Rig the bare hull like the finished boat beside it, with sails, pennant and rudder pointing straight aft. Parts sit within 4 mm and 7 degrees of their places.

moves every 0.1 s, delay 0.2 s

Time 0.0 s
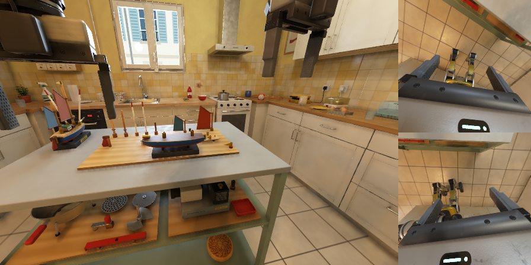C520 R544498328500600500589500546110e583477278 L448515302500600500589500546110e420480239 E474521

hold
R500498500 L500498500
R500494500e500494500 L500494500e500494500
R500488500e501487500 L500488500e500487500
R500483500e501482500 L500483500e499481500
R500478500e499479500 L500478500e500479500
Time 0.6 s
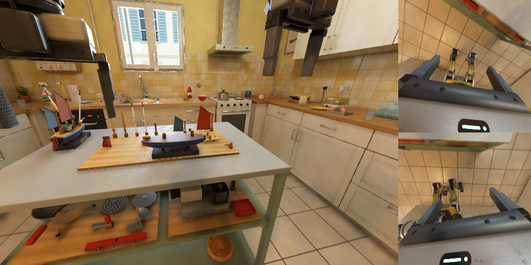C520 R544498328500600500589500546110e583478278 L448514302500600500589500546110e420481239 E474521

R500473500e497477500 L500474500e502478501
R500474500e497478500 L500474500e502478501
R500478500e499479500 L500478500e501479500
R500480500e500480500 L500480500e500480500
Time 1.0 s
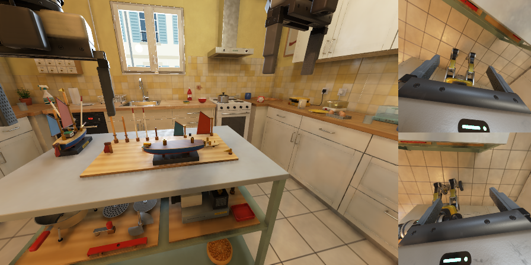C520 R544496328500600500589500546110e582478278 L448513302500600500589500546110e421481239 E474521

R500481500e501480500 L500481500e499480500
R500480500e501480500 L500480500e499479500
R500479500e500479500 L500479500e500479500
R500479500e500479500 L500479500e500479500
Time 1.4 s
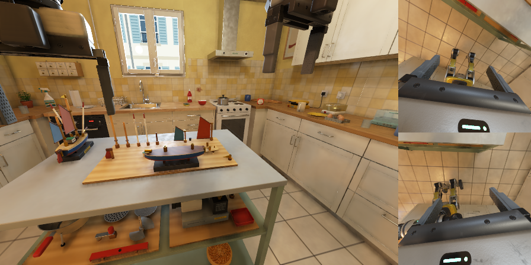C520 R544496328500600500589500546110e582478278 L448513302500600500589500546110e421481239 E474521

R500479500e500479500 L500479500e500479500
R500480500e501479500 L500480500e500479500
R500479500e500479500 L500479500e500479500
R500479500e500479500 L500479500e500479500
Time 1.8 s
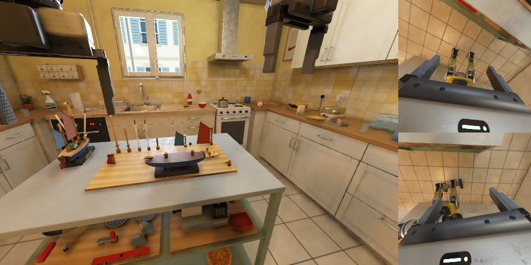C520 R544496328500600500589500546110e582478278 L448513302500600500589500546110e421481239 E474521

R500480500e500479500 L500480500e500479500
R500480500e501480500 L500480500e500479500
R500481500e501480500 L500480500e499479500
R500484500e503480500 L500484500e498480500
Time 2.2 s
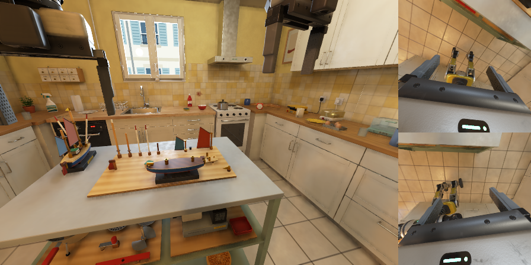C520 R544496328500600500589500546110e582477278 L448513302500600500589500546110e421480239 E474521

R500489500e503485499 L500490500e498484499
L500495500
hold
hold
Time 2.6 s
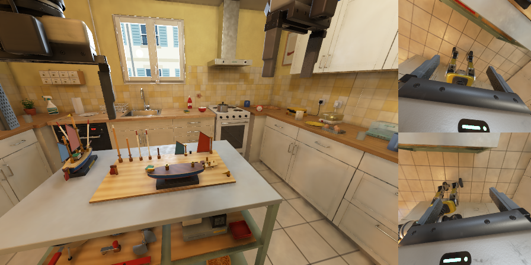C520 R544498328500600500589500546110e583478278 L448515302500600500589500546110e420480239 E474521

hold
hold
L500500500 B502500497
B510500487
B521500473
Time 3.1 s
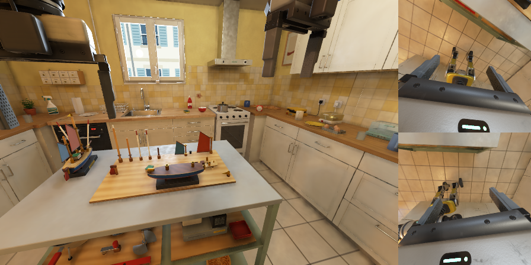C520 R544498328500600500589500546110e583477278 L448514302500600500589500546110e420480239 E474521

L500501503 B532499458
R500501503 B542498445
B549497436
R502500501 B553496430
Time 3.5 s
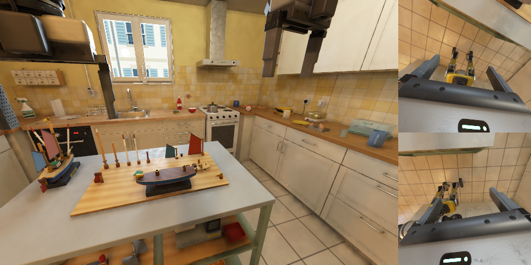C520 R544498328500600500589500546110e583477277 L448515302500600500589500546110e421480235 E474521

L501500501 B554496428
B552497430
B548497436
B542498445
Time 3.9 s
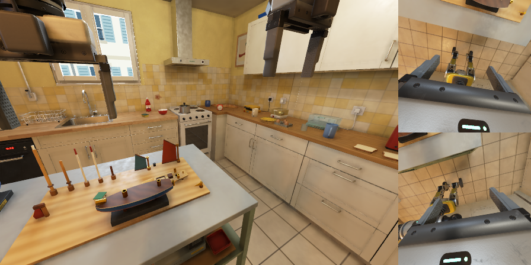C520 R544498328500600500589500546110e583477277 L448515302500600500589500546110e421480234 E474521

B533498456
B522499470
R500499498 L500499498 B511500485
R499499498 L499499497 B503500491
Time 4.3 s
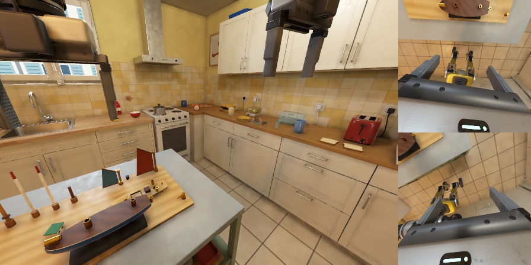C521 R544498328500600500589501546110e583477277 L449515302500600500589500546110e421480236 E474521

B502500484
B505500469
R502501501 L502500502 B509500455
B511499443
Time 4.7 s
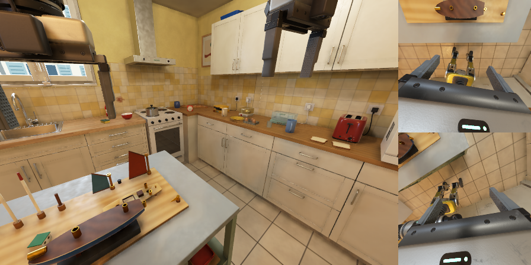C520 R544498328500600500589500546110e582477279 L448515302500600500589500546110e420480238 E474521

R501500500 B513499434
B514499429
B514500428
R500500500 B513500430
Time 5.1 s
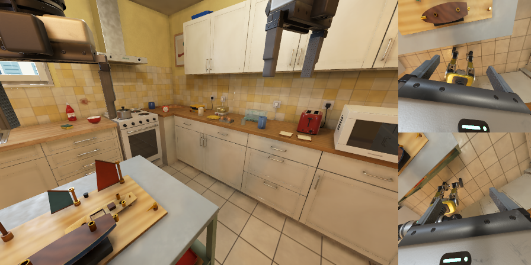C520 R544498328500600500589500546110e583477278 L448515302500600500589500546110e420480239 E474521

B512499436
B510499445
B508499457
R499500500 B506500470
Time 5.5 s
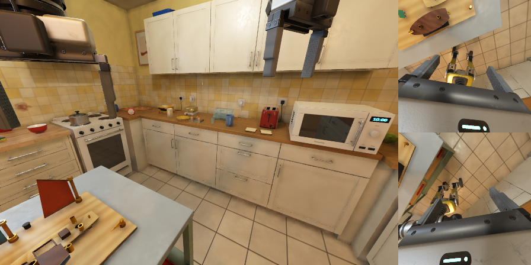C520 R544498327499600500589500546110e582477279 L448515302500600500589500546110e420480237 E474521

B503500485
R498499500 L499500499
hold
hold
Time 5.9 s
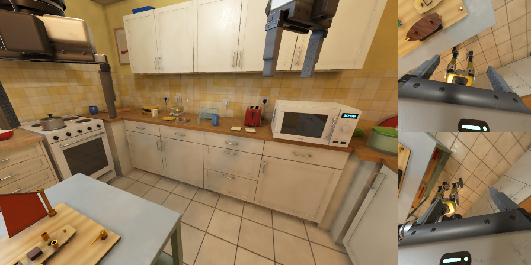C521 R544498328499600500589501546110e583477277 L448515302500600500589500546110e420480239 E474521

hold
hold
E510502
E531508
E562515
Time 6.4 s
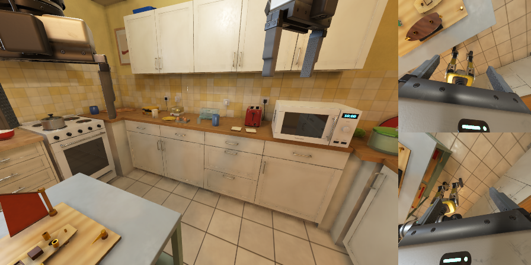C520 R544498328500600500589500546110e583477278 L448515302500600500589500546110e420480239 E474521

E595523
E623530
E643534
E652537
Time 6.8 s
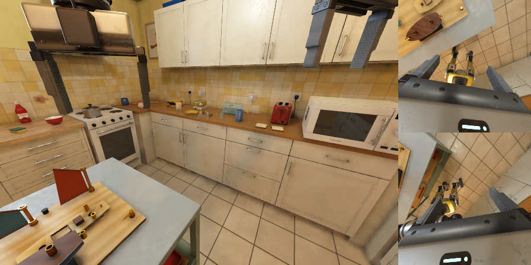C523 R564497316500600500597500526110e592476259 L465513311500600500597500526110e425479255 E486524

E652536
E640534
E619529
E589522
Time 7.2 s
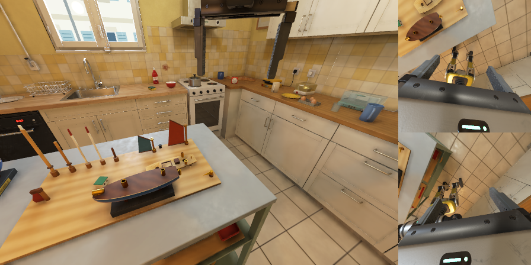C531 R601494270500600500596500472110e595473207 L514510318500600500596500472110e450476291 E517531

E554513
hold
hold
hold
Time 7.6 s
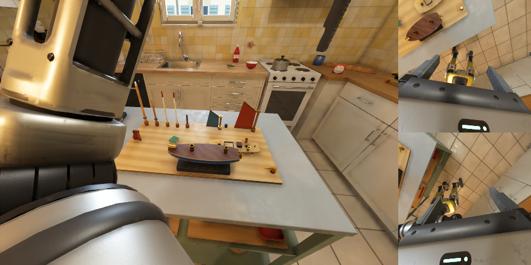C538 R609491216500600500569500428110e572470164 L557508300500600500569500428110e488473309 E547538

hold
hold
hold
L500507505499495500500
L499516511499490500500
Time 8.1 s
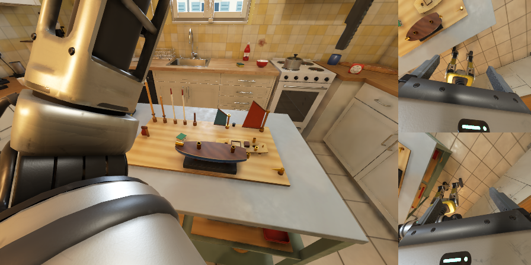C539 R608491212500600500567500425110e570470162 L559508298500600500567500425110e491473309 E549539

L499523518498486499500
L499527521497484499500
L498529522497482499500
L499529521498481499495
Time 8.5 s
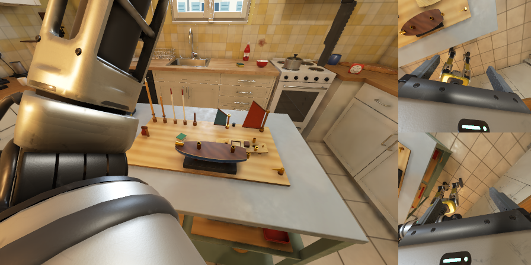C539 R608491212500600500567500425110e570470162 L559515303501600498578498437110e489474313 E549539

L499529521498482499500
L499529521498482500490e494516520
L499529522497482500500
L499529522497482499490
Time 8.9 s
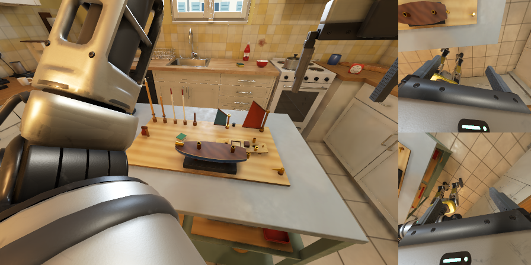C539 R608491212500600500567500425110e570470162 L558528313503600495592495461095e485478320 E549539

L499528522498481499500
L499528521498481499490e494517516
L499529522498482499500e494519517
L499529522497482499490e494515513
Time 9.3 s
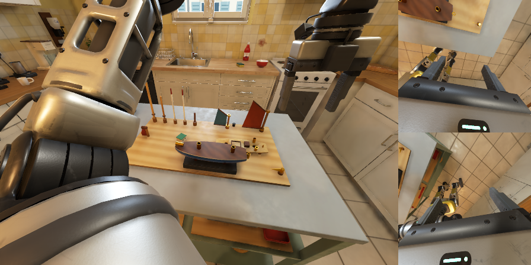C539 R608491212500600500567500425110e570470162 L558540322506599492599493488075e483485327 E549539

L499529522497482499500e495514511
L499529522498482499490e495519514
L499529522498482499500e495519513
L499528522498482499495
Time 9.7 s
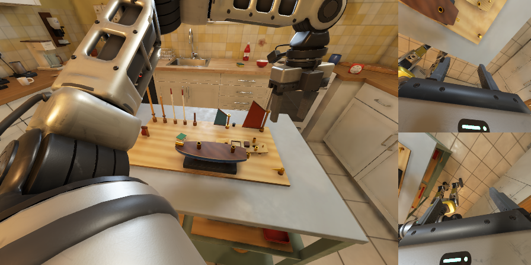C539 R608491212500600500567500425110e570470162 L557553332510599490598492515055e480492333 E549539

L499528522498482500500
L499528522498482499497e496520510
L499529522497481499500e496522511
L499529522497481499500
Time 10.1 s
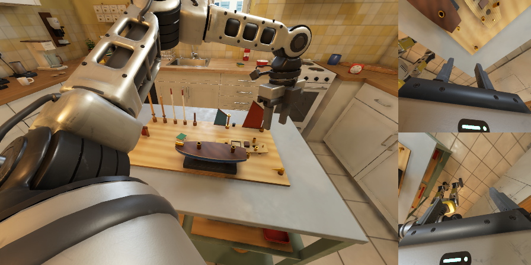C539 R608491212500600500567500425110e570470162 L557565341513599490591492542047e479499338 E549539

L499529522498482499500e498520508
L499529522498482499500e498523508
L499529523498482499500e499517505
L499529523498482499500
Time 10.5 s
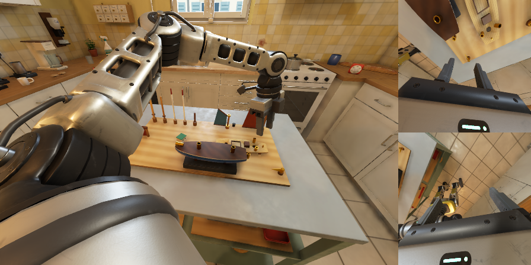C539 R608491212500600500567500425110e570470162 L556577349517598490577493563047e477509342 E549539

L499529522498482499500
L499529522498482499500
L499529523498482499500e504521504
L499528523497481499500e502522503
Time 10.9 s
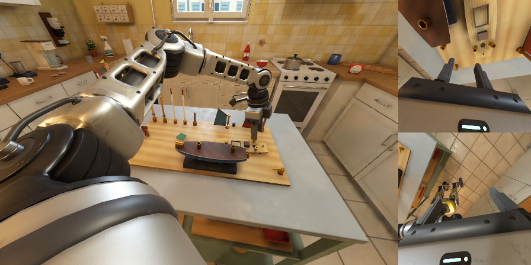C539 R608491212500600500567500425110e570470162 L555591360521597492555495584047e478516344 E549539

L498528523497481499500
L499528522498482499500
L500524518498485500500
L500519514499488500500
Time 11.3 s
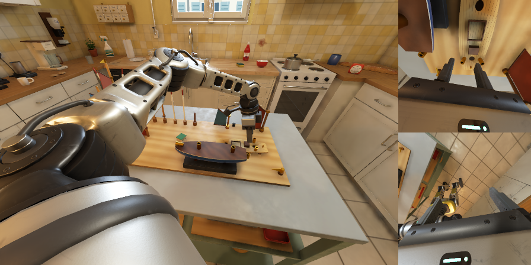C539 R608491212500600500567500425110e570470162 L555602369524597494532498595047e479525345 E549539

L500511509500493499500
hold
hold
L500500500500500500500
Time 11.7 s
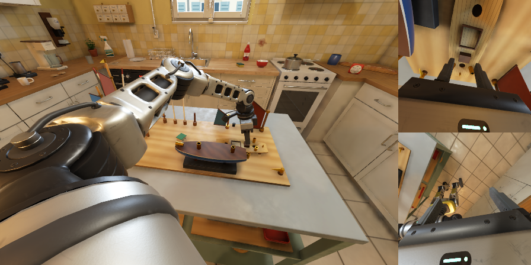C539 R608491212500600500567500425110e570470162 L555610376526597496515500599047e482530345 E549539

hold
hold
L501510499500500501500
L502518498
L503519498
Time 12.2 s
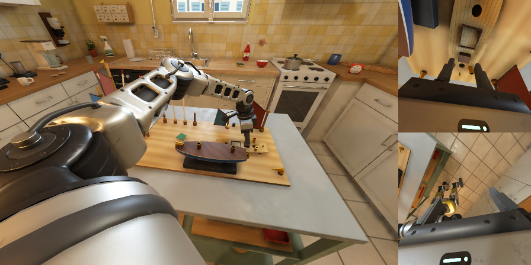C539 R608491212500600500567500425110e570470162 L555610376526597496514500599047e482531345 E549539

L503514499
L501507500
hold
L500500500
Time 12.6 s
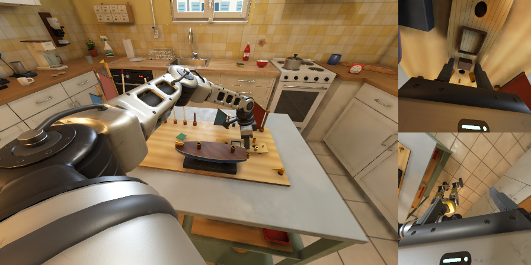C539 R608491212500600500567500425110e570470162 L556618375525597496514500599047e485535344 E549539

L500500500500500500460
L500500500500500500460
L500500500500500500464
hold
hold
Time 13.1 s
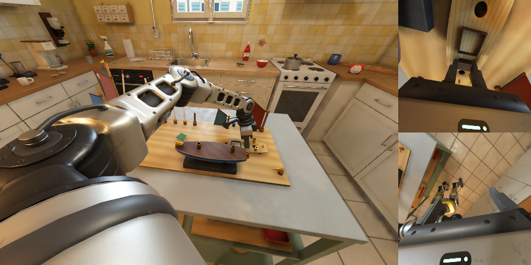C539 R608491212500600500567500425110e570470162 L556618375525597496514500599029e485535344 E549539

hold
hold
hold
hold
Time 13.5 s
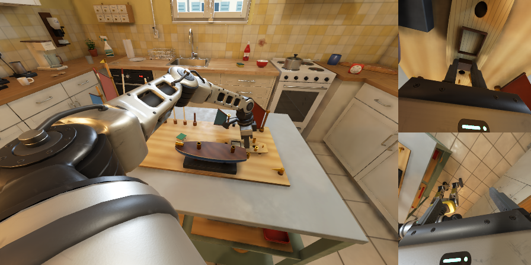C539 R608491212500600500567500425110e570470162 L556618375525597496514500599029e485535344 E549539

L500487500500501500500
L499474499500502500500
L497471498500506500500
L494475496499511501500e494485501
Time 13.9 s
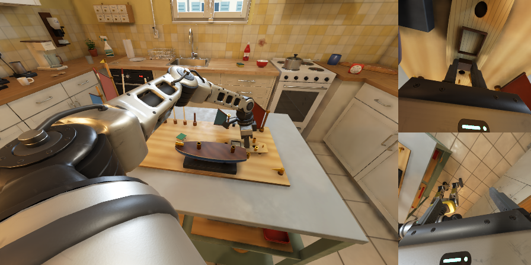C539 R608491212500600500567500425110e569470161 L556616375525597496515500599029e484534344 E549539

L492476495499515501500
L491476495500518501500
L490477495500519501500
L489479493500519502500
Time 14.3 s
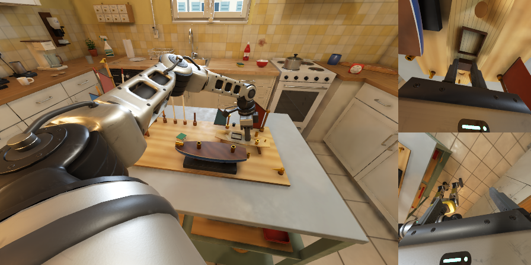C539 R608491212500600500567500425110e569470162 L553604373523597492529501596029e481527345 E549539

L489481494500519502500
L490484493500519502500
L490485493500518501500
L489486494500518501500
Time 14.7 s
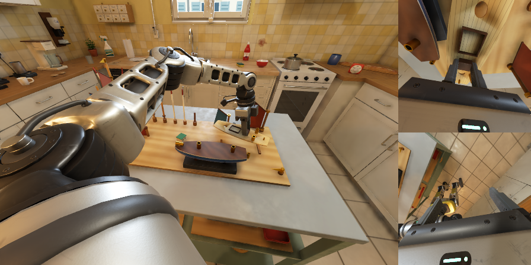C539 R608490212500600500567500425110e570470162 L549595371518597486555501583029e477524346 E549539

L489488494500519501500
L490489493500519502500e498492499
L490490493500519502500
L489492493500519502500
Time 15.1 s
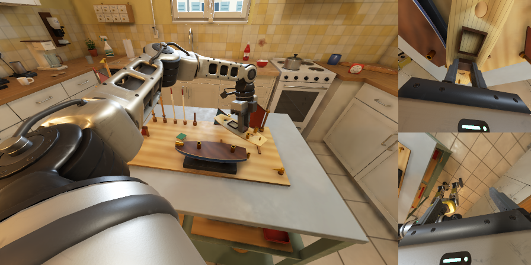C539 R608490212500600500567500425110e570470162 L544589368512598482576502565029e474522346 E549539

L489493494500519501500
L489493494500519501500
L490494494500518502500
L490495494501518502500
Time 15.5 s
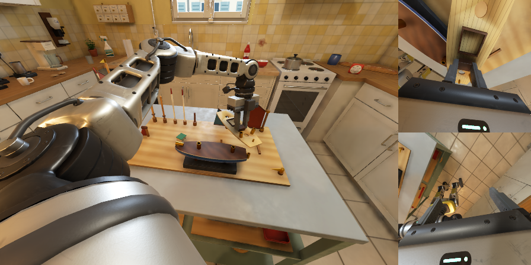C539 R608491212500600500567500425110e570470162 L540586365505598480590504544029e473520346 E549539

L490495494501519501500
L489496494500519501500e496496500
L489497494500519502500e497494499
L490498494500519502500
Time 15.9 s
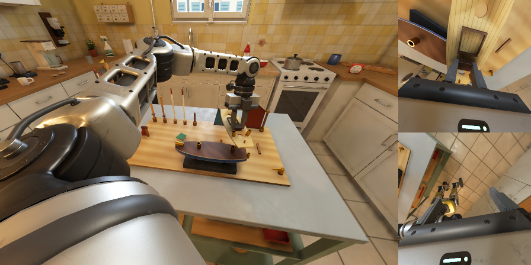C539 R608491212500600500567500425110e569470162 L535583362497598481599506513029e471519346 E549539

L490497494501518502500
L490498494501518502500
L490499494500519502500
L491499495500519502500
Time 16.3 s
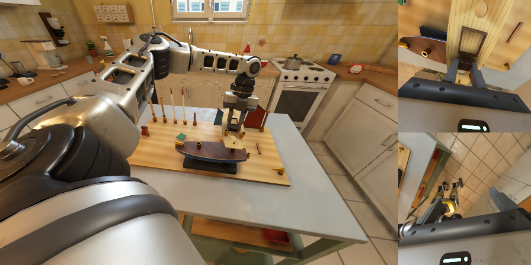C539 R608491212500600500567500425110e569470162 L531582360490598483599508488029e469517345 E549539

L491499495500519501500
L490499495500518501500
L490500496501518502500
L491500496501519502500e496496499
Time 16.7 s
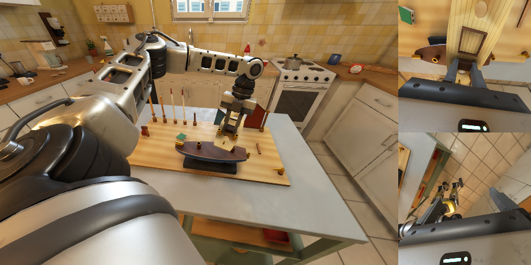C539 R608491212500600500567500425110e569470162 L527582357483598488590511458029e467517345 E549539

L491501495500519502500e495495499
L491501495500519502500
L490501496500519502500
L490501497500518501500
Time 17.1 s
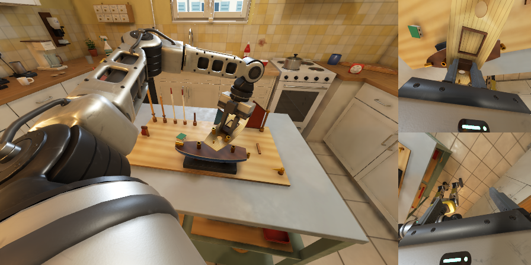C539 R608491212500600500567500425110e569470162 L523582355478597494574513434029e465516345 E549539

L490502497501518501500
L491502497501519502500
L491503496500519502500
L490503497500518502500
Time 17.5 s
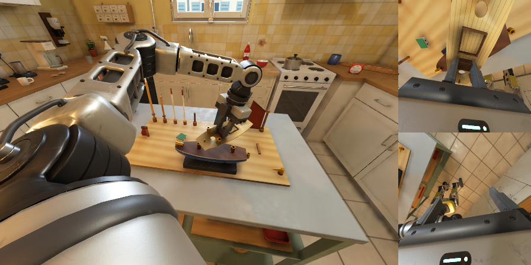C539 R608491212500600500567500425110e570470162 L518583354475597501553515416029e461516345 E549539

L490504497500519502500
L490504498500519502500e490499499
L489505498500519502500e489500499
L489504498500518501500e488502499
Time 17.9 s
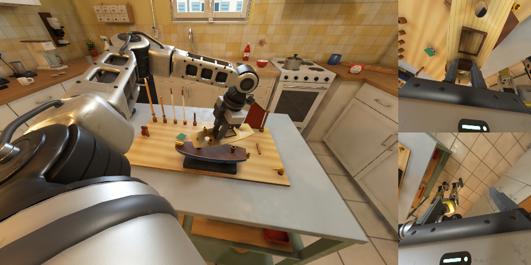C539 R608491212500600500567500425110e570470162 L515584352474596508530516406029e458517345 E549539

L490505498500517501500e488503499
L491506499501516501500e489503499
L493509499501512501500e493503499
L495511499500508501500
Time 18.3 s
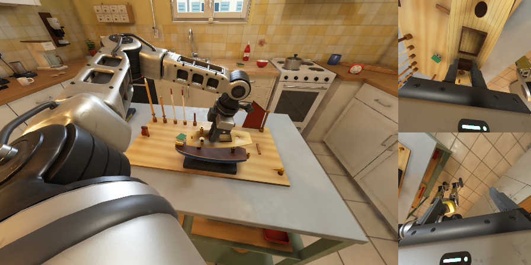C539 R608491212500600500567500425110e570470162 L510586351475596516499517401029e453518345 E549539

L498508500
L499505500
hold
hold
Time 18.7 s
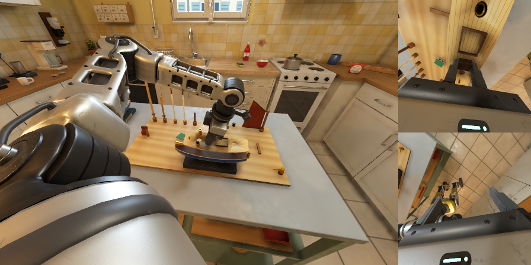C539 R608490212500600500567500425110e570470162 L507590351476595520486517402029e451519344 E549539

hold
L500501500
L500503500
L500505500500501499500
L500505500
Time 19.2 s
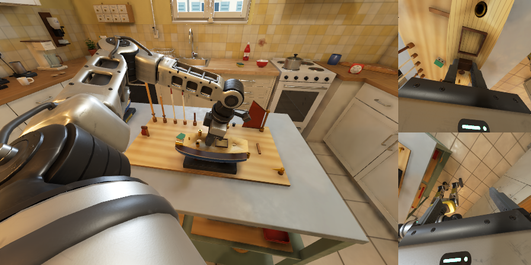C539 R608491212500600500567500425110e570470162 L507590351476595520486517402029e451519344 E549539

L500504500
hold
L501501502
hold
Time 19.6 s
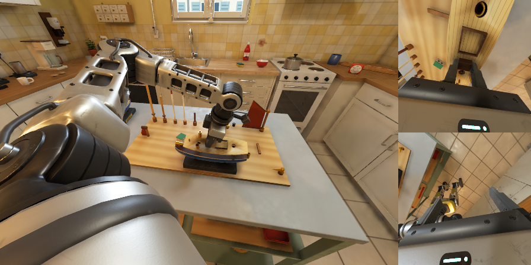C539 R608491212500600500567500425110e570470162 L507593351477595520485517403029e451520345 E549539

L500500502
L500500501
L500501501
L500502501499500500500
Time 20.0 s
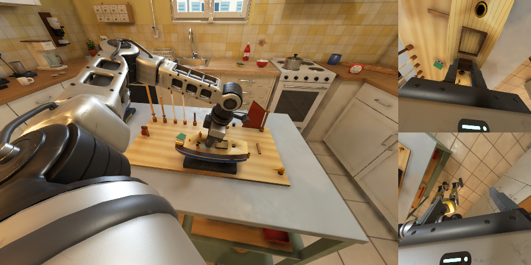C539 R608491212500600500567500425110e570470162 L507593352477595520486517403029e451520345 E549539

L500504501496500501500
L500506501493500501500
L500508501491500501500
L500501501501500500500
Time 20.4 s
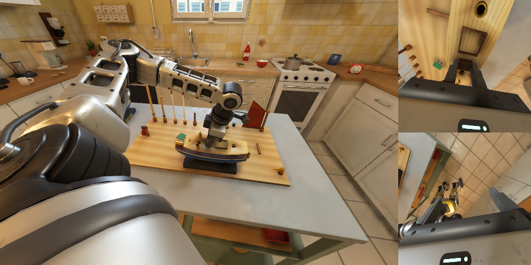C539 R608491212500600500567500425110e570470162 L507593352477596519486516402029e451520345 E549539

hold
hold
hold
hold
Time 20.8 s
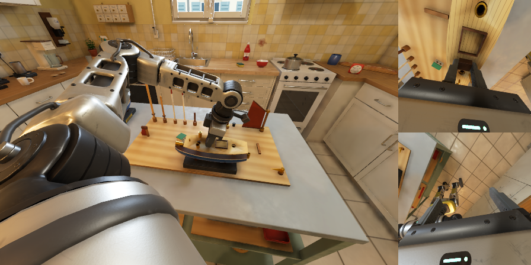C539 R608491212500600500567500425110e570470162 L507593352477596516486512402029e451520345 E549539

hold
hold
hold
L501498501
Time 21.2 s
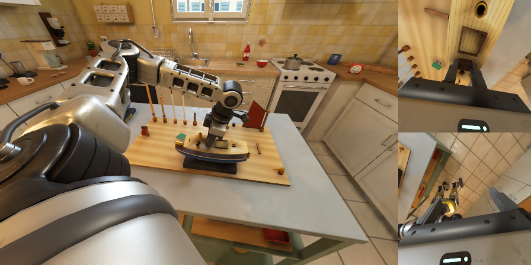C539 R608491212500600500567500425110e570470162 L507593352477596515486512402029e451520345 E549539

L500496501
hold
hold
hold
L500500499501500500500
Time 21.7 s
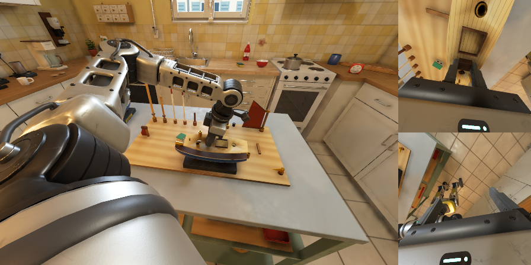C539 R608491212500600500567500425110e570470162 L507592352477596516486513402029e451520345 E549539

L500500497503500499500
L500501496504500499500
L499502498
L499503500
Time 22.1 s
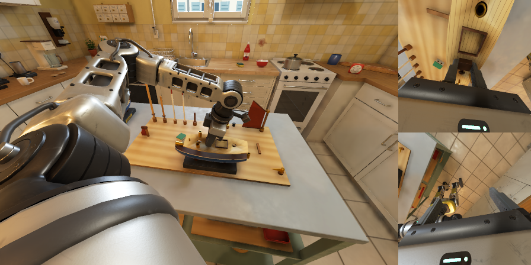C539 R608491212500600500567500425110e570470162 L507592351477596519486516402029e450520345 E549539

L500502502
hold
L501500501
L501500501
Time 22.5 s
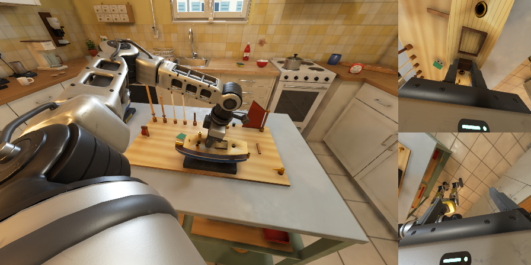C539 R608491212500600500567500425110e570470162 L507593352477595520486517402029e450520345 E549539

hold
L500501501499500500500
L500503501497500500500
L500504500494500501500
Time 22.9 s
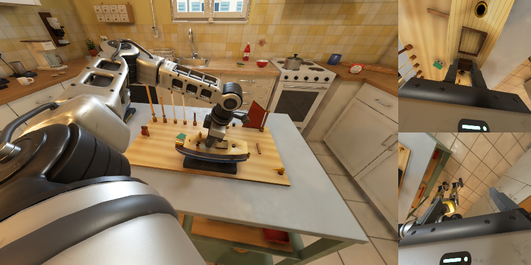C539 R608491212500600500567500425110e570470162 L507593352477595519486516402029e451521345 E549539

L500505500492500502500
L500505500492500502500
L500504500492500501500
L500504500494500500500
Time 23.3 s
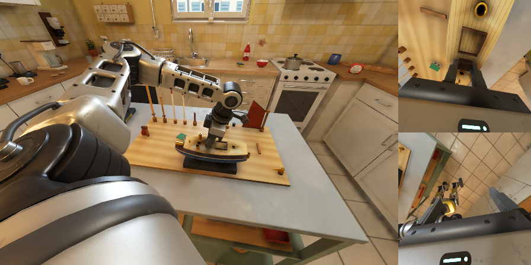C539 R608491212500600500567500425110e570470162 L507595352475596510486507401029e451521345 E549539

L500504500497500500500
L500504500
L500504500
L500505500
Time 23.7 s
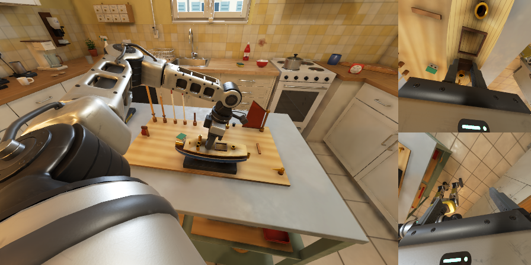C539 R608491212500600500567500425110e570470162 L507597352475597503486499401029e452522345 E549539

L500505500
L500504500
L500504500
L500503500
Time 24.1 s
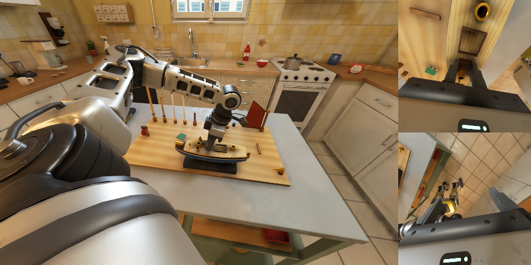C539 R608491212500600500567500425110e570470162 L507599352475597503486500401029e453523345 E549539

L500502500
hold
hold
L500500500500500500512
hold
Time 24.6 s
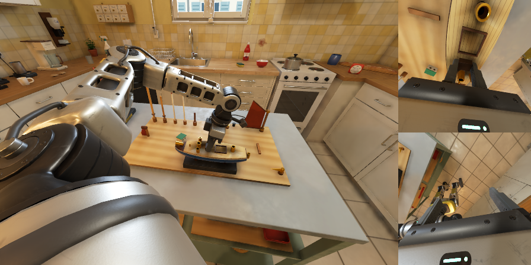C539 R608491212500600500567500425110e570470162 L507600352475597503486500401029e453524346 E549539

hold
hold
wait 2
L503488499
L506476499e503490499
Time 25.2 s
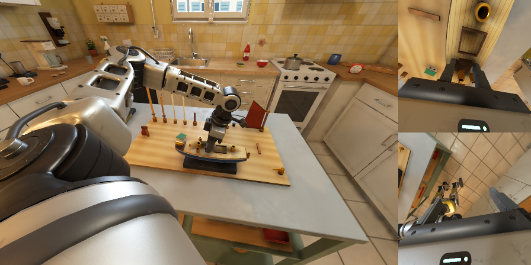C539 R608491212500600500567500425110e570470162 L507600352475597503486500401041e453524346 E549539

L506470501500501500500e501486498
L502471504500502500500
L493478512500504500500
L483486520500506500509
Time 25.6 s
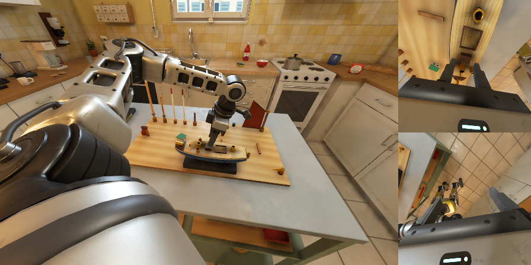C539 R608490212500600500567500425110e569470162 L509590352475597504485500401041e453520345 E549539

L474496527500508500500
L469504531501510500513
L468513533501511500500
L468519533501511500500
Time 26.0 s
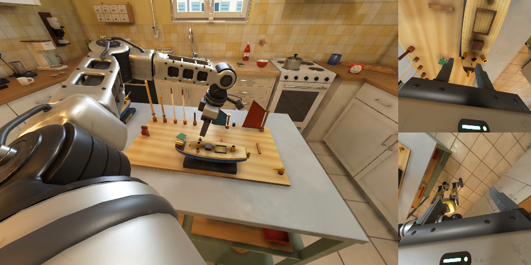C539 R608490212500600500567500425110e570470162 L501585361476597506475500403059e446520344 E549539

L469525533501511501500
L471529531500511501500
L474533528500511501500
L477534526500510501500
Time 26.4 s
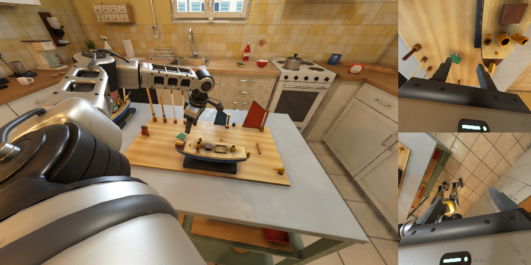C539 R608490212500600500567500425110e570470162 L487594375477597511459500409059e436525341 E549539

L481531521500508500500
L487525514500505500500
L493516507500503500500
L498507503
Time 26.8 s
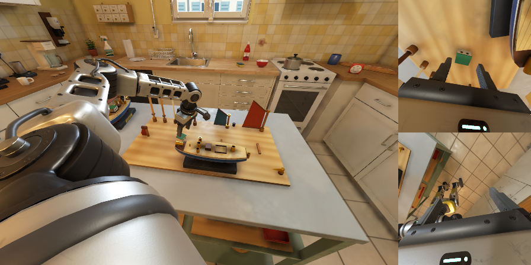C539 R608490212500600500567500425110e570470162 L478607385477597513448499414059e434529340 E549539

L500501501
hold
hold
L497510502
L495519503
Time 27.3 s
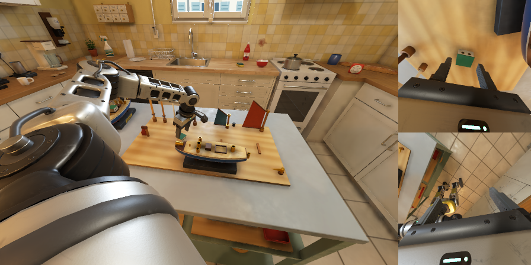C539 R608490212500600500567500425110e570470162 L477611387478597513446499416059e434530341 E549539

L495520503
L497514502
L498507501
L499502500501500500500
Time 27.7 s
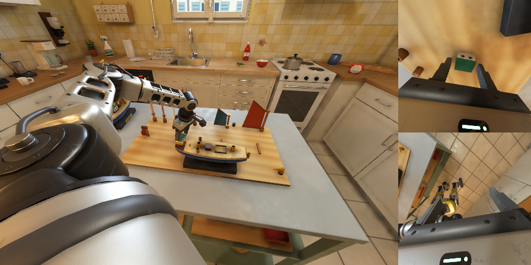C539 R608490212500600500567500425110e570470162 L475618388478597513446499416059e436532341 E549539

L500500500
hold
hold
L500500500500500499460
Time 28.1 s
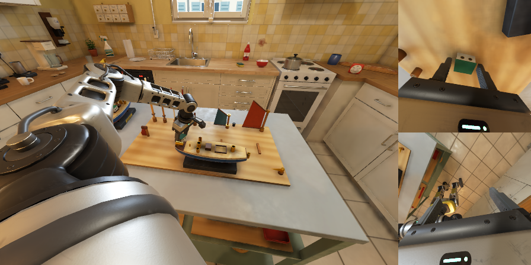C539 R608490212500600500567500425110e570470162 L474619388478596514446500416059e436532341 E549539

L500500500500500499460
L500500500500500500460
L500500500500500500490
L500500500500500500490
L500500500500500500490
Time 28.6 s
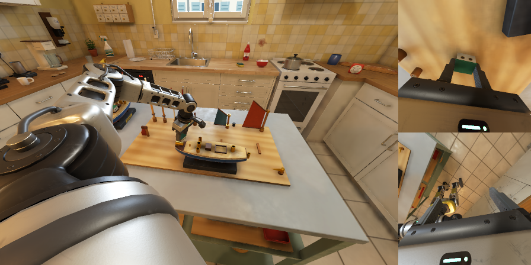C539 R608490212500600500567500425110e570470162 L474619388478597514446500416042e436532341 E549539

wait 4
L501486500500499500500
L502472499500497500500
L506463495499493499500
L510460492499488499500
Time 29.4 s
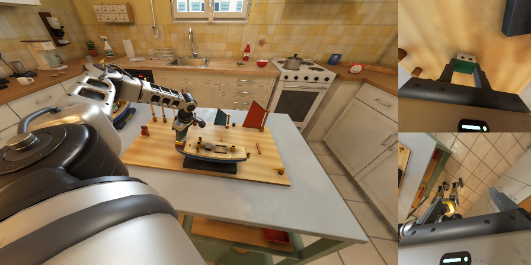C539 R608490212500600500567500425110e569470162 L475617388478597514447500415042e435532341 E549539

L513462490499484499500
L514466489499482499500
L514472488499481499500
L514478488499481498500
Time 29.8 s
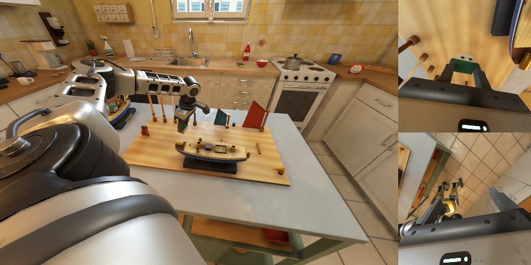C539 R608490212500600500567500425110e570470162 L478600385478597510461500408042e433529340 E549539

L514483488499481498500
L513487488499481499500
L513490488499482499500
L513493487499482498500
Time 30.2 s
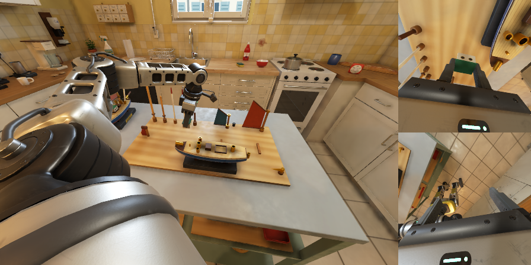C539 R608490212500600500567500425110e570470162 L485590380479598502489500401042e435527341 E549539

L513494487499481498500
L513495488499481499500
L513496487499481499500
L514497487499482498500
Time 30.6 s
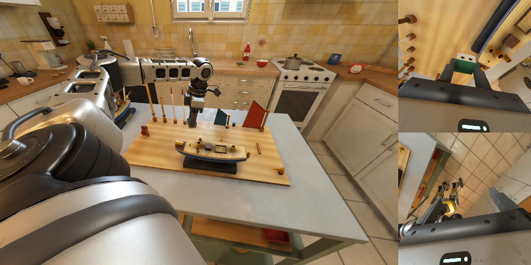C539 R608490212500600500567500425110e570470162 L490586375481598496517499401042e438526342 E549539

L513497487499482498500
L513497488499481499500e504496501
L514497488499481499500e504496501
L514497488499481498500e504496501
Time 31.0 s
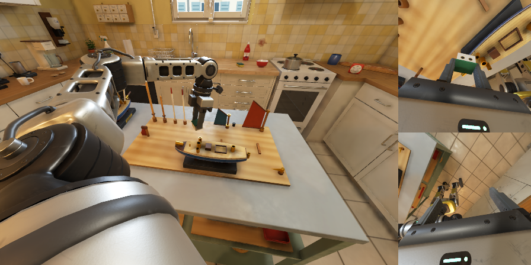C539 R608490212500600500567500425110e570470162 L496585369485598490543497410042e440526342 E549539

L514498487499482498500
L514498487500482498500
L514499487500481499500
L515499487499481499500
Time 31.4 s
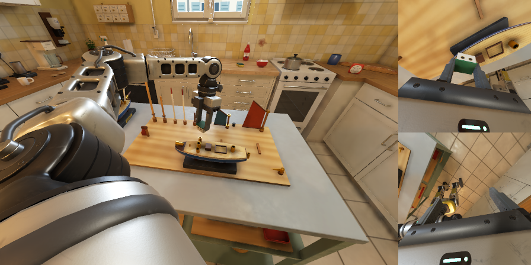C539 R608491212500600500567500425110e569470162 L501584365490598485564495423042e441524343 E549539

L516500487499481498500
L516502487499481498500
L516505487499482499500
L517508487500482499500
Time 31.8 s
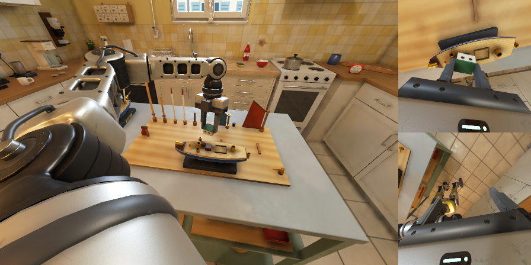C539 R608491212500600500567500425110e569470162 L509584358497598483585493447042e442524343 E549539

L517512486500482498500
L515515487500483498500
L511517490500488499500
L508517494500492499500
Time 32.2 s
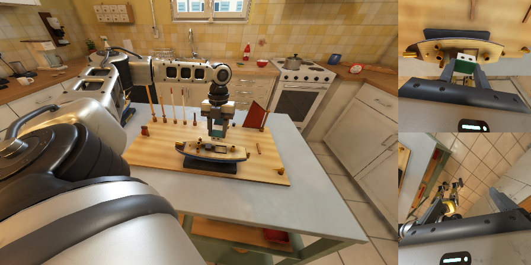C539 R608491212500600500567500425110e569470162 L516587352504598483596491472042e444525344 E549539

L504512497
L501506499500499500500
hold
hold
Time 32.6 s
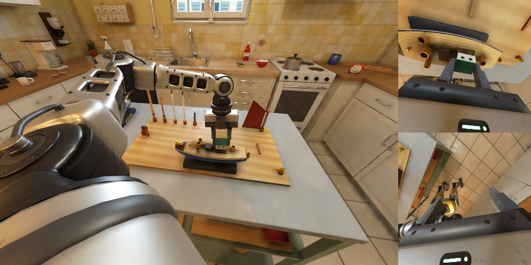C539 R608491212500600500567500425110e569470162 L520593349508598483598490485042e446527344 E549539

hold
L500501501
L500503501
L500505501
L500505500
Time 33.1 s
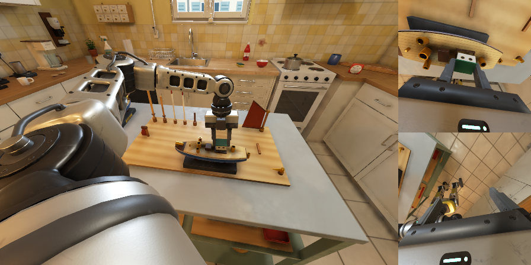C539 R608491212500600500567500425110e570470162 L520594350508598483598490485042e446527344 E549539

L500504500500499500500
L499502499
L498501499
L498500499
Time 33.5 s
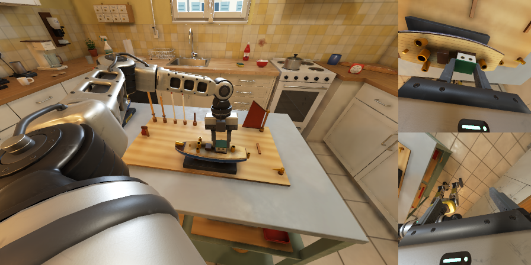C539 R608491212500600500567500425110e570470162 L520596350508598483598490486042e446528345 E549539

L499500499e501497500
hold
L500501500499500501500
L501503500497500504500
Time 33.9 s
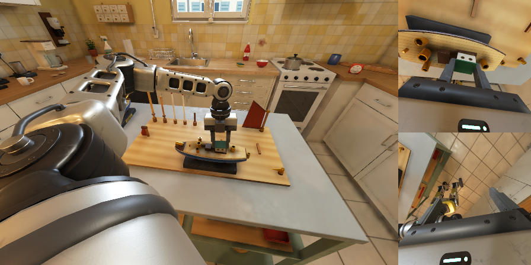C539 R608491212500600500567500425110e570470162 L519597349508598483598490486042e446528344 E549539

L501503501495500506500
L501502501496500505500
L501501501498500503500
L501500500499500502500
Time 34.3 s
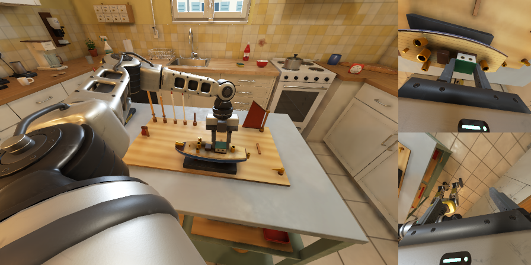C539 R608491212500600500567500425110e569470162 L519598349502598478599495486042e449527345 E549539

L500500500
L500501500499500501500
L500501500499500501500
L500500500499500502500
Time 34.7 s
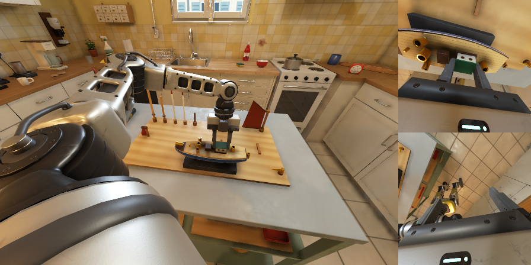C539 R608491212500600500567500425110e569470162 L520598350499597477599497486042e452527346 E549539

L500500501
L500501500499500501500
L500501500499500501500
hold
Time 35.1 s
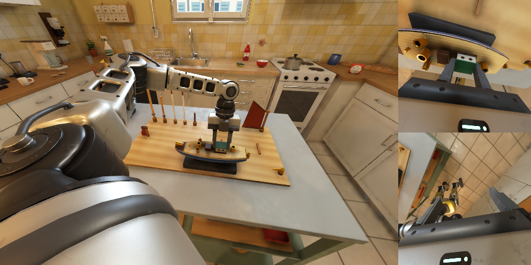C539 R608491212500600500567500425110e569470162 L520598350497597475599499486042e453527346 E549539

hold
L500500500500500500513
hold
hold
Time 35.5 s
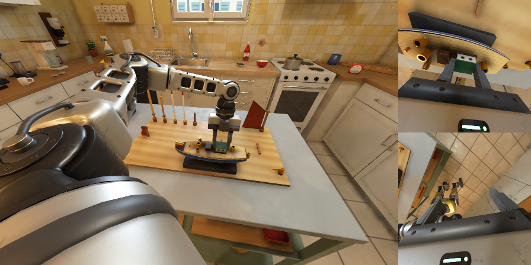C539 R608491212500600500567500425110e570470162 L520598350496597475599500486042e454527346 E549539

hold
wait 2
L501488503
L501475507
L498467510500499500500
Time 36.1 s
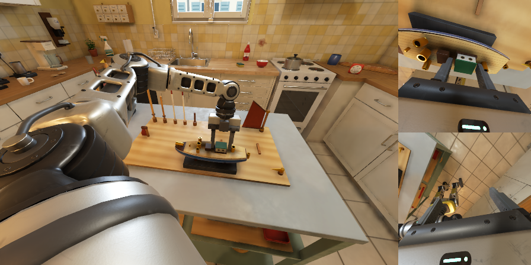C539 R608491212500600500567500425110e570470162 L520598350496597475599500486055e454527346 E549539

L494468511500497501500
L486477513501493501500e488491497
L477487513501489501500
L469494514502485501500
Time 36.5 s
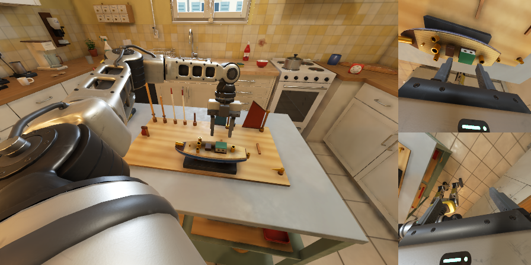C539 R608491212500600500567500425110e570470162 L519586353497597475599500488055e452524346 E549539

L464498516502483502496
L463501517502482502500
L463504517502482502494
L463506517502482502500
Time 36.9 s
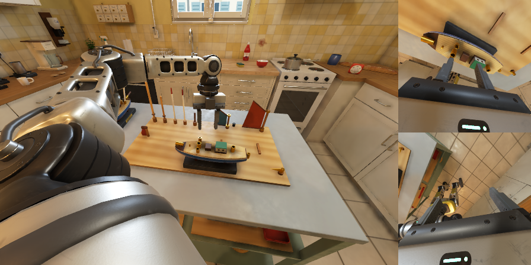C539 R608491212500600500567500425110e570470162 L504582360500597477599502512051e441524343 E549539

L463507517502482502494
L462508518503483502500
L462509518503483502495
L463509517502482502500
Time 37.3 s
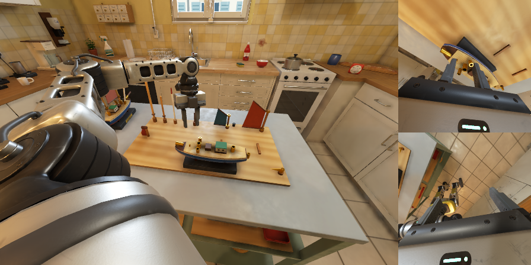C539 R608491212500600500567500425110e570470162 L488585368504598481592504539039e428528337 E549539

L463510517502482501496
L462510517502482502500
L462510517502482502500
L463509518503482502500
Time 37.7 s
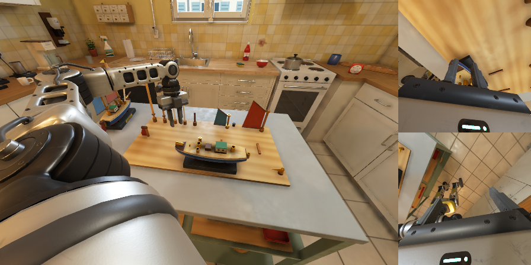C539 R608491212500600500567500425110e570470162 L472589375506599485578504562030e419532332 E549539

L463509517503482502500
L462510517502483502500e492507490
L462510517502483502500e493506493
L462510518502482502500e495505494
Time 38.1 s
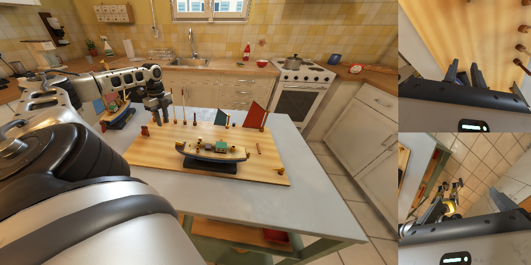C539 R608491212500600500567500425110e570470162 L455593382507599490559504581030e414534327 E549539

L462511517503482502500
L462512517503482502500
L463512517502483502500
L469512515502486501500
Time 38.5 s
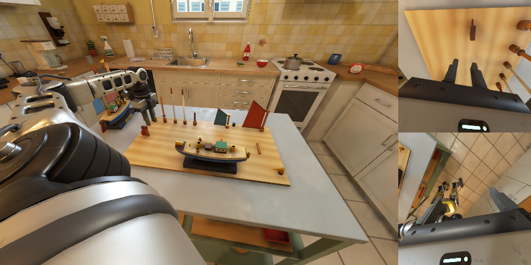C539 R608490212500600500567500425110e569470162 L438597389506600495535502594030e411536324 E549539

L476510512502489501500
L485506506501493501500
L495502503
hold
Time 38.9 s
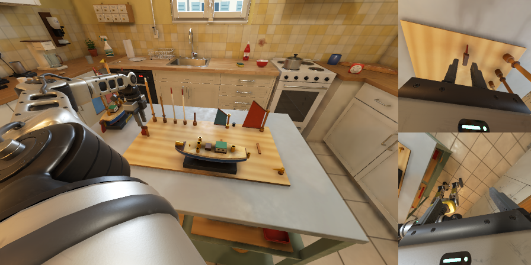C539 R608490212500600500567500425110e570470162 L426602395505600499516501599030e412536325 E549539

L500500500
hold
hold
L501510500501499500500
L502519500
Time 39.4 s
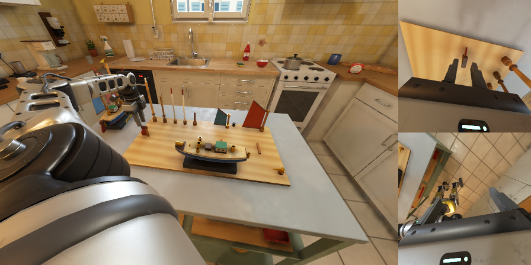C539 R608490212500600500567500425110e570470162 L425602395505600499515500599030e413536325 E549539

L501520500
L501514501
L500508500
hold
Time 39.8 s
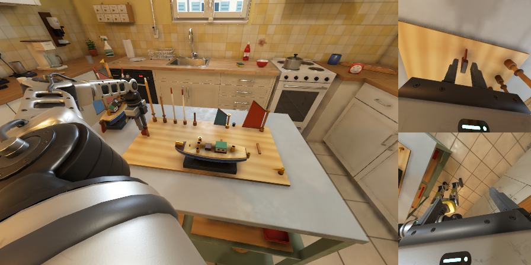C539 R608490212500600500567500425110e570470162 L426609395505600500514500599030e413536326 E549539

L500500500
L500499500500500500470
hold
L500500500
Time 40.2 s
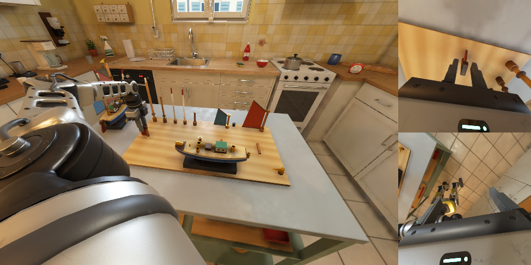C539 R608490212500600500567500425110e570470162 L426610395505600500514500599030e414535327 E549539

hold
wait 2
L500489500
L499478500
L499472500
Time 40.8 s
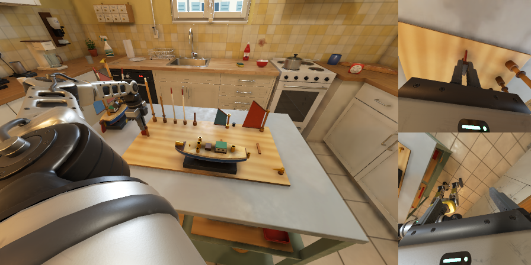C539 R608490212500600500567500425110e570470162 L426610395505600500514500599011e414535327 E549539

L499471499
L502471499500503500500
L506472498500506500500
L512477496500510500500
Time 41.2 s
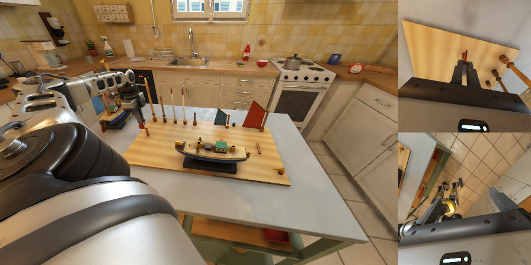C539 R608490212500600500567500425110e570470162 L426598395505600500514499599011e412536325 E549539

L519482493500514500500
L523485492500516500500
L525486492500518500500
L526488492500519500500
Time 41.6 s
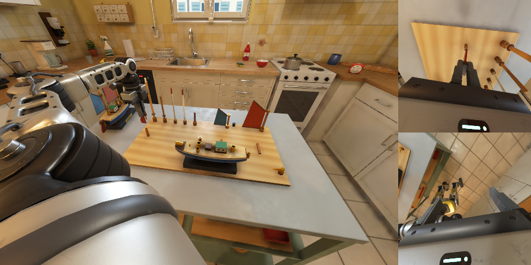C539 R608490212500600500567500425110e570470162 L430589394505600500528499596011e411536324 E549539

L527489491500519500500
L527491491500518499500
L526493491500518499500
L526494491500519500500
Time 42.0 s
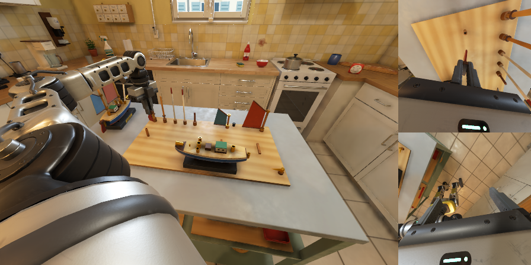C539 R608490212500600500567500425110e569470162 L443583390504600499556499583011e411535324 E549539

L526495491500519500500
L526495491500518500500
L526496491500518499500
L527497491500519499500
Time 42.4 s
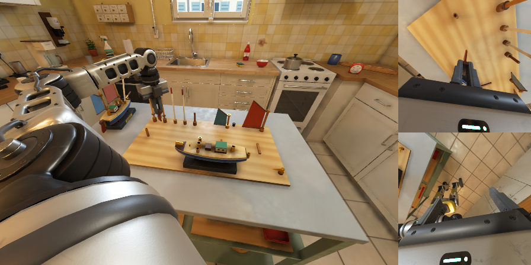C539 R608490212500600500567500425110e569470162 L453581386504600498574498567011e413534326 E549539

L526497491500518500500
L526497491500518500500
L526498491500518499500
L527498490501519499500
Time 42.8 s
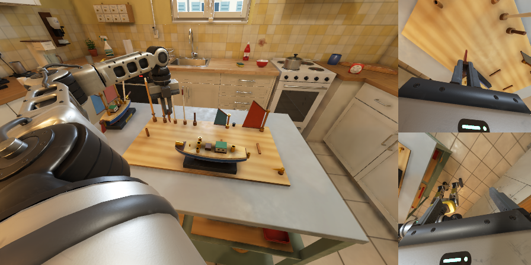C539 R608490212500600500567500425110e569470162 L466579382504600497591498541011e416533329 E549539

L526498490501519500500
L526498491500518500500
L527498491500518500500e513492508
Re500498498 L527498490500518499500e513491508
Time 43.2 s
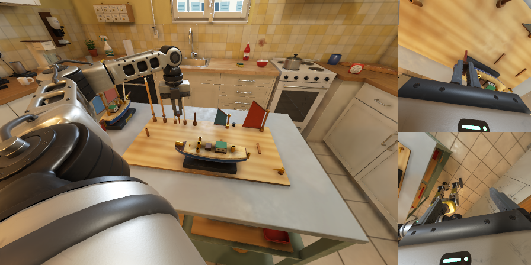C539 R608490212500600500567500425110e570470162 L477578378503600497599497514011e421531332 E549539

L526498490501518499500e514492507
L526498490501519500500
L526498490500519500500
L526499490500518499500
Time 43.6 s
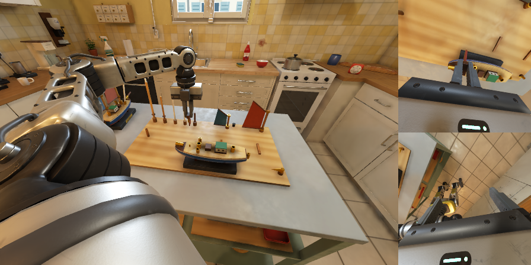C539 R608491212500600500567500425110e570470161 L487578375503600496599497490011e426528336 E549539

L526499490501518499500
L526498490501519500500
L526498490500519500500
L526499490500518499500
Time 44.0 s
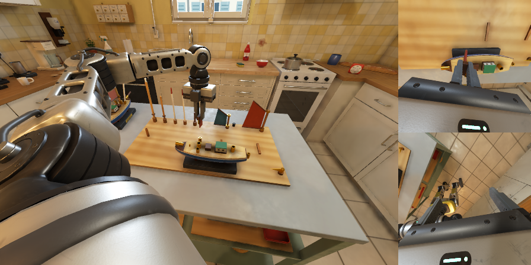C539 R608491212500600500567500425110e570470162 L500577370502600497591497459011e433526340 E549539

L525500489501518499500
L525500489501518500500
L526500489501518500500e522492505
L526501489501518500500
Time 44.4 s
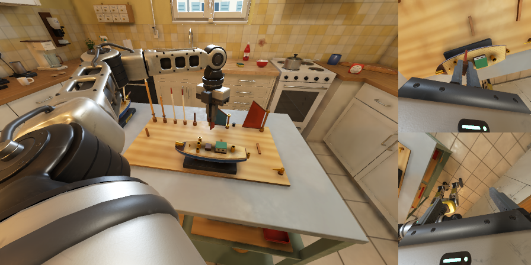C539 R608491212500600500567500425110e570470162 L511577365502600497576497436011e441524343 E549539

L525501489501519500500
L525502489500519500500
L526504489500518499500
L525506488501518499500
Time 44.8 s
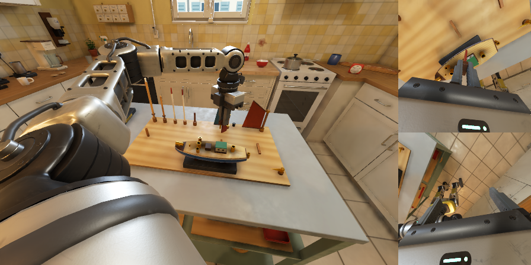C539 R608490212500600500567500425110e570470162 L523577361500600498555498417011e451521345 E549539

L525507488501518500500
L525509488501518500500
L525511487501519500500
L525514487501519500500e525500499
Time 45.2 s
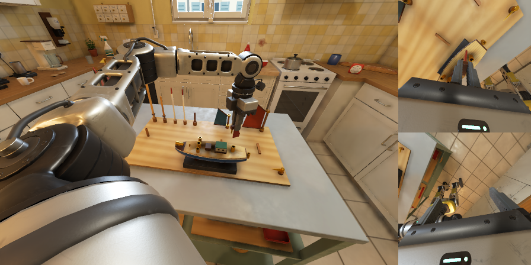C539 R608490212500600500567500425110e570470162 L534580356500600499531499405011e461521346 E549539

L525516487500518500500
L524519487500517500500
L521521488501516500500
L516521491501513500500
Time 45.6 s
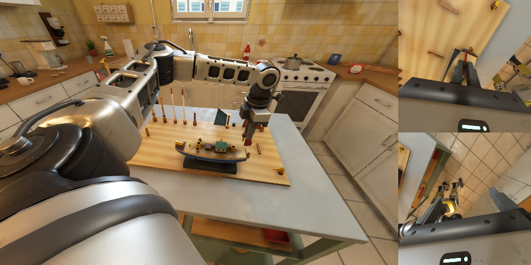C539 R608491212500600500567500425110e569470162 L545586350500600499503499400011e472522346 E549539

L511519494500509499500
L505515496
L502515497
hold
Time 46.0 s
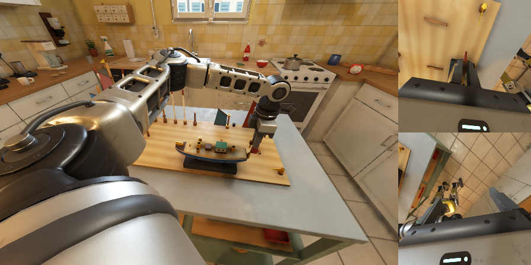C539 R608491212500600501567500425110e570470162 L551592347500600501486501401011e480525346 E549539

hold
L497513499
hold
hold
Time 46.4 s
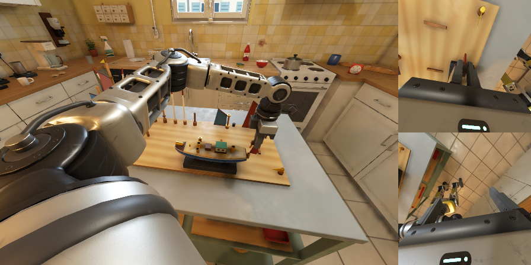C539 R608491212500600501567500425110e570470162 L552592347501600502486502401011e481525345 E549539

L496513498498500498500
L495513497496500494500
L495513497495500491500
L495514496494500490500
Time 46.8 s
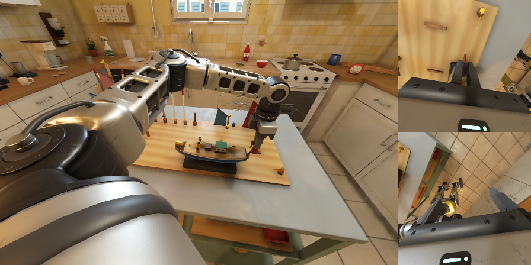C539 R608491212500600501567500425110e570470162 L552592347504600501485502401011e480526346 E549539

L495519496495500493500
L495523495495500496500
L495524496
L493524497
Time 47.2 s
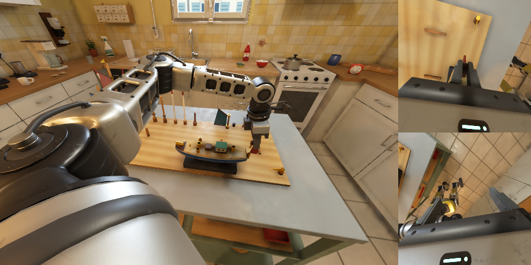C539 R608491212500600501567500425110e570470162 L552593347519598498485501401011e471528347 E549539

L493524497
hold
hold
hold
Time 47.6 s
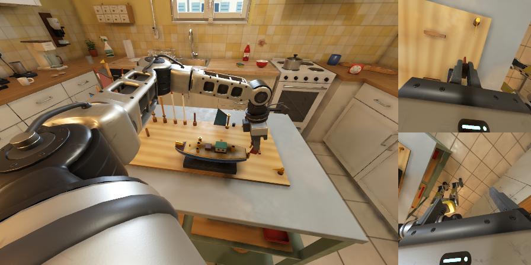C539 R608491212500600501567500425110e570470162 L553594347522598497485501401012e470529347 E549539

L492518496496499499500
L492517496495499495500
L492517495494499491500e479507500
L493518495493499490500e478508501
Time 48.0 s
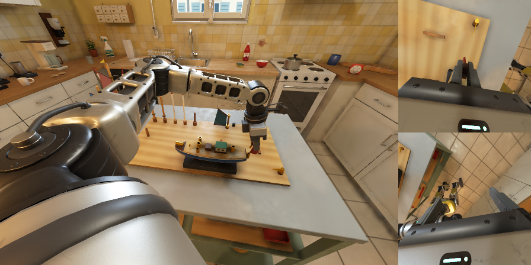C539 R608491212500600501567501425110e570470162 L552594347526596496485500401011e468530347 E549539

L494522494493499493500e482513499
L495526494494499497500e491512500
Re500502502 L494528494e498510500
L494525494496500503500
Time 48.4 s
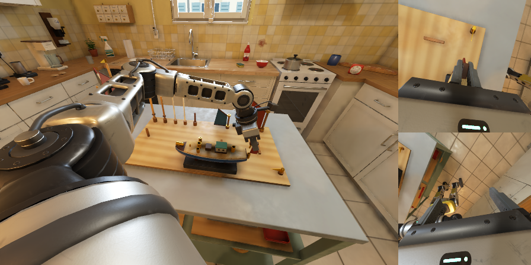C539 R608491212500600501567500425110e570470162 L552595347542590493486499401013e459532347 E549539

hold
hold
L495520497
hold
L495520497498500503500
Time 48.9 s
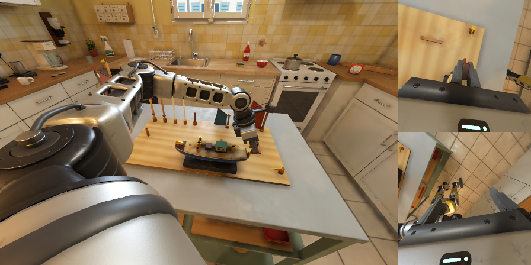C539 R608490212500600501567500425110e570470163 L552596346543590491486497401011e458532347 E549539

L496520497497500501500
L497521497497499498500
L497525496497499498500
L497528496498499499500
L496528496
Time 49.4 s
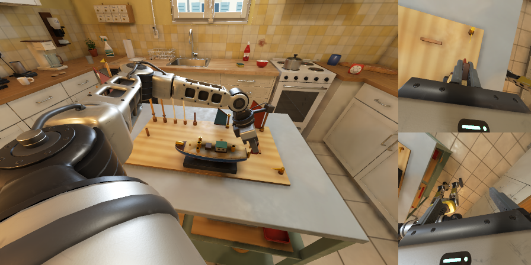C539 R608490212500600501567500425110e570470163 L552596346547588491486497401012e456533347 E549539

L497523497
L498517499
hold
hold
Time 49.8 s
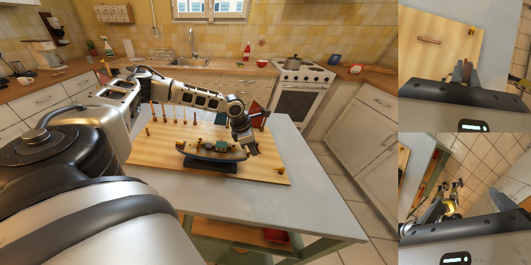C539 R608490212500600501567500425110e570470163 L552600345550586490486497401011e455535347 E549539

L500508501499500501500
L501499503500500500500
L500491504
L497484503
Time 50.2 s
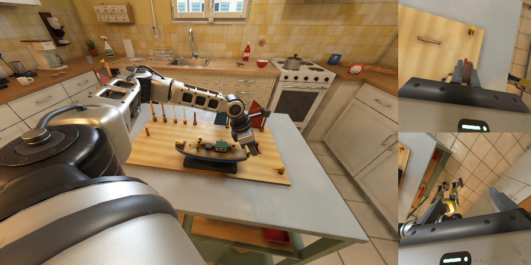C539 R608490212500600500567500425110e570470162 L552600345549586490486497401011e455535347 E549539

L488488503501499499500
L479497505
L475502506501500498500
L476503505501500498500
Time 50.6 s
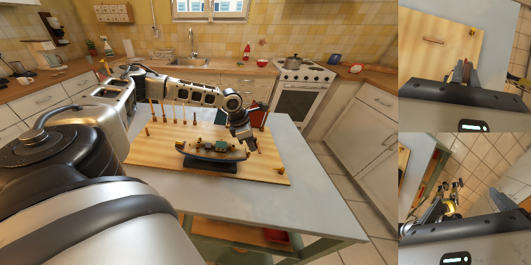C539 R608490212500600500567500425110e569470162 L549595347550586492487498401011e452534346 E549539

L484503503
L493502502
hold
hold
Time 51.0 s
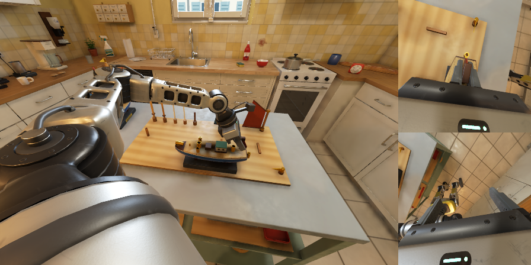C539 R608490212500600500567500425110e570470162 L540596348552585493487500401011e442534343 E549539

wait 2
L499502499
L497503498
L497504497e496498499
L498505498500500499500e500497500
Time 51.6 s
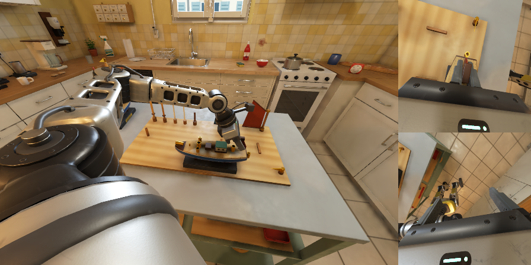C539 R608490212500600500567500425110e569470162 L540597348552585493487500401011e441534343 E549539

L499505499e501499500
L500503500
hold
hold
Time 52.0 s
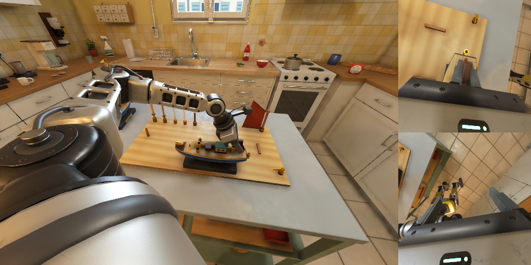C539 R608491212500600500567500425110e570470162 L539599347553585493487500401011e441534343 E549539

L500500500501500500510
L500500500500500500504
hold
hold
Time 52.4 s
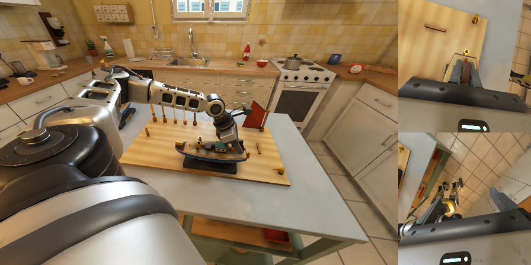C539 R608490212500600500567500425110e570470162 L539599347553585493487500401021e441534343 E549539

hold
hold
hold
hold
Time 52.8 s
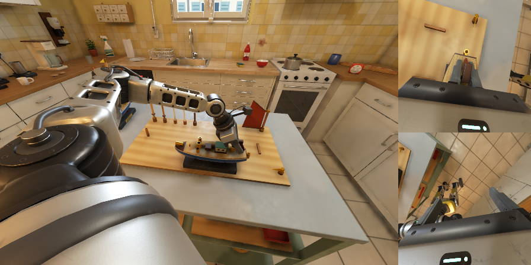C539 R608490212500600500567500425110e570470162 L539599347553585493487500401015e441534343 E549539

hold
hold
hold
L499498501501500505503
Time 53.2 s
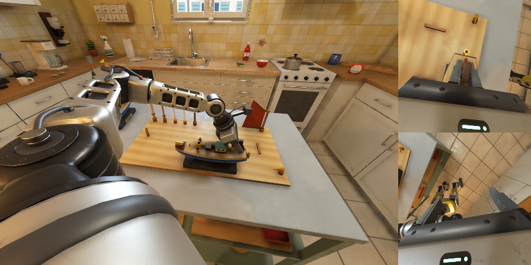C539 R608490212500600500567500425110e570470162 L539599347553585493487500401015e441534343 E549539

L499496501502500509500
L499494500502500511500
L498493500502500512500
L498493500502500513500
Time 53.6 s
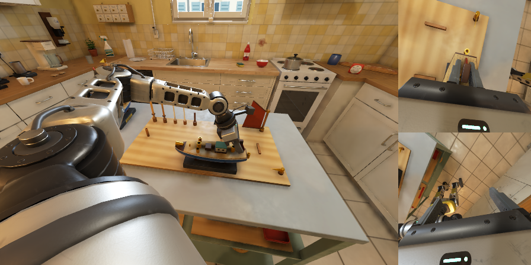C539 R608490212500600500567500425110e570470162 L539598348547588494487500401018e443534344 E549539

L498493501502500513500
L498493500502500513500
L498493500502500513500
L498493500502500513500
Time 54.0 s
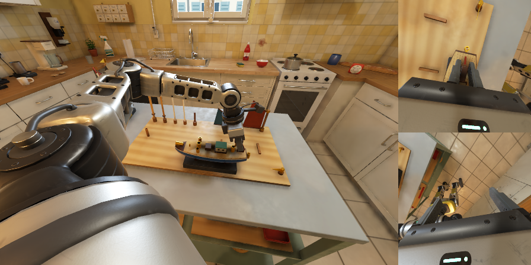C539 R608490212500600500567500425110e569470162 L538595348530595496487500401018e450531346 E549539

L498493501502500513500
L498493500502500512500
L499494500502500510500
L499496500501500507500
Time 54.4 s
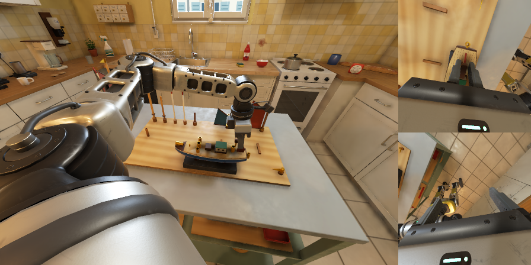C539 R608490212500600500567500425110e569470162 L537592348511599499487500401018e460528347 E549539

hold
hold
hold
L500500500500500500482
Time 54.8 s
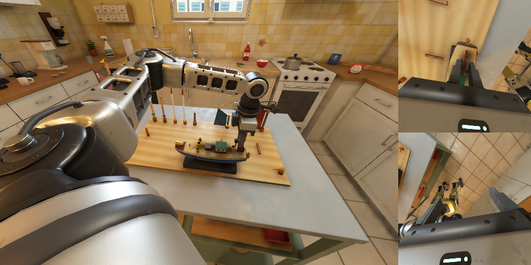C539 R608490212500600500567500425110e569470162 L537590348500600500487500401018e465526347 E549539

hold
hold
hold
hold
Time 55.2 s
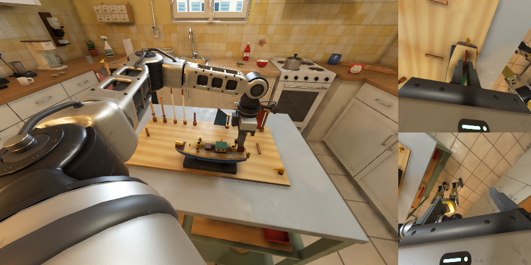C539 R608490212500600500567500425110e570470162 L537590348500600500487500401011e465526347 E549539

hold
L502493500
L507487499
L517489497500501500500
L526496496
L530500495e531496496
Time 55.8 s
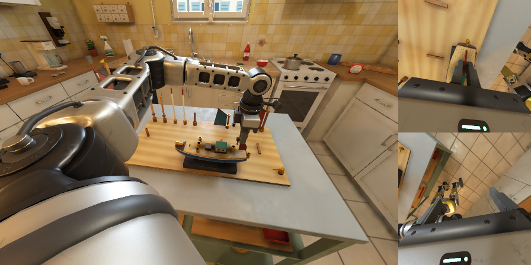C539 R608490212500600500567500425110e570470162 L539587348500600500487500401011e466525347 E549539

L529502495
L520508497500500499500
L509515499
L500518501
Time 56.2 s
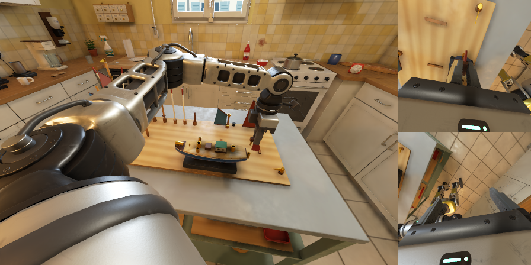C539 R608490212500600500567500425110e569470162 L551587346500600500486500401011e478523345 E549539

L497518501
L497513500
L498506500
hold
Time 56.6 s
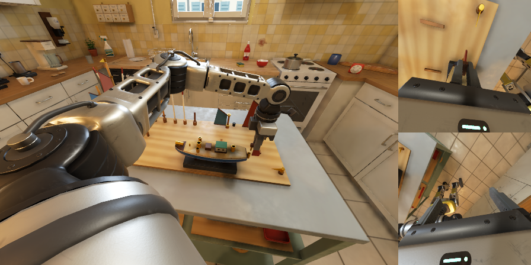C539 R608490212500600500567500425110e569470162 L551593346501600500486500401011e480527345 E549539

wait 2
L500501500
L500503500500501500500
L499505500
L499505500
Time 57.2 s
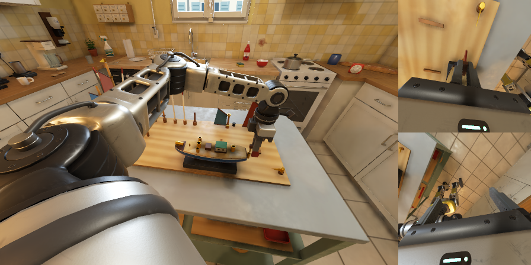C539 R608490212500600500567500425110e569470162 L551595346501600500486500401011e479528345 E549539

L500505500
L500505500
L500505500
L500505500
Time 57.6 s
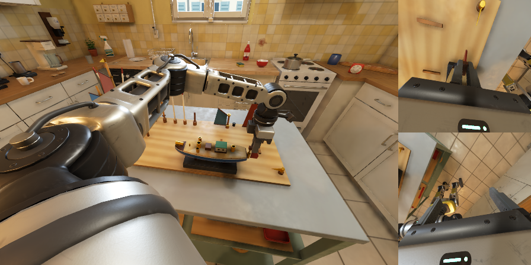C539 R608490212500600500567500425110e570470162 L551597346501600500485500401011e479529345 E549539

L500505500
L500505500
L500505500
L500505500
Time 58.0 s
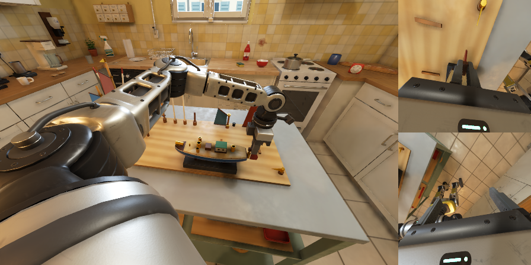C539 R608490212500600500567500425110e569470162 L551599346501600500485500401011e480530345 E549539

L500505500
L500505500
L500504500
hold
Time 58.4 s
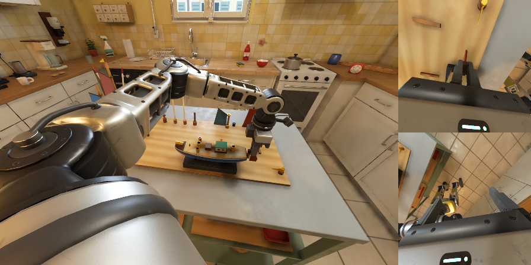C539 R608490212500600500567500425110e569470162 L551602346501600500485500401011e480531345 E549539

hold
L500501500499500500512
hold
hold
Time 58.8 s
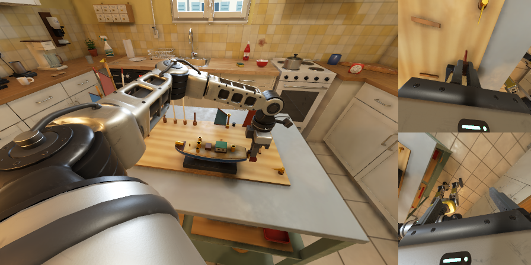C539 R608490212500600500567500425110e569470162 L551602346501600500485500401011e480531345 E549539

hold
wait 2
L500486500
L500472501e498484500
L497467504501501501500
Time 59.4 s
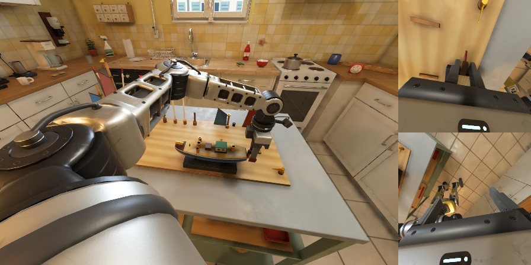C539 R608490212500600500567500425110e569470162 L551602346500600499485499401023e480531345 E549539

L493472508502502503500
L485485518503505505500
L478498528505509508500
L471506537506511510500
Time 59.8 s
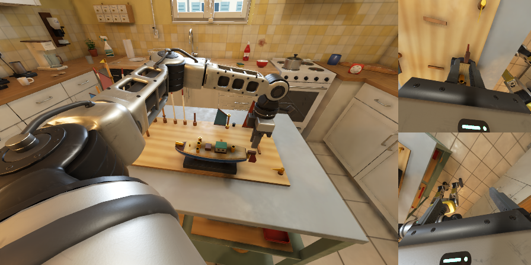C539 R608491212500600500567500425110e570470162 L549590348498600501483501402023e479526345 E549539

L467507542507512511503
L465508544508513512500e491498501
L465508544508513513500e494499501
L466507545508513512500e492500501
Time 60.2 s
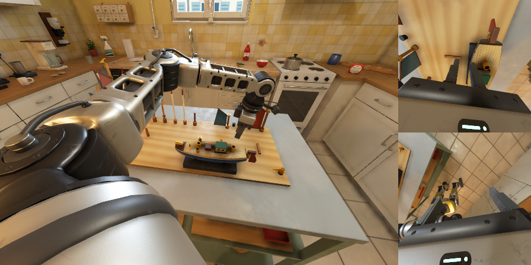C539 R608491212500600500567500425110e570470162 L535592364484598512466506406026e475526346 E549539

L466508544508513512500
L466508545508513512500
L467508544508513512503
L467507544508513512500
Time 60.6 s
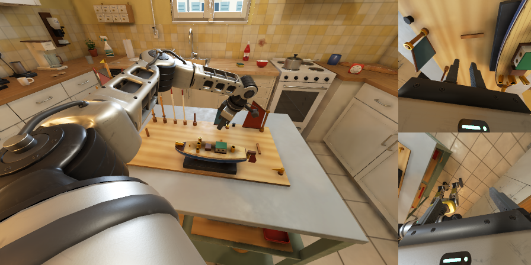C539 R608491212500600500567500425110e570470162 L520596384470592527447508416026e471526346 E549539

L467507544508513512500e495503501
L467507544508513512500e496503501
L469505543508513512500
L473505537506511510500e493511501
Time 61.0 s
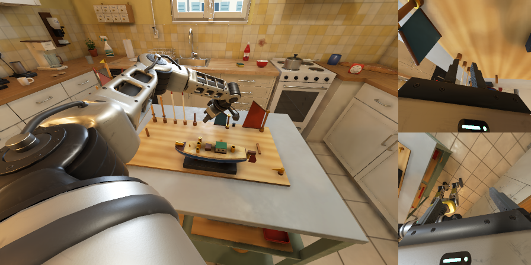C539 R608491212500600500567500425110e570470162 L506599403461581543431505428029e468528347 E549539

L479504529505509507500e492512501
L488503517503505504500
L495501507502502502500
hold
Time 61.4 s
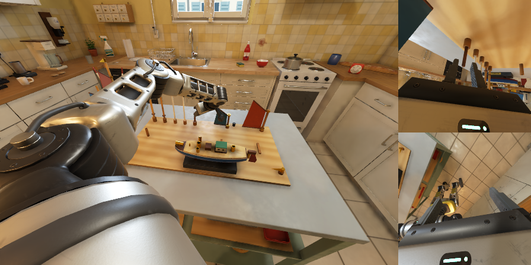C539 R608490212500600500567500425110e570470162 L495600417458572556420500440029e465531347 E549539

hold
hold
L495508507
L490516513
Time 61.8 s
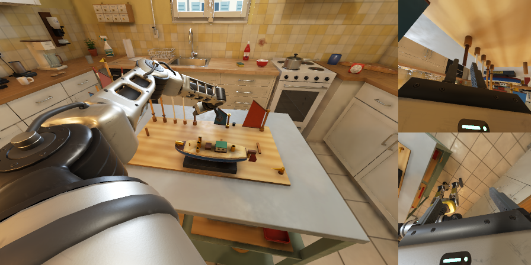C539 R608490212500600500567500425110e569470162 L494600418458571557420500440029e465531347 E549539

L490517513
L493513510
L497507505
L499502502
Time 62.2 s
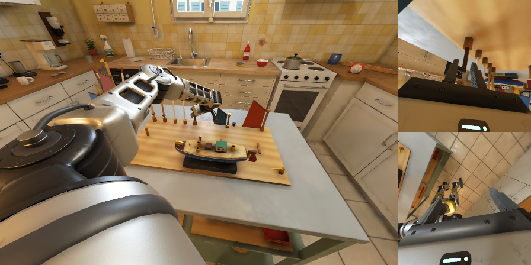C539 R608490212500600500567500425110e569470162 L491605422458571557420500440029e466535347 E549539

hold
hold
L500500500500500500471
hold
hold
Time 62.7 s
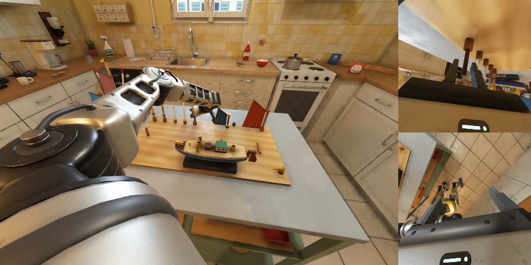C539 R608490212500600500567500425110e569470162 L490607423458571557420500440029e467536347 E549539

hold
hold
hold
L500489500
L500478500
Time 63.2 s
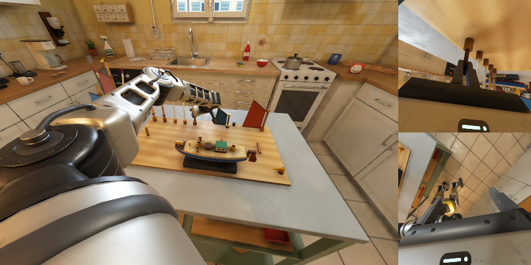C539 R608490212500600500567500425110e569470162 L490607423458571557420500440009e467536347 E549539

L499471498499499499500
L498471496498499498500
L496477492497498495500
L493485486496497492500
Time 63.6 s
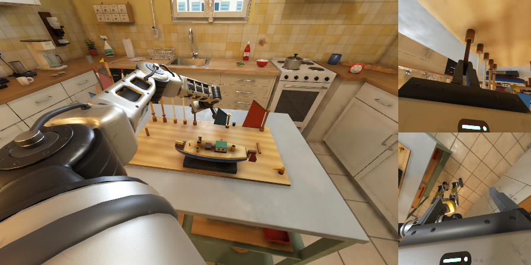C539 R608490212500600500567500425110e569470162 L490599423458571556420500440009e464532347 E549539

L489491480494495488500e469490497
L487495476492494486500
L486499475492494485500
L484502474493494484500
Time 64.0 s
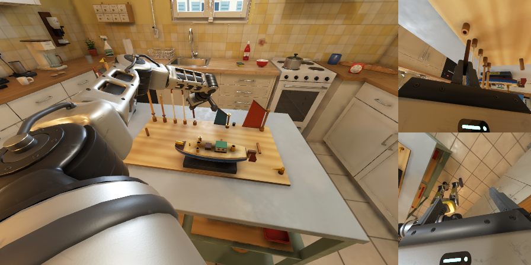C539 R608490212500600500567500425110e569470162 L487592417465579550423506436009e453528346 E549539

L483504475493494484500
L482505475493495484500
L482506476493495484500
L481507477493494483500
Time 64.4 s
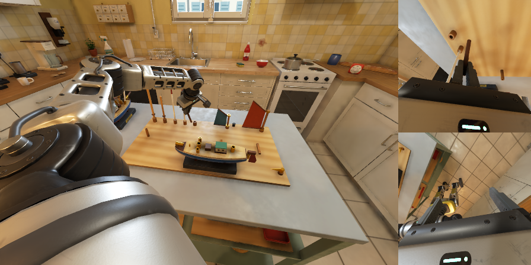C539 R608491212500600500567500425110e570470162 L480593406481590539432516429009e436529341 E549539

L480507478493494483500
L479507477493495484500
L480506477493495484500
L480505478493495484500e471514470
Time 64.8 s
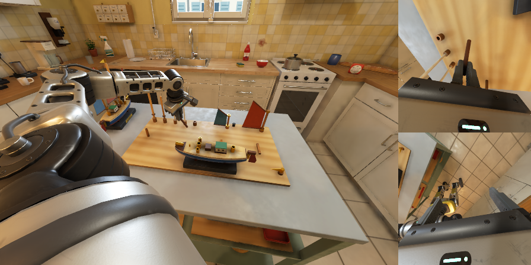C539 R608491212500600500567500425110e570470162 L472596396502596529443525422009e419533331 E549539

L480504478493495484500e474516470
L481504477494495483500e476515468
L482503476494495483500e478514466
L483502474493495484500e482515467
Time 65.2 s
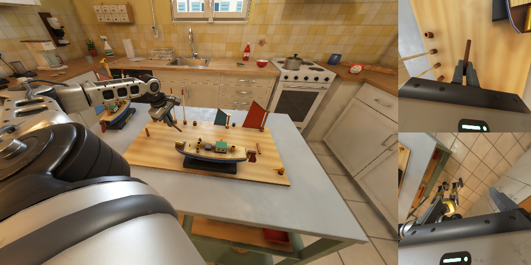C539 R608490212500600500567500425110e570470162 L464598386523595520456529415009e406538319 E549539

L486501473492495484500e485517467
L488500470492495484500
L491500468493496485500
L495499469494496487500
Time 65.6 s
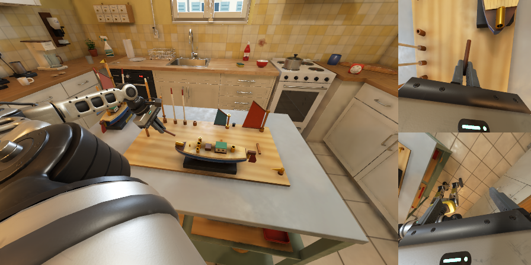C539 R608491212500600500567500425110e570470162 L457599376542589515469530410009e398545304 E549539

L502500476495497490500
L507501483497499494500
L507501491498500497500
L504501497
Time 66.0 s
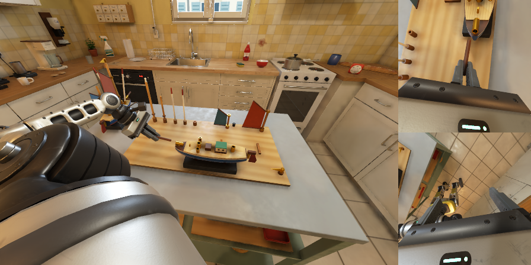C539 R608491212500600500567500425110e570470162 L455598362561579510482526405009e395550290 E549539

hold
hold
L500500500
hold
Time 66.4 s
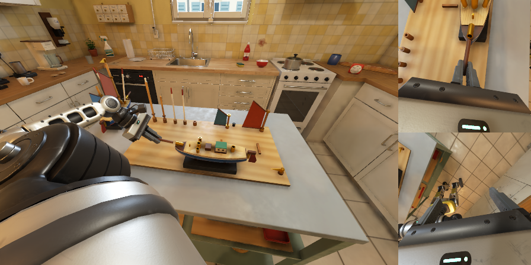C539 R608491212500600500567500425110e570470162 L457599360563577509482525405009e394551289 E549539

L501500500
L502500500
L504501499
L505501499
L505501499
L505501499
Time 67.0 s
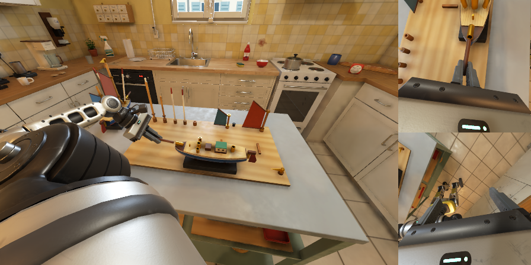C539 R608491212500600500567500425110e570470162 L458599360563577509482525405009e394551289 E549539

L506501499
L506500499
L505500499
L505501499
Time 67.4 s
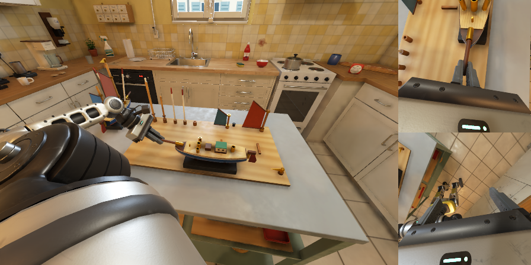C539 R608491212500600500567500425110e570470162 L460599359563577509482525405009e395550290 E549539

L505501499
L505501500
L505501500
L506500499
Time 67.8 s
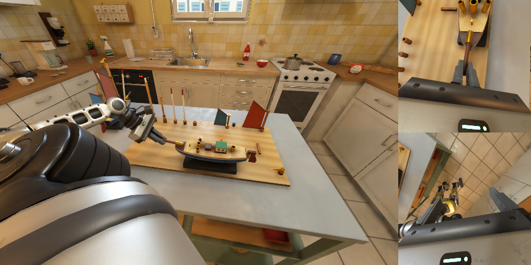C539 R608491212500600500567500425110e570470162 L462600359563577509483525405009e395550290 E549539

L506500499
L505501499
L505501499
L505501499
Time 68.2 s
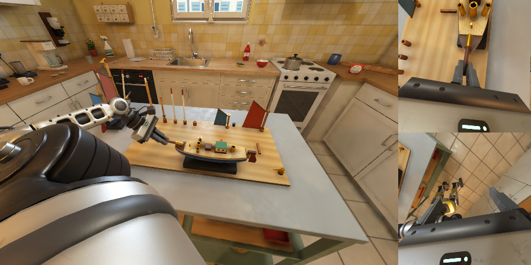C539 R608491212500600500567500425110e570470162 L465600359563578509482525405009e395550292 E549539

L505501499
hold
hold
L501500500500499500513
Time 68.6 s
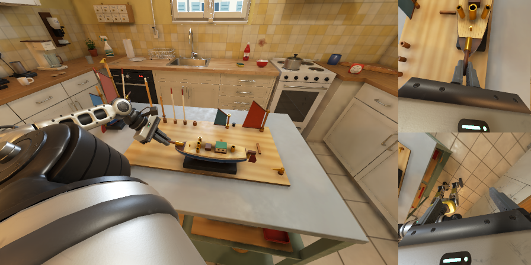C539 R608491212500600500567500425110e570470162 L467600358563577509482525405009e395550292 E549539

hold
L500500500
hold
hold
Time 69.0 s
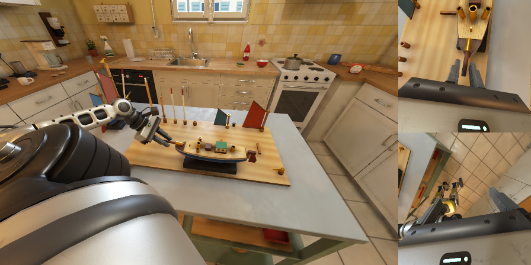C539 R608491212500600500567500425110e570470162 L467600358563577509483525405022e395550292 E549539

hold
L491489499e499503493
L482478498
L477471498500499500500
L476470500500497500500
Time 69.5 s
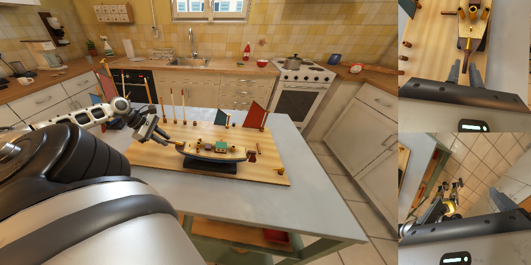C539 R608491212500600500567500425110e569470162 L464597358562578510483525405022e395550291 E549539

L480475505499493500500
L485482510498489500500
L488486516497485499500
L489488521497482499500
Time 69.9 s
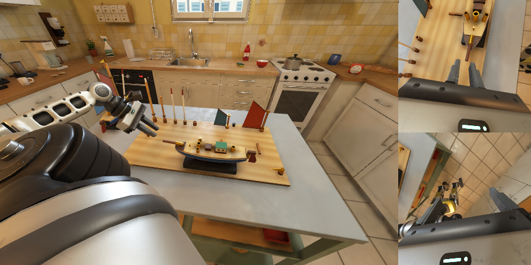C539 R608491212500600500567500425110e570470162 L455586359562578514491524404022e393548286 E549539

L492490524497482499500e501497508
L493492526497482499503e502497511
L494494528497481499500e502495512
L496495528497481500504
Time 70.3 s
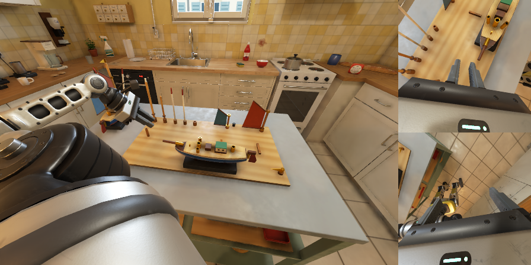C539 R608491212500600500567500425110e570470162 L451581368558578525516520403022e393546287 E549539

L497496529497481500500
L497497531497481499500
L497499532497482499500
L497499531497482499500
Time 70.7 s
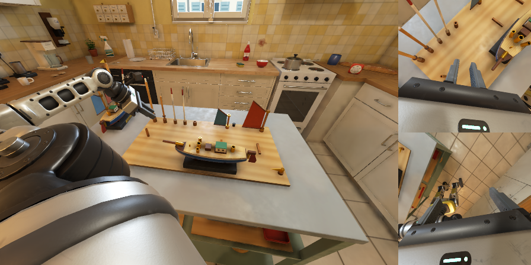C539 R608491212500600500567500425110e570470162 L449579381549579537543515411026e394543293 E549539

L498499531497481499503
L498499531497481499500
L498499531496481499500
L497500530496481499500e513496524
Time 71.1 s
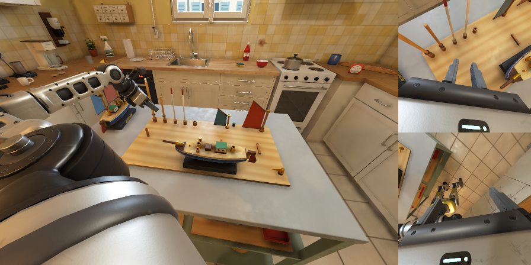C539 R608491212500600500567500425110e570470162 L448578394539580545566510425029e397539302 E549539

L497500529497481499500
L497499529497482499500
L497499528496482500500
L498500527496481500500
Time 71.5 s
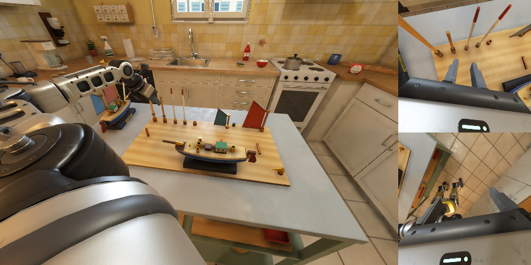C539 R608491212500600500567500425110e570470162 L447578406529582550582505443029e402537312 E549539

L498500526497481499500
L497500524497482499500
L498500519497485500500
L499501515497488500500
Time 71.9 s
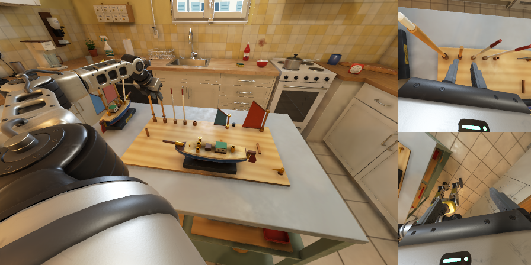C539 R608491212500600500567500425110e570470162 L445578419514585551596501471029e410534323 E549539

L499501509498493500500
L499500504500497500500
hold
L500500500
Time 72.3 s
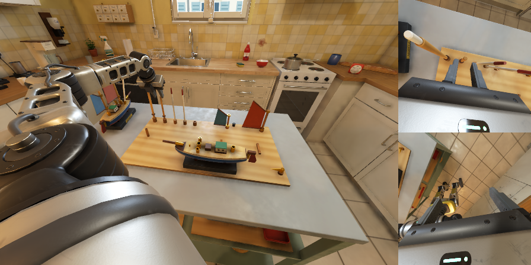C539 R608491212500600500567500425110e569470162 L445579424507587549599500486029e416532329 E549539

hold
hold
L501511506
L502521512499500500500
L503523513
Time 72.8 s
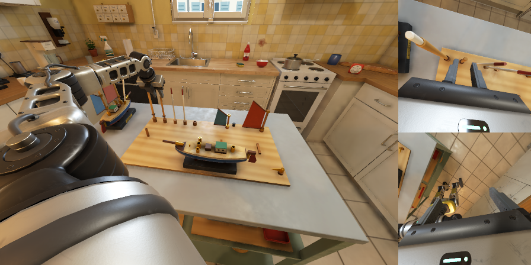C539 R608491212500600500567500425110e570470162 L445579425507586550599500486029e417532329 E549539

L502518510
L501509505
hold
hold
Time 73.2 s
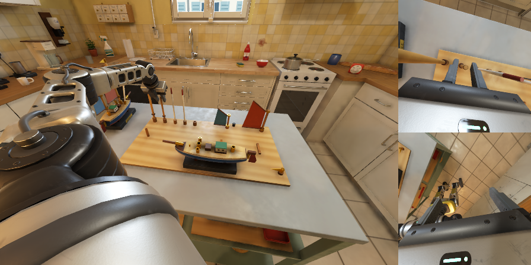C539 R608491212500600500567500425110e570470162 L445588430507587549599500486029e422533333 E549539

L500500500500500500471
hold
hold
hold
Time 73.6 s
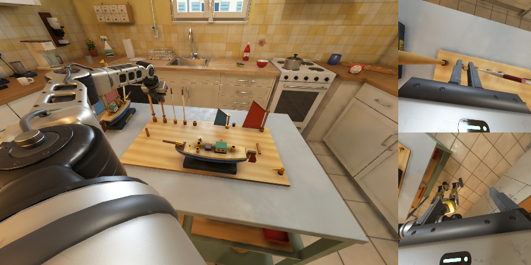C539 R608491212500600500567500425110e570470162 L445588430507587549599500486009e422533334 E549539

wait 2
L500489500
L500477499
L501469498
L504467494500501499500
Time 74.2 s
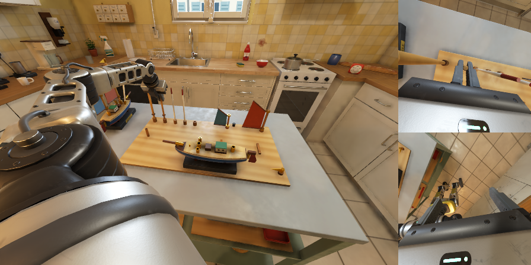C539 R608491212500600500567500425110e570470162 L446585430507587549599500486009e422533334 E549539

L511466484499502499500
L518467474499503500500
L525470466499504500500
L530474463499505499500
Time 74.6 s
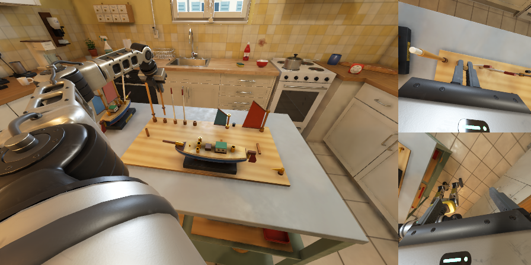C539 R608491212500600500567500425110e570470162 L449570425509587548599499484009e420531332 E549539

L535478463499504499500
L538481463499504500500
L540484463499504500500
L542487464499503499500
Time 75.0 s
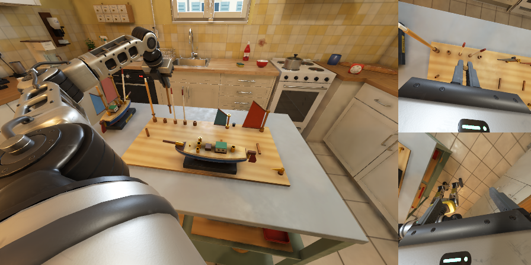C539 R608491212500600500567500425110e570470162 L462559410512587547598499478009e415532328 E549539

L543489465499503499500
L544491466499503500500
L544492466500502500500
L544493466500502500500
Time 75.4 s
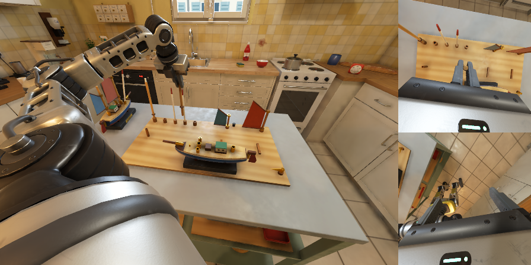C539 R608491212500600500567500425110e570470162 L480553394514587546596498474009e417531329 E549539

Re499500500 L543494466500503500500e521491514
L543494466500503500500e524489514
L543495465501502500500e527488514
L543498464500503500500e531488514
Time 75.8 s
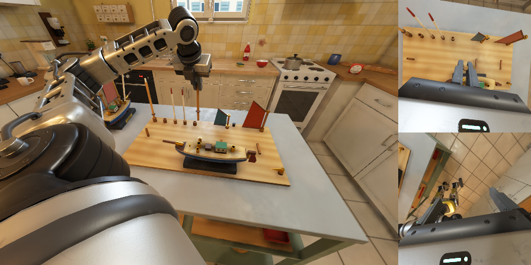C539 R608491212500600500567500425110e569470162 L499550380516587546595499470009e425528335 E549539

L542501464500503500500e533489513
L541504463500504500500e535491512
L538509463500504500500e534493510
L534512465500504500500e533492507
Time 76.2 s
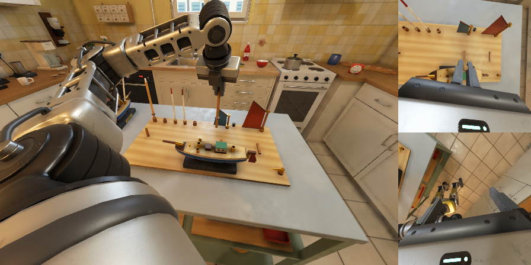C539 R608491212500600500567500425110e569470162 L518550364517587546594499467009e438523341 E549539

L525516474500504500500
L516516483
L507512492499501500500
L502506498
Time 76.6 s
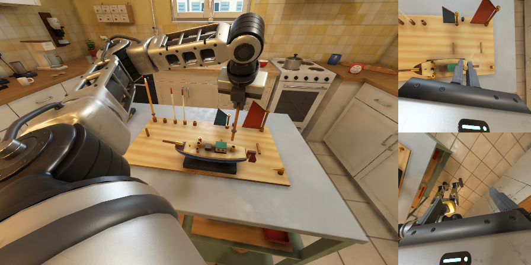C539 R608491212500600500567500425110e569470162 L530554352519587546592500462009e451520345 E549539

hold
L500500500
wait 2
L500501500
L500503500
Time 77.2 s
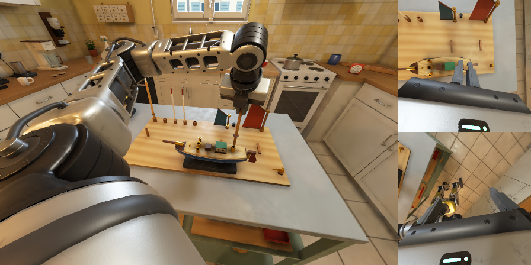C539 R608491212500600500567500425110e569470162 L532558350519587545592500461009e453521345 E549539

L500505500
L500506500
L500506500
L500506500
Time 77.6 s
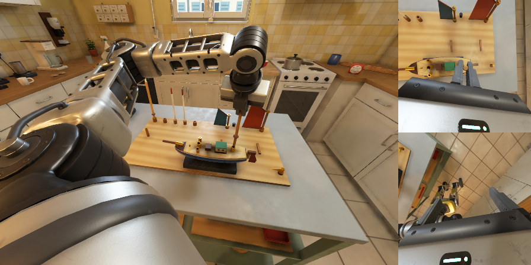C539 R608491212500600500567500425110e569470162 L532559350520587545592500461009e453522345 E549539

L500505500
L500506500
L500507500500500500500
L500506500
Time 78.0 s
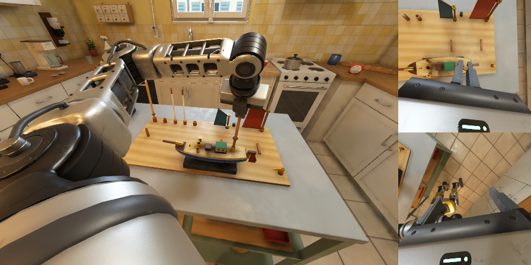C539 R608491212500600500567500425110e569470162 L532561350519587545592500461009e453523345 E549539

L500505500
L500506500
L500506500
L500505500
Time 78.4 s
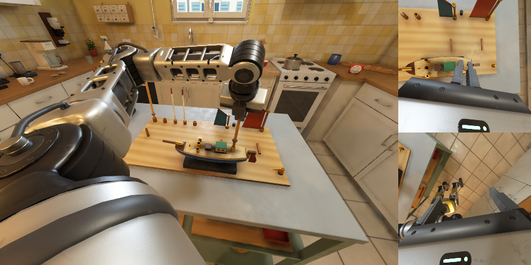C539 R608491212500600500567500425110e569470162 L532564350519587545592500461009e453524346 E549539

L500505500
L500506500
L500505500
hold
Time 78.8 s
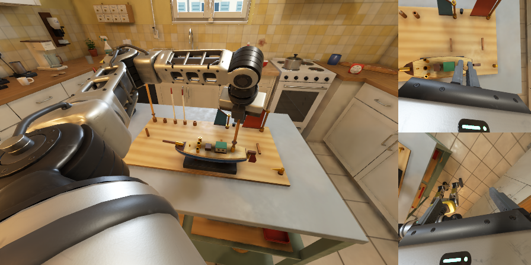C539 R608491212500600500567500425110e569470162 L532567350519587545592500461009e453525346 E549539

L500500500
hold
hold
L500500500500500500513
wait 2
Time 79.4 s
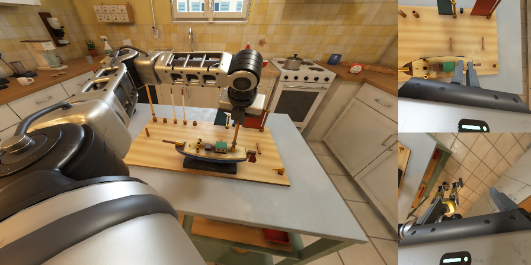C539 R608491212500600500567500425110e569470162 L532568350519587545592500461009e452525346 E549539

hold
hold
hold
hold
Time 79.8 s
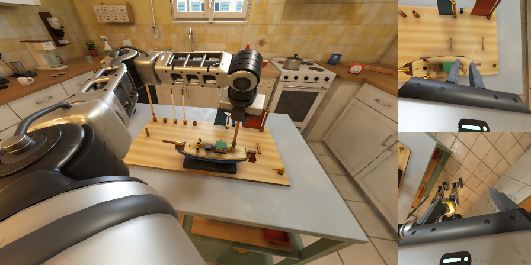C539 R608491212500600500567500425110e569470162 L532568350519587545592500461022e452525346 E549539

hold
hold
L497488494
L495476488
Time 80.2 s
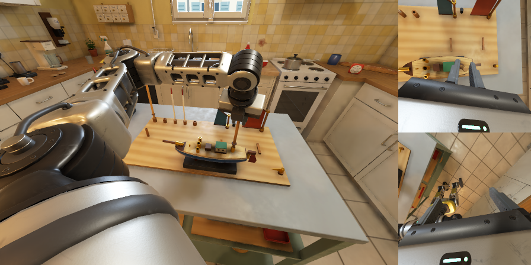C539 R608491212500600500567500425110e569470162 L532568350519587545592500461022e452525346 E549539

L493470486
L491471488
L487478499
L483488513
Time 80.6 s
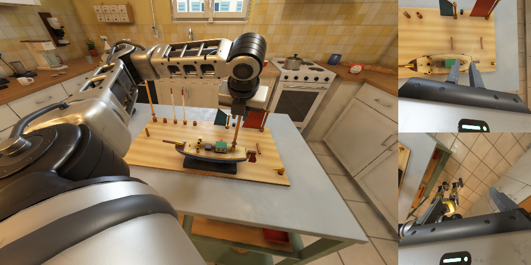C539 R608491212500600500567500425110e569470162 L530559346520587545592500461022e452522345 E549539

L477496528501500500500
L473502537
L470506542
L470508543501500500503
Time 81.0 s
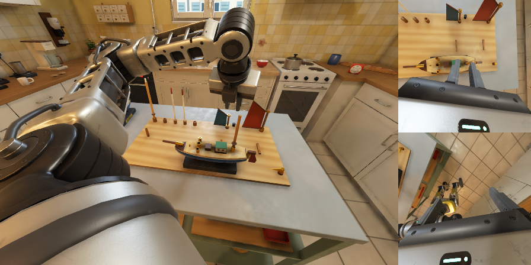C539 R608491212500600500567500425110e569470162 L525553349520587546592500461022e444522344 E549539

L470510543
L470512543
L470513542501500500500
L470512542
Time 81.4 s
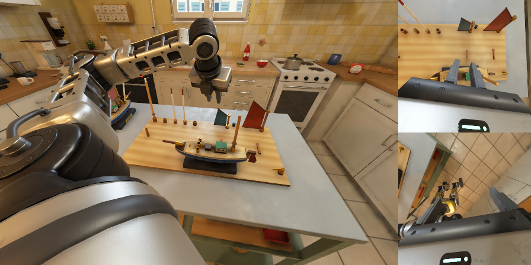C539 R608491212500600500567500425110e569470162 L510556369520586546592500461025e430528338 E549539

L470512542501500500500
L470512542
L470512542501500500500
L470512542
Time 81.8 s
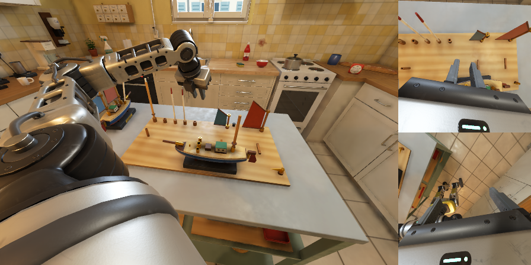C539 R608491212500600500567500425110e569470162 L497562387520586547592500461025e421531333 E549539

L470511542501500500500
L471510540
L475509535501500500500
L480507527
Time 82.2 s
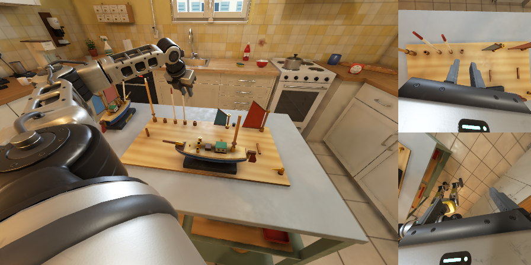C539 R608491212500600500567500425110e569470162 L483567405520586548592501460025e419531331 E549539

L488504515
L496501506
hold
hold
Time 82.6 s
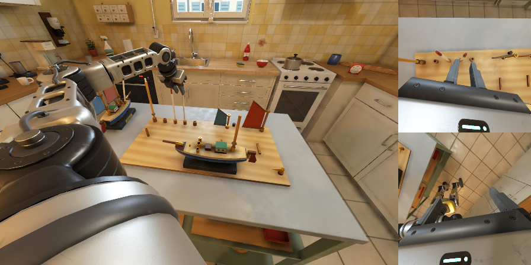C539 R608491212500600500567500425110e569470162 L474570416520585548592501460025e421532332 E549539

hold
L502508505
L504517510
L505523513
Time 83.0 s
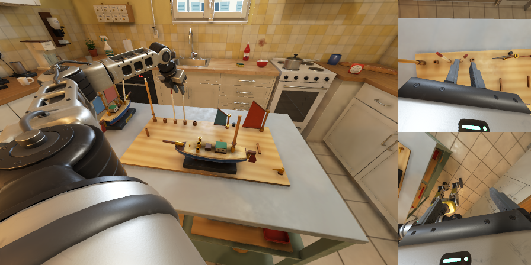C539 R608491212500600500567500425110e569470162 L474570417520585548592501460025e421532333 E549539

L505523513
L504518510
L503512507
L502506504
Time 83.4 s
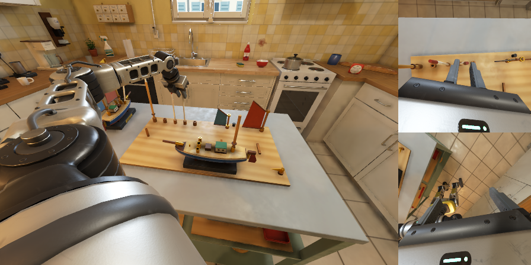C539 R608491212500600500567500425110e569470162 L476579422520585548592501460025e425532336 E549539

L501502501
hold
L500500500501500500475
L500500500
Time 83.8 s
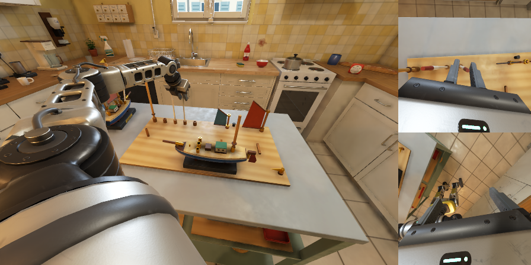C539 R608491212500600500567500425110e569470162 L477582424520585548592501460025e427533337 E549539

hold
hold
hold
hold
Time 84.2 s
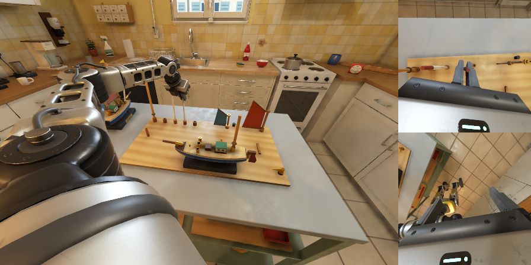C539 R608491212500600500567500425110e569470162 L477582424520585549592501460007e427533337 E549539

L500489500
L500478500
L500471498499500500500
L502470495499501500500
L507469485497505500500
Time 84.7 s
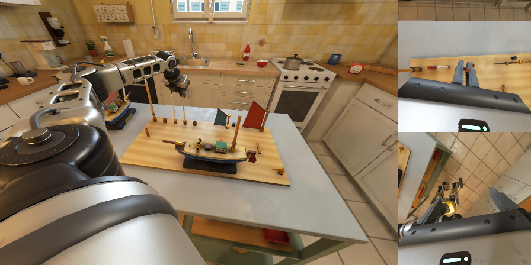C539 R608491212500600500567500425110e569470162 L477576424520585549592501460007e427532337 E549539

L512471474495510499500
L517476463493513499500
L521481456492513499500
L524485453492513500500
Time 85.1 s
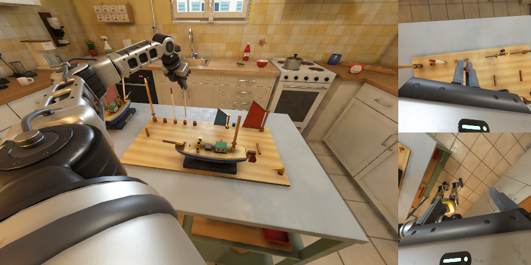C539 R608491212500600500567500425110e569470162 L481563416525587542587498451007e426531336 E549539

L526487452493514500500
L526488451493514500500
L524488451493513499500
L523489454493513499500
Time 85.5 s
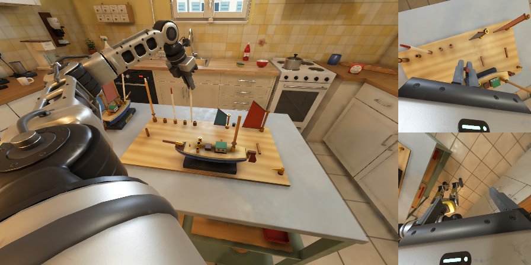C539 R608491212500600500567500425110e569470162 L491556396533591527576492435007e424530335 E549539

L521491458493512499500
L516497468494509500500
L509504479496505500500
L504506489
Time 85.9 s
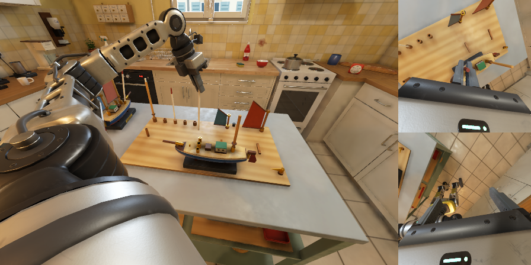C539 R608491212500600500567500425110e569470162 L501552377537592512563485424007e424530335 E549539

L501504496
L500502500500501500500
hold
L500500500
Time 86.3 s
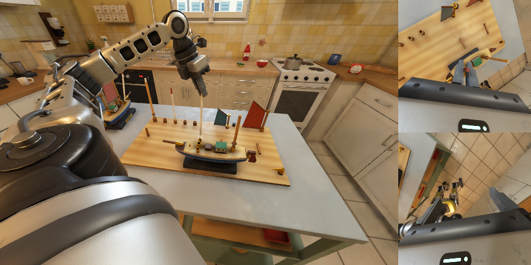C539 R608491212500600500567500425110e569470162 L502554373537592509561483423007e424530335 E549539

hold
L500500500
L500502500
L500505499
L500506498
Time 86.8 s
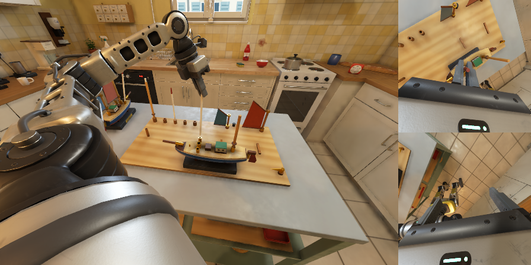C539 R608491212500600500567500425110e569470162 L502554373537592509560483422007e424530335 E549539

L500505498
L500505499
L500505499
L499505499
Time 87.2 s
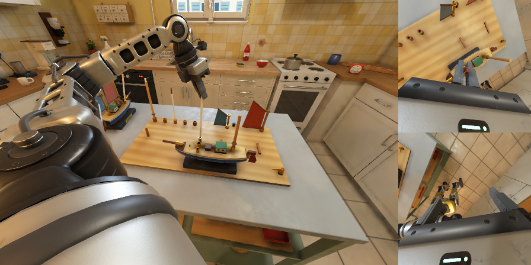C539 R608491212500600500567500425110e569470162 L502556372537592509560483422007e423530334 E549539

L500506498
L500507499
L500505499
L500505499
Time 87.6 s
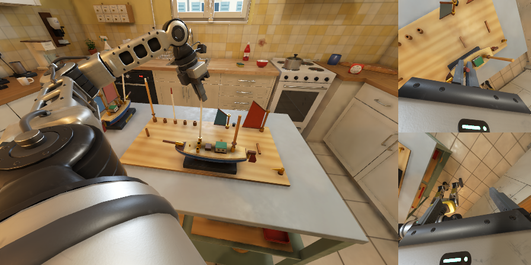C539 R608491212500600500567500425110e569470162 L502558372537592509560483422007e422530334 E549539

L500505498
L499505499
L499505499
hold
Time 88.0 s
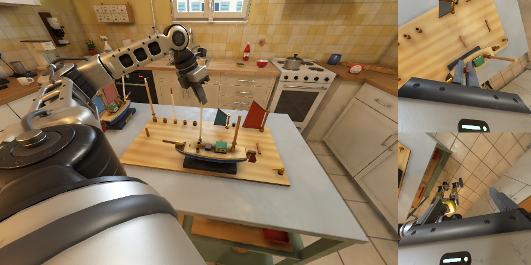C539 R608491212500600500567500425110e569470162 L502561371537592509560483422007e421531333 E549539

hold
hold
L500500500499500500513
hold
L501500500500500500500
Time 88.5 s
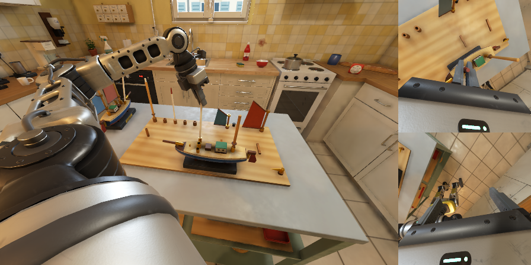C539 R608491212500600500567500425110e569470162 L502562371537592509560483422007e421531333 E549539

hold
hold
hold
L494488499
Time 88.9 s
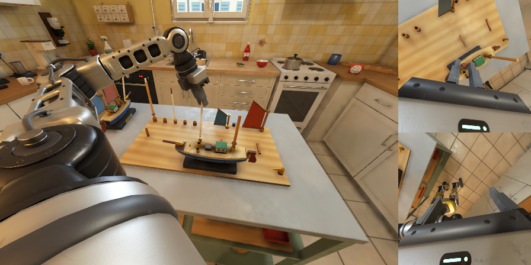C539 R608491212500600500567500425110e569470162 L502562371537592508560483422020e421531333 E549539

L489475498
L486465497
L484463498
L483471505501500500500
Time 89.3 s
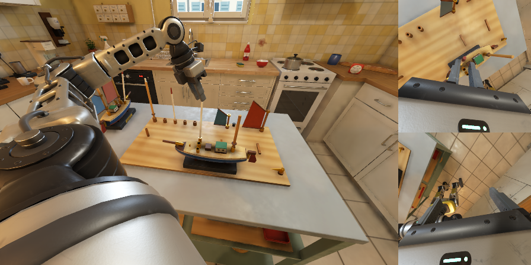C539 R608491212500600500567500425110e569470162 L499555370537592508560483422020e420530332 E549539

L481482513502500500500
L477495526504500499500
L472504536505500499503
L468513540506500499500
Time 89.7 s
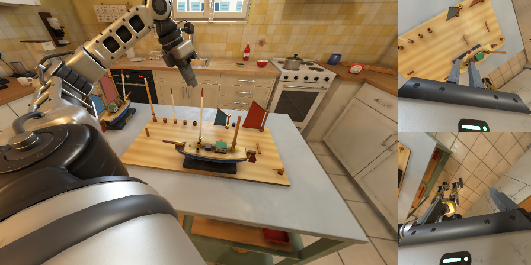C539 R608491212500600500567500425110e569470162 L491544374538592511560484422020e420530332 E549539

L467517540506500499504
L466520539506500500500
L466522538506500500500
L467524537506499500500
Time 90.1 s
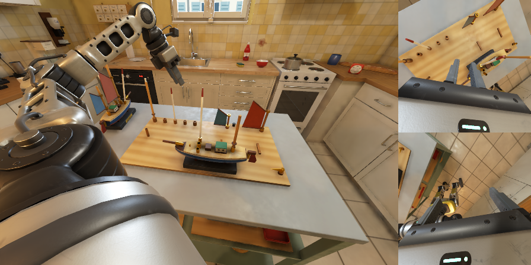C539 R608491212500600500567500425110e569470162 L477550391540590518560489420025e416530329 E549539

L468525537506499500500
L471526539506499500500
L476526539506500499500
L486524535505500499500
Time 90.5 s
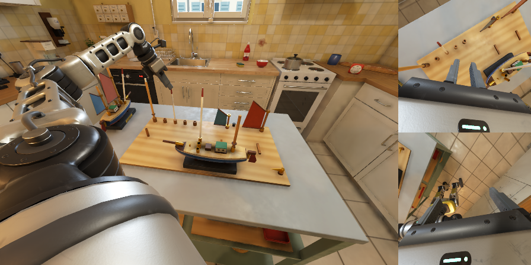C539 R608491212500600500567500425110e569470162 L463560407539588526560496420025e415530328 E549539

L494520529505500500500
L499512518
L501504507502500500500
L501500502
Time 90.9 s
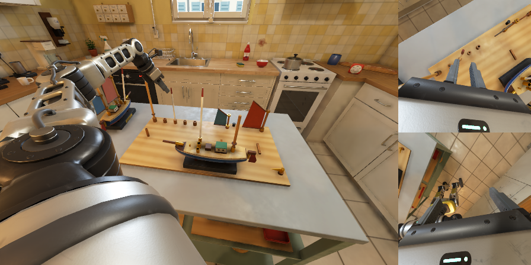C539 R608491212500600500567500425110e569470162 L457570420540586531560501420025e420531332 E549539

L500500500
hold
hold
L505508505498500500500
L509516509
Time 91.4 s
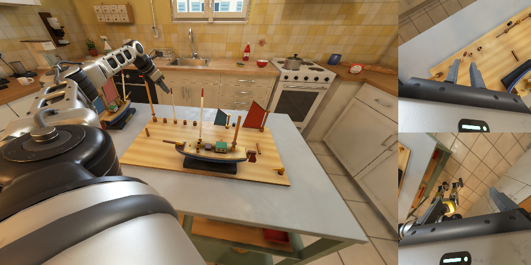C539 R608491212500600500567500425110e569470162 L457570421540586532560502420025e421532333 E549539

L513522511498500500500
L511523510
L509519507
Re500500500 L506514504e508500504
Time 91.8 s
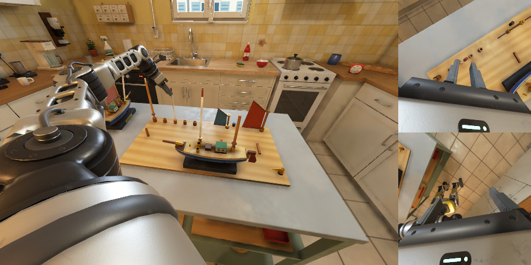C539 R608491212500600500567500425110e569470162 L459575424540586531560500420025e427533337 E549539

L503507502
hold
hold
L500500500500500500475
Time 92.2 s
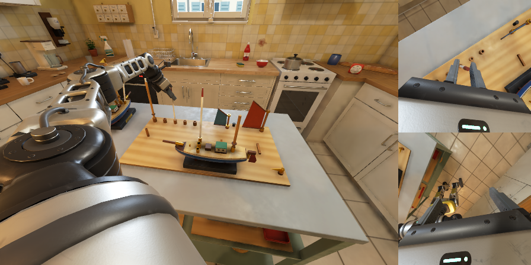C539 R608491212500600500567500425110e569470162 L463582427540587530560500420025e431534339 E549539

hold
hold
hold
hold
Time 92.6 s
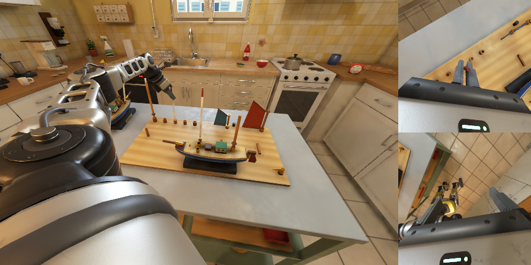C539 R608491212500600500567500425110e569470162 L463582427540586530560500420007e431534339 E549539

hold
L500489500
L500478500
L501471498500501500500
L502469496500502500500
L505471487500506500500
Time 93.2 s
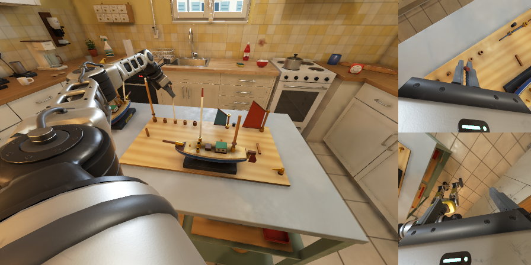C539 R608491212500600500567500425110e569470162 L463578427540586530560500420007e431533339 E549539

L509474477500511499500
L512477467500515499500
L515478460500517499500
L516481455501518500500
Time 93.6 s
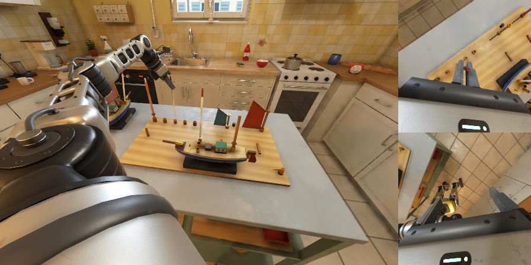C539 R608491212500600500567500425110e569470162 L465565421543586527553500415007e428531337 E549539

L517483452501518500500
L517486450501518501500
L518489449502518501500
L518492448503517501500
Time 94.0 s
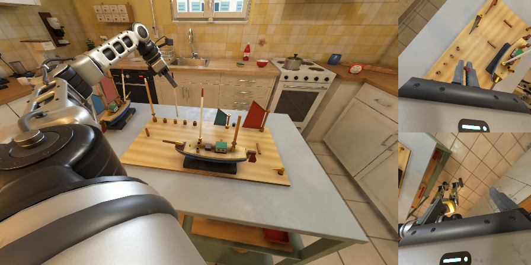C539 R608491212500600500567500425110e569470162 L472557403548586516529502404007e418531331 E549539

L518494448504517502500e485503486
L518495448504516502500e488504489
L519496449504516502500e490503490
L519497449505515501500e491502491
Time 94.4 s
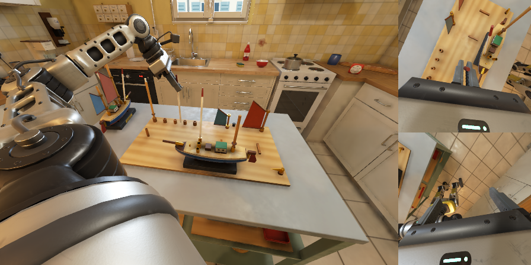C539 R608490212500600500567500425110e569470162 L480552381549587509504508400007e411531324 E549539

L519497449505514501500e492502492
L519498449504514500500e494502495
L519498449504514500500e497501496
L517499453504512499500e499501497
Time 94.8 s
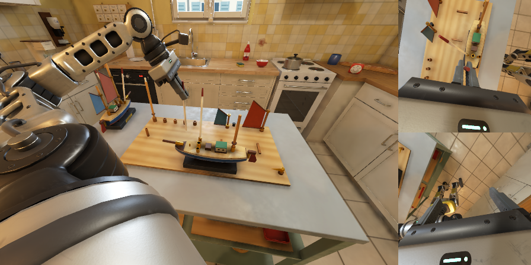C539 R608490212500600500567500425110e569470162 L488551359548588505483515403007e407532319 E549539

L515500458504511499500e500501499
L511504470502508499500e500501499
L508508483501505499500e499500498
L504507493e500501498
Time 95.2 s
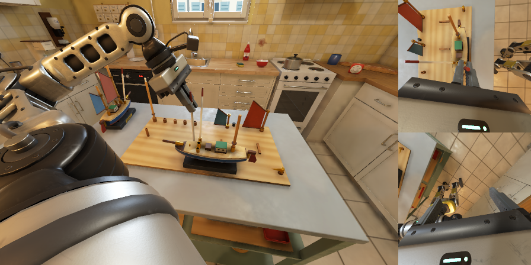C539 R608490212500600500567500425110e569470162 L495550339549587502465522409007e406532318 E549539

L501504498
L500502500
hold
hold
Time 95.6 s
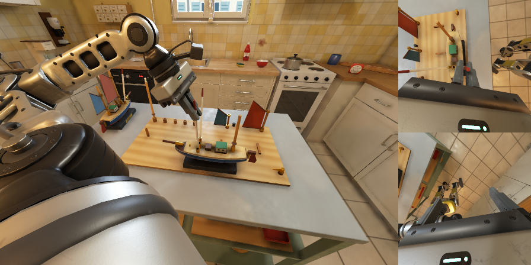C539 R608491212500600500567500425110e569470162 L498553334550587501461523411007e406533318 E549539

hold
L500501501
L500503501
L499505501
L499506501
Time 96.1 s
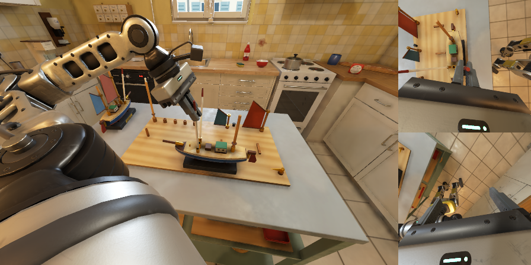C539 R608491212500600500567500425110e569470162 L498554334550587501461523411007e406533318 E549539

L500505502501500500500
L500505502
L500505502
L500506501
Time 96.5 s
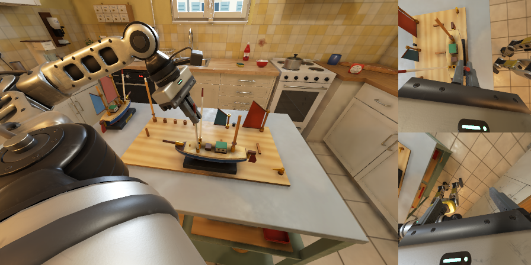C539 R608491212500600500567500425110e569470162 L497556335550587501461524411007e405533317 E549539

L500506501
L500505501
L500505502
L501506502
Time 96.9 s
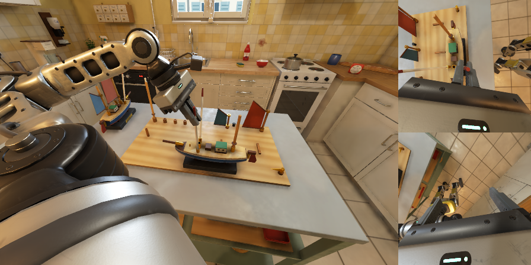C539 R608491212500600500567500425110e569470162 L497559336550587501461524411007e404533316 E549539

L501506502
L500505501
L500503501
L500502500
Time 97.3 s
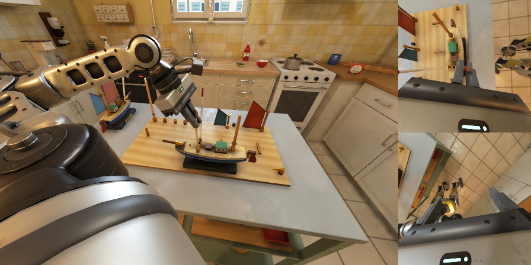C539 R608491212500600500567500425110e569470162 L498561336550587501461524411007e404533316 E549539

hold
hold
hold
L500500500499500501513
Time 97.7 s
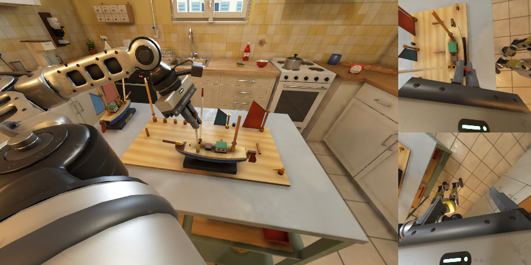C539 R608491212500600500567500425110e569470162 L498562336550587502461524411007e404533315 E549539

hold
L500500500500500500500
L500500500
hold
hold
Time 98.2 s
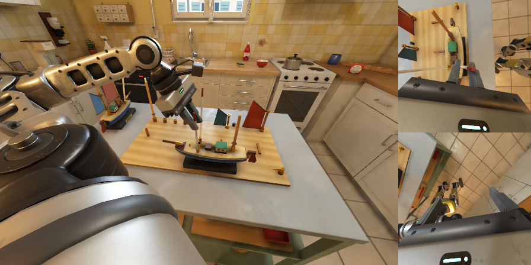C539 R608491212500600500567500425110e569470162 L498562336549587501461523411020e404533316 E549539

L493488500
L486475500
L481467500
L480466501500499500500
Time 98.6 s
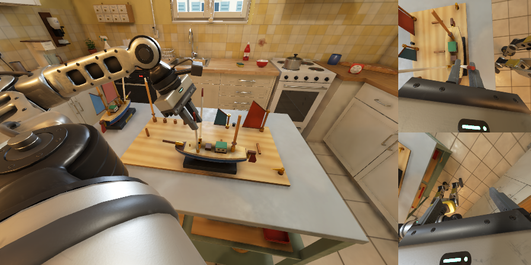C539 R608491212500600500567500425110e569470162 L497561336549587501461523411020e404533315 E549539

L481473506499496500500e498506498
L482483512499493499500
L482494521499489499500
L482501527498485499500
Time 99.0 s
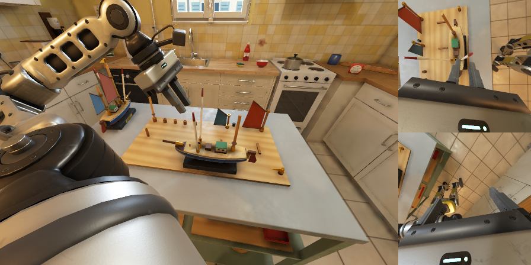C539 R608491212500600500567500425110e569470162 L489547337549587502463523410020e402534313 E549539

L482504531498482499500
L481504532498481498500
L481505533498481498500
L480505533498482498504
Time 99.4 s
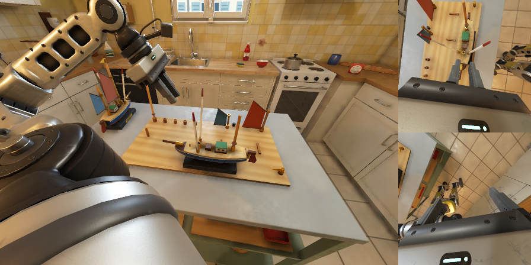C539 R608491212500600500567500425110e569470162 L481545346550586509480522404020e400535310 E549539

L480504533498482498500e499503498
L480504532498481498500e499501498
L480504532499481498500e499499498
L480505532499481499504e500497500
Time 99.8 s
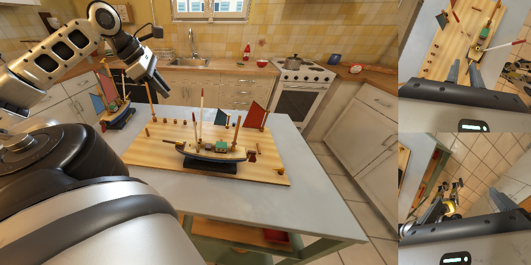C539 R608490212500600500567500425110e569470162 L471547362548585521511518402024e399535307 E549539

L480505532498482499500e502498504
L480504532498482498500
L479504532498481498500
L479504532498481498500
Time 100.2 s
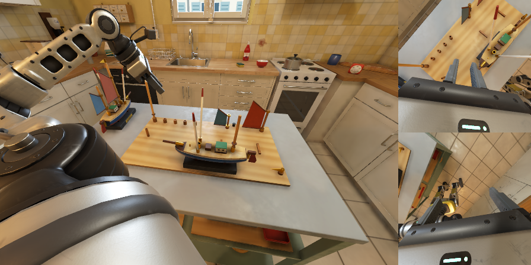C539 R608491212500600500567500425110e569470162 L463549376543585532539515409028e399534307 E549539

L480504532499482498500
L479505532499482499503
L479504531498481499500
L479504531498481498500
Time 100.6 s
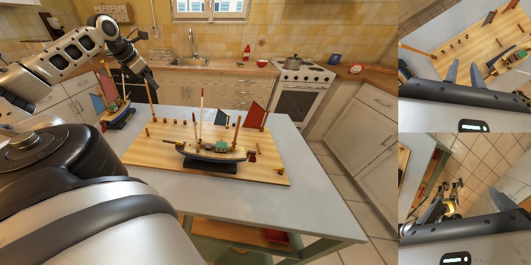C539 R608491212500600500567500425110e569470162 L453551390536584540563510423028e400533310 E549539

L479504531498482498500
L479505531498482498503
L479505531499481498503
L479505531499481499500
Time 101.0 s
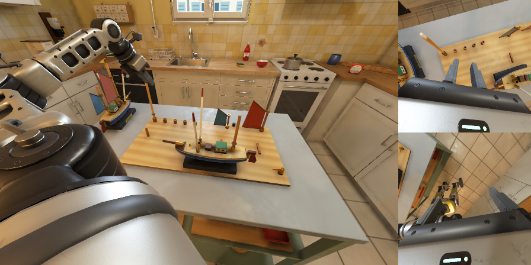C539 R608491212500600500567500425110e569470162 L444553403526585546582506442028e404531315 E549539

L479504531498481499500
L480504530498482498500
L483504526499485498500
L486503520499488499500
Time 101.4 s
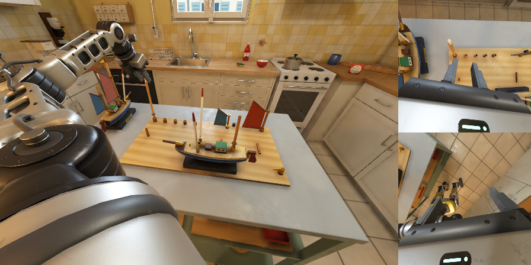C539 R608491212500600500567500425110e569470162 L435555417515586549595503467031e410530323 E549539

L492501511500493500500
L497500504500497500500
hold
hold
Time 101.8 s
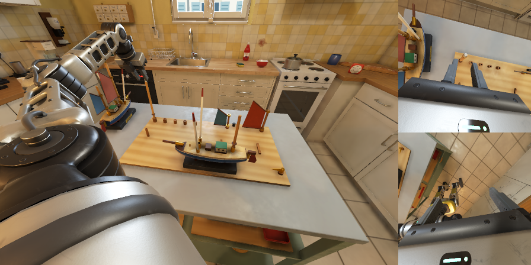C539 R608491212500600500567500425110e569470162 L429557425508587549599500485031e417530329 E549539

L500500501
hold
hold
L501508504
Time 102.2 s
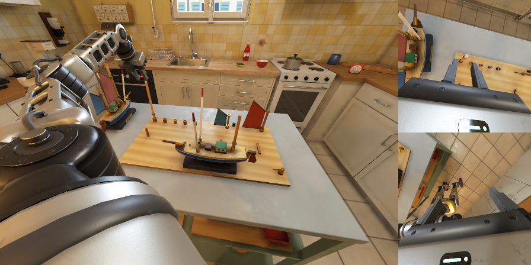C539 R608491212500600500567500425110e569470162 L428557426507587549599500485031e417530330 E549539

L502517509
L503523512
L502523513
L502518511501499500500
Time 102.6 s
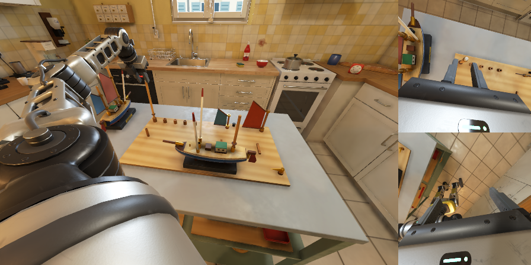C539 R608491212500600500567500425110e569470162 L429561428507587549599500485031e418530331 E549539

L501513507
L500506503
L500502501
L500500500
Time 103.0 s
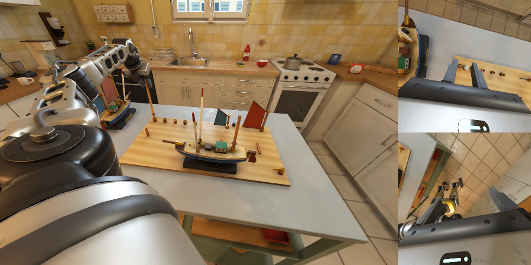C539 R608491212500600500567500425110e569470162 L429569432507586550599500486031e422531333 E549539

hold
L500500500500500500469
hold
hold
hold
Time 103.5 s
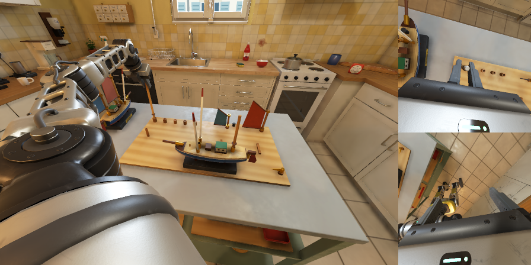C539 R608491212500600500567500425110e569470162 L429569432507586550599500486017e422532333 E549539

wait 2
L500489500
L500477500
L502471498499501500500
L505470495499502500500
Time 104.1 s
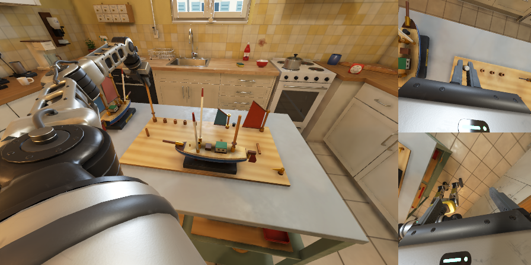C539 R608491212500600500567500425110e569470162 L429565432507586550599500486011e422531334 E549539

L514471488498505500500
L524474479497509500500
L532478471496512500500
L536482466496513499500
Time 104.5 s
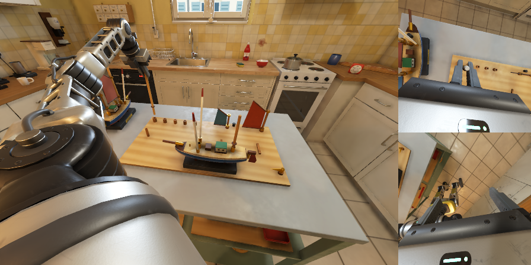C539 R608491212500600500567500425110e569470162 L434553428510588547598499481011e424530335 E549539

L537485462496513499500
L537488460497513499500
L537490460498512499500
L537491459499512499500
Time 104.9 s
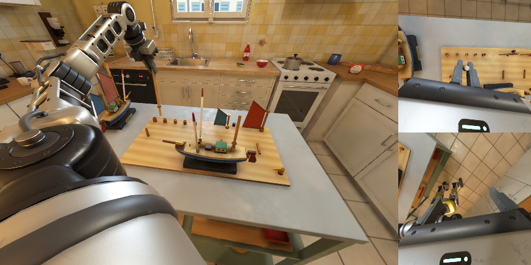C539 R608491212500600500567500425110e569470162 L449545414518590540593498463011e419530332 E549539

L536492458499512498500
L535493457499511498500e493502494
L535493457500511499500e496504497
L535493457501511499500
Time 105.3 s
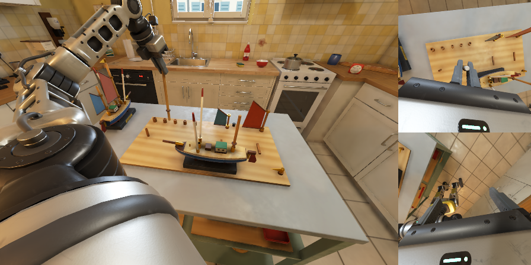C539 R608491212500600500567500425110e569470162 L465541396526590536585496447011e414530327 E549539

L534494456501511499500
L534495456501511499500
L535495456501511499500
L535496457502511499500
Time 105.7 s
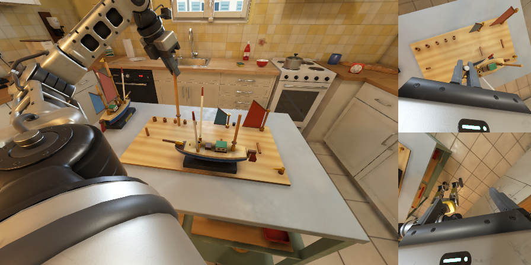C539 R608490212500600500567500425110e569470162 L479537378532589534576497435011e413530326 E549539

L534498460502510499500
L532499465502510499500
L524504475502508499500
L515508485501505500500
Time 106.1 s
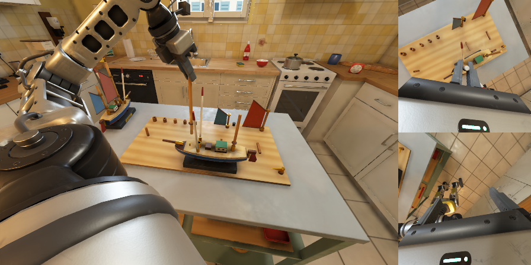C539 R608490212500600500567500425110e569470162 L494535361538587531565499424011e415529328 E549539

L507508493500502500500
L502505498
L500502500
hold
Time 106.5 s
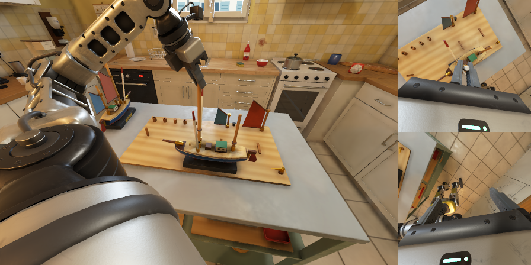C539 R608490212500600500567500425110e569470162 L500538355540586530560500420011e418529330 E549539

hold
Re496497502 L499501500
L499503500
L499505500
L500506500
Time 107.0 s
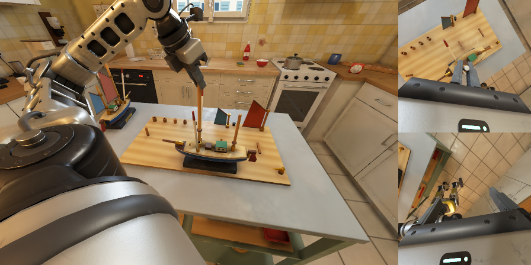C539 R608490212500600500567500425110e569469163 L500539355540586530560500420011e417529330 E549539

L500506500
L500505500
L500505500
L500506500
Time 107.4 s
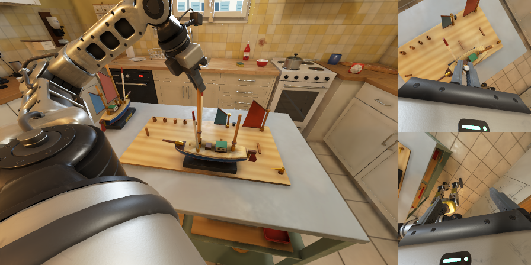C539 R608490212500600500567500425110e568469163 L500541355540586530560500420011e416529328 E549539

L500505500
L500505500
L500506500
L500506500
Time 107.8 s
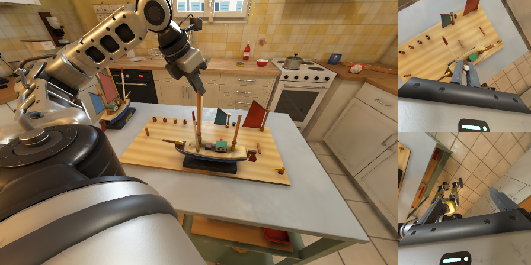C539 R608490212500600500567500425110e568469163 L500543355540586530560500420011e415529328 E549539

L499505500
L500505500
L500505500
L500505500
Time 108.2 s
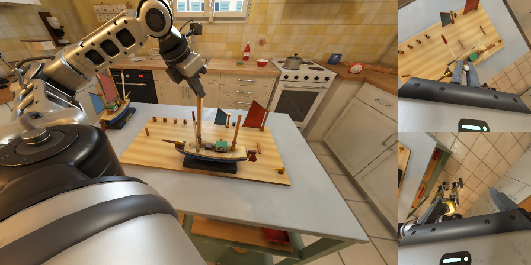C539 R608490212500600500567500425110e568469163 L500546355540586530560500420011e413529326 E549539

L500504500
hold
hold
L500501500500500500513
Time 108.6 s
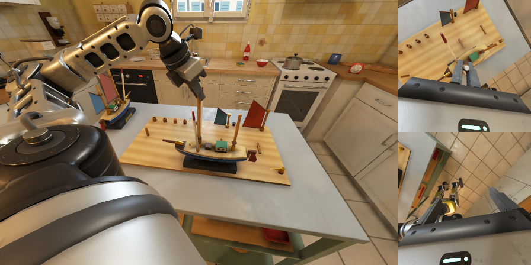C539 R608490212500600500567500425110e568469163 L500548355540586530560500420011e413529326 E549539

hold
hold
hold
hold
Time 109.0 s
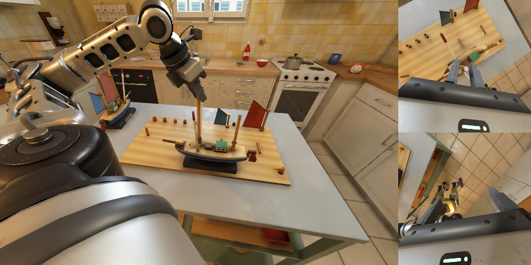C539 R608490212500600500567500425110e568469163 L500548355540586530560500420024e413529326 E549539

hold
hold
hold
hold
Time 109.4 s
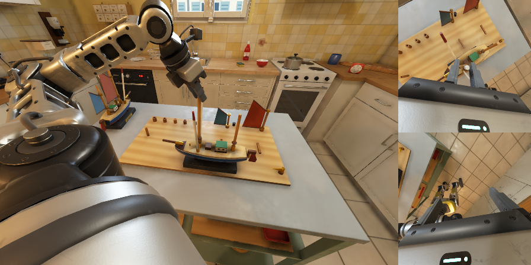C539 R608490212500600500567500425110e568469163 L500548355540586530560500420024e413529326 E549539

L494488496
L488475492
L484466489
L483465488500499500500
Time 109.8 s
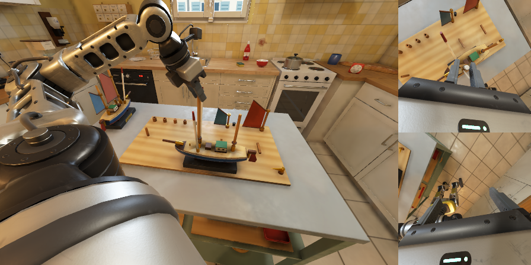C539 R608490212500600500567500425110e568469163 L499546354540587530560500420024e412529325 E549539

L482470493499496500500
L481477500498492500500
L479482507498488500500
L477485511498484501500
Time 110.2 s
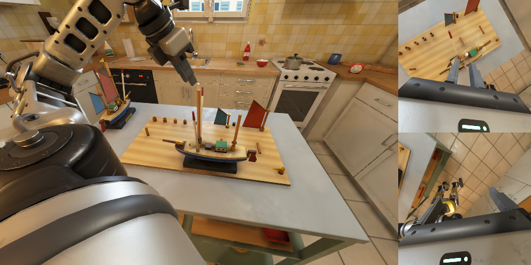C539 R608490212500600500567500425110e568469163 L491532350540586531562500422024e413529326 E549539

L475487513498482501500
L475488513498482500500
L481491510498487500500e500498499
Re500500499 L488494506499492501500e497493497
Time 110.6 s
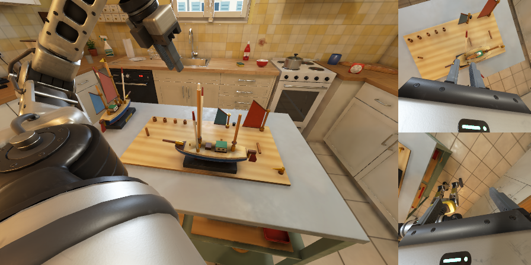C539 R608490212500600500567500425110e568469163 L481525354532588536578498437024e414529327 E549539

L492495505499494501500e497493495
L492495504499494500500e496493495
L492495504500494500500e496494495
L492495504500494500500e496493495
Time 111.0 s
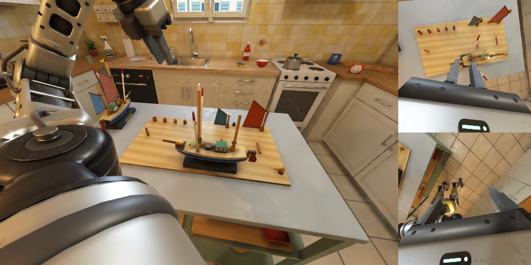C539 R608490212500600500567500425110e568469163 L476523356527589538585497448024e413527326 E549539

L488494506499491500500e495490493
L480490510498487500500e490480485
L475487512498483501500e486473478
L474486512498482501500e487466473
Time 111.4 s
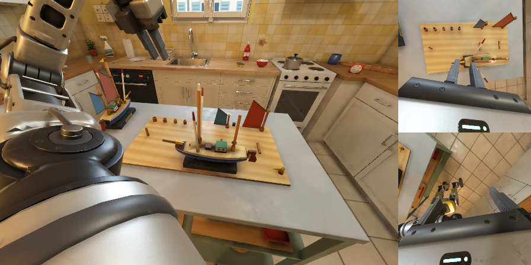C539 R608490212500600500567500425110e568469163 L471520359522589540591496459024e411523324 E549539

L478487511498484500500e490469474
L483490509499488500500e494474478
L489494506499492500500e497483485
L495498502
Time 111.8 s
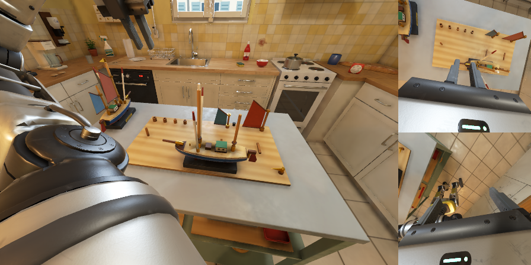C539 R608490212500600500567500425110e568469163 L461515363512590541598496480024e406510313 E549539

hold
hold
hold
B500500497
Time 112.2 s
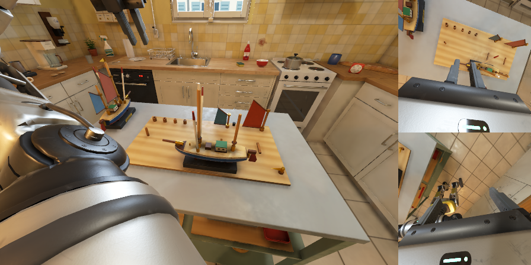C539 R608490212500600500567500425110e568469163 L457512365508591541599496490024e406506310 E549539

B500500489
B500500478
B500500466
R500500499 L501500500 B500500455
B500500445
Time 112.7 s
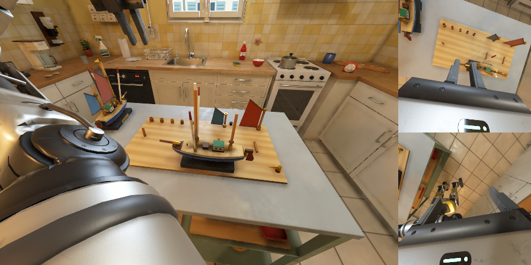C539 R608489212500600500567500425110e568469162 L458512365508591541599496490024e407506310 E549539

R500500499 L501500500 B500500437
B500500431
L501499500 B500500426
R500500499 B500500423
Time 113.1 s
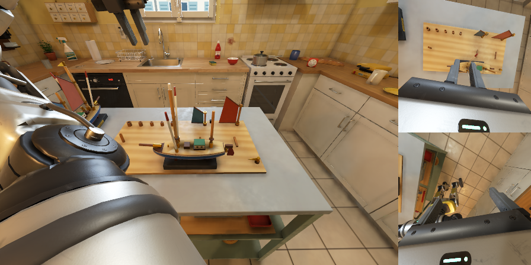C539 R608489212500600500567500425110e568469162 L458512365508591541599496490024e406506310 E549539

L500500500 B500500422
B500500422
B500500425
B500500430
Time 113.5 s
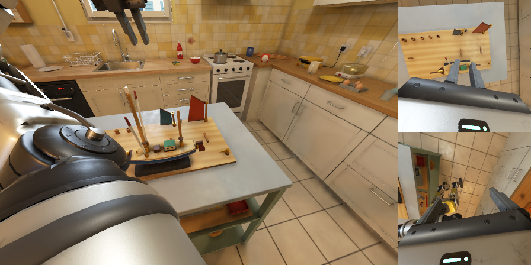C539 R608489211500600500567500425110e566469160 L458512365508591541599496490024e409505312 E549539

B500500436
B500500443
R500500501 B500500453
L499500500 B500500464
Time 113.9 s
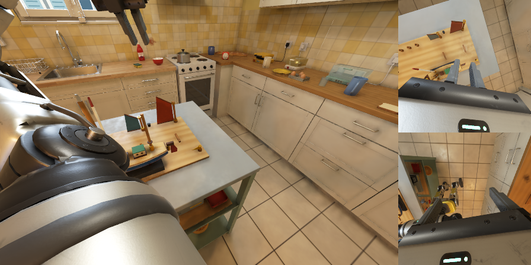C539 R608490211500600501567501425110e568469162 L458512365508591541599496490024e406505310 E549539

B500500475
L499500500 B500500486
R500500501 L498500500 B503500492
B512500487
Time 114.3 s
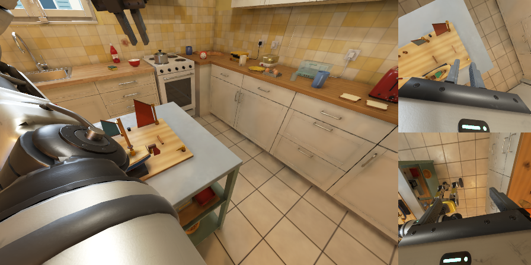C539 R608490212500600501567501425110e568469162 L458512365508591541599496490024e406506310 E549539

B525499473
L504501502 B537499457
B548498445
R502501500 L503500501 B556497436
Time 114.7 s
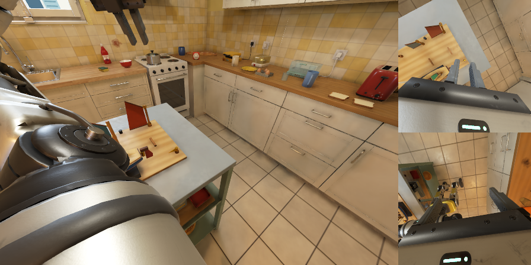C539 R608489212500600501567500425110e569469163 L457512365509591541599495490024e407506310 E549539

R501500499 B561496430
B563496427
B562496428
B559496432
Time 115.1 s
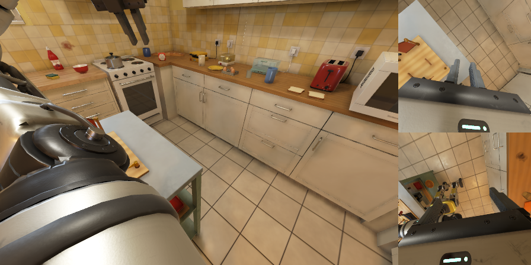C539 R608489212500600500567500425110e568469162 L458512365508591541599496490024e406506310 E549539

R499500499 L500500499 B552496439
B543497449
B532499462
R498499499 L497499498 B520500477
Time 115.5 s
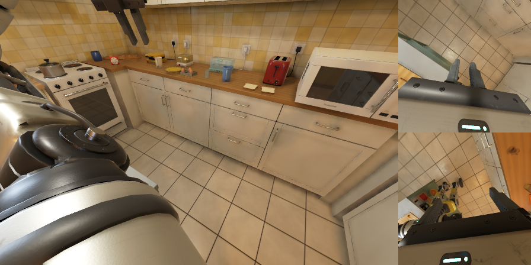C539 R608490212500600500567500425110e568469162 L458512365508591540599496490024e406505309 E549539

hold
R498499500 L496499498 B502500502
L497499498 B504500509
B509500514
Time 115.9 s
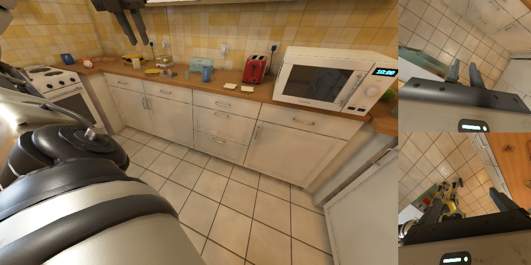C539 R608490212500600500567500425110e568469162 L458513365508591540599496490024e405506309 E549539

B514500519
B518500523
L499500500 B521501528
R500500501 B523501534
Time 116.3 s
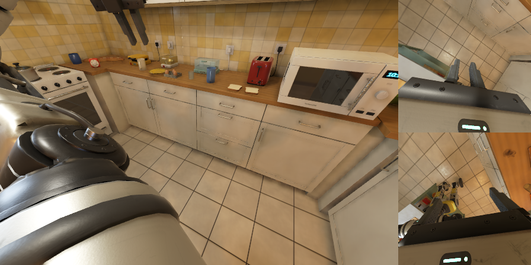C539 R608490212500600500567500425110e568469163 L457512365508591541599496490024e406506310 E549539

B527501539
B530501543
B533501548
L500500500 B536502552
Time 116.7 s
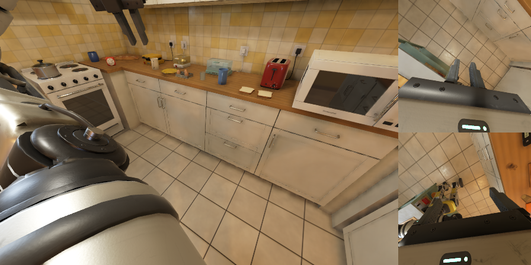C539 R608489212500600500567500425110e569469163 L457512365508591541599495490024e406506310 E549539

L499500500 B539502557
B542502560
R500500501 B544503564
R500500501 B547503568
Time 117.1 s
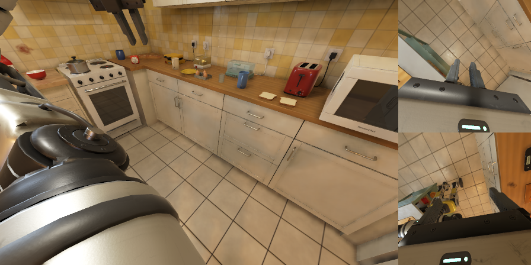C539 R608489212500600500567500425110e568469163 L457512365508591541599495490024e406506310 E549539

B549503571
B551503574
B552504576
L499500500500499500500 B554504579
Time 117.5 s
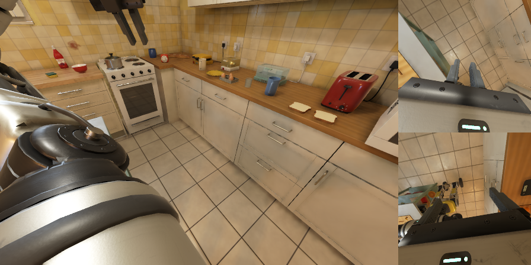C539 R608489212500600500567500425110e568469163 L457512365508591541599495490024e406506310 E549539

B556504581
R500500501 B557504583
B558505584
B559505585
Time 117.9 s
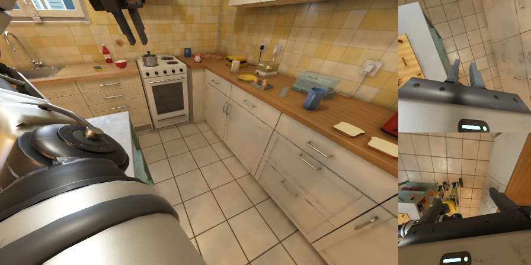C539 R608489212500600500567500425110e573469168 L457512365508591541599495490024e405506309 E549539

L499501501 B559505586
B559505587
B560505587
B560505587
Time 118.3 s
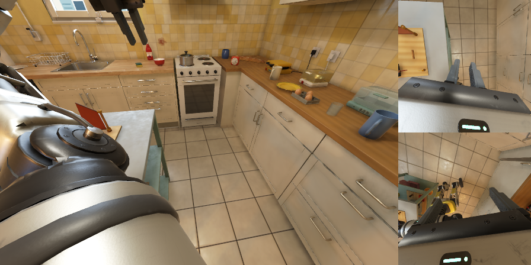C539 R608490212500600500567500425110e568469163 L457512365508591541599495490024e405506309 E549539

B559504586
B558504585
B558504584
B557505583
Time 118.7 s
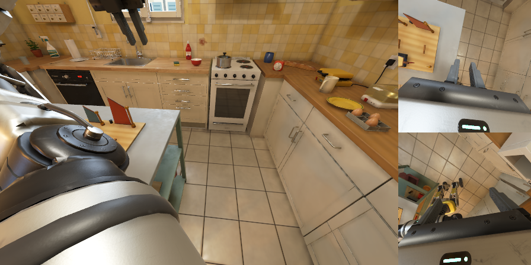C539 R608490212500600500567500425110e572469168 L457512365508591541599495490024e405506309 E549539

B556505581
B554504579
B552503576
B551503574
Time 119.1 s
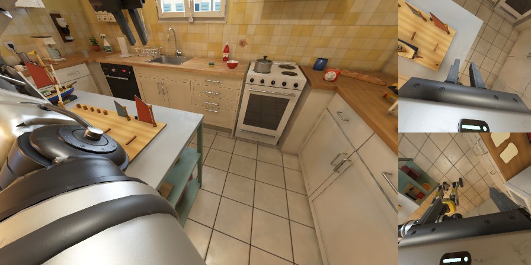C539 R608490212500600500567500425110e568469163 L457512365508591541599495490024e405506309 E549539

B549503571
B547503568
B544503564
B541503560
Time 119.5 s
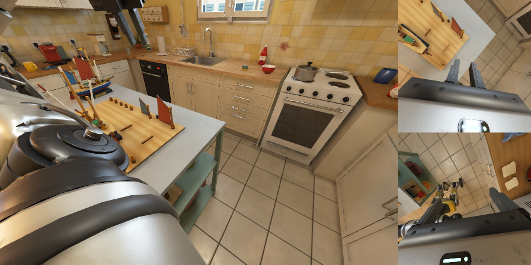C539 R608490212500600500567500425110e568469163 L457512365508591541599495490024e405506309 E549539

L500500500 B539502556
B536501552
R500500499 B533501548
B530501544
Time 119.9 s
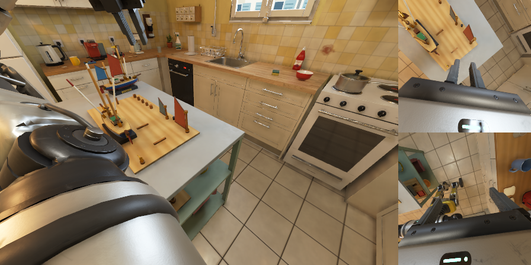C539 R608489212500600500567500425110e568469163 L457512365508591541599495490024e405506309 E549539

B527501539
L500500500 B523501534
B520501529
B516500524
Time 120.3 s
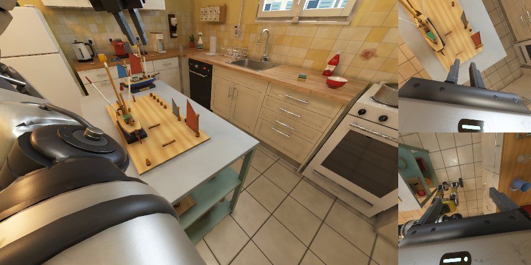C539 R608489212500600500567500425110e570469165 L457512365508591541599495490024e405506309 E549539

L500500500 B513500518
B509500513
R499500498 L501500500500501500500 B506500508
R499500499 L500500500 B504500502
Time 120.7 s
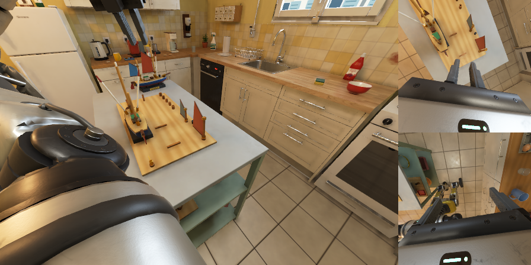C539 R608490212500600500567500425110e568469163 L457512365508591541599495490024e406506309 E549539

B511500488
B526499471
R503501501 L504501502 B541499456
B547498450
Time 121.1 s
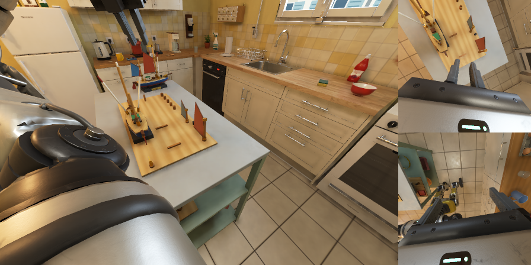C539 R608489212500600500567500425110e569469163 L457512365509591541599495490024e406506310 E549539

B543498453
B531499467
B513500485
L495499498
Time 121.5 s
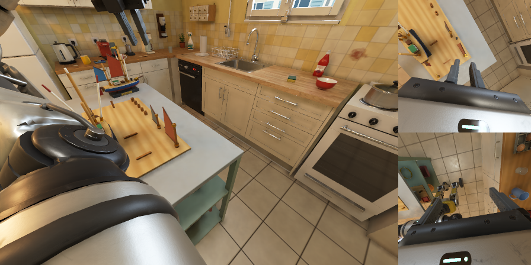C539 R608490212500600500567500425110e568469162 L458513365508591540599496490024e405506309 E549539

R496498499 L495499498
hold
hold
hold
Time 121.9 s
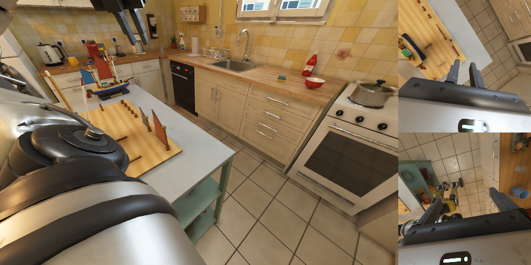C539 R608489212500600500567500425110e569469163 L457512365508591541599495490024e406506310 E549539

hold
hold
hold
hold
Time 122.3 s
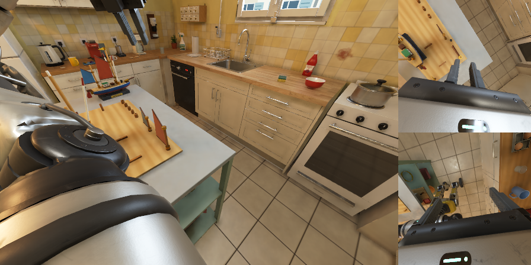C539 R608489212500600500567500425110e568469163 L457512365508591541599495490024e406506310 E549539

E509497
E533488
E565476
E592466
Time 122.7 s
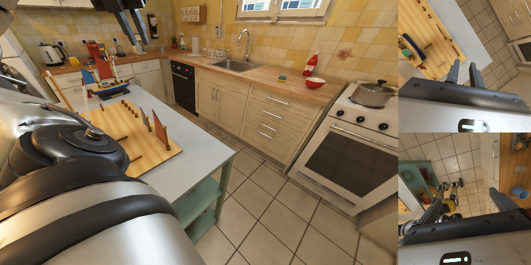C539 R608489211500600500566500425110e568469162 L458512365509591541599495489024e406506310 E549539

E601463
E588468
E557479
hold
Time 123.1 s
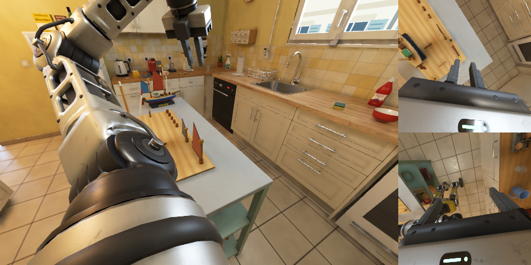C532 R596492176500600500539500408110e543472143 L504515370521591536590495458024e437509335 E568532

hold
hold
hold
hold
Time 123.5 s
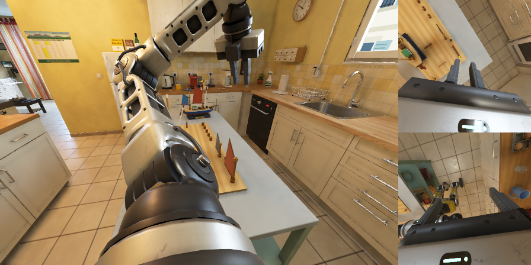C528 R585494158500600500520500402110e525473136 L532517366528591531581495441024e459510345 E579528

hold
L499511508499497500500e494498496
L499523517498493501500e489493491
L498533525497490501500e490495492
L497540530496488502500e495502498
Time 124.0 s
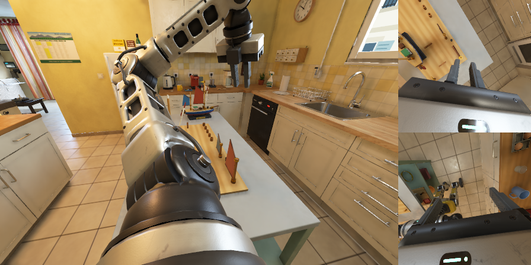C527 R584494158500600500520500402110e525473136 L532520369527591531582495443024e459510344 E580528

L497543532496487502500
L497543532496487502500
L497543532496486501500
L497543532496486501500
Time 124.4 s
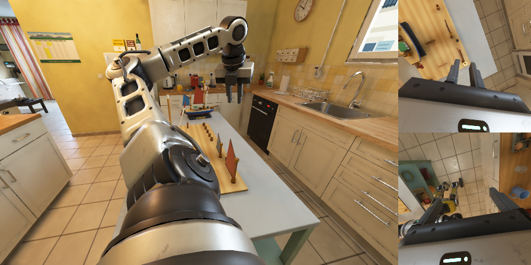C528 R584494158500600500520500402110e525473136 L531537381519594529591495459024e456510343 E580528

L497543531496487502500
L497544531496487502500
L497543532496487502500
L497543532496487502500
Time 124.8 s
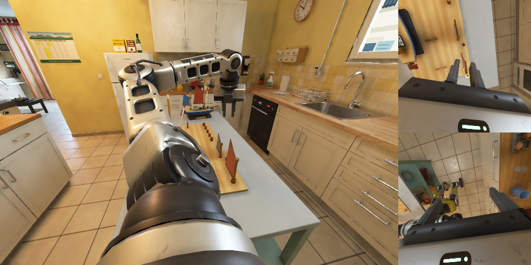C528 R584494158500600500520500402110e525473136 L529556395511596526598495479024e460514346 E580528

L498543531497487502500
L498543531497487502500
L498542532496487502500
L498541531496487501500
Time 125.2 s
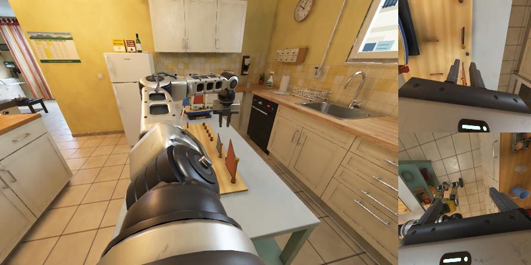C528 R584494158500600500520500402110e525473136 L528572407504597522600496496024e468521352 E580528

L498536526497489501500
L499528520498491501500
L500516511499495501500
L500506504
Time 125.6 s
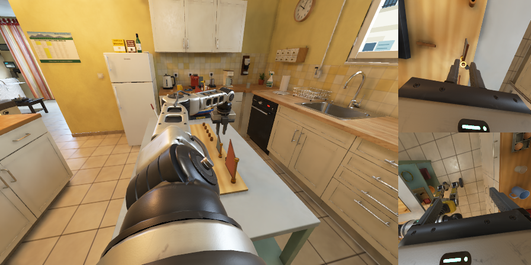C528 R584494158500600500520500402110e525473136 L526591421498599516599500516024e480534356 E580528

hold
hold
hold
hold
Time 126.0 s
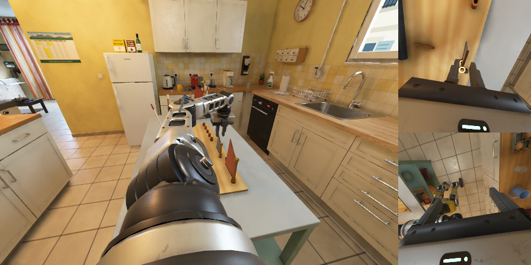C528 R584494158500600500520500402110e525473136 L526594423497599515598500519024e485539357 E580528

L500509502500499500500
L500519504
L500525504
L500524504
L500520503
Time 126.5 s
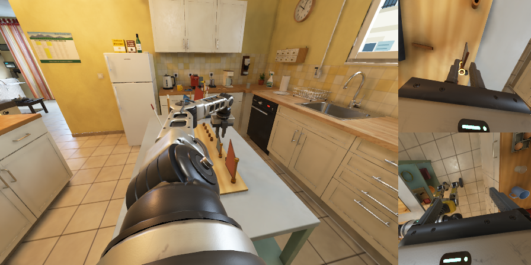C527 R584494158500600500520500402110e525473136 L526598424497599515598500520024e486541357 E580528

L499514502
L500507501
L500502500
L500500500
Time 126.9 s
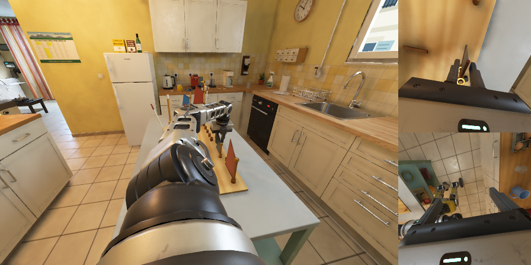C528 R584494158500600500520500402110e525473136 L526607425497599515598500520024e489545357 E580528

hold
L500500500500500500476
hold
hold
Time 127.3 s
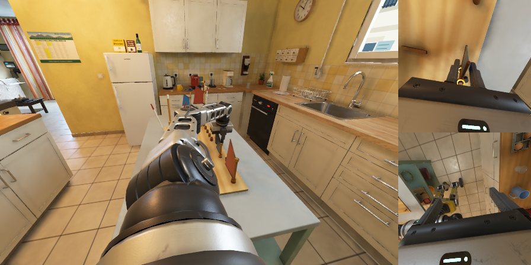C528 R584494158500600500520500402110e525473136 L526607425497599515598500520024e489545357 E580528

hold
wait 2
L500486500
L500472500
L500463500
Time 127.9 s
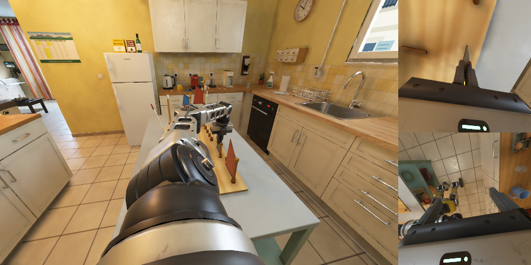C528 R584494158500600500520500402110e525473136 L526607425497599515598500520005e489545357 E580528

L500462500
L500460500
L500461500500501500500
L499469500500504499500
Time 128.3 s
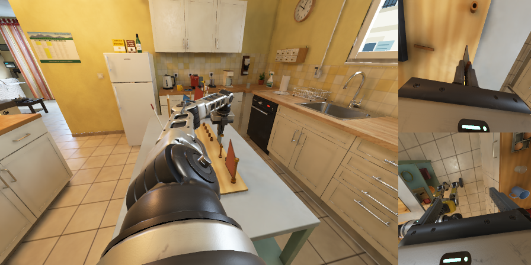C528 R584494158500600500520500402110e525473136 L526591425497599515598500520005e488541357 E580528

L499479499501507498500
L498486499502511498500
L498490498502515497500
L497490497502518496500
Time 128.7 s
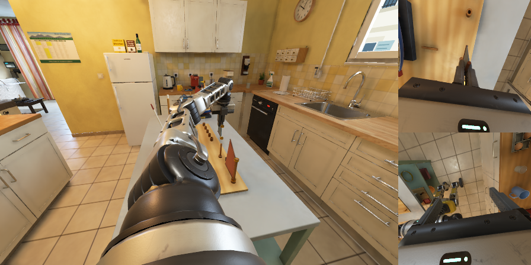C528 R584494158500600500520500402110e525473136 L526579425500599516599498512005e487539357 E580528

L496489497502518497500
L494489497502518498500
L493489496502518498500
L491489496502518498500
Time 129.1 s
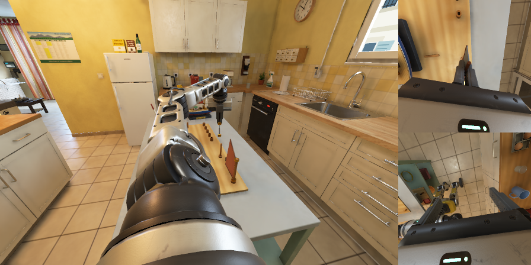C528 R584494158500600500520500402110e525473136 L525574424509598519599494486005e479532356 E580528

L490488496503519498500
L489488496503519499500
L488488495503518500500
L488488495503518500500
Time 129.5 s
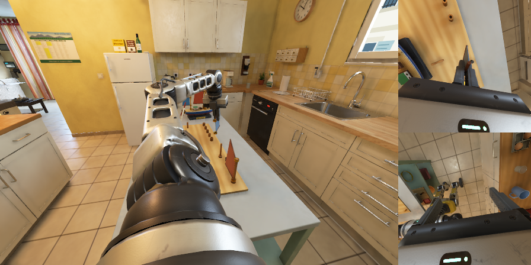C528 R584494158500600500520500402110e525473136 L521570422516597519592492463005e471526354 E580528

L487488495503518501500
L486488495503518501500
L486488494503518501500
L485488494502518501500
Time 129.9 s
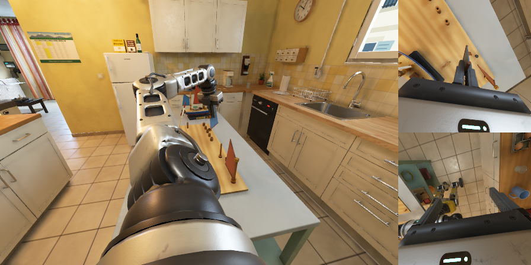C528 R584494158500600500520500402110e525473136 L515564420521596518577496436005e465522351 E580528

L485489494502518502500
L485489494503519502500
L485489493503519502500
L484488493502518502500
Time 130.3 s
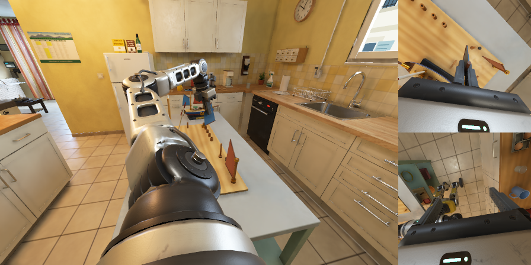C528 R584494158500600500520500402110e525473136 L509559417524596516556500417005e459520348 E580528

L484489492502518503500
L484490492502518503500
L484490493502518503500
L483490493502518503500
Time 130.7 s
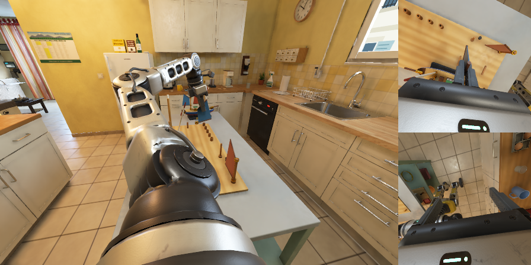C528 R584494158500600500520500402110e525473136 L502555414524596513531505405005e455519346 E580528

L484491492502519503500
L484491491502518503500
L484492491501518503500
L484492491501518503500
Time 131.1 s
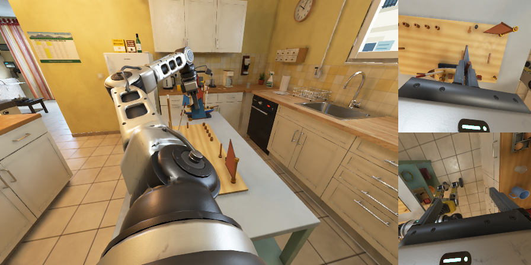C528 R584494158500600500520500402110e525473136 L495550410523597509504509400005e452518343 E580528

L484493491501518503500
L484493491501518504500
L484493491500519504500
L484494491500519503500
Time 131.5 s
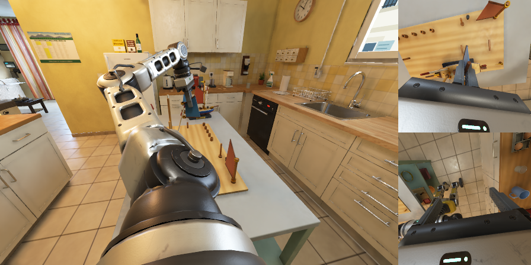C528 R584494158500600500520500402110e525473136 L488547406521598505477510403005e450517341 E580528

L485495491500518503500e496489493
L486495490500518503500e496481490
L486495490499518503500e497484490
L486496490499518503500e498486492
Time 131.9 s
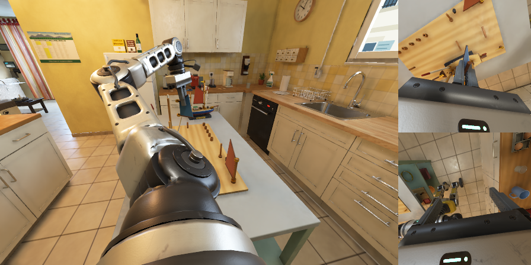C528 R584494158500600500520500402110e525473136 L482545403517599500453508412005e448515339 E580528

L486497491499519502500e498489493
L487496490499519502500
L487497490498518502500e498493494
L488498490498518502500e498492493
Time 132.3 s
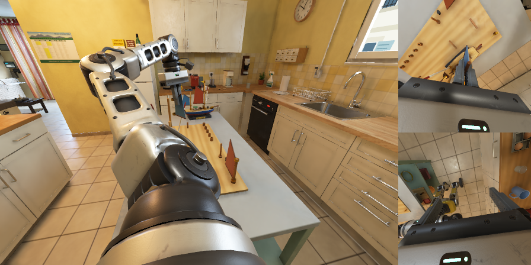C528 R584494158500600500520500402110e525473136 L475543398512599494428505431005e447508335 E580528

L489499490498518501500e497495495
L490500490498519501500e496499496
L490500491497519500500e497501498
L491500492497517500500
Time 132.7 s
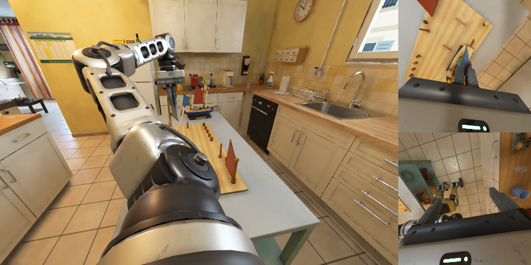C528 R584494158500600500520500402110e525473136 L471542394508599490414502449005e446506333 E580528

L492501492498515500500
L494506494498511500500
L497509496498507499500
L499508499
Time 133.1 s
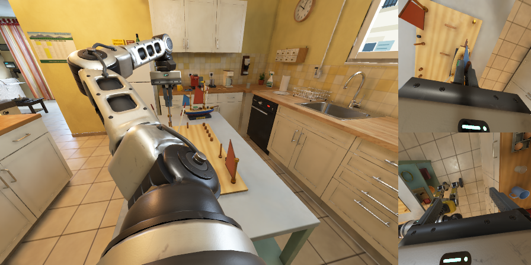C528 R584494158500600500520500402110e525473136 L467542390505599485404500473005e444507332 E580528

L500504500500501500500
L500502500
hold
hold
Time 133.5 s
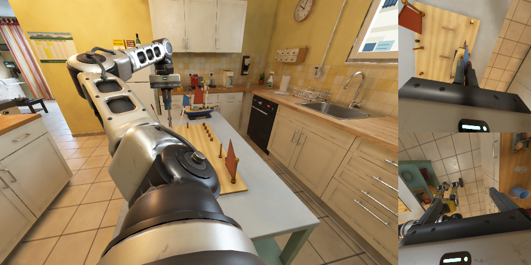C528 R584494158500600500520500402110e525473135 L466546389504598483402500480005e443509332 E580528

hold
L499500500
L499502501
L498504501500501500500
L499504501
L499504500
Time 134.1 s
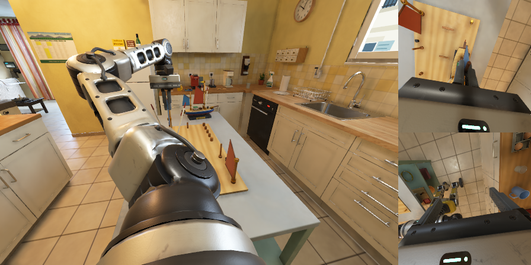C528 R584494158500600500520500402110e525473136 L466546389504598483402500480005e443509332 E580528

L500504500
L500505500
L500505500
L500504500
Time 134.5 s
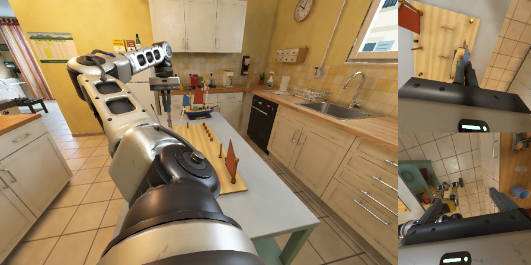C528 R584494158500600500520500402110e525473136 L465548390504598483402500481005e442510332 E580528

L500504500
L500503500
L500502500
hold
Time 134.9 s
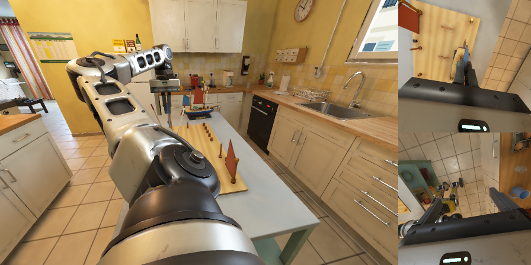C528 R584494158500600500520500402110e525473136 L465550390504598483402500481005e442511332 E580528

hold
hold
L500514500
L500528500
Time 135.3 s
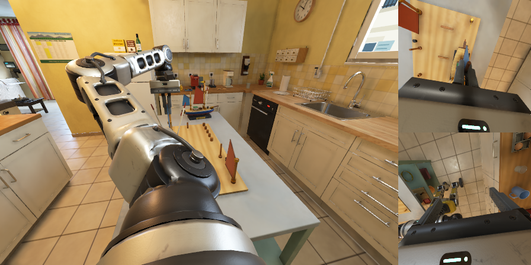C528 R584494158500600500520500402110e525473136 L465550390504598483402500481005e442511332 E580528

L500533500
L500531500
L500524500
L501518500e499503500
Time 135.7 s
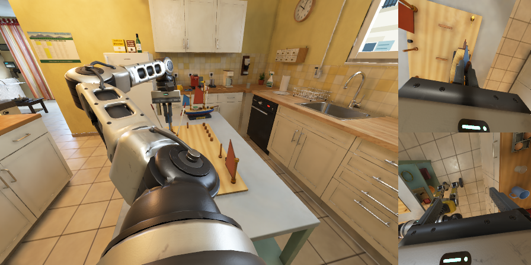C528 R584494158500600500520500402110e525473135 L465562389504598482402500481005e440515332 E580528

L500522500
L500527500
L500525501
L500519501
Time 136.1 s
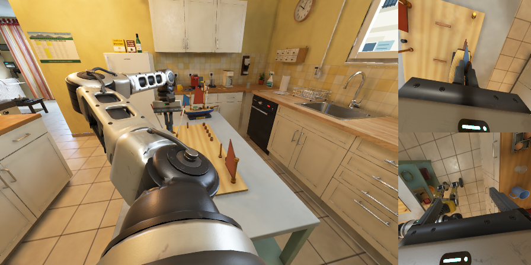C528 R584494158500600500520500402110e525473136 L465571390504598482402500481005e438517332 E580528

L500510500
hold
hold
hold
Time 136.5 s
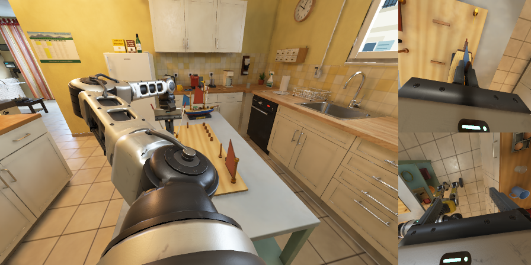C528 R584494158500600500520500402110e525473136 L466578390504598482402500481005e438520332 E580528

L500500500500500500513
hold
hold
hold
hold
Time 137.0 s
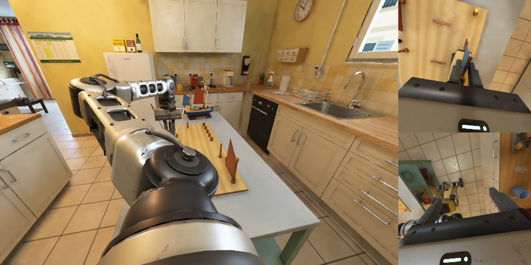C528 R584494158500600500520500402110e525473136 L466578390504598483402500481018e438520332 E580528

hold
L499487502
L499474505
L499465506
L501462506
L507463505499500500500
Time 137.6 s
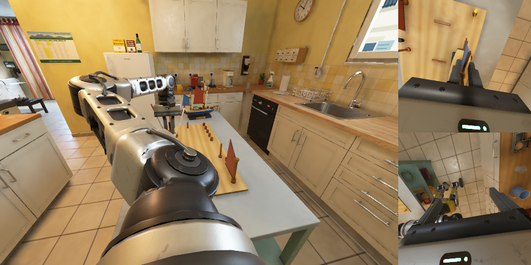C528 R584494158500600500520500402110e525473136 L465573391504598483402501481018e439519332 E580528

L516468502498499501500e515485507
L528474500498499502500e521479510
L539480499497499502503e526478511
L547488501496499501500e530486515
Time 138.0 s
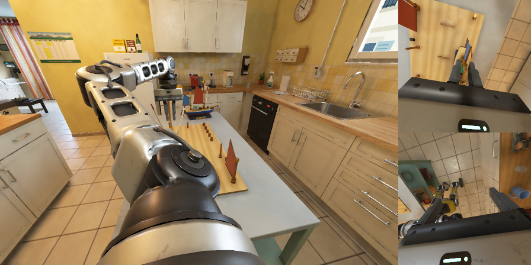C528 R584494158500600500520500402110e525473136 L468557393504598481402500480018e444513335 E580528

L551496504496500500503e534490517
L552503505496500499500e535498519
L551508503495500499500e534508520
L550513500493500498500e532515520
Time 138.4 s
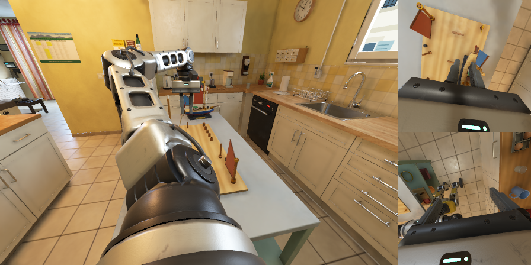C528 R584494158500600500520500402110e525473136 L487551393502597476402497479024e457506341 E580528

L549517498492500498500
L546523495492500497500
L543527493492500497500
L535525493493500497500
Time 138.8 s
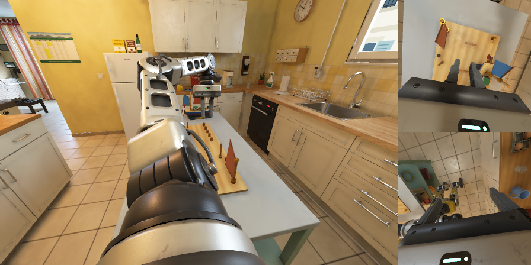C528 R584494158500600500520500402110e525473136 L509556394504594467402497480024e471512350 E580528

L526523494494500497500e517517507
L523520495495500497500
L521520495495500498500
L520522495495500498500e520501502
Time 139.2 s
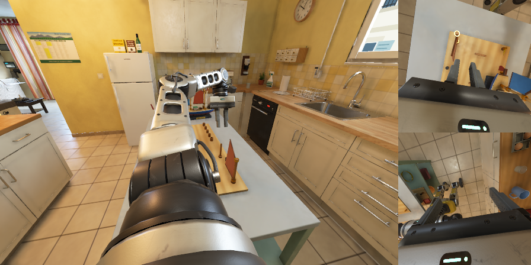C528 R584494158500600500520500402110e525473135 L525567391507590457402498480024e480522355 E580528

L515518496496500498500e517497501
L508508498
L503502500
hold
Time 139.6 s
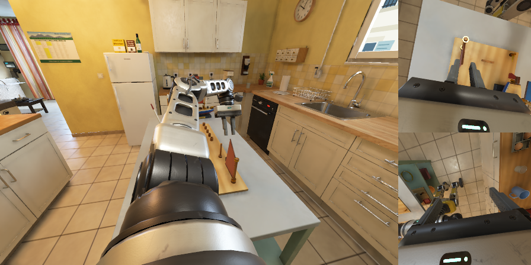C528 R584494158500600500520500402110e525473136 L532575389509587451402500481024e488523356 E580528

hold
L500502499
L500509495499500500500
L501516490
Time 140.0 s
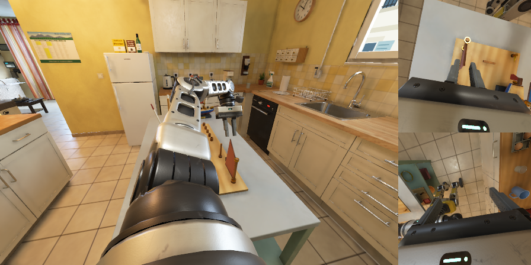C528 R584494158500600500520500402110e525473136 L534576389510586450402500480024e489523356 E580528

L502521487
L503523486
L503524486
L503523486
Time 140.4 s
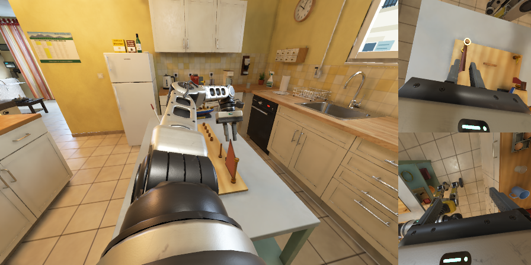C528 R584494158500600500520500402110e525473136 L534582385510586450402500480024e485527356 E580528

L502518489
L501512493
L500507496
L500502499
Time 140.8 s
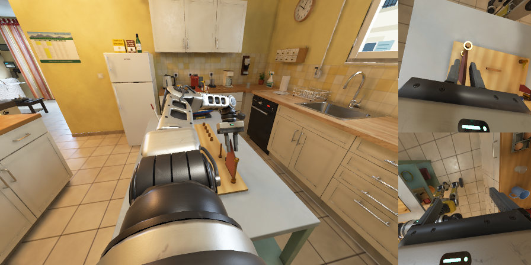C528 R584494158500600500520500402110e525473136 L535592380510586450402500480024e481529356 E580528

hold
hold
hold
L500500500500500500476
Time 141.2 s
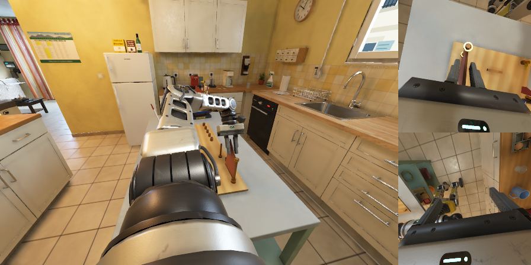C528 R584494158500600500520500402110e525473136 L535593379510586450402500480024e481528356 E580528

hold
hold
hold
hold
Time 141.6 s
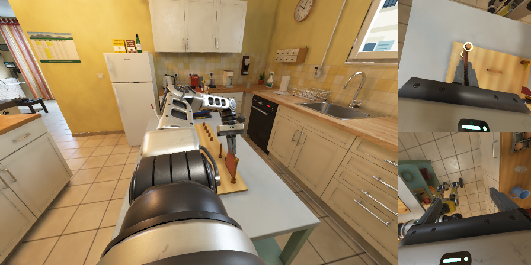C528 R584494158500600500520500402110e525473136 L535593379510586450402500480005e481528356 E580528

hold
L500487500
L500473500
L500463500e499480497
L499461499e499479496
L500459500e500481496
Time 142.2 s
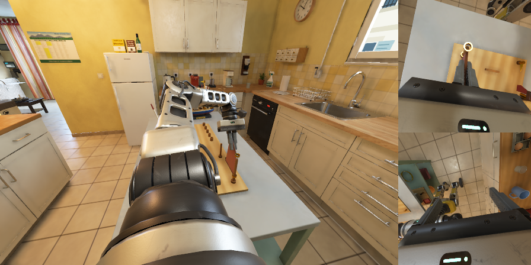C528 R584494158500600500520500402110e525473136 L535586379510586450402500480005e481525356 E580528

L500459500e500484496
L500460500e502485496
L500461501e504485496
L499469504502500500500e504486496
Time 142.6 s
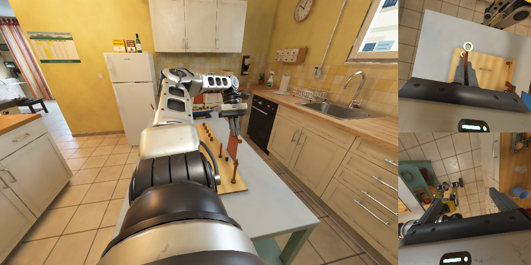C528 R584494158500600500520500402110e525473136 L535570379510586450402500480005e481517354 E580528

L497478509505501500500
L495490517510501501500
L493499524514501501500
L492504527517502502500
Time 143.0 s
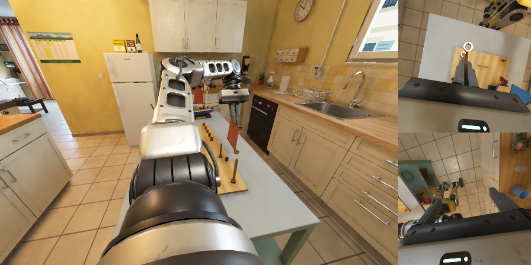C528 R584494158500600500520500402110e525473136 L535556382510589454402501481005e482511352 E580528

L492504528519502502500
L491503527519503503500e495489495
L491502527518504503500e495489494
L491502526518504504500e495490495
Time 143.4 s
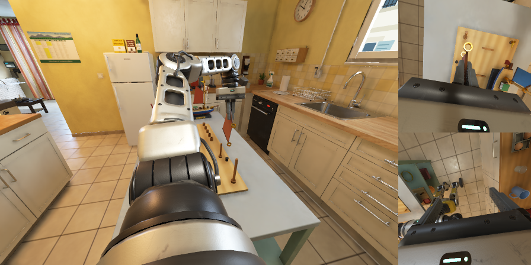C528 R584493158500600500520500402110e525473136 L531557393506597478401503484005e481508351 E580528

L491502524518504504500e494491495
L490501523518505505500
L490500522517505506500
L491500520517506507500
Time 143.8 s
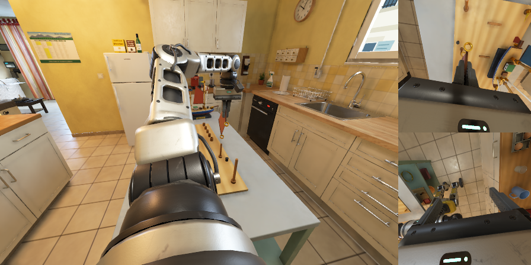C528 R584494158500600500520500402110e525473136 L527558404499600505400500491005e479504349 E580528

L491500519516506507500
L490498518516506507500
L490498517516506508500
L490498515515506509500e501487492
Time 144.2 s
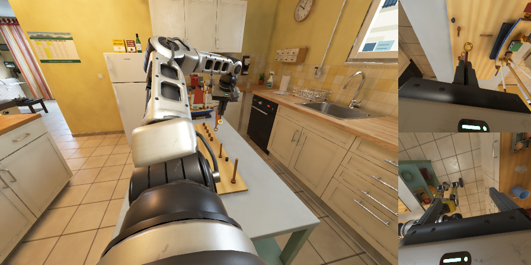C528 R584494158500600500520500402110e525473136 L523558413490595529400490498005e477500346 E580528

L490498514515506510500
L490496513515507510500
L490496512514507511500
L490496511513506511500
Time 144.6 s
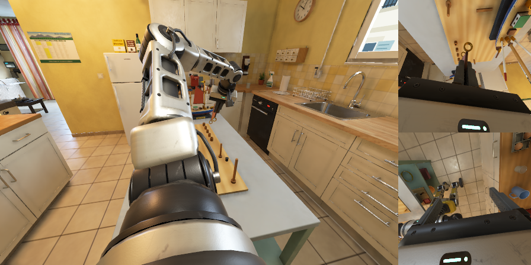C528 R584494158500600500520500402110e525473136 L518557419481584551403476504005e477495343 E580528

L491496510513506511500
L490495509513506512500
L490494508513506512500
L490494507512506513500
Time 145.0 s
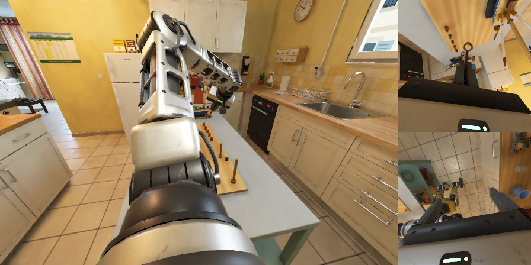C528 R584494158500600500520500402110e525473136 L514555424474568569409459507005e479491341 E580528

L489494506512506514500
L489493505511506514500
L489492504511506514500
L489492504511505514500
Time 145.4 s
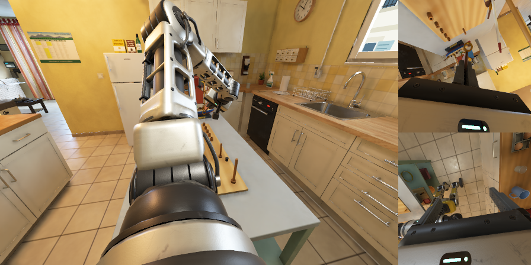C528 R584494158500600500520500402110e525473136 L509553427469548582420440506005e482488339 E580528

L490492504511505514500
L490492503510505515500
L489491502510505515500
L488491501510505515500
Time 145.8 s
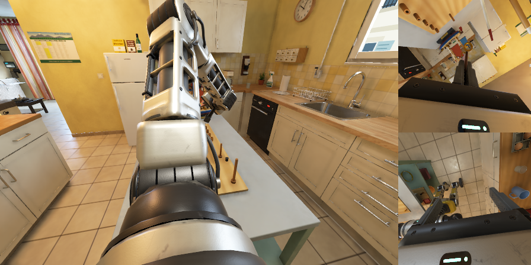C528 R584494158500600500520500402110e525473136 L505549428468528591435424501005e486486338 E580528

L488491501509504516500
L489490501509504516500
L489489500509504516500
L488489500508504516500
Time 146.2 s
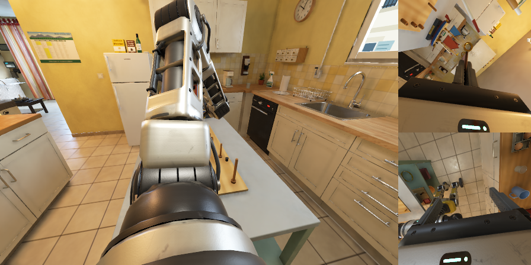C528 R584494158500600500520500402110e525473136 L500545429471508595455411493005e489486338 E580528

L488489500508504516500
L488489499508503517500
L487489499507503517500
L487488500506503517500
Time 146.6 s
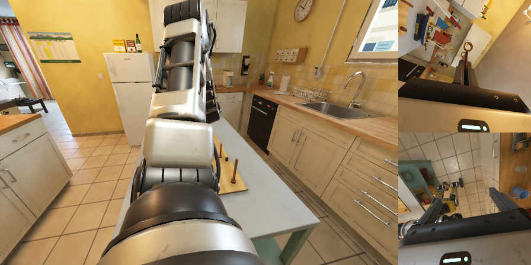C528 R584494158500600500520500402110e525473136 L495541429477490597477404484005e493486338 E580528

L487488500506503517500
L487487499506503518500
L487487499505503518500
L487487499504502518500
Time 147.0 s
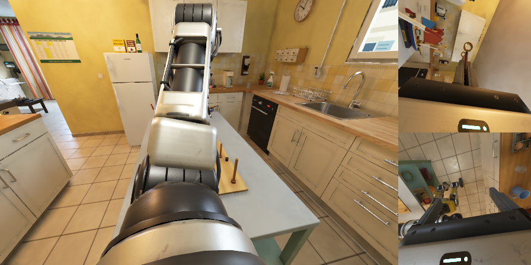C528 R584494158500600500520500402110e525473136 L490536429485478596498403477005e497487338 E580528

L486487500504502518500
L486487500503502518500
L486487500501502518500
L487486500500502518500
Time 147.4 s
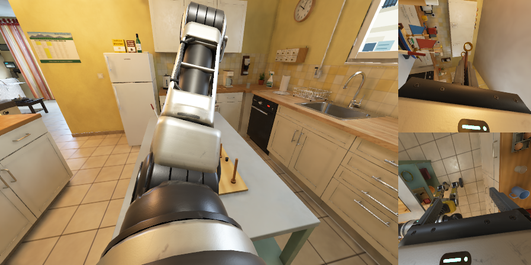C528 R584494158500600500520500402110e525473136 L483530428498468595527408470005e500488338 E580528

L487487501499502518500
L486487501498502519500
L486487501497502518500
L487488501496501518500
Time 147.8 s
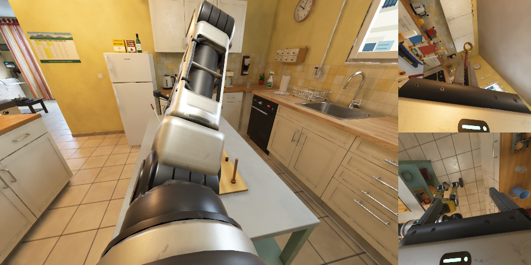C528 R584494158500600500520500402110e525473136 L478524428510470595550419470005e504488338 E580528

L488489501495501518500
L488489501493501517500
L488489501491501516500
L489489501491500516500
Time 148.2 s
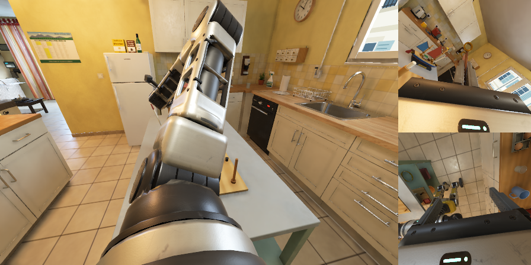C528 R584494158500600500520500402110e525473136 L472519429519481596570433473005e507488338 E580528

L490491501490500515500
L491491501489500514500e514510503
L490492500487500514500e518519509
L491493500486499513500e515520510
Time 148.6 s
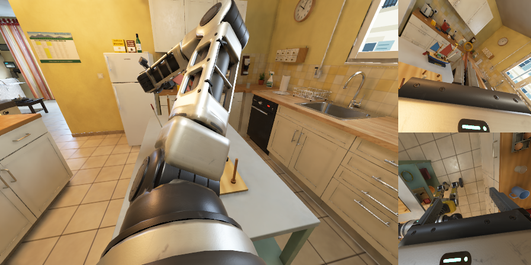C528 R584494158500600500520500402110e525473136 L467515429522501598583448482005e510488337 E580528

L493493499487499512500e507512506
L493494498486499512500
L494494498486499510500
L496496499491499506500
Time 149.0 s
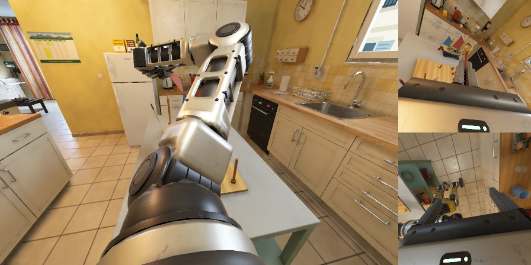C528 R584494158500600500520500402110e525473136 L464512429518525595592462492005e516495340 E580528

hold
hold
hold
L498498499494500504500
L496495497487499508500
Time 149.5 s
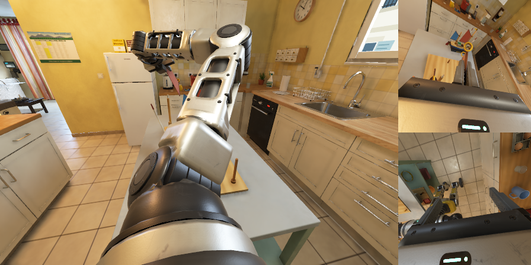C528 R584493158500600500520500402110e525473136 L463510428515537592595469497005e516496340 E580528

L495495496483498509500
L495495496483497508500
L495495496484497508500
L496496495483497507500
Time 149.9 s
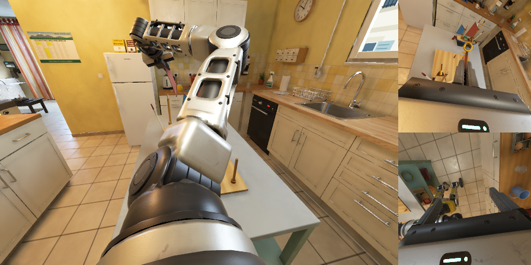C528 R584494158500600500520500402110e525473136 L461509427510552585597477503005e514496341 E580528

L498496494483496506500
L498496494483496506500e484493501
L499496494484496505500e481489498
L498497494486496504500e479490498
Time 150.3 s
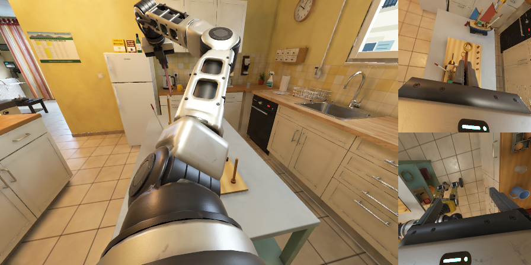C528 R584494158500600500520500402110e525473136 L459507425499573569599489512005e509496343 E580528

L498502495490497503500e486496501
L499506497493499502500e493499501
L500506499e498499500
L501504500499500500500e500498498
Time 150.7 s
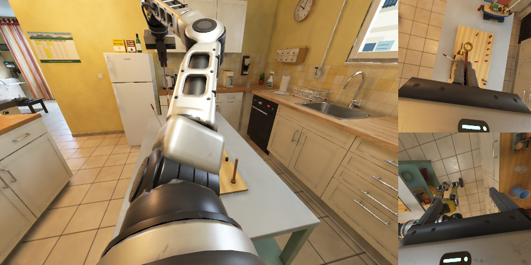C528 R584494158500600500520500402110e525473136 L459506423491585552598499519005e502493343 E580528

Le501498498
hold
hold
hold
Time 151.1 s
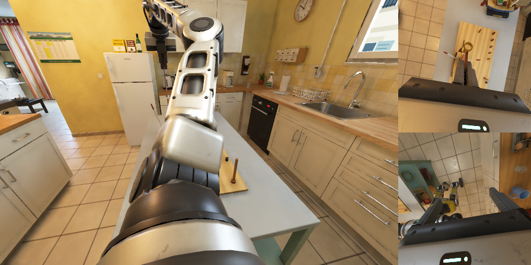C528 R584494158500600500520500402110e525473136 L459508422490587549598500519005e501493342 E580528

L500501500
L501503501
L502505501e504498498
L501505500e505497497
L500504500e503498497
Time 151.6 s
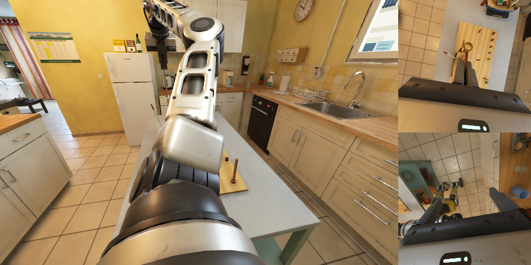C528 R584494158500600500520500402110e525473136 L459509422490587549598500519005e502493342 E580528

L500505500
L500506500
L500505500
L500505500
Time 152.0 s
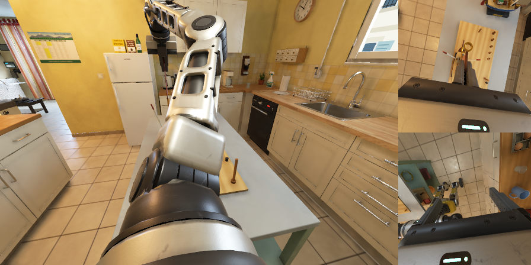C528 R584494158500600500520500402110e525473136 L459511423490587549598500519005e503492342 E580528

L500505500
L500505500
L500505500
L500505500
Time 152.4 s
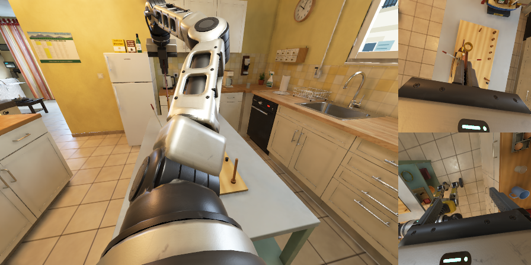C528 R584494158500600500520500402110e525473136 L459513423490587549598500519005e504493342 E580528

L500505500
L500505500
L500505500
L501504500
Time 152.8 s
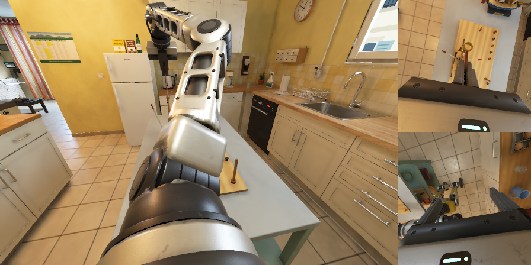C528 R584494158500600500520500402110e525473136 L459516423490587549598500519005e506493342 E580528

hold
hold
hold
L499514500
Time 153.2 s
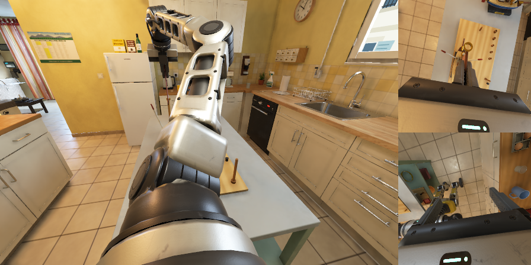C528 R584494158500600500520500402110e525473136 L459517423490587549598500519005e507494342 E580528

L499528500
L500538500
L500540500
L500535499
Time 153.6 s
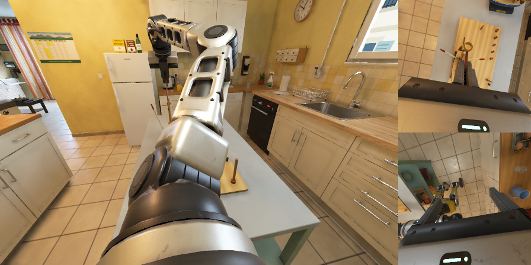C528 R584494158500600500520500402110e525473136 L459525423490587549598500519005e509496343 E580528

L500527499
L500520500
L500518500
L500526500
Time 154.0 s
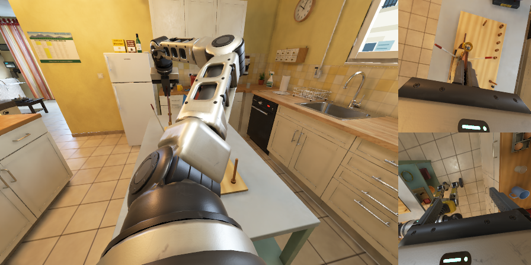C528 R584494158500600500520500402110e525473136 L459539423490587549598500519005e514500344 E580528

L500535500
L499539500
L499537499
L500529499e499501501
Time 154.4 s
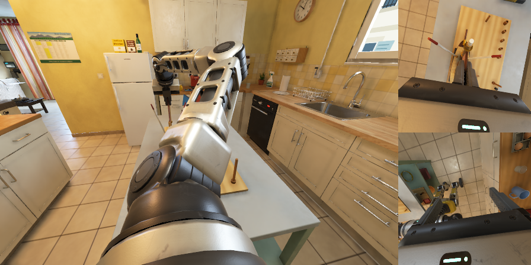C528 R584494158500600500520500402110e525473136 L459552423490587549598500519005e515503345 E580528

L501519500e498498500
L501509500e499499500
hold
hold
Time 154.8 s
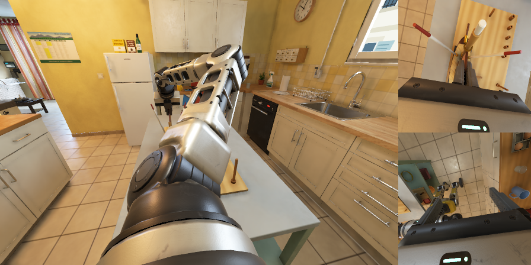C528 R584494158500600500520500402110e525473136 L459563423490587549598500519005e515504346 E580528

hold
L500501500500500500513
hold
hold
hold
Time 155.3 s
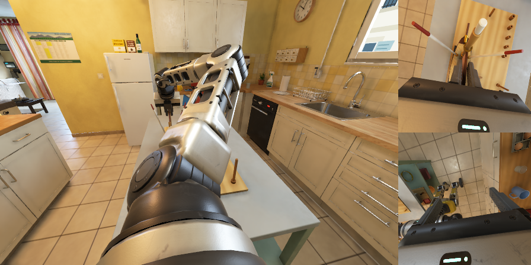C528 R584494158500600500520500402110e525473136 L459563422490586549598500519018e515504346 E580528

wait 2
L501488494
L502475486
L504466481
L504463479
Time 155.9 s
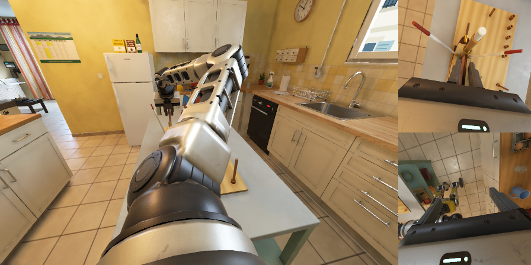C528 R584494158500600500520500402110e525473135 L459562421490586549598500519018e516503345 E580528

L505465480499499500500
L505469483498498499500
L506478490497497497500
L508488497496494494500
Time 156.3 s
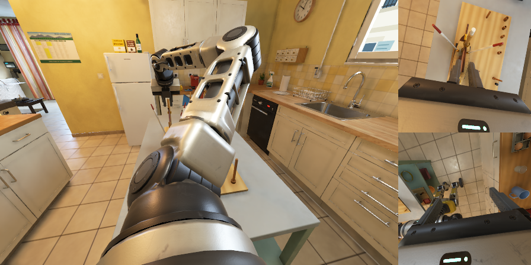C528 R584494158500600500520500402110e525473136 L461546413490586549598500520018e521496338 E580528

L511497501494491491500
L513500503492490489500
L514502504491489488500
L515505503492488488500
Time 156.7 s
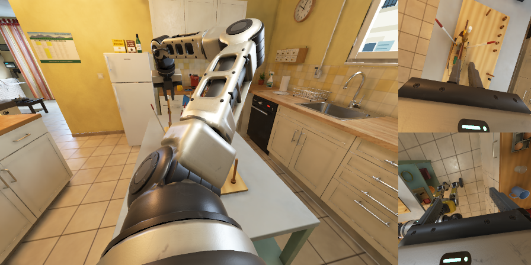C528 R584494158500600500520500402110e525473136 L465540411493590543596493528018e521495337 E580528

L515508502492488489500
L515510502492488489500
L516512501492488488500
L516515500492488488504
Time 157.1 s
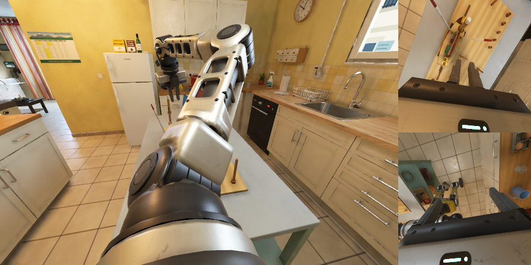C528 R584494158500600500520500402110e525473136 L471542412503595531587482546018e516496340 E580528

L517517499492487489500
L518520498492487489504
L519522496493487489500
L519525495493487489504
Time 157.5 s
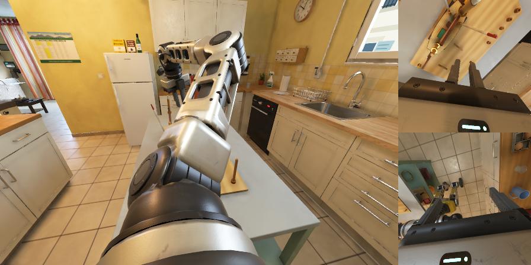C528 R584494158500600500520500402110e525473136 L477547412513597522575475561022e514499343 E580528

L520528494493487489500
L522531493493486489503
L524533492493486489500e509509501
L525534491493486490503
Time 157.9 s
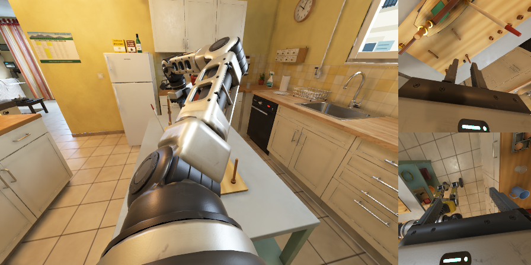C528 R584494158500600500520500402110e525473136 L487559410527595515554472579029e514501344 E580528

L526536490493486490500e505501498
L529537489494486490500e501496497
L530537489495486490500e497494498
L530537490495486490500e494495500
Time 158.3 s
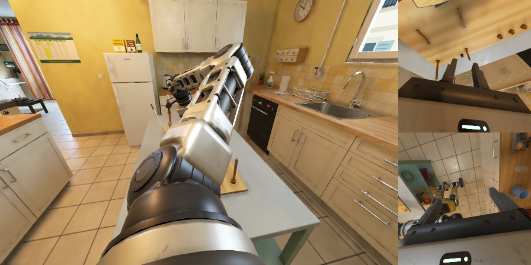C528 R584494158500600500520500402110e525473136 L497574406539591513531474591035e518503344 E580528

L531536491494485490500
L531536492494485491500
L529534494495485491500
L528532496496485490500
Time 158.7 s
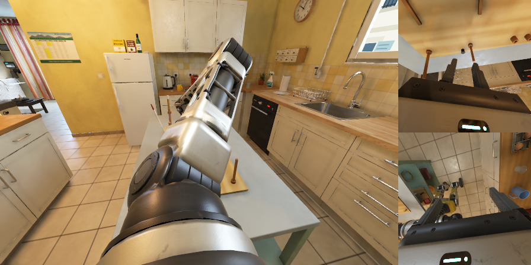C528 R584494158500600500520500402110e525473136 L511590402550585515507479598035e516502344 E580528

L526531499496485490500
L524529503495485490500
L521527506495485491500
L519525508495485491500e480516512
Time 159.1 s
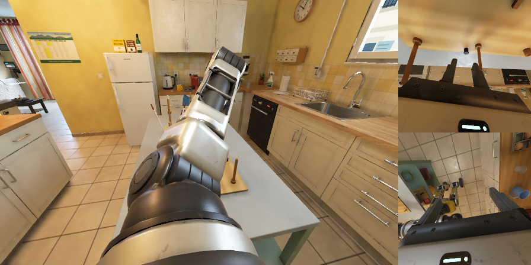C528 R584494158500600500520500402110e525473136 L523605401558579522482487597035e514507347 E580528

L514521509496487492500e479516511
L510515509497490494500
L506508506499494497500
L502503502500498498500
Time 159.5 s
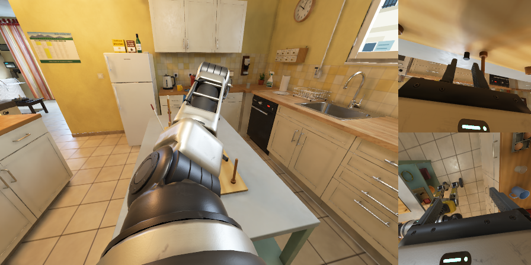C528 R584494158500600500520500402110e525473136 L531616404562573529460497592035e506514352 E580528

L500501500
L500500500500500500500
hold
hold
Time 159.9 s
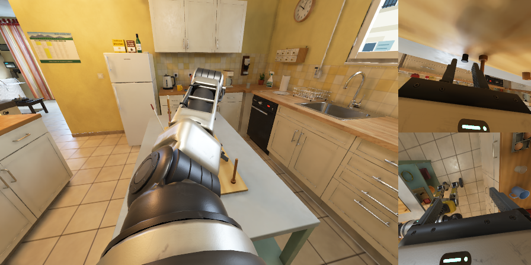C528 R584494158500600500520500402110e525473136 L533618405563571532455500589035e504516353 E580528

L505507502
L510513505e490512505
L510513506e486512505
L508509504e489510504
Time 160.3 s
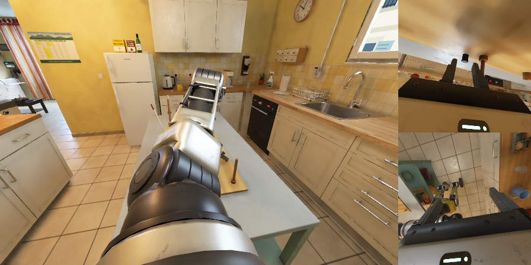C528 R584494158500600500520500402110e525473136 L533618406563571532455500589035e503517354 E580528

L505504502
hold
L500500500
L499500500500500500465
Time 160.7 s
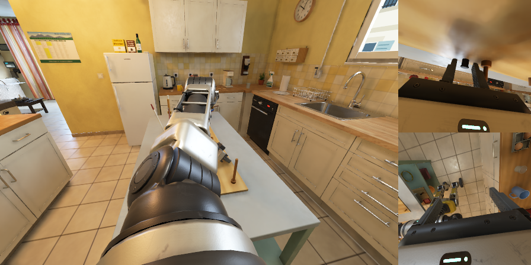C528 R584494158500600500520500402110e525473136 L537623407563571532455500589035e499521355 E580528

hold
L500500500
hold
hold
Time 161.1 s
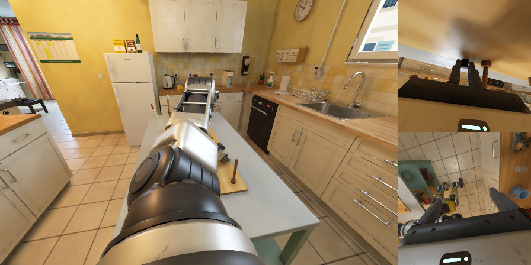C528 R584494158500600500520500402110e525473136 L537623408563571532455500589017e499521355 E580528

hold
L501487499500501500500
L503472497500502500500
L511460490500506500500
L517455484500511500500
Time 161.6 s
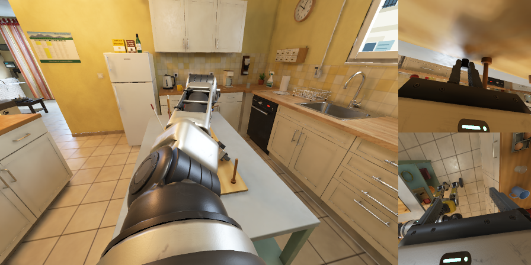C528 R584494158500600500520500402110e525473135 L538619407564571531456500590017e500519355 E580528

L521453480500514500500
L523454478500516500500e520468478
L523454477499516500500e517470477
L523454476499516500500e504470479
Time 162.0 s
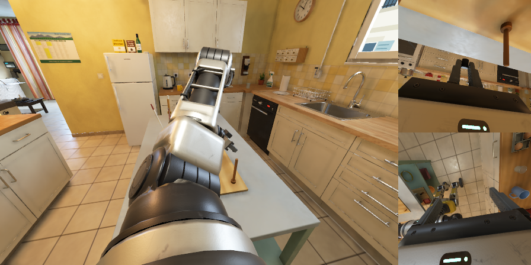C528 R584494158500600500520500402110e525473136 L545600400568571521471499596017e507504348 E580528

L523453477500516500500e490470482
L522454477500516500500e483473484
L522454477500516500500e483477485
L523454477499516500500e483481486
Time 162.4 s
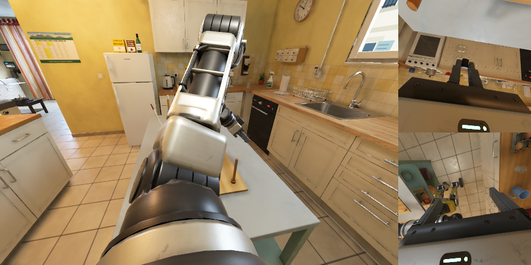C528 R584494158500600500520500402110e525473136 L555580390570571504495500600017e510491339 E580528

L523453478499516500500e484485489
L522453478500516499500e484489491
L521453478500515499500e487491493
L521454477500515500500e497493492
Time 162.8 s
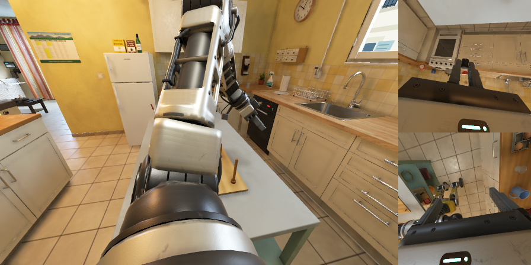C528 R584494158500600500520500402110e525473136 L565559381569571487518500598017e503482333 E580528

L521454477500516500500e504494492
L521454477500516500500e505498496
L521453478500516500500e506500499
L521454478500515500500e510503501
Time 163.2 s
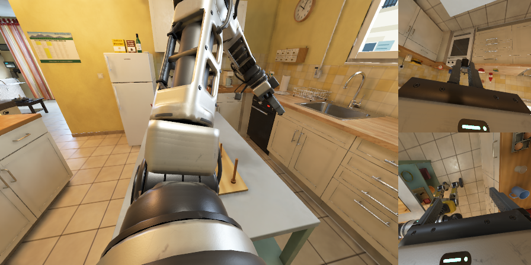C528 R584494158500600500520500402110e525473136 L573542372565571474538500593017e501479329 E580528

L520455478499515500500e515505502
L519456479499515499500e520507503
L516464483500512499500e520508503
L512474488500509499500e517508503
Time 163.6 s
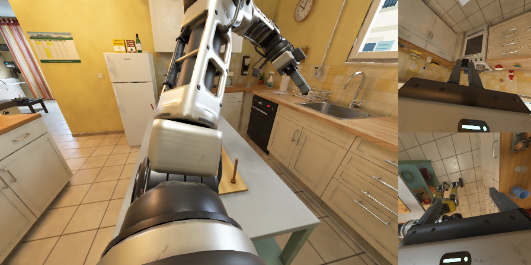C528 R584494158500600500520500402110e525473136 L583519362556571458560500580017e505480329 E580528

L506486494
L502496498
hold
L500500500500500500500
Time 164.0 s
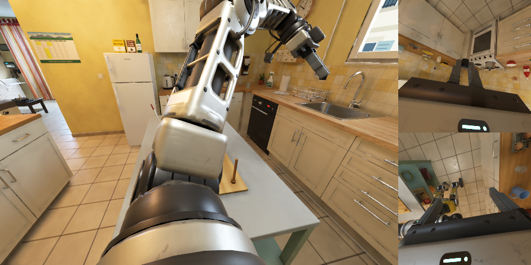C528 R584494158500600500520500402110e525473136 L587510357551571452569500573017e512482330 E580528

hold
B499500500
B492500501
B480500502
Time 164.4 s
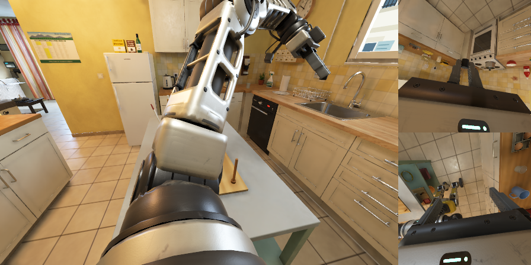C528 R584494158500600500520500402110e525473136 L587510357551571452569500573017e512482330 E580528

B465500503
B453500504
B444500505
B440500506
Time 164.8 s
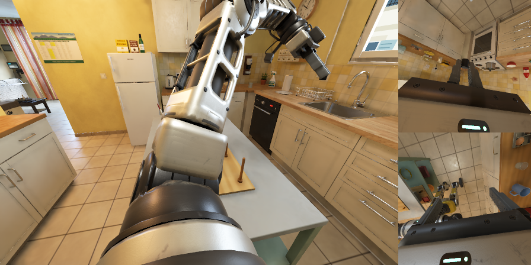C528 R584494158500600500520500402110e527473136 L587510357551571452569500573017e514482330 E580528

B440499506
B444499505
B451500504
B461500504
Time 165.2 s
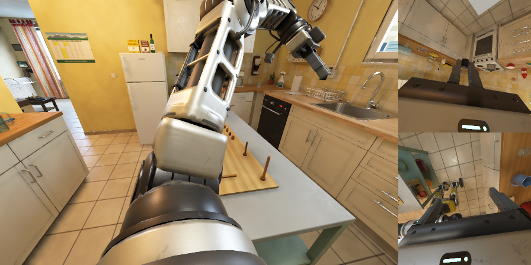C528 R584494158500600500520500402110e528473136 L587510357552571452569500573017e515482330 E580528

L502501501 B475500503
B489500501
hold
hold
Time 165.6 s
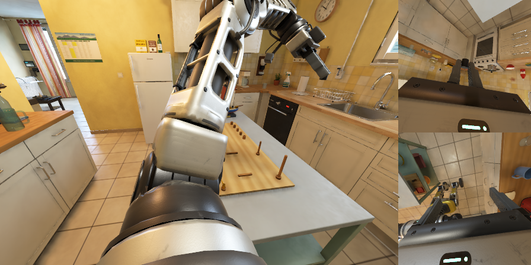C527 R584493158501600500519500402110e526473136 L587509357552571452569499573017e513482330 E580528

hold
hold
hold
hold
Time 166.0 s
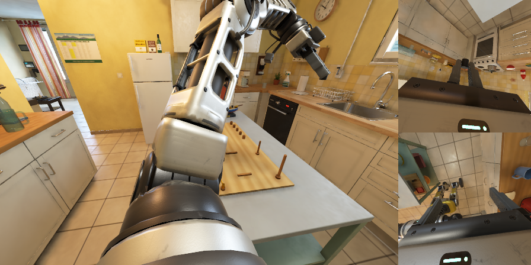C528 R584494158500600500520500402110e525473136 L587510357551571452569500573017e512482330 E580528

hold
B500500499
B498500495
B495500489
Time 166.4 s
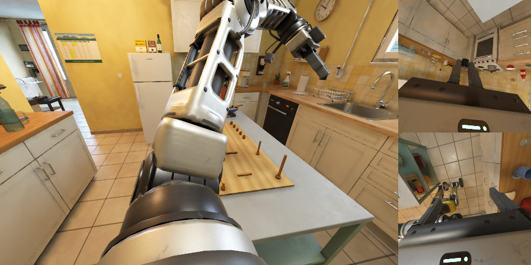C528 R584494158500600500520500402110e525473136 L587510357552571452569500573017e512482330 E580528

B491500482
B488500476
R499500499 L500499499 B485500470
B483501464
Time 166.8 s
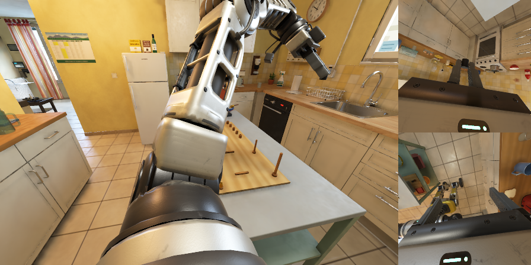C528 R584494158500600500520500402110e526473136 L587510357551571452569500573017e512482330 E580528

B480501458
L500500500 B478501452
B475501447
R499500499 L500500499 B473502443
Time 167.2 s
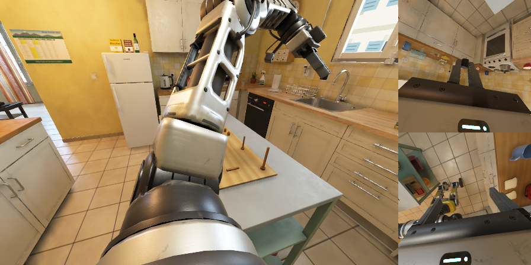C528 R584494158500600500520500402110e525473135 L587510357551571452569500573017e512482330 E580528

B471502439
B469502434
L500500500 B467502430
B465502426
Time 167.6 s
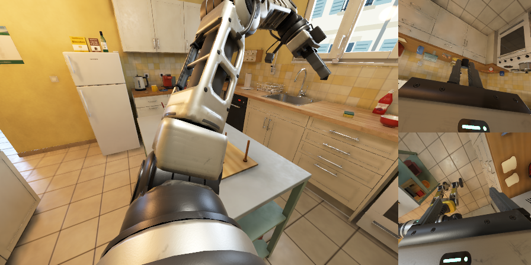C528 R584494158500600500520500402110e529474137 L587510357551571452569500573017e511482331 E580528

B464502423
B463503421
B462503419
L500500500 B460503417
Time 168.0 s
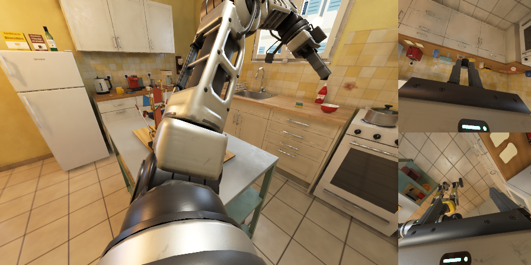C528 R584494158500600501520501402110e525474135 L587510357551571452569500573017e512482330 E580528

B460503415
R499500499 B460503415
L500500501 B460503414
B460503415
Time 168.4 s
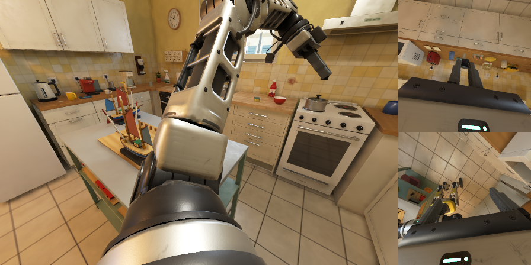C527 R584494158500600501520501402110e530474137 L587510357551571452569500573017e511482331 E580528

B460503415
B460503416
B461503418
B462503420
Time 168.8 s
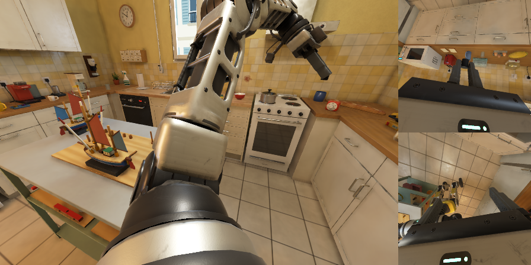C527 R584494157500600501520501402110e530474137 L588510357551571452569500573017e511482331 E580528

R500499501 B464503423
B465503426
B467502429
R500500501 B468502432
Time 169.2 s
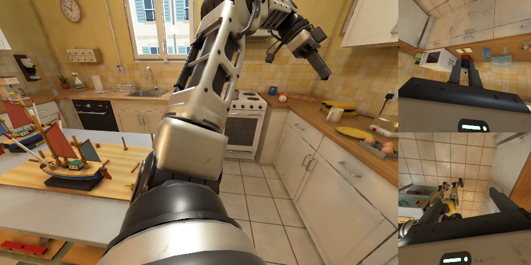C527 R584494157500600501520501402110e529474137 L588510357551571452569500573017e511482331 E580528

B470502437
L499500501 B472501441
B475501446
B477501451
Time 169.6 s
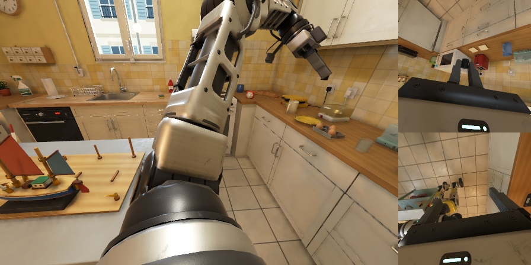C527 R584494157500600501520501402110e528474136 L588510357551571452569500573017e512482330 E580528

R501500501 B479501457
B482501462
L500500501 B485501468
B488500474
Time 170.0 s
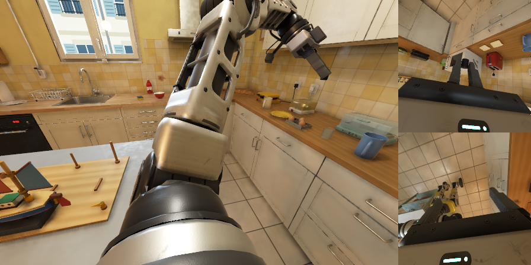C527 R584494158500600501520500402110e527474136 L587510357551571452569500573017e512482330 E580528

B491500481
L500500500 B494500487
R501500501 L499500501 B497500493
hold
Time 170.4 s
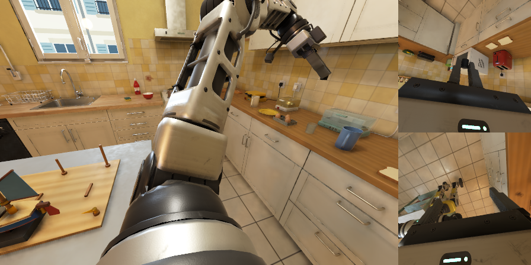C527 R584494158500600501520500402110e526474136 L587510357551571452569500573017e512482330 E580528

hold
hold
R500500500
hold
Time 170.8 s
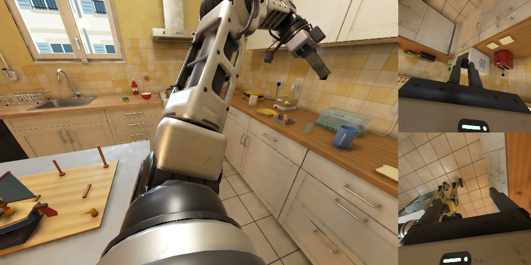C528 R584494158500600500520500402110e525473136 L587510357551571452569500573017e512482330 E580528

hold
B499500501
B493500509
B482500523
L497499501 B468499540
R496498501 B457498554
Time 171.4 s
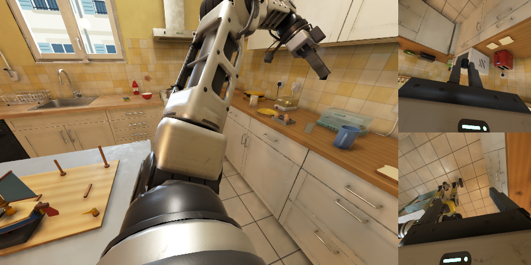C528 R584494158500600500520500402110e525473136 L587510357551571452569500573017e511482330 E580528

R497499501 L495498501 B449497564
B445497568
B446496568
B450497564
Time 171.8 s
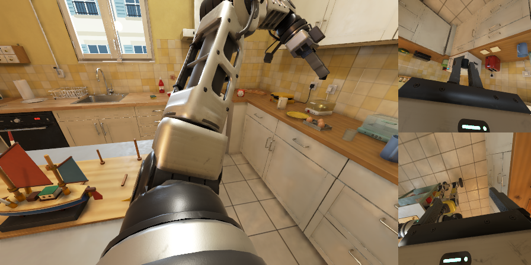C528 R584494158500600500520500402110e525473136 L587510357551571452569500573017e506482330 E580528

B457497555
L502501499 B467498542
B479499527
R502501499 L504501499 B492500512
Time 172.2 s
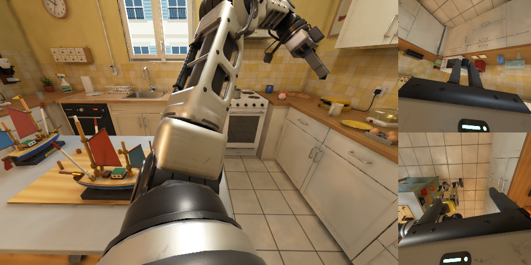C528 R585494158500600500520500402110e526473136 L587509357552570452569500573017e512482330 E580528

R502501499 L505501499 B500500506
B502500510
B501500520
R499499501 L497500501 B500500529
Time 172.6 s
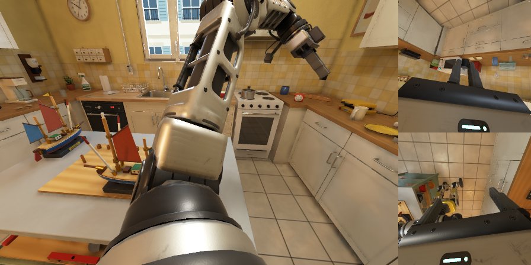C528 R584494158500600500519500402110e525473136 L587510357552571452569500573017e512482330 E580528

B500500538
B500501545
L500500501 B500501552
B500500558
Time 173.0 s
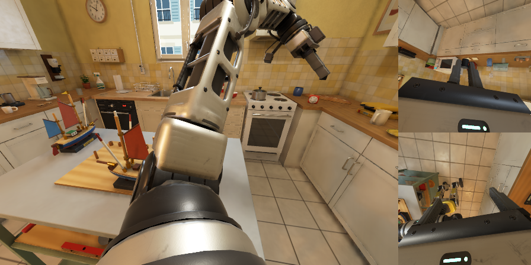C528 R584494158500600500520500402110e525473136 L587510357552571452569500573017e512482330 E580528

B500500564
R500500500 B500500569
L499500500 B501500573
B501500577
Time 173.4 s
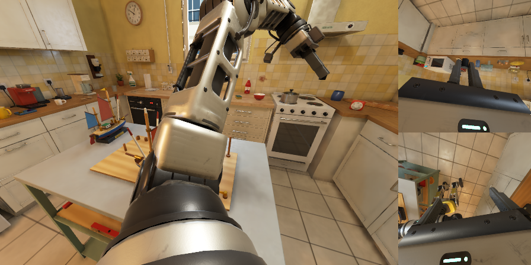C528 R585494158500600500520500402110e525473136 L587510357552571452569500573017e512482330 E580528

B501500580
B500500582
B500500582
R500500500 B500500583
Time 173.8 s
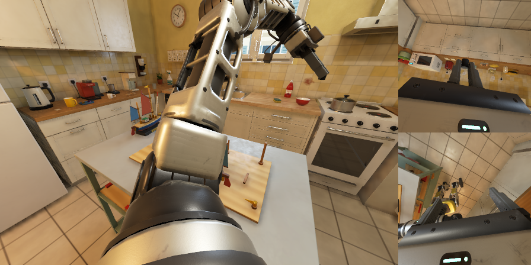C528 R585494158500600500520500402110e525473136 L586510357552571452569500573017e511482330 E580528

B501500583
B501500581
B501500578
B500500575
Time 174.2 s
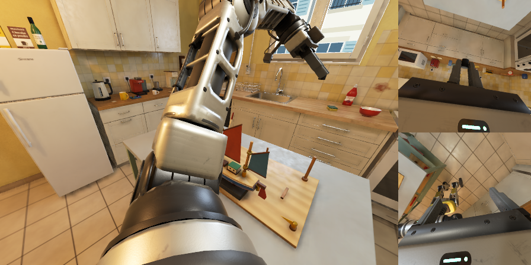C528 R585494158500600500520500402110e525473136 L586510357552571452569500573017e512482330 E580528

B500500572
B501500567
B501500562
B500500555
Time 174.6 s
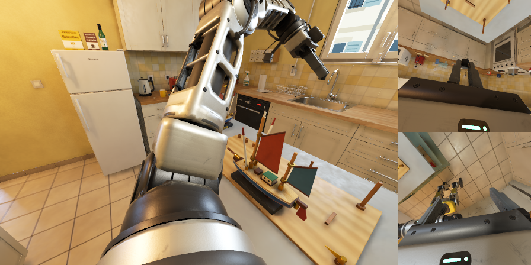C528 R585494158500600500520500402110e525473136 L586510357552571452569500573017e512482330 E580528

L501500499 B500500549
B500500542
R500500499 B500500534
R500500499 B500500526
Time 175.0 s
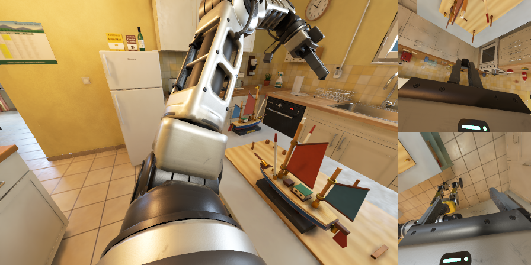C528 R585494158500600500520500402110e526473136 L586510357552571452569500573017e512482330 E580528

R499500499 B501500517
R499500499 L501500499 B501500509
hold
hold
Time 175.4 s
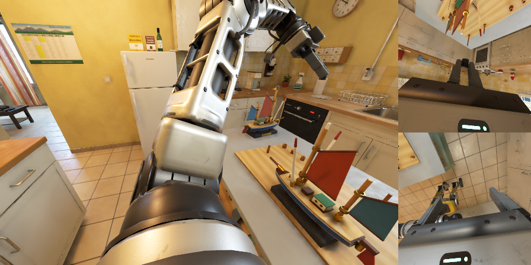C528 R584494158500600500520500402110e525473136 L587510357552571452569500573017e512482330 E580528

hold
hold
hold
E498500
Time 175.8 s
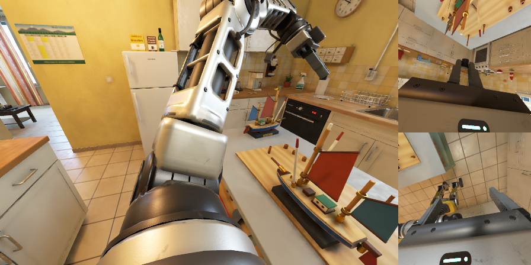C528 R584494158500600500520500402110e525473136 L587510357551571452569500573017e512482330 E580528

E482503
E453508
E419514
E392518
E381520
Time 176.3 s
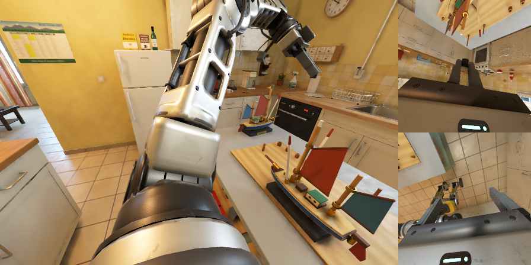C528 R589493164500600500526500403110e531473138 L578510363555571455563500577017e505482330 E576528

E389518
E414514
hold
hold
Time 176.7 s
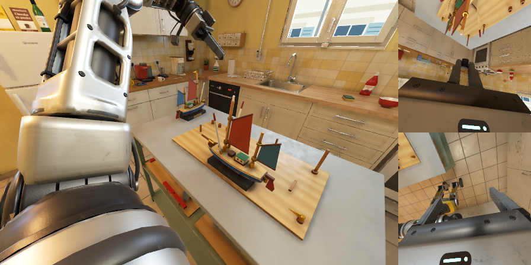C533 R608492212500600500567500426110e569471162 L508508384569571485521500598017e458480322 E549533

hold
hold
hold
hold
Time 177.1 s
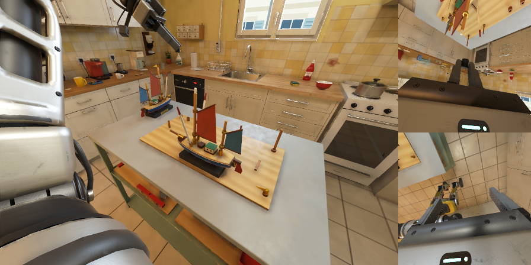C534 R609491231500600500579500439110e579471175 L481507383571571497504500600017e442480314 E539534

hold
L499514502499500497500
L497529504499500494500
L495542506499499491500
L495548506498499489500
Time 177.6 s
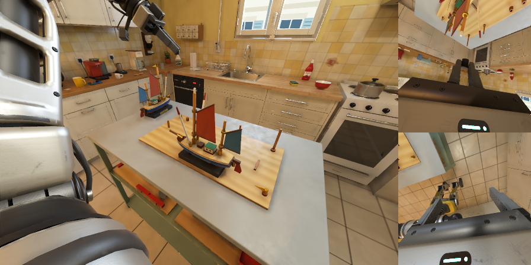C534 R609491231500600500579500439110e579471176 L481509384572570497504500600017e441480314 E539534

L496553505498498489500
L497554503498498490500
L498554501499496493500
L500555500500495497500
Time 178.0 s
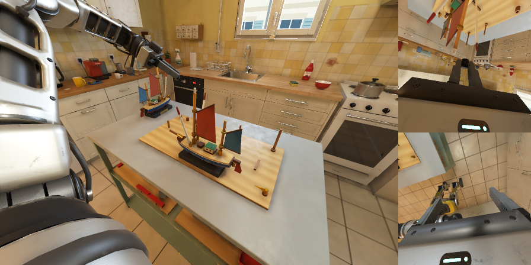C534 R609491231500600500579500439110e579471176 L479532386582556497502502600017e433486316 E539534

L501556500501494503500e500509507
L501558502501492509500e508504507
L502558502501492512500
L504557501501493512500
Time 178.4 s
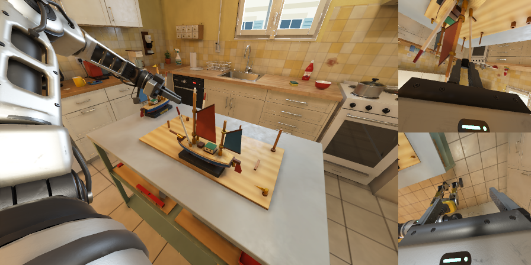C534 R609491231500600500579500439110e579471176 L479557386583555503495502600017e428493320 E539534

L509555498500494510500
L513553494500494508500
L513544493500495505500
L510534493499497503500
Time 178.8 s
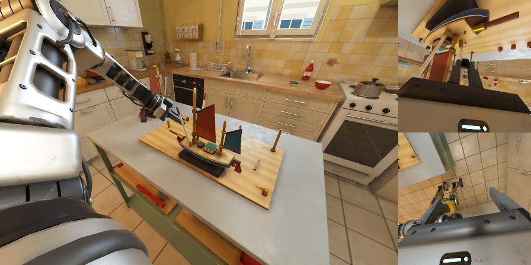C534 R609491231500600500579500439110e579471175 L482581386573568511484500599017e433497324 E539534

L505520496
L501508499
L500501500
hold
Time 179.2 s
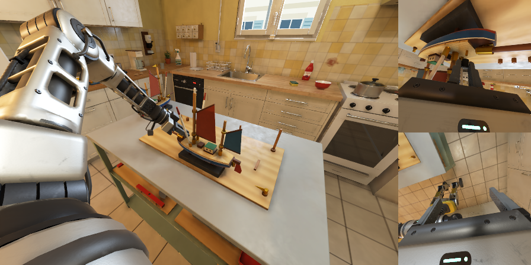C534 R609491231500600500579500439110e579471175 L485594384569571514480500598017e435502328 E539534

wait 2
L500501500
L500503500
L500505500
L500505500
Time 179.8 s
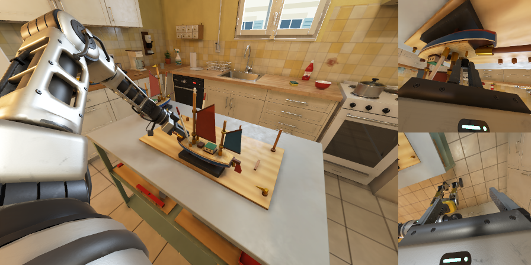C534 R609491231500600500579500439110e579471176 L485594384569571514481500598017e435503329 E539534

L500505500
L500505500
L500505500
L500505500
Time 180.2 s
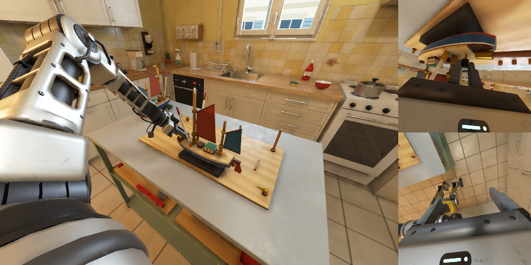C534 R609491231500600500579500439110e579471175 L485596384569571514481500598017e435504329 E539534

L500505500
L500505500
L500504500
hold
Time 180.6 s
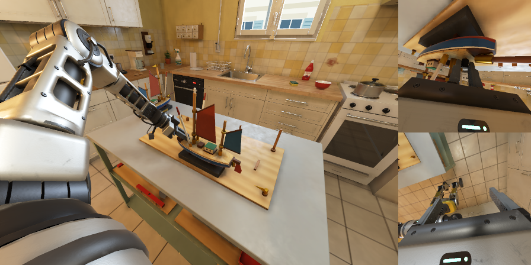C534 R609491231500600500579500439110e579471176 L485598384569571513481500598017e435506330 E539534

hold
hold
L500500500500500500514
hold
hold
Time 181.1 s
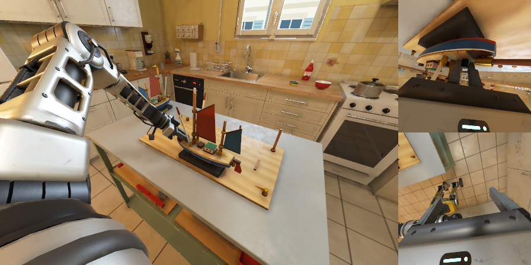C534 R609491231500600500579500439110e579471176 L485599384569571514481500598017e435506330 E539534

hold
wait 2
L490490498
L480480496
L477474490501498499500
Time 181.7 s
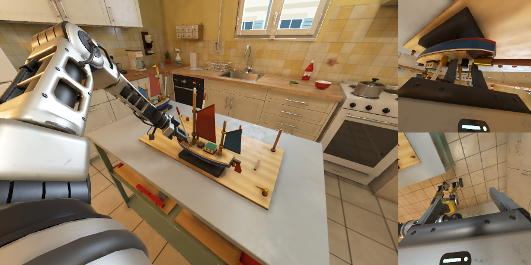C534 R609491231500600500579500439110e579471175 L485599384569571513481500598031e435506330 E539534

L478474483501495498500
L482477473500491495500
L489480465500487493500
L496482461499485492500
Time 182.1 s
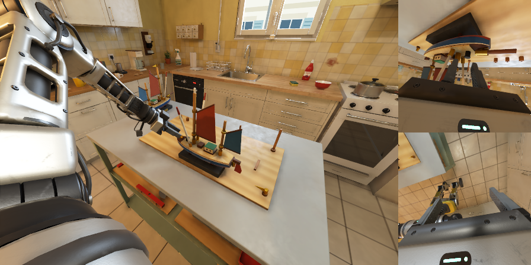C534 R609491231500600500579500439110e579471175 L475588378570569518475500597031e428498323 E539534

L501482462498484492500e463492459
L509482467496483492500e466499463
L516483472495484492500e470505469
L517488481495488495500e477510480
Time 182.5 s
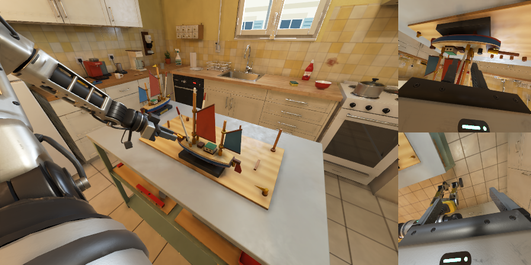C534 R609491231500600500579500439110e579471176 L474580362572561534454505588031e413491306 E539534

L515493489495492497500
L514495492496493498500
L514495492496493498500
L519495491494493498500e476546497
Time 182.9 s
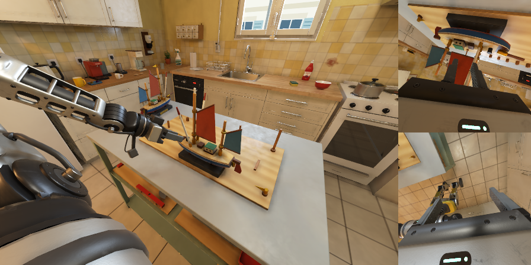C534 R609491231500600500579500439110e579471175 L481576355569559542440515578031e402495297 E539534

L528495491492490498500e488547512
L536495491490487499500e502546528
L540496493489486500500
L540499493488485501500
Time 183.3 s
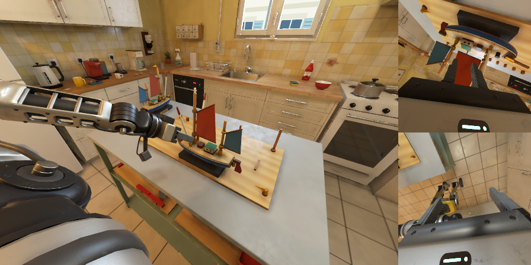C534 R609491231500600500579500439110e579471176 L491574351565561545431525568031e393514296 E539534

L540502493488485503500
L539504492488485504500
L537507491488485504500
L535508490489485505500
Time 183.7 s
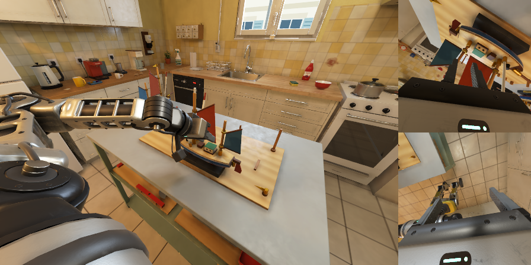C534 R609491231500600500579500439110e579471176 L509573347554570546418533546031e404536316 E539534

L533510489490485506500e567526526
L531511489490485506500
L529512488491484506500
L526513487491484506500
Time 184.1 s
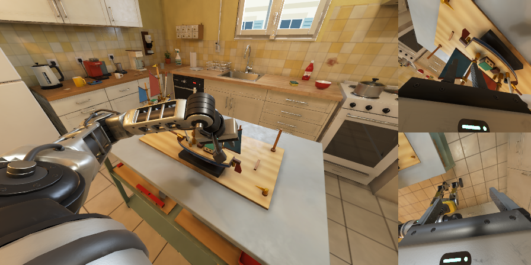C534 R609491231500600500579500439110e579471176 L524577343539581544408533521031e432553332 E539534

L524513487492484506500e548500504
L522514488493484505500e540489504
L520514488493483505500e538486502
L518515488493483505500e535486500
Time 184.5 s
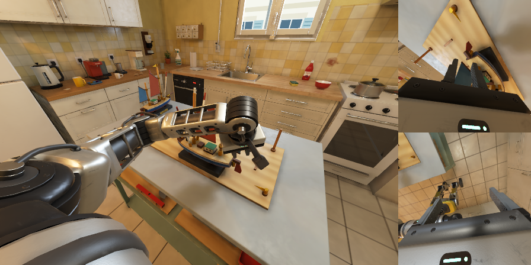C534 R609491231500600500579500439110e579471176 L533582339523589541404526497031e456557335 E539534

L518515489494483504500e531486499
L516515489495482504500e530487497
L515514490495482504500e528487496
L515514491495482503500e526487495
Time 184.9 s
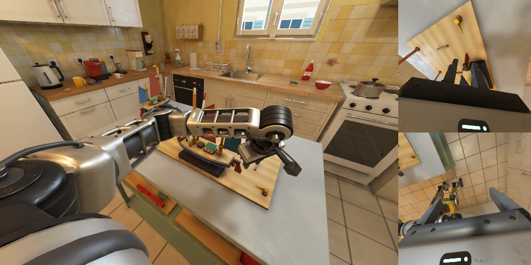C534 R609491231500600500579500439110e579471175 L542588334506593535406518470031e471551336 E539534

L514515492496482503500e526490493
L513515492496482503500e525496491
L512515493497482502500e522503490
L512515495497482502500
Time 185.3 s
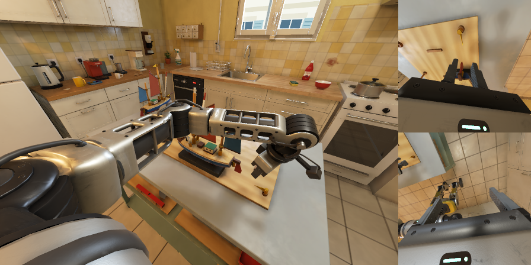C534 R609491231500600500579500439110e579471176 L549595330491596528419509442031e483546334 E539534

L512515496497482502500
L512515497497481501500
L512515498498481501500
L512515500499481500500
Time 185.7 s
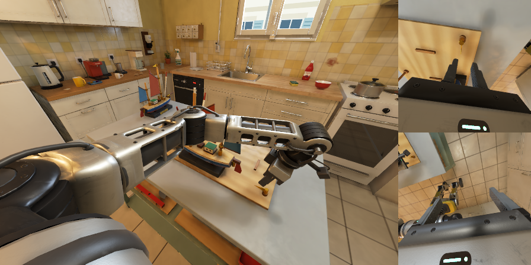C534 R609491231500600500579500439110e579471176 L554602328481596519438503421031e493548329 E539534

L512514501499482500500
L512513502499483500500
L510511502499485500500
L507508502499488500500
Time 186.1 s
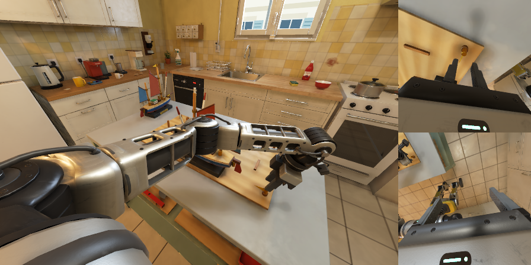C534 R609491231500600500579500439110e579471176 L559608328476596511463501407031e500551323 E539534

L504505502500494499500
L502502501500498499500
hold
hold
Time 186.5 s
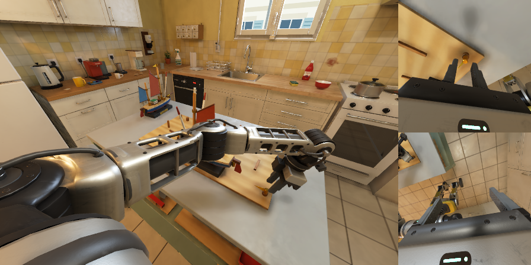C534 R609491231500600500579500439110e579471176 L562611328475597506476500403031e504553320 E539534

L498508499
L495517499
L494518500
L496513501
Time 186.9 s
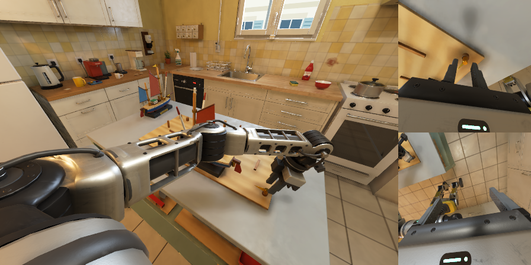C534 R609491231500600500579500439110e579471176 L562614328475597506477500403031e504553320 E539534

L498507500
hold
hold
L500500500500500500469
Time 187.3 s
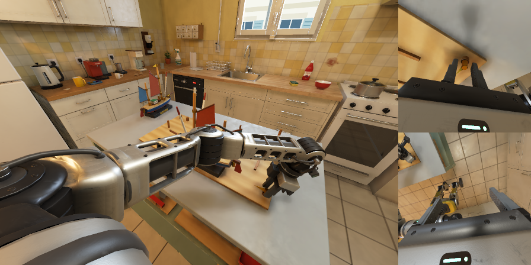C534 R609491231500600500579500439110e579471176 L560619328475597506477500403031e503556320 E539534

hold
hold
hold
hold
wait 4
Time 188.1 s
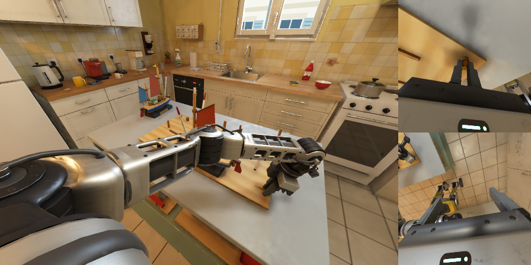C534 R609491231500600500579500439110e579471176 L560619328475597506477500403013e503556320 E539534

hold
L500488500
L500477501
L499469503501502500500
L498467505501506501500
L497468509500511501500
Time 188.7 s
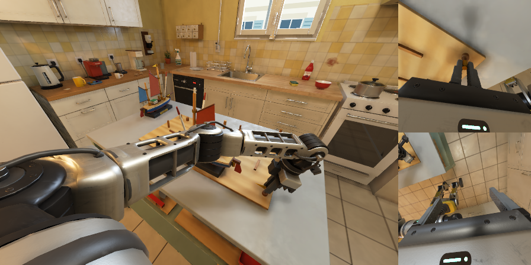C534 R609491231500600500579500439110e579471176 L560614328475597506476500403012e502554321 E539534

L495470513500514501500
L494469515500517502500
L493468515500518502500e492478509
L492469515500519502500e491472510
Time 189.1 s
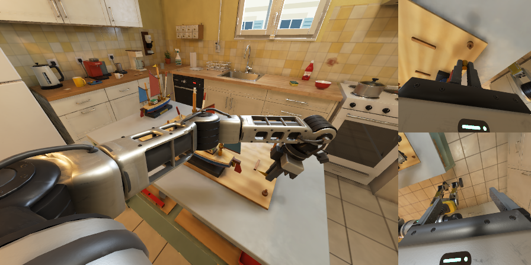C534 R609491231500600500579500439110e579471176 L559602331475596510465501406012e500547324 E539534

Re500500500 L492469515500519501500e489467510
L492469515500518501500e489466508
L491469515500518502500e488469506
L490470515500518502500e486470505
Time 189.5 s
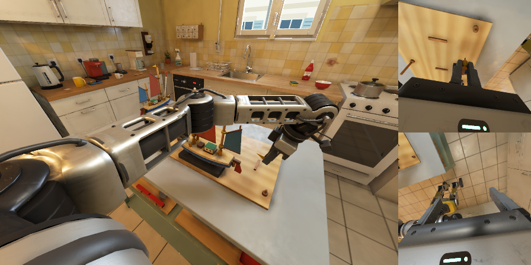C534 R609491231500600500579500439110e579471175 L555587339477596518438500421012e496536328 E539534

L489471514500518502500e484475505
L489471514499519502500e483481505
L489472513499519502500e485483504
L489472513500518502500e483483503
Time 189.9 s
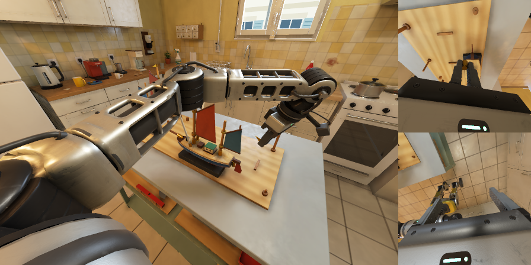C534 R609491231500600500579500439110e579471176 L551573345480595523419498441012e490523331 E539534

L488473513500518502500e482480502
L488474513499518502500e481480501
L487475512499519501500e481487503
L487476512499519501500e481491503
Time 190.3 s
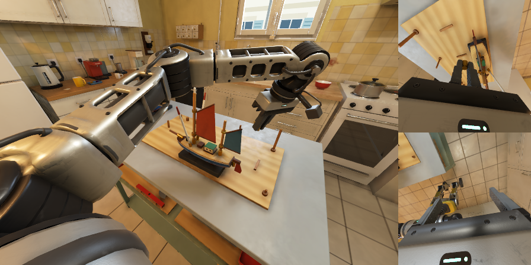C534 R609491231500600500579500439110e579471176 L547563350484595527407495462012e483515332 E539534

L486476512499518502500
L486477511499518502500
L486479511498519502500
L486480511498519502500
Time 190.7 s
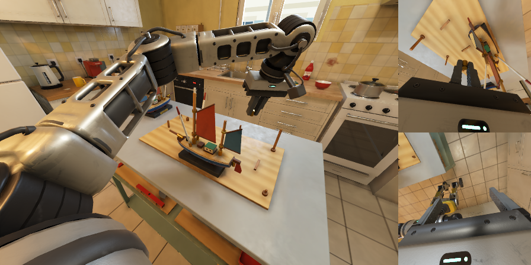C534 R609491231500600500579500439110e579471176 L540550356491595529401492493012e475510333 E539534

L485481510499518501500
L485481510499518501500
L485483509498519501500
L484485509498519501500
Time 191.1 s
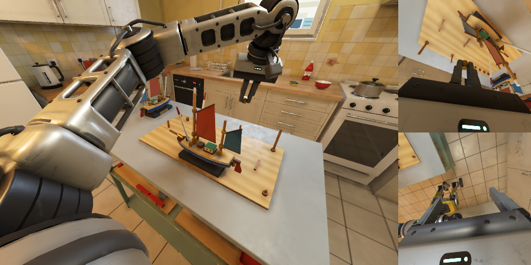C534 R609491231500600500579500439110e579471176 L534542360497596529403490521012e467507334 E539534

L484486509499518501500
L484486509499518501500
L484488509498519502500
L484489508498519501500
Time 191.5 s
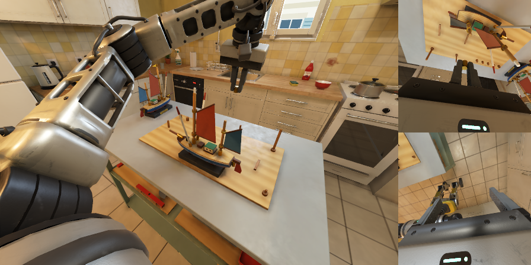C534 R609491231500600500579500439110e579471176 L527535364503596527412490547012e459507334 E539534

L484490508498518501500
L483492507498518501500
L484493507498519501500
L484494507499519500500
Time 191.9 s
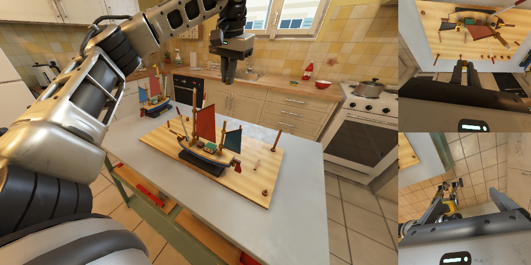C534 R609491231500600500579500439110e579471176 L520530368509597522429490570012e454507334 E539534

L484496507498518500500
L483497507498518500500
L484498506498519500500
L484499506498519500500
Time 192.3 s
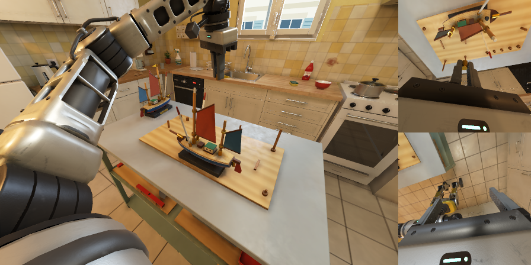C534 R609491231500600500579500439110e579471176 L513527371514598516451492587012e448508334 E539534

L484501505498519500500
L484502505499518500500
L484502505499518499500
L484503505498519499500
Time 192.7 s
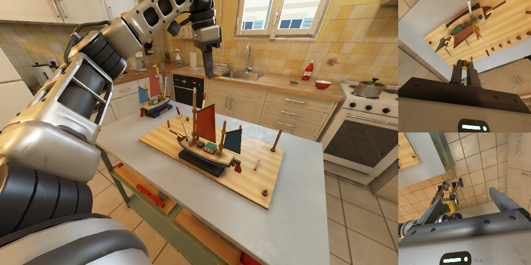C534 R609491231500600500579500439110e579471176 L507527373517598510474495596012e444510334 E539534

L485505505498519499500
L486506504499517499500
L487506503499516499500e492499498
L491509502499512500500e492497497
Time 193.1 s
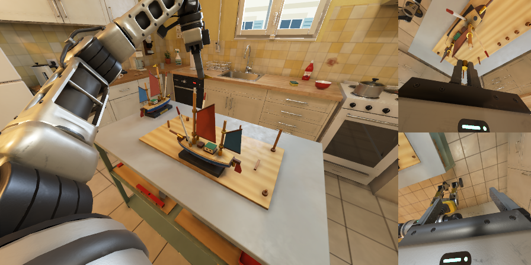C534 R609491231500600500579500439110e579471176 L499528375521598501505498600012e441512334 E539534

L494511502500507500500
L497509502500504500500
L499505501
hold
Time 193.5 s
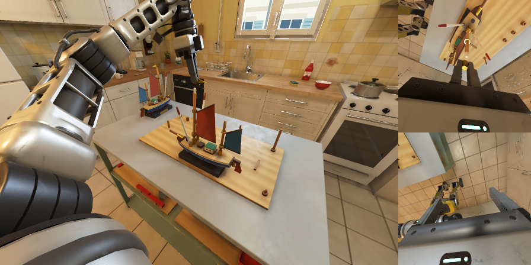C534 R609491231500600500579500439110e579471176 L495532376521598497523498597013e438513333 E539534

hold
hold
hold
L500502500
L500504501
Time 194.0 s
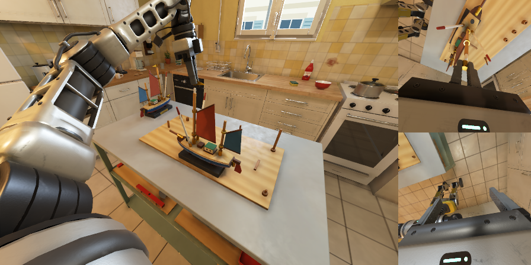C534 R609491231500600500579500439110e579471176 L494533376521598496524499597013e438513333 E539534

L500506501499500499500
L500506501
L500505501
L500504500
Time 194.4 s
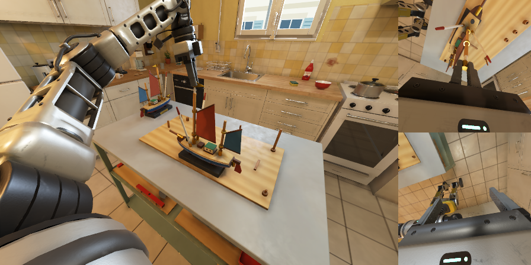C534 R609491231500600500579500439110e579471176 L494535377522597495524499597013e437514334 E539534

L499505500
L499506500
L499506500
L500505501
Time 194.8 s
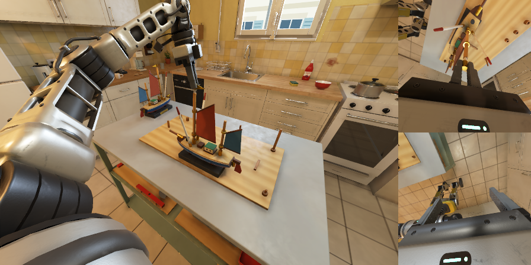C534 R609491231500600500579500439110e579471176 L494537377522597495524499597013e436515334 E539534

L500505501
L499505500
L499503500
hold
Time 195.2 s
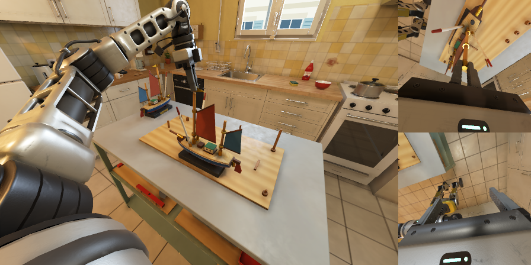C534 R609491231500600500579500439110e579471176 L494540377522597495524499597013e435516334 E539534

hold
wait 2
L500500500500500500513
hold
hold
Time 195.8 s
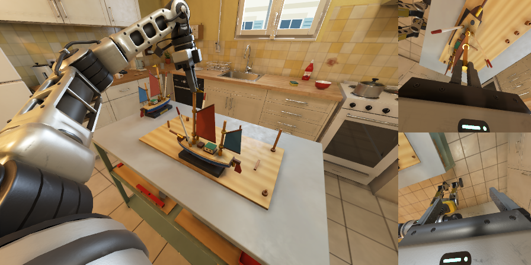C534 R609491231500600500579500439110e579471176 L494540377522597495524499597013e435517334 E539534

L500500500
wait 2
L497487501
L494472501
L494459502501499499500
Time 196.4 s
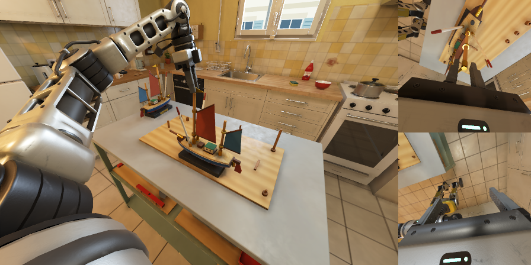C534 R609491231500600500579500439110e579471175 L494540377522597495524499597026e435517334 E539534

L495452502502499498500e511473493
L497450502503499497500e512466490
L500453502503499497500e515468488
L500466500500500500500e520471489
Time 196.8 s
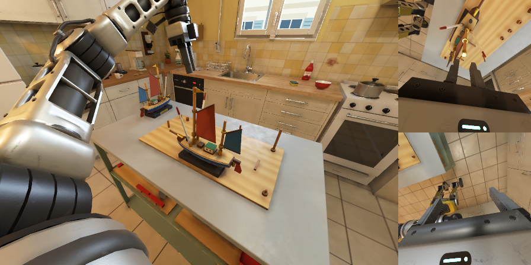C534 R609491231500600500579500439110e579471175 L491522378524597497523497597026e439509332 E539534

L500479499497501503500e523471487
L498486499498501504500e520474487
L498490499e511484492
L499496500500500501500e506493496
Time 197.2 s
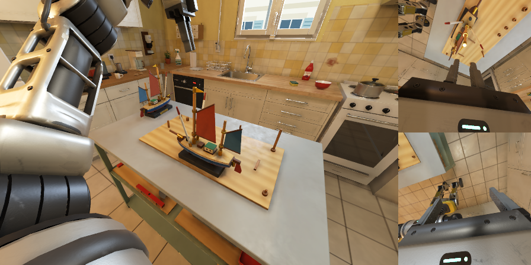C534 R609491231500600500579500439110e579471175 L491508378524597496524498597026e448495328 E539534

hold
hold
hold
hold
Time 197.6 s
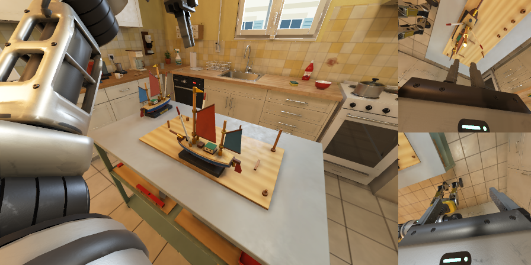C534 R609491231500600500579500439110e579471176 L491506378522597496524498597026e451491325 E539534

hold
hold
L500501500
hold
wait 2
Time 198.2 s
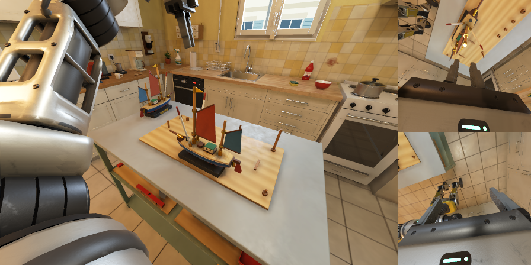C534 R609491231500600500579500439110e579471176 L491507378522597496524499597026e451491325 E539534

hold
hold
hold
hold
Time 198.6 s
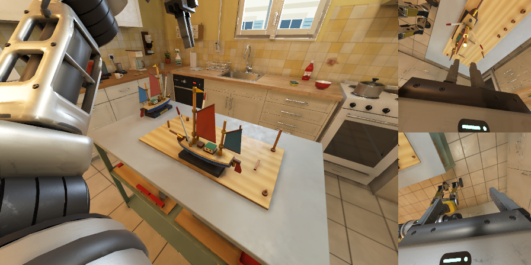C534 R609491231500600500579500439110e579471176 L491507378522597496524499597026e451491325 E539534

hold
hold
hold
hold
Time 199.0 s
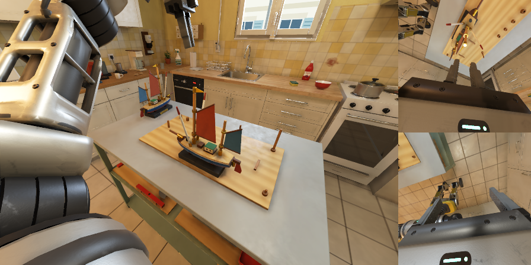C534 R609491231500600500579500439110e579471176 L491507378522597496524499597026e451491325 E539534

done
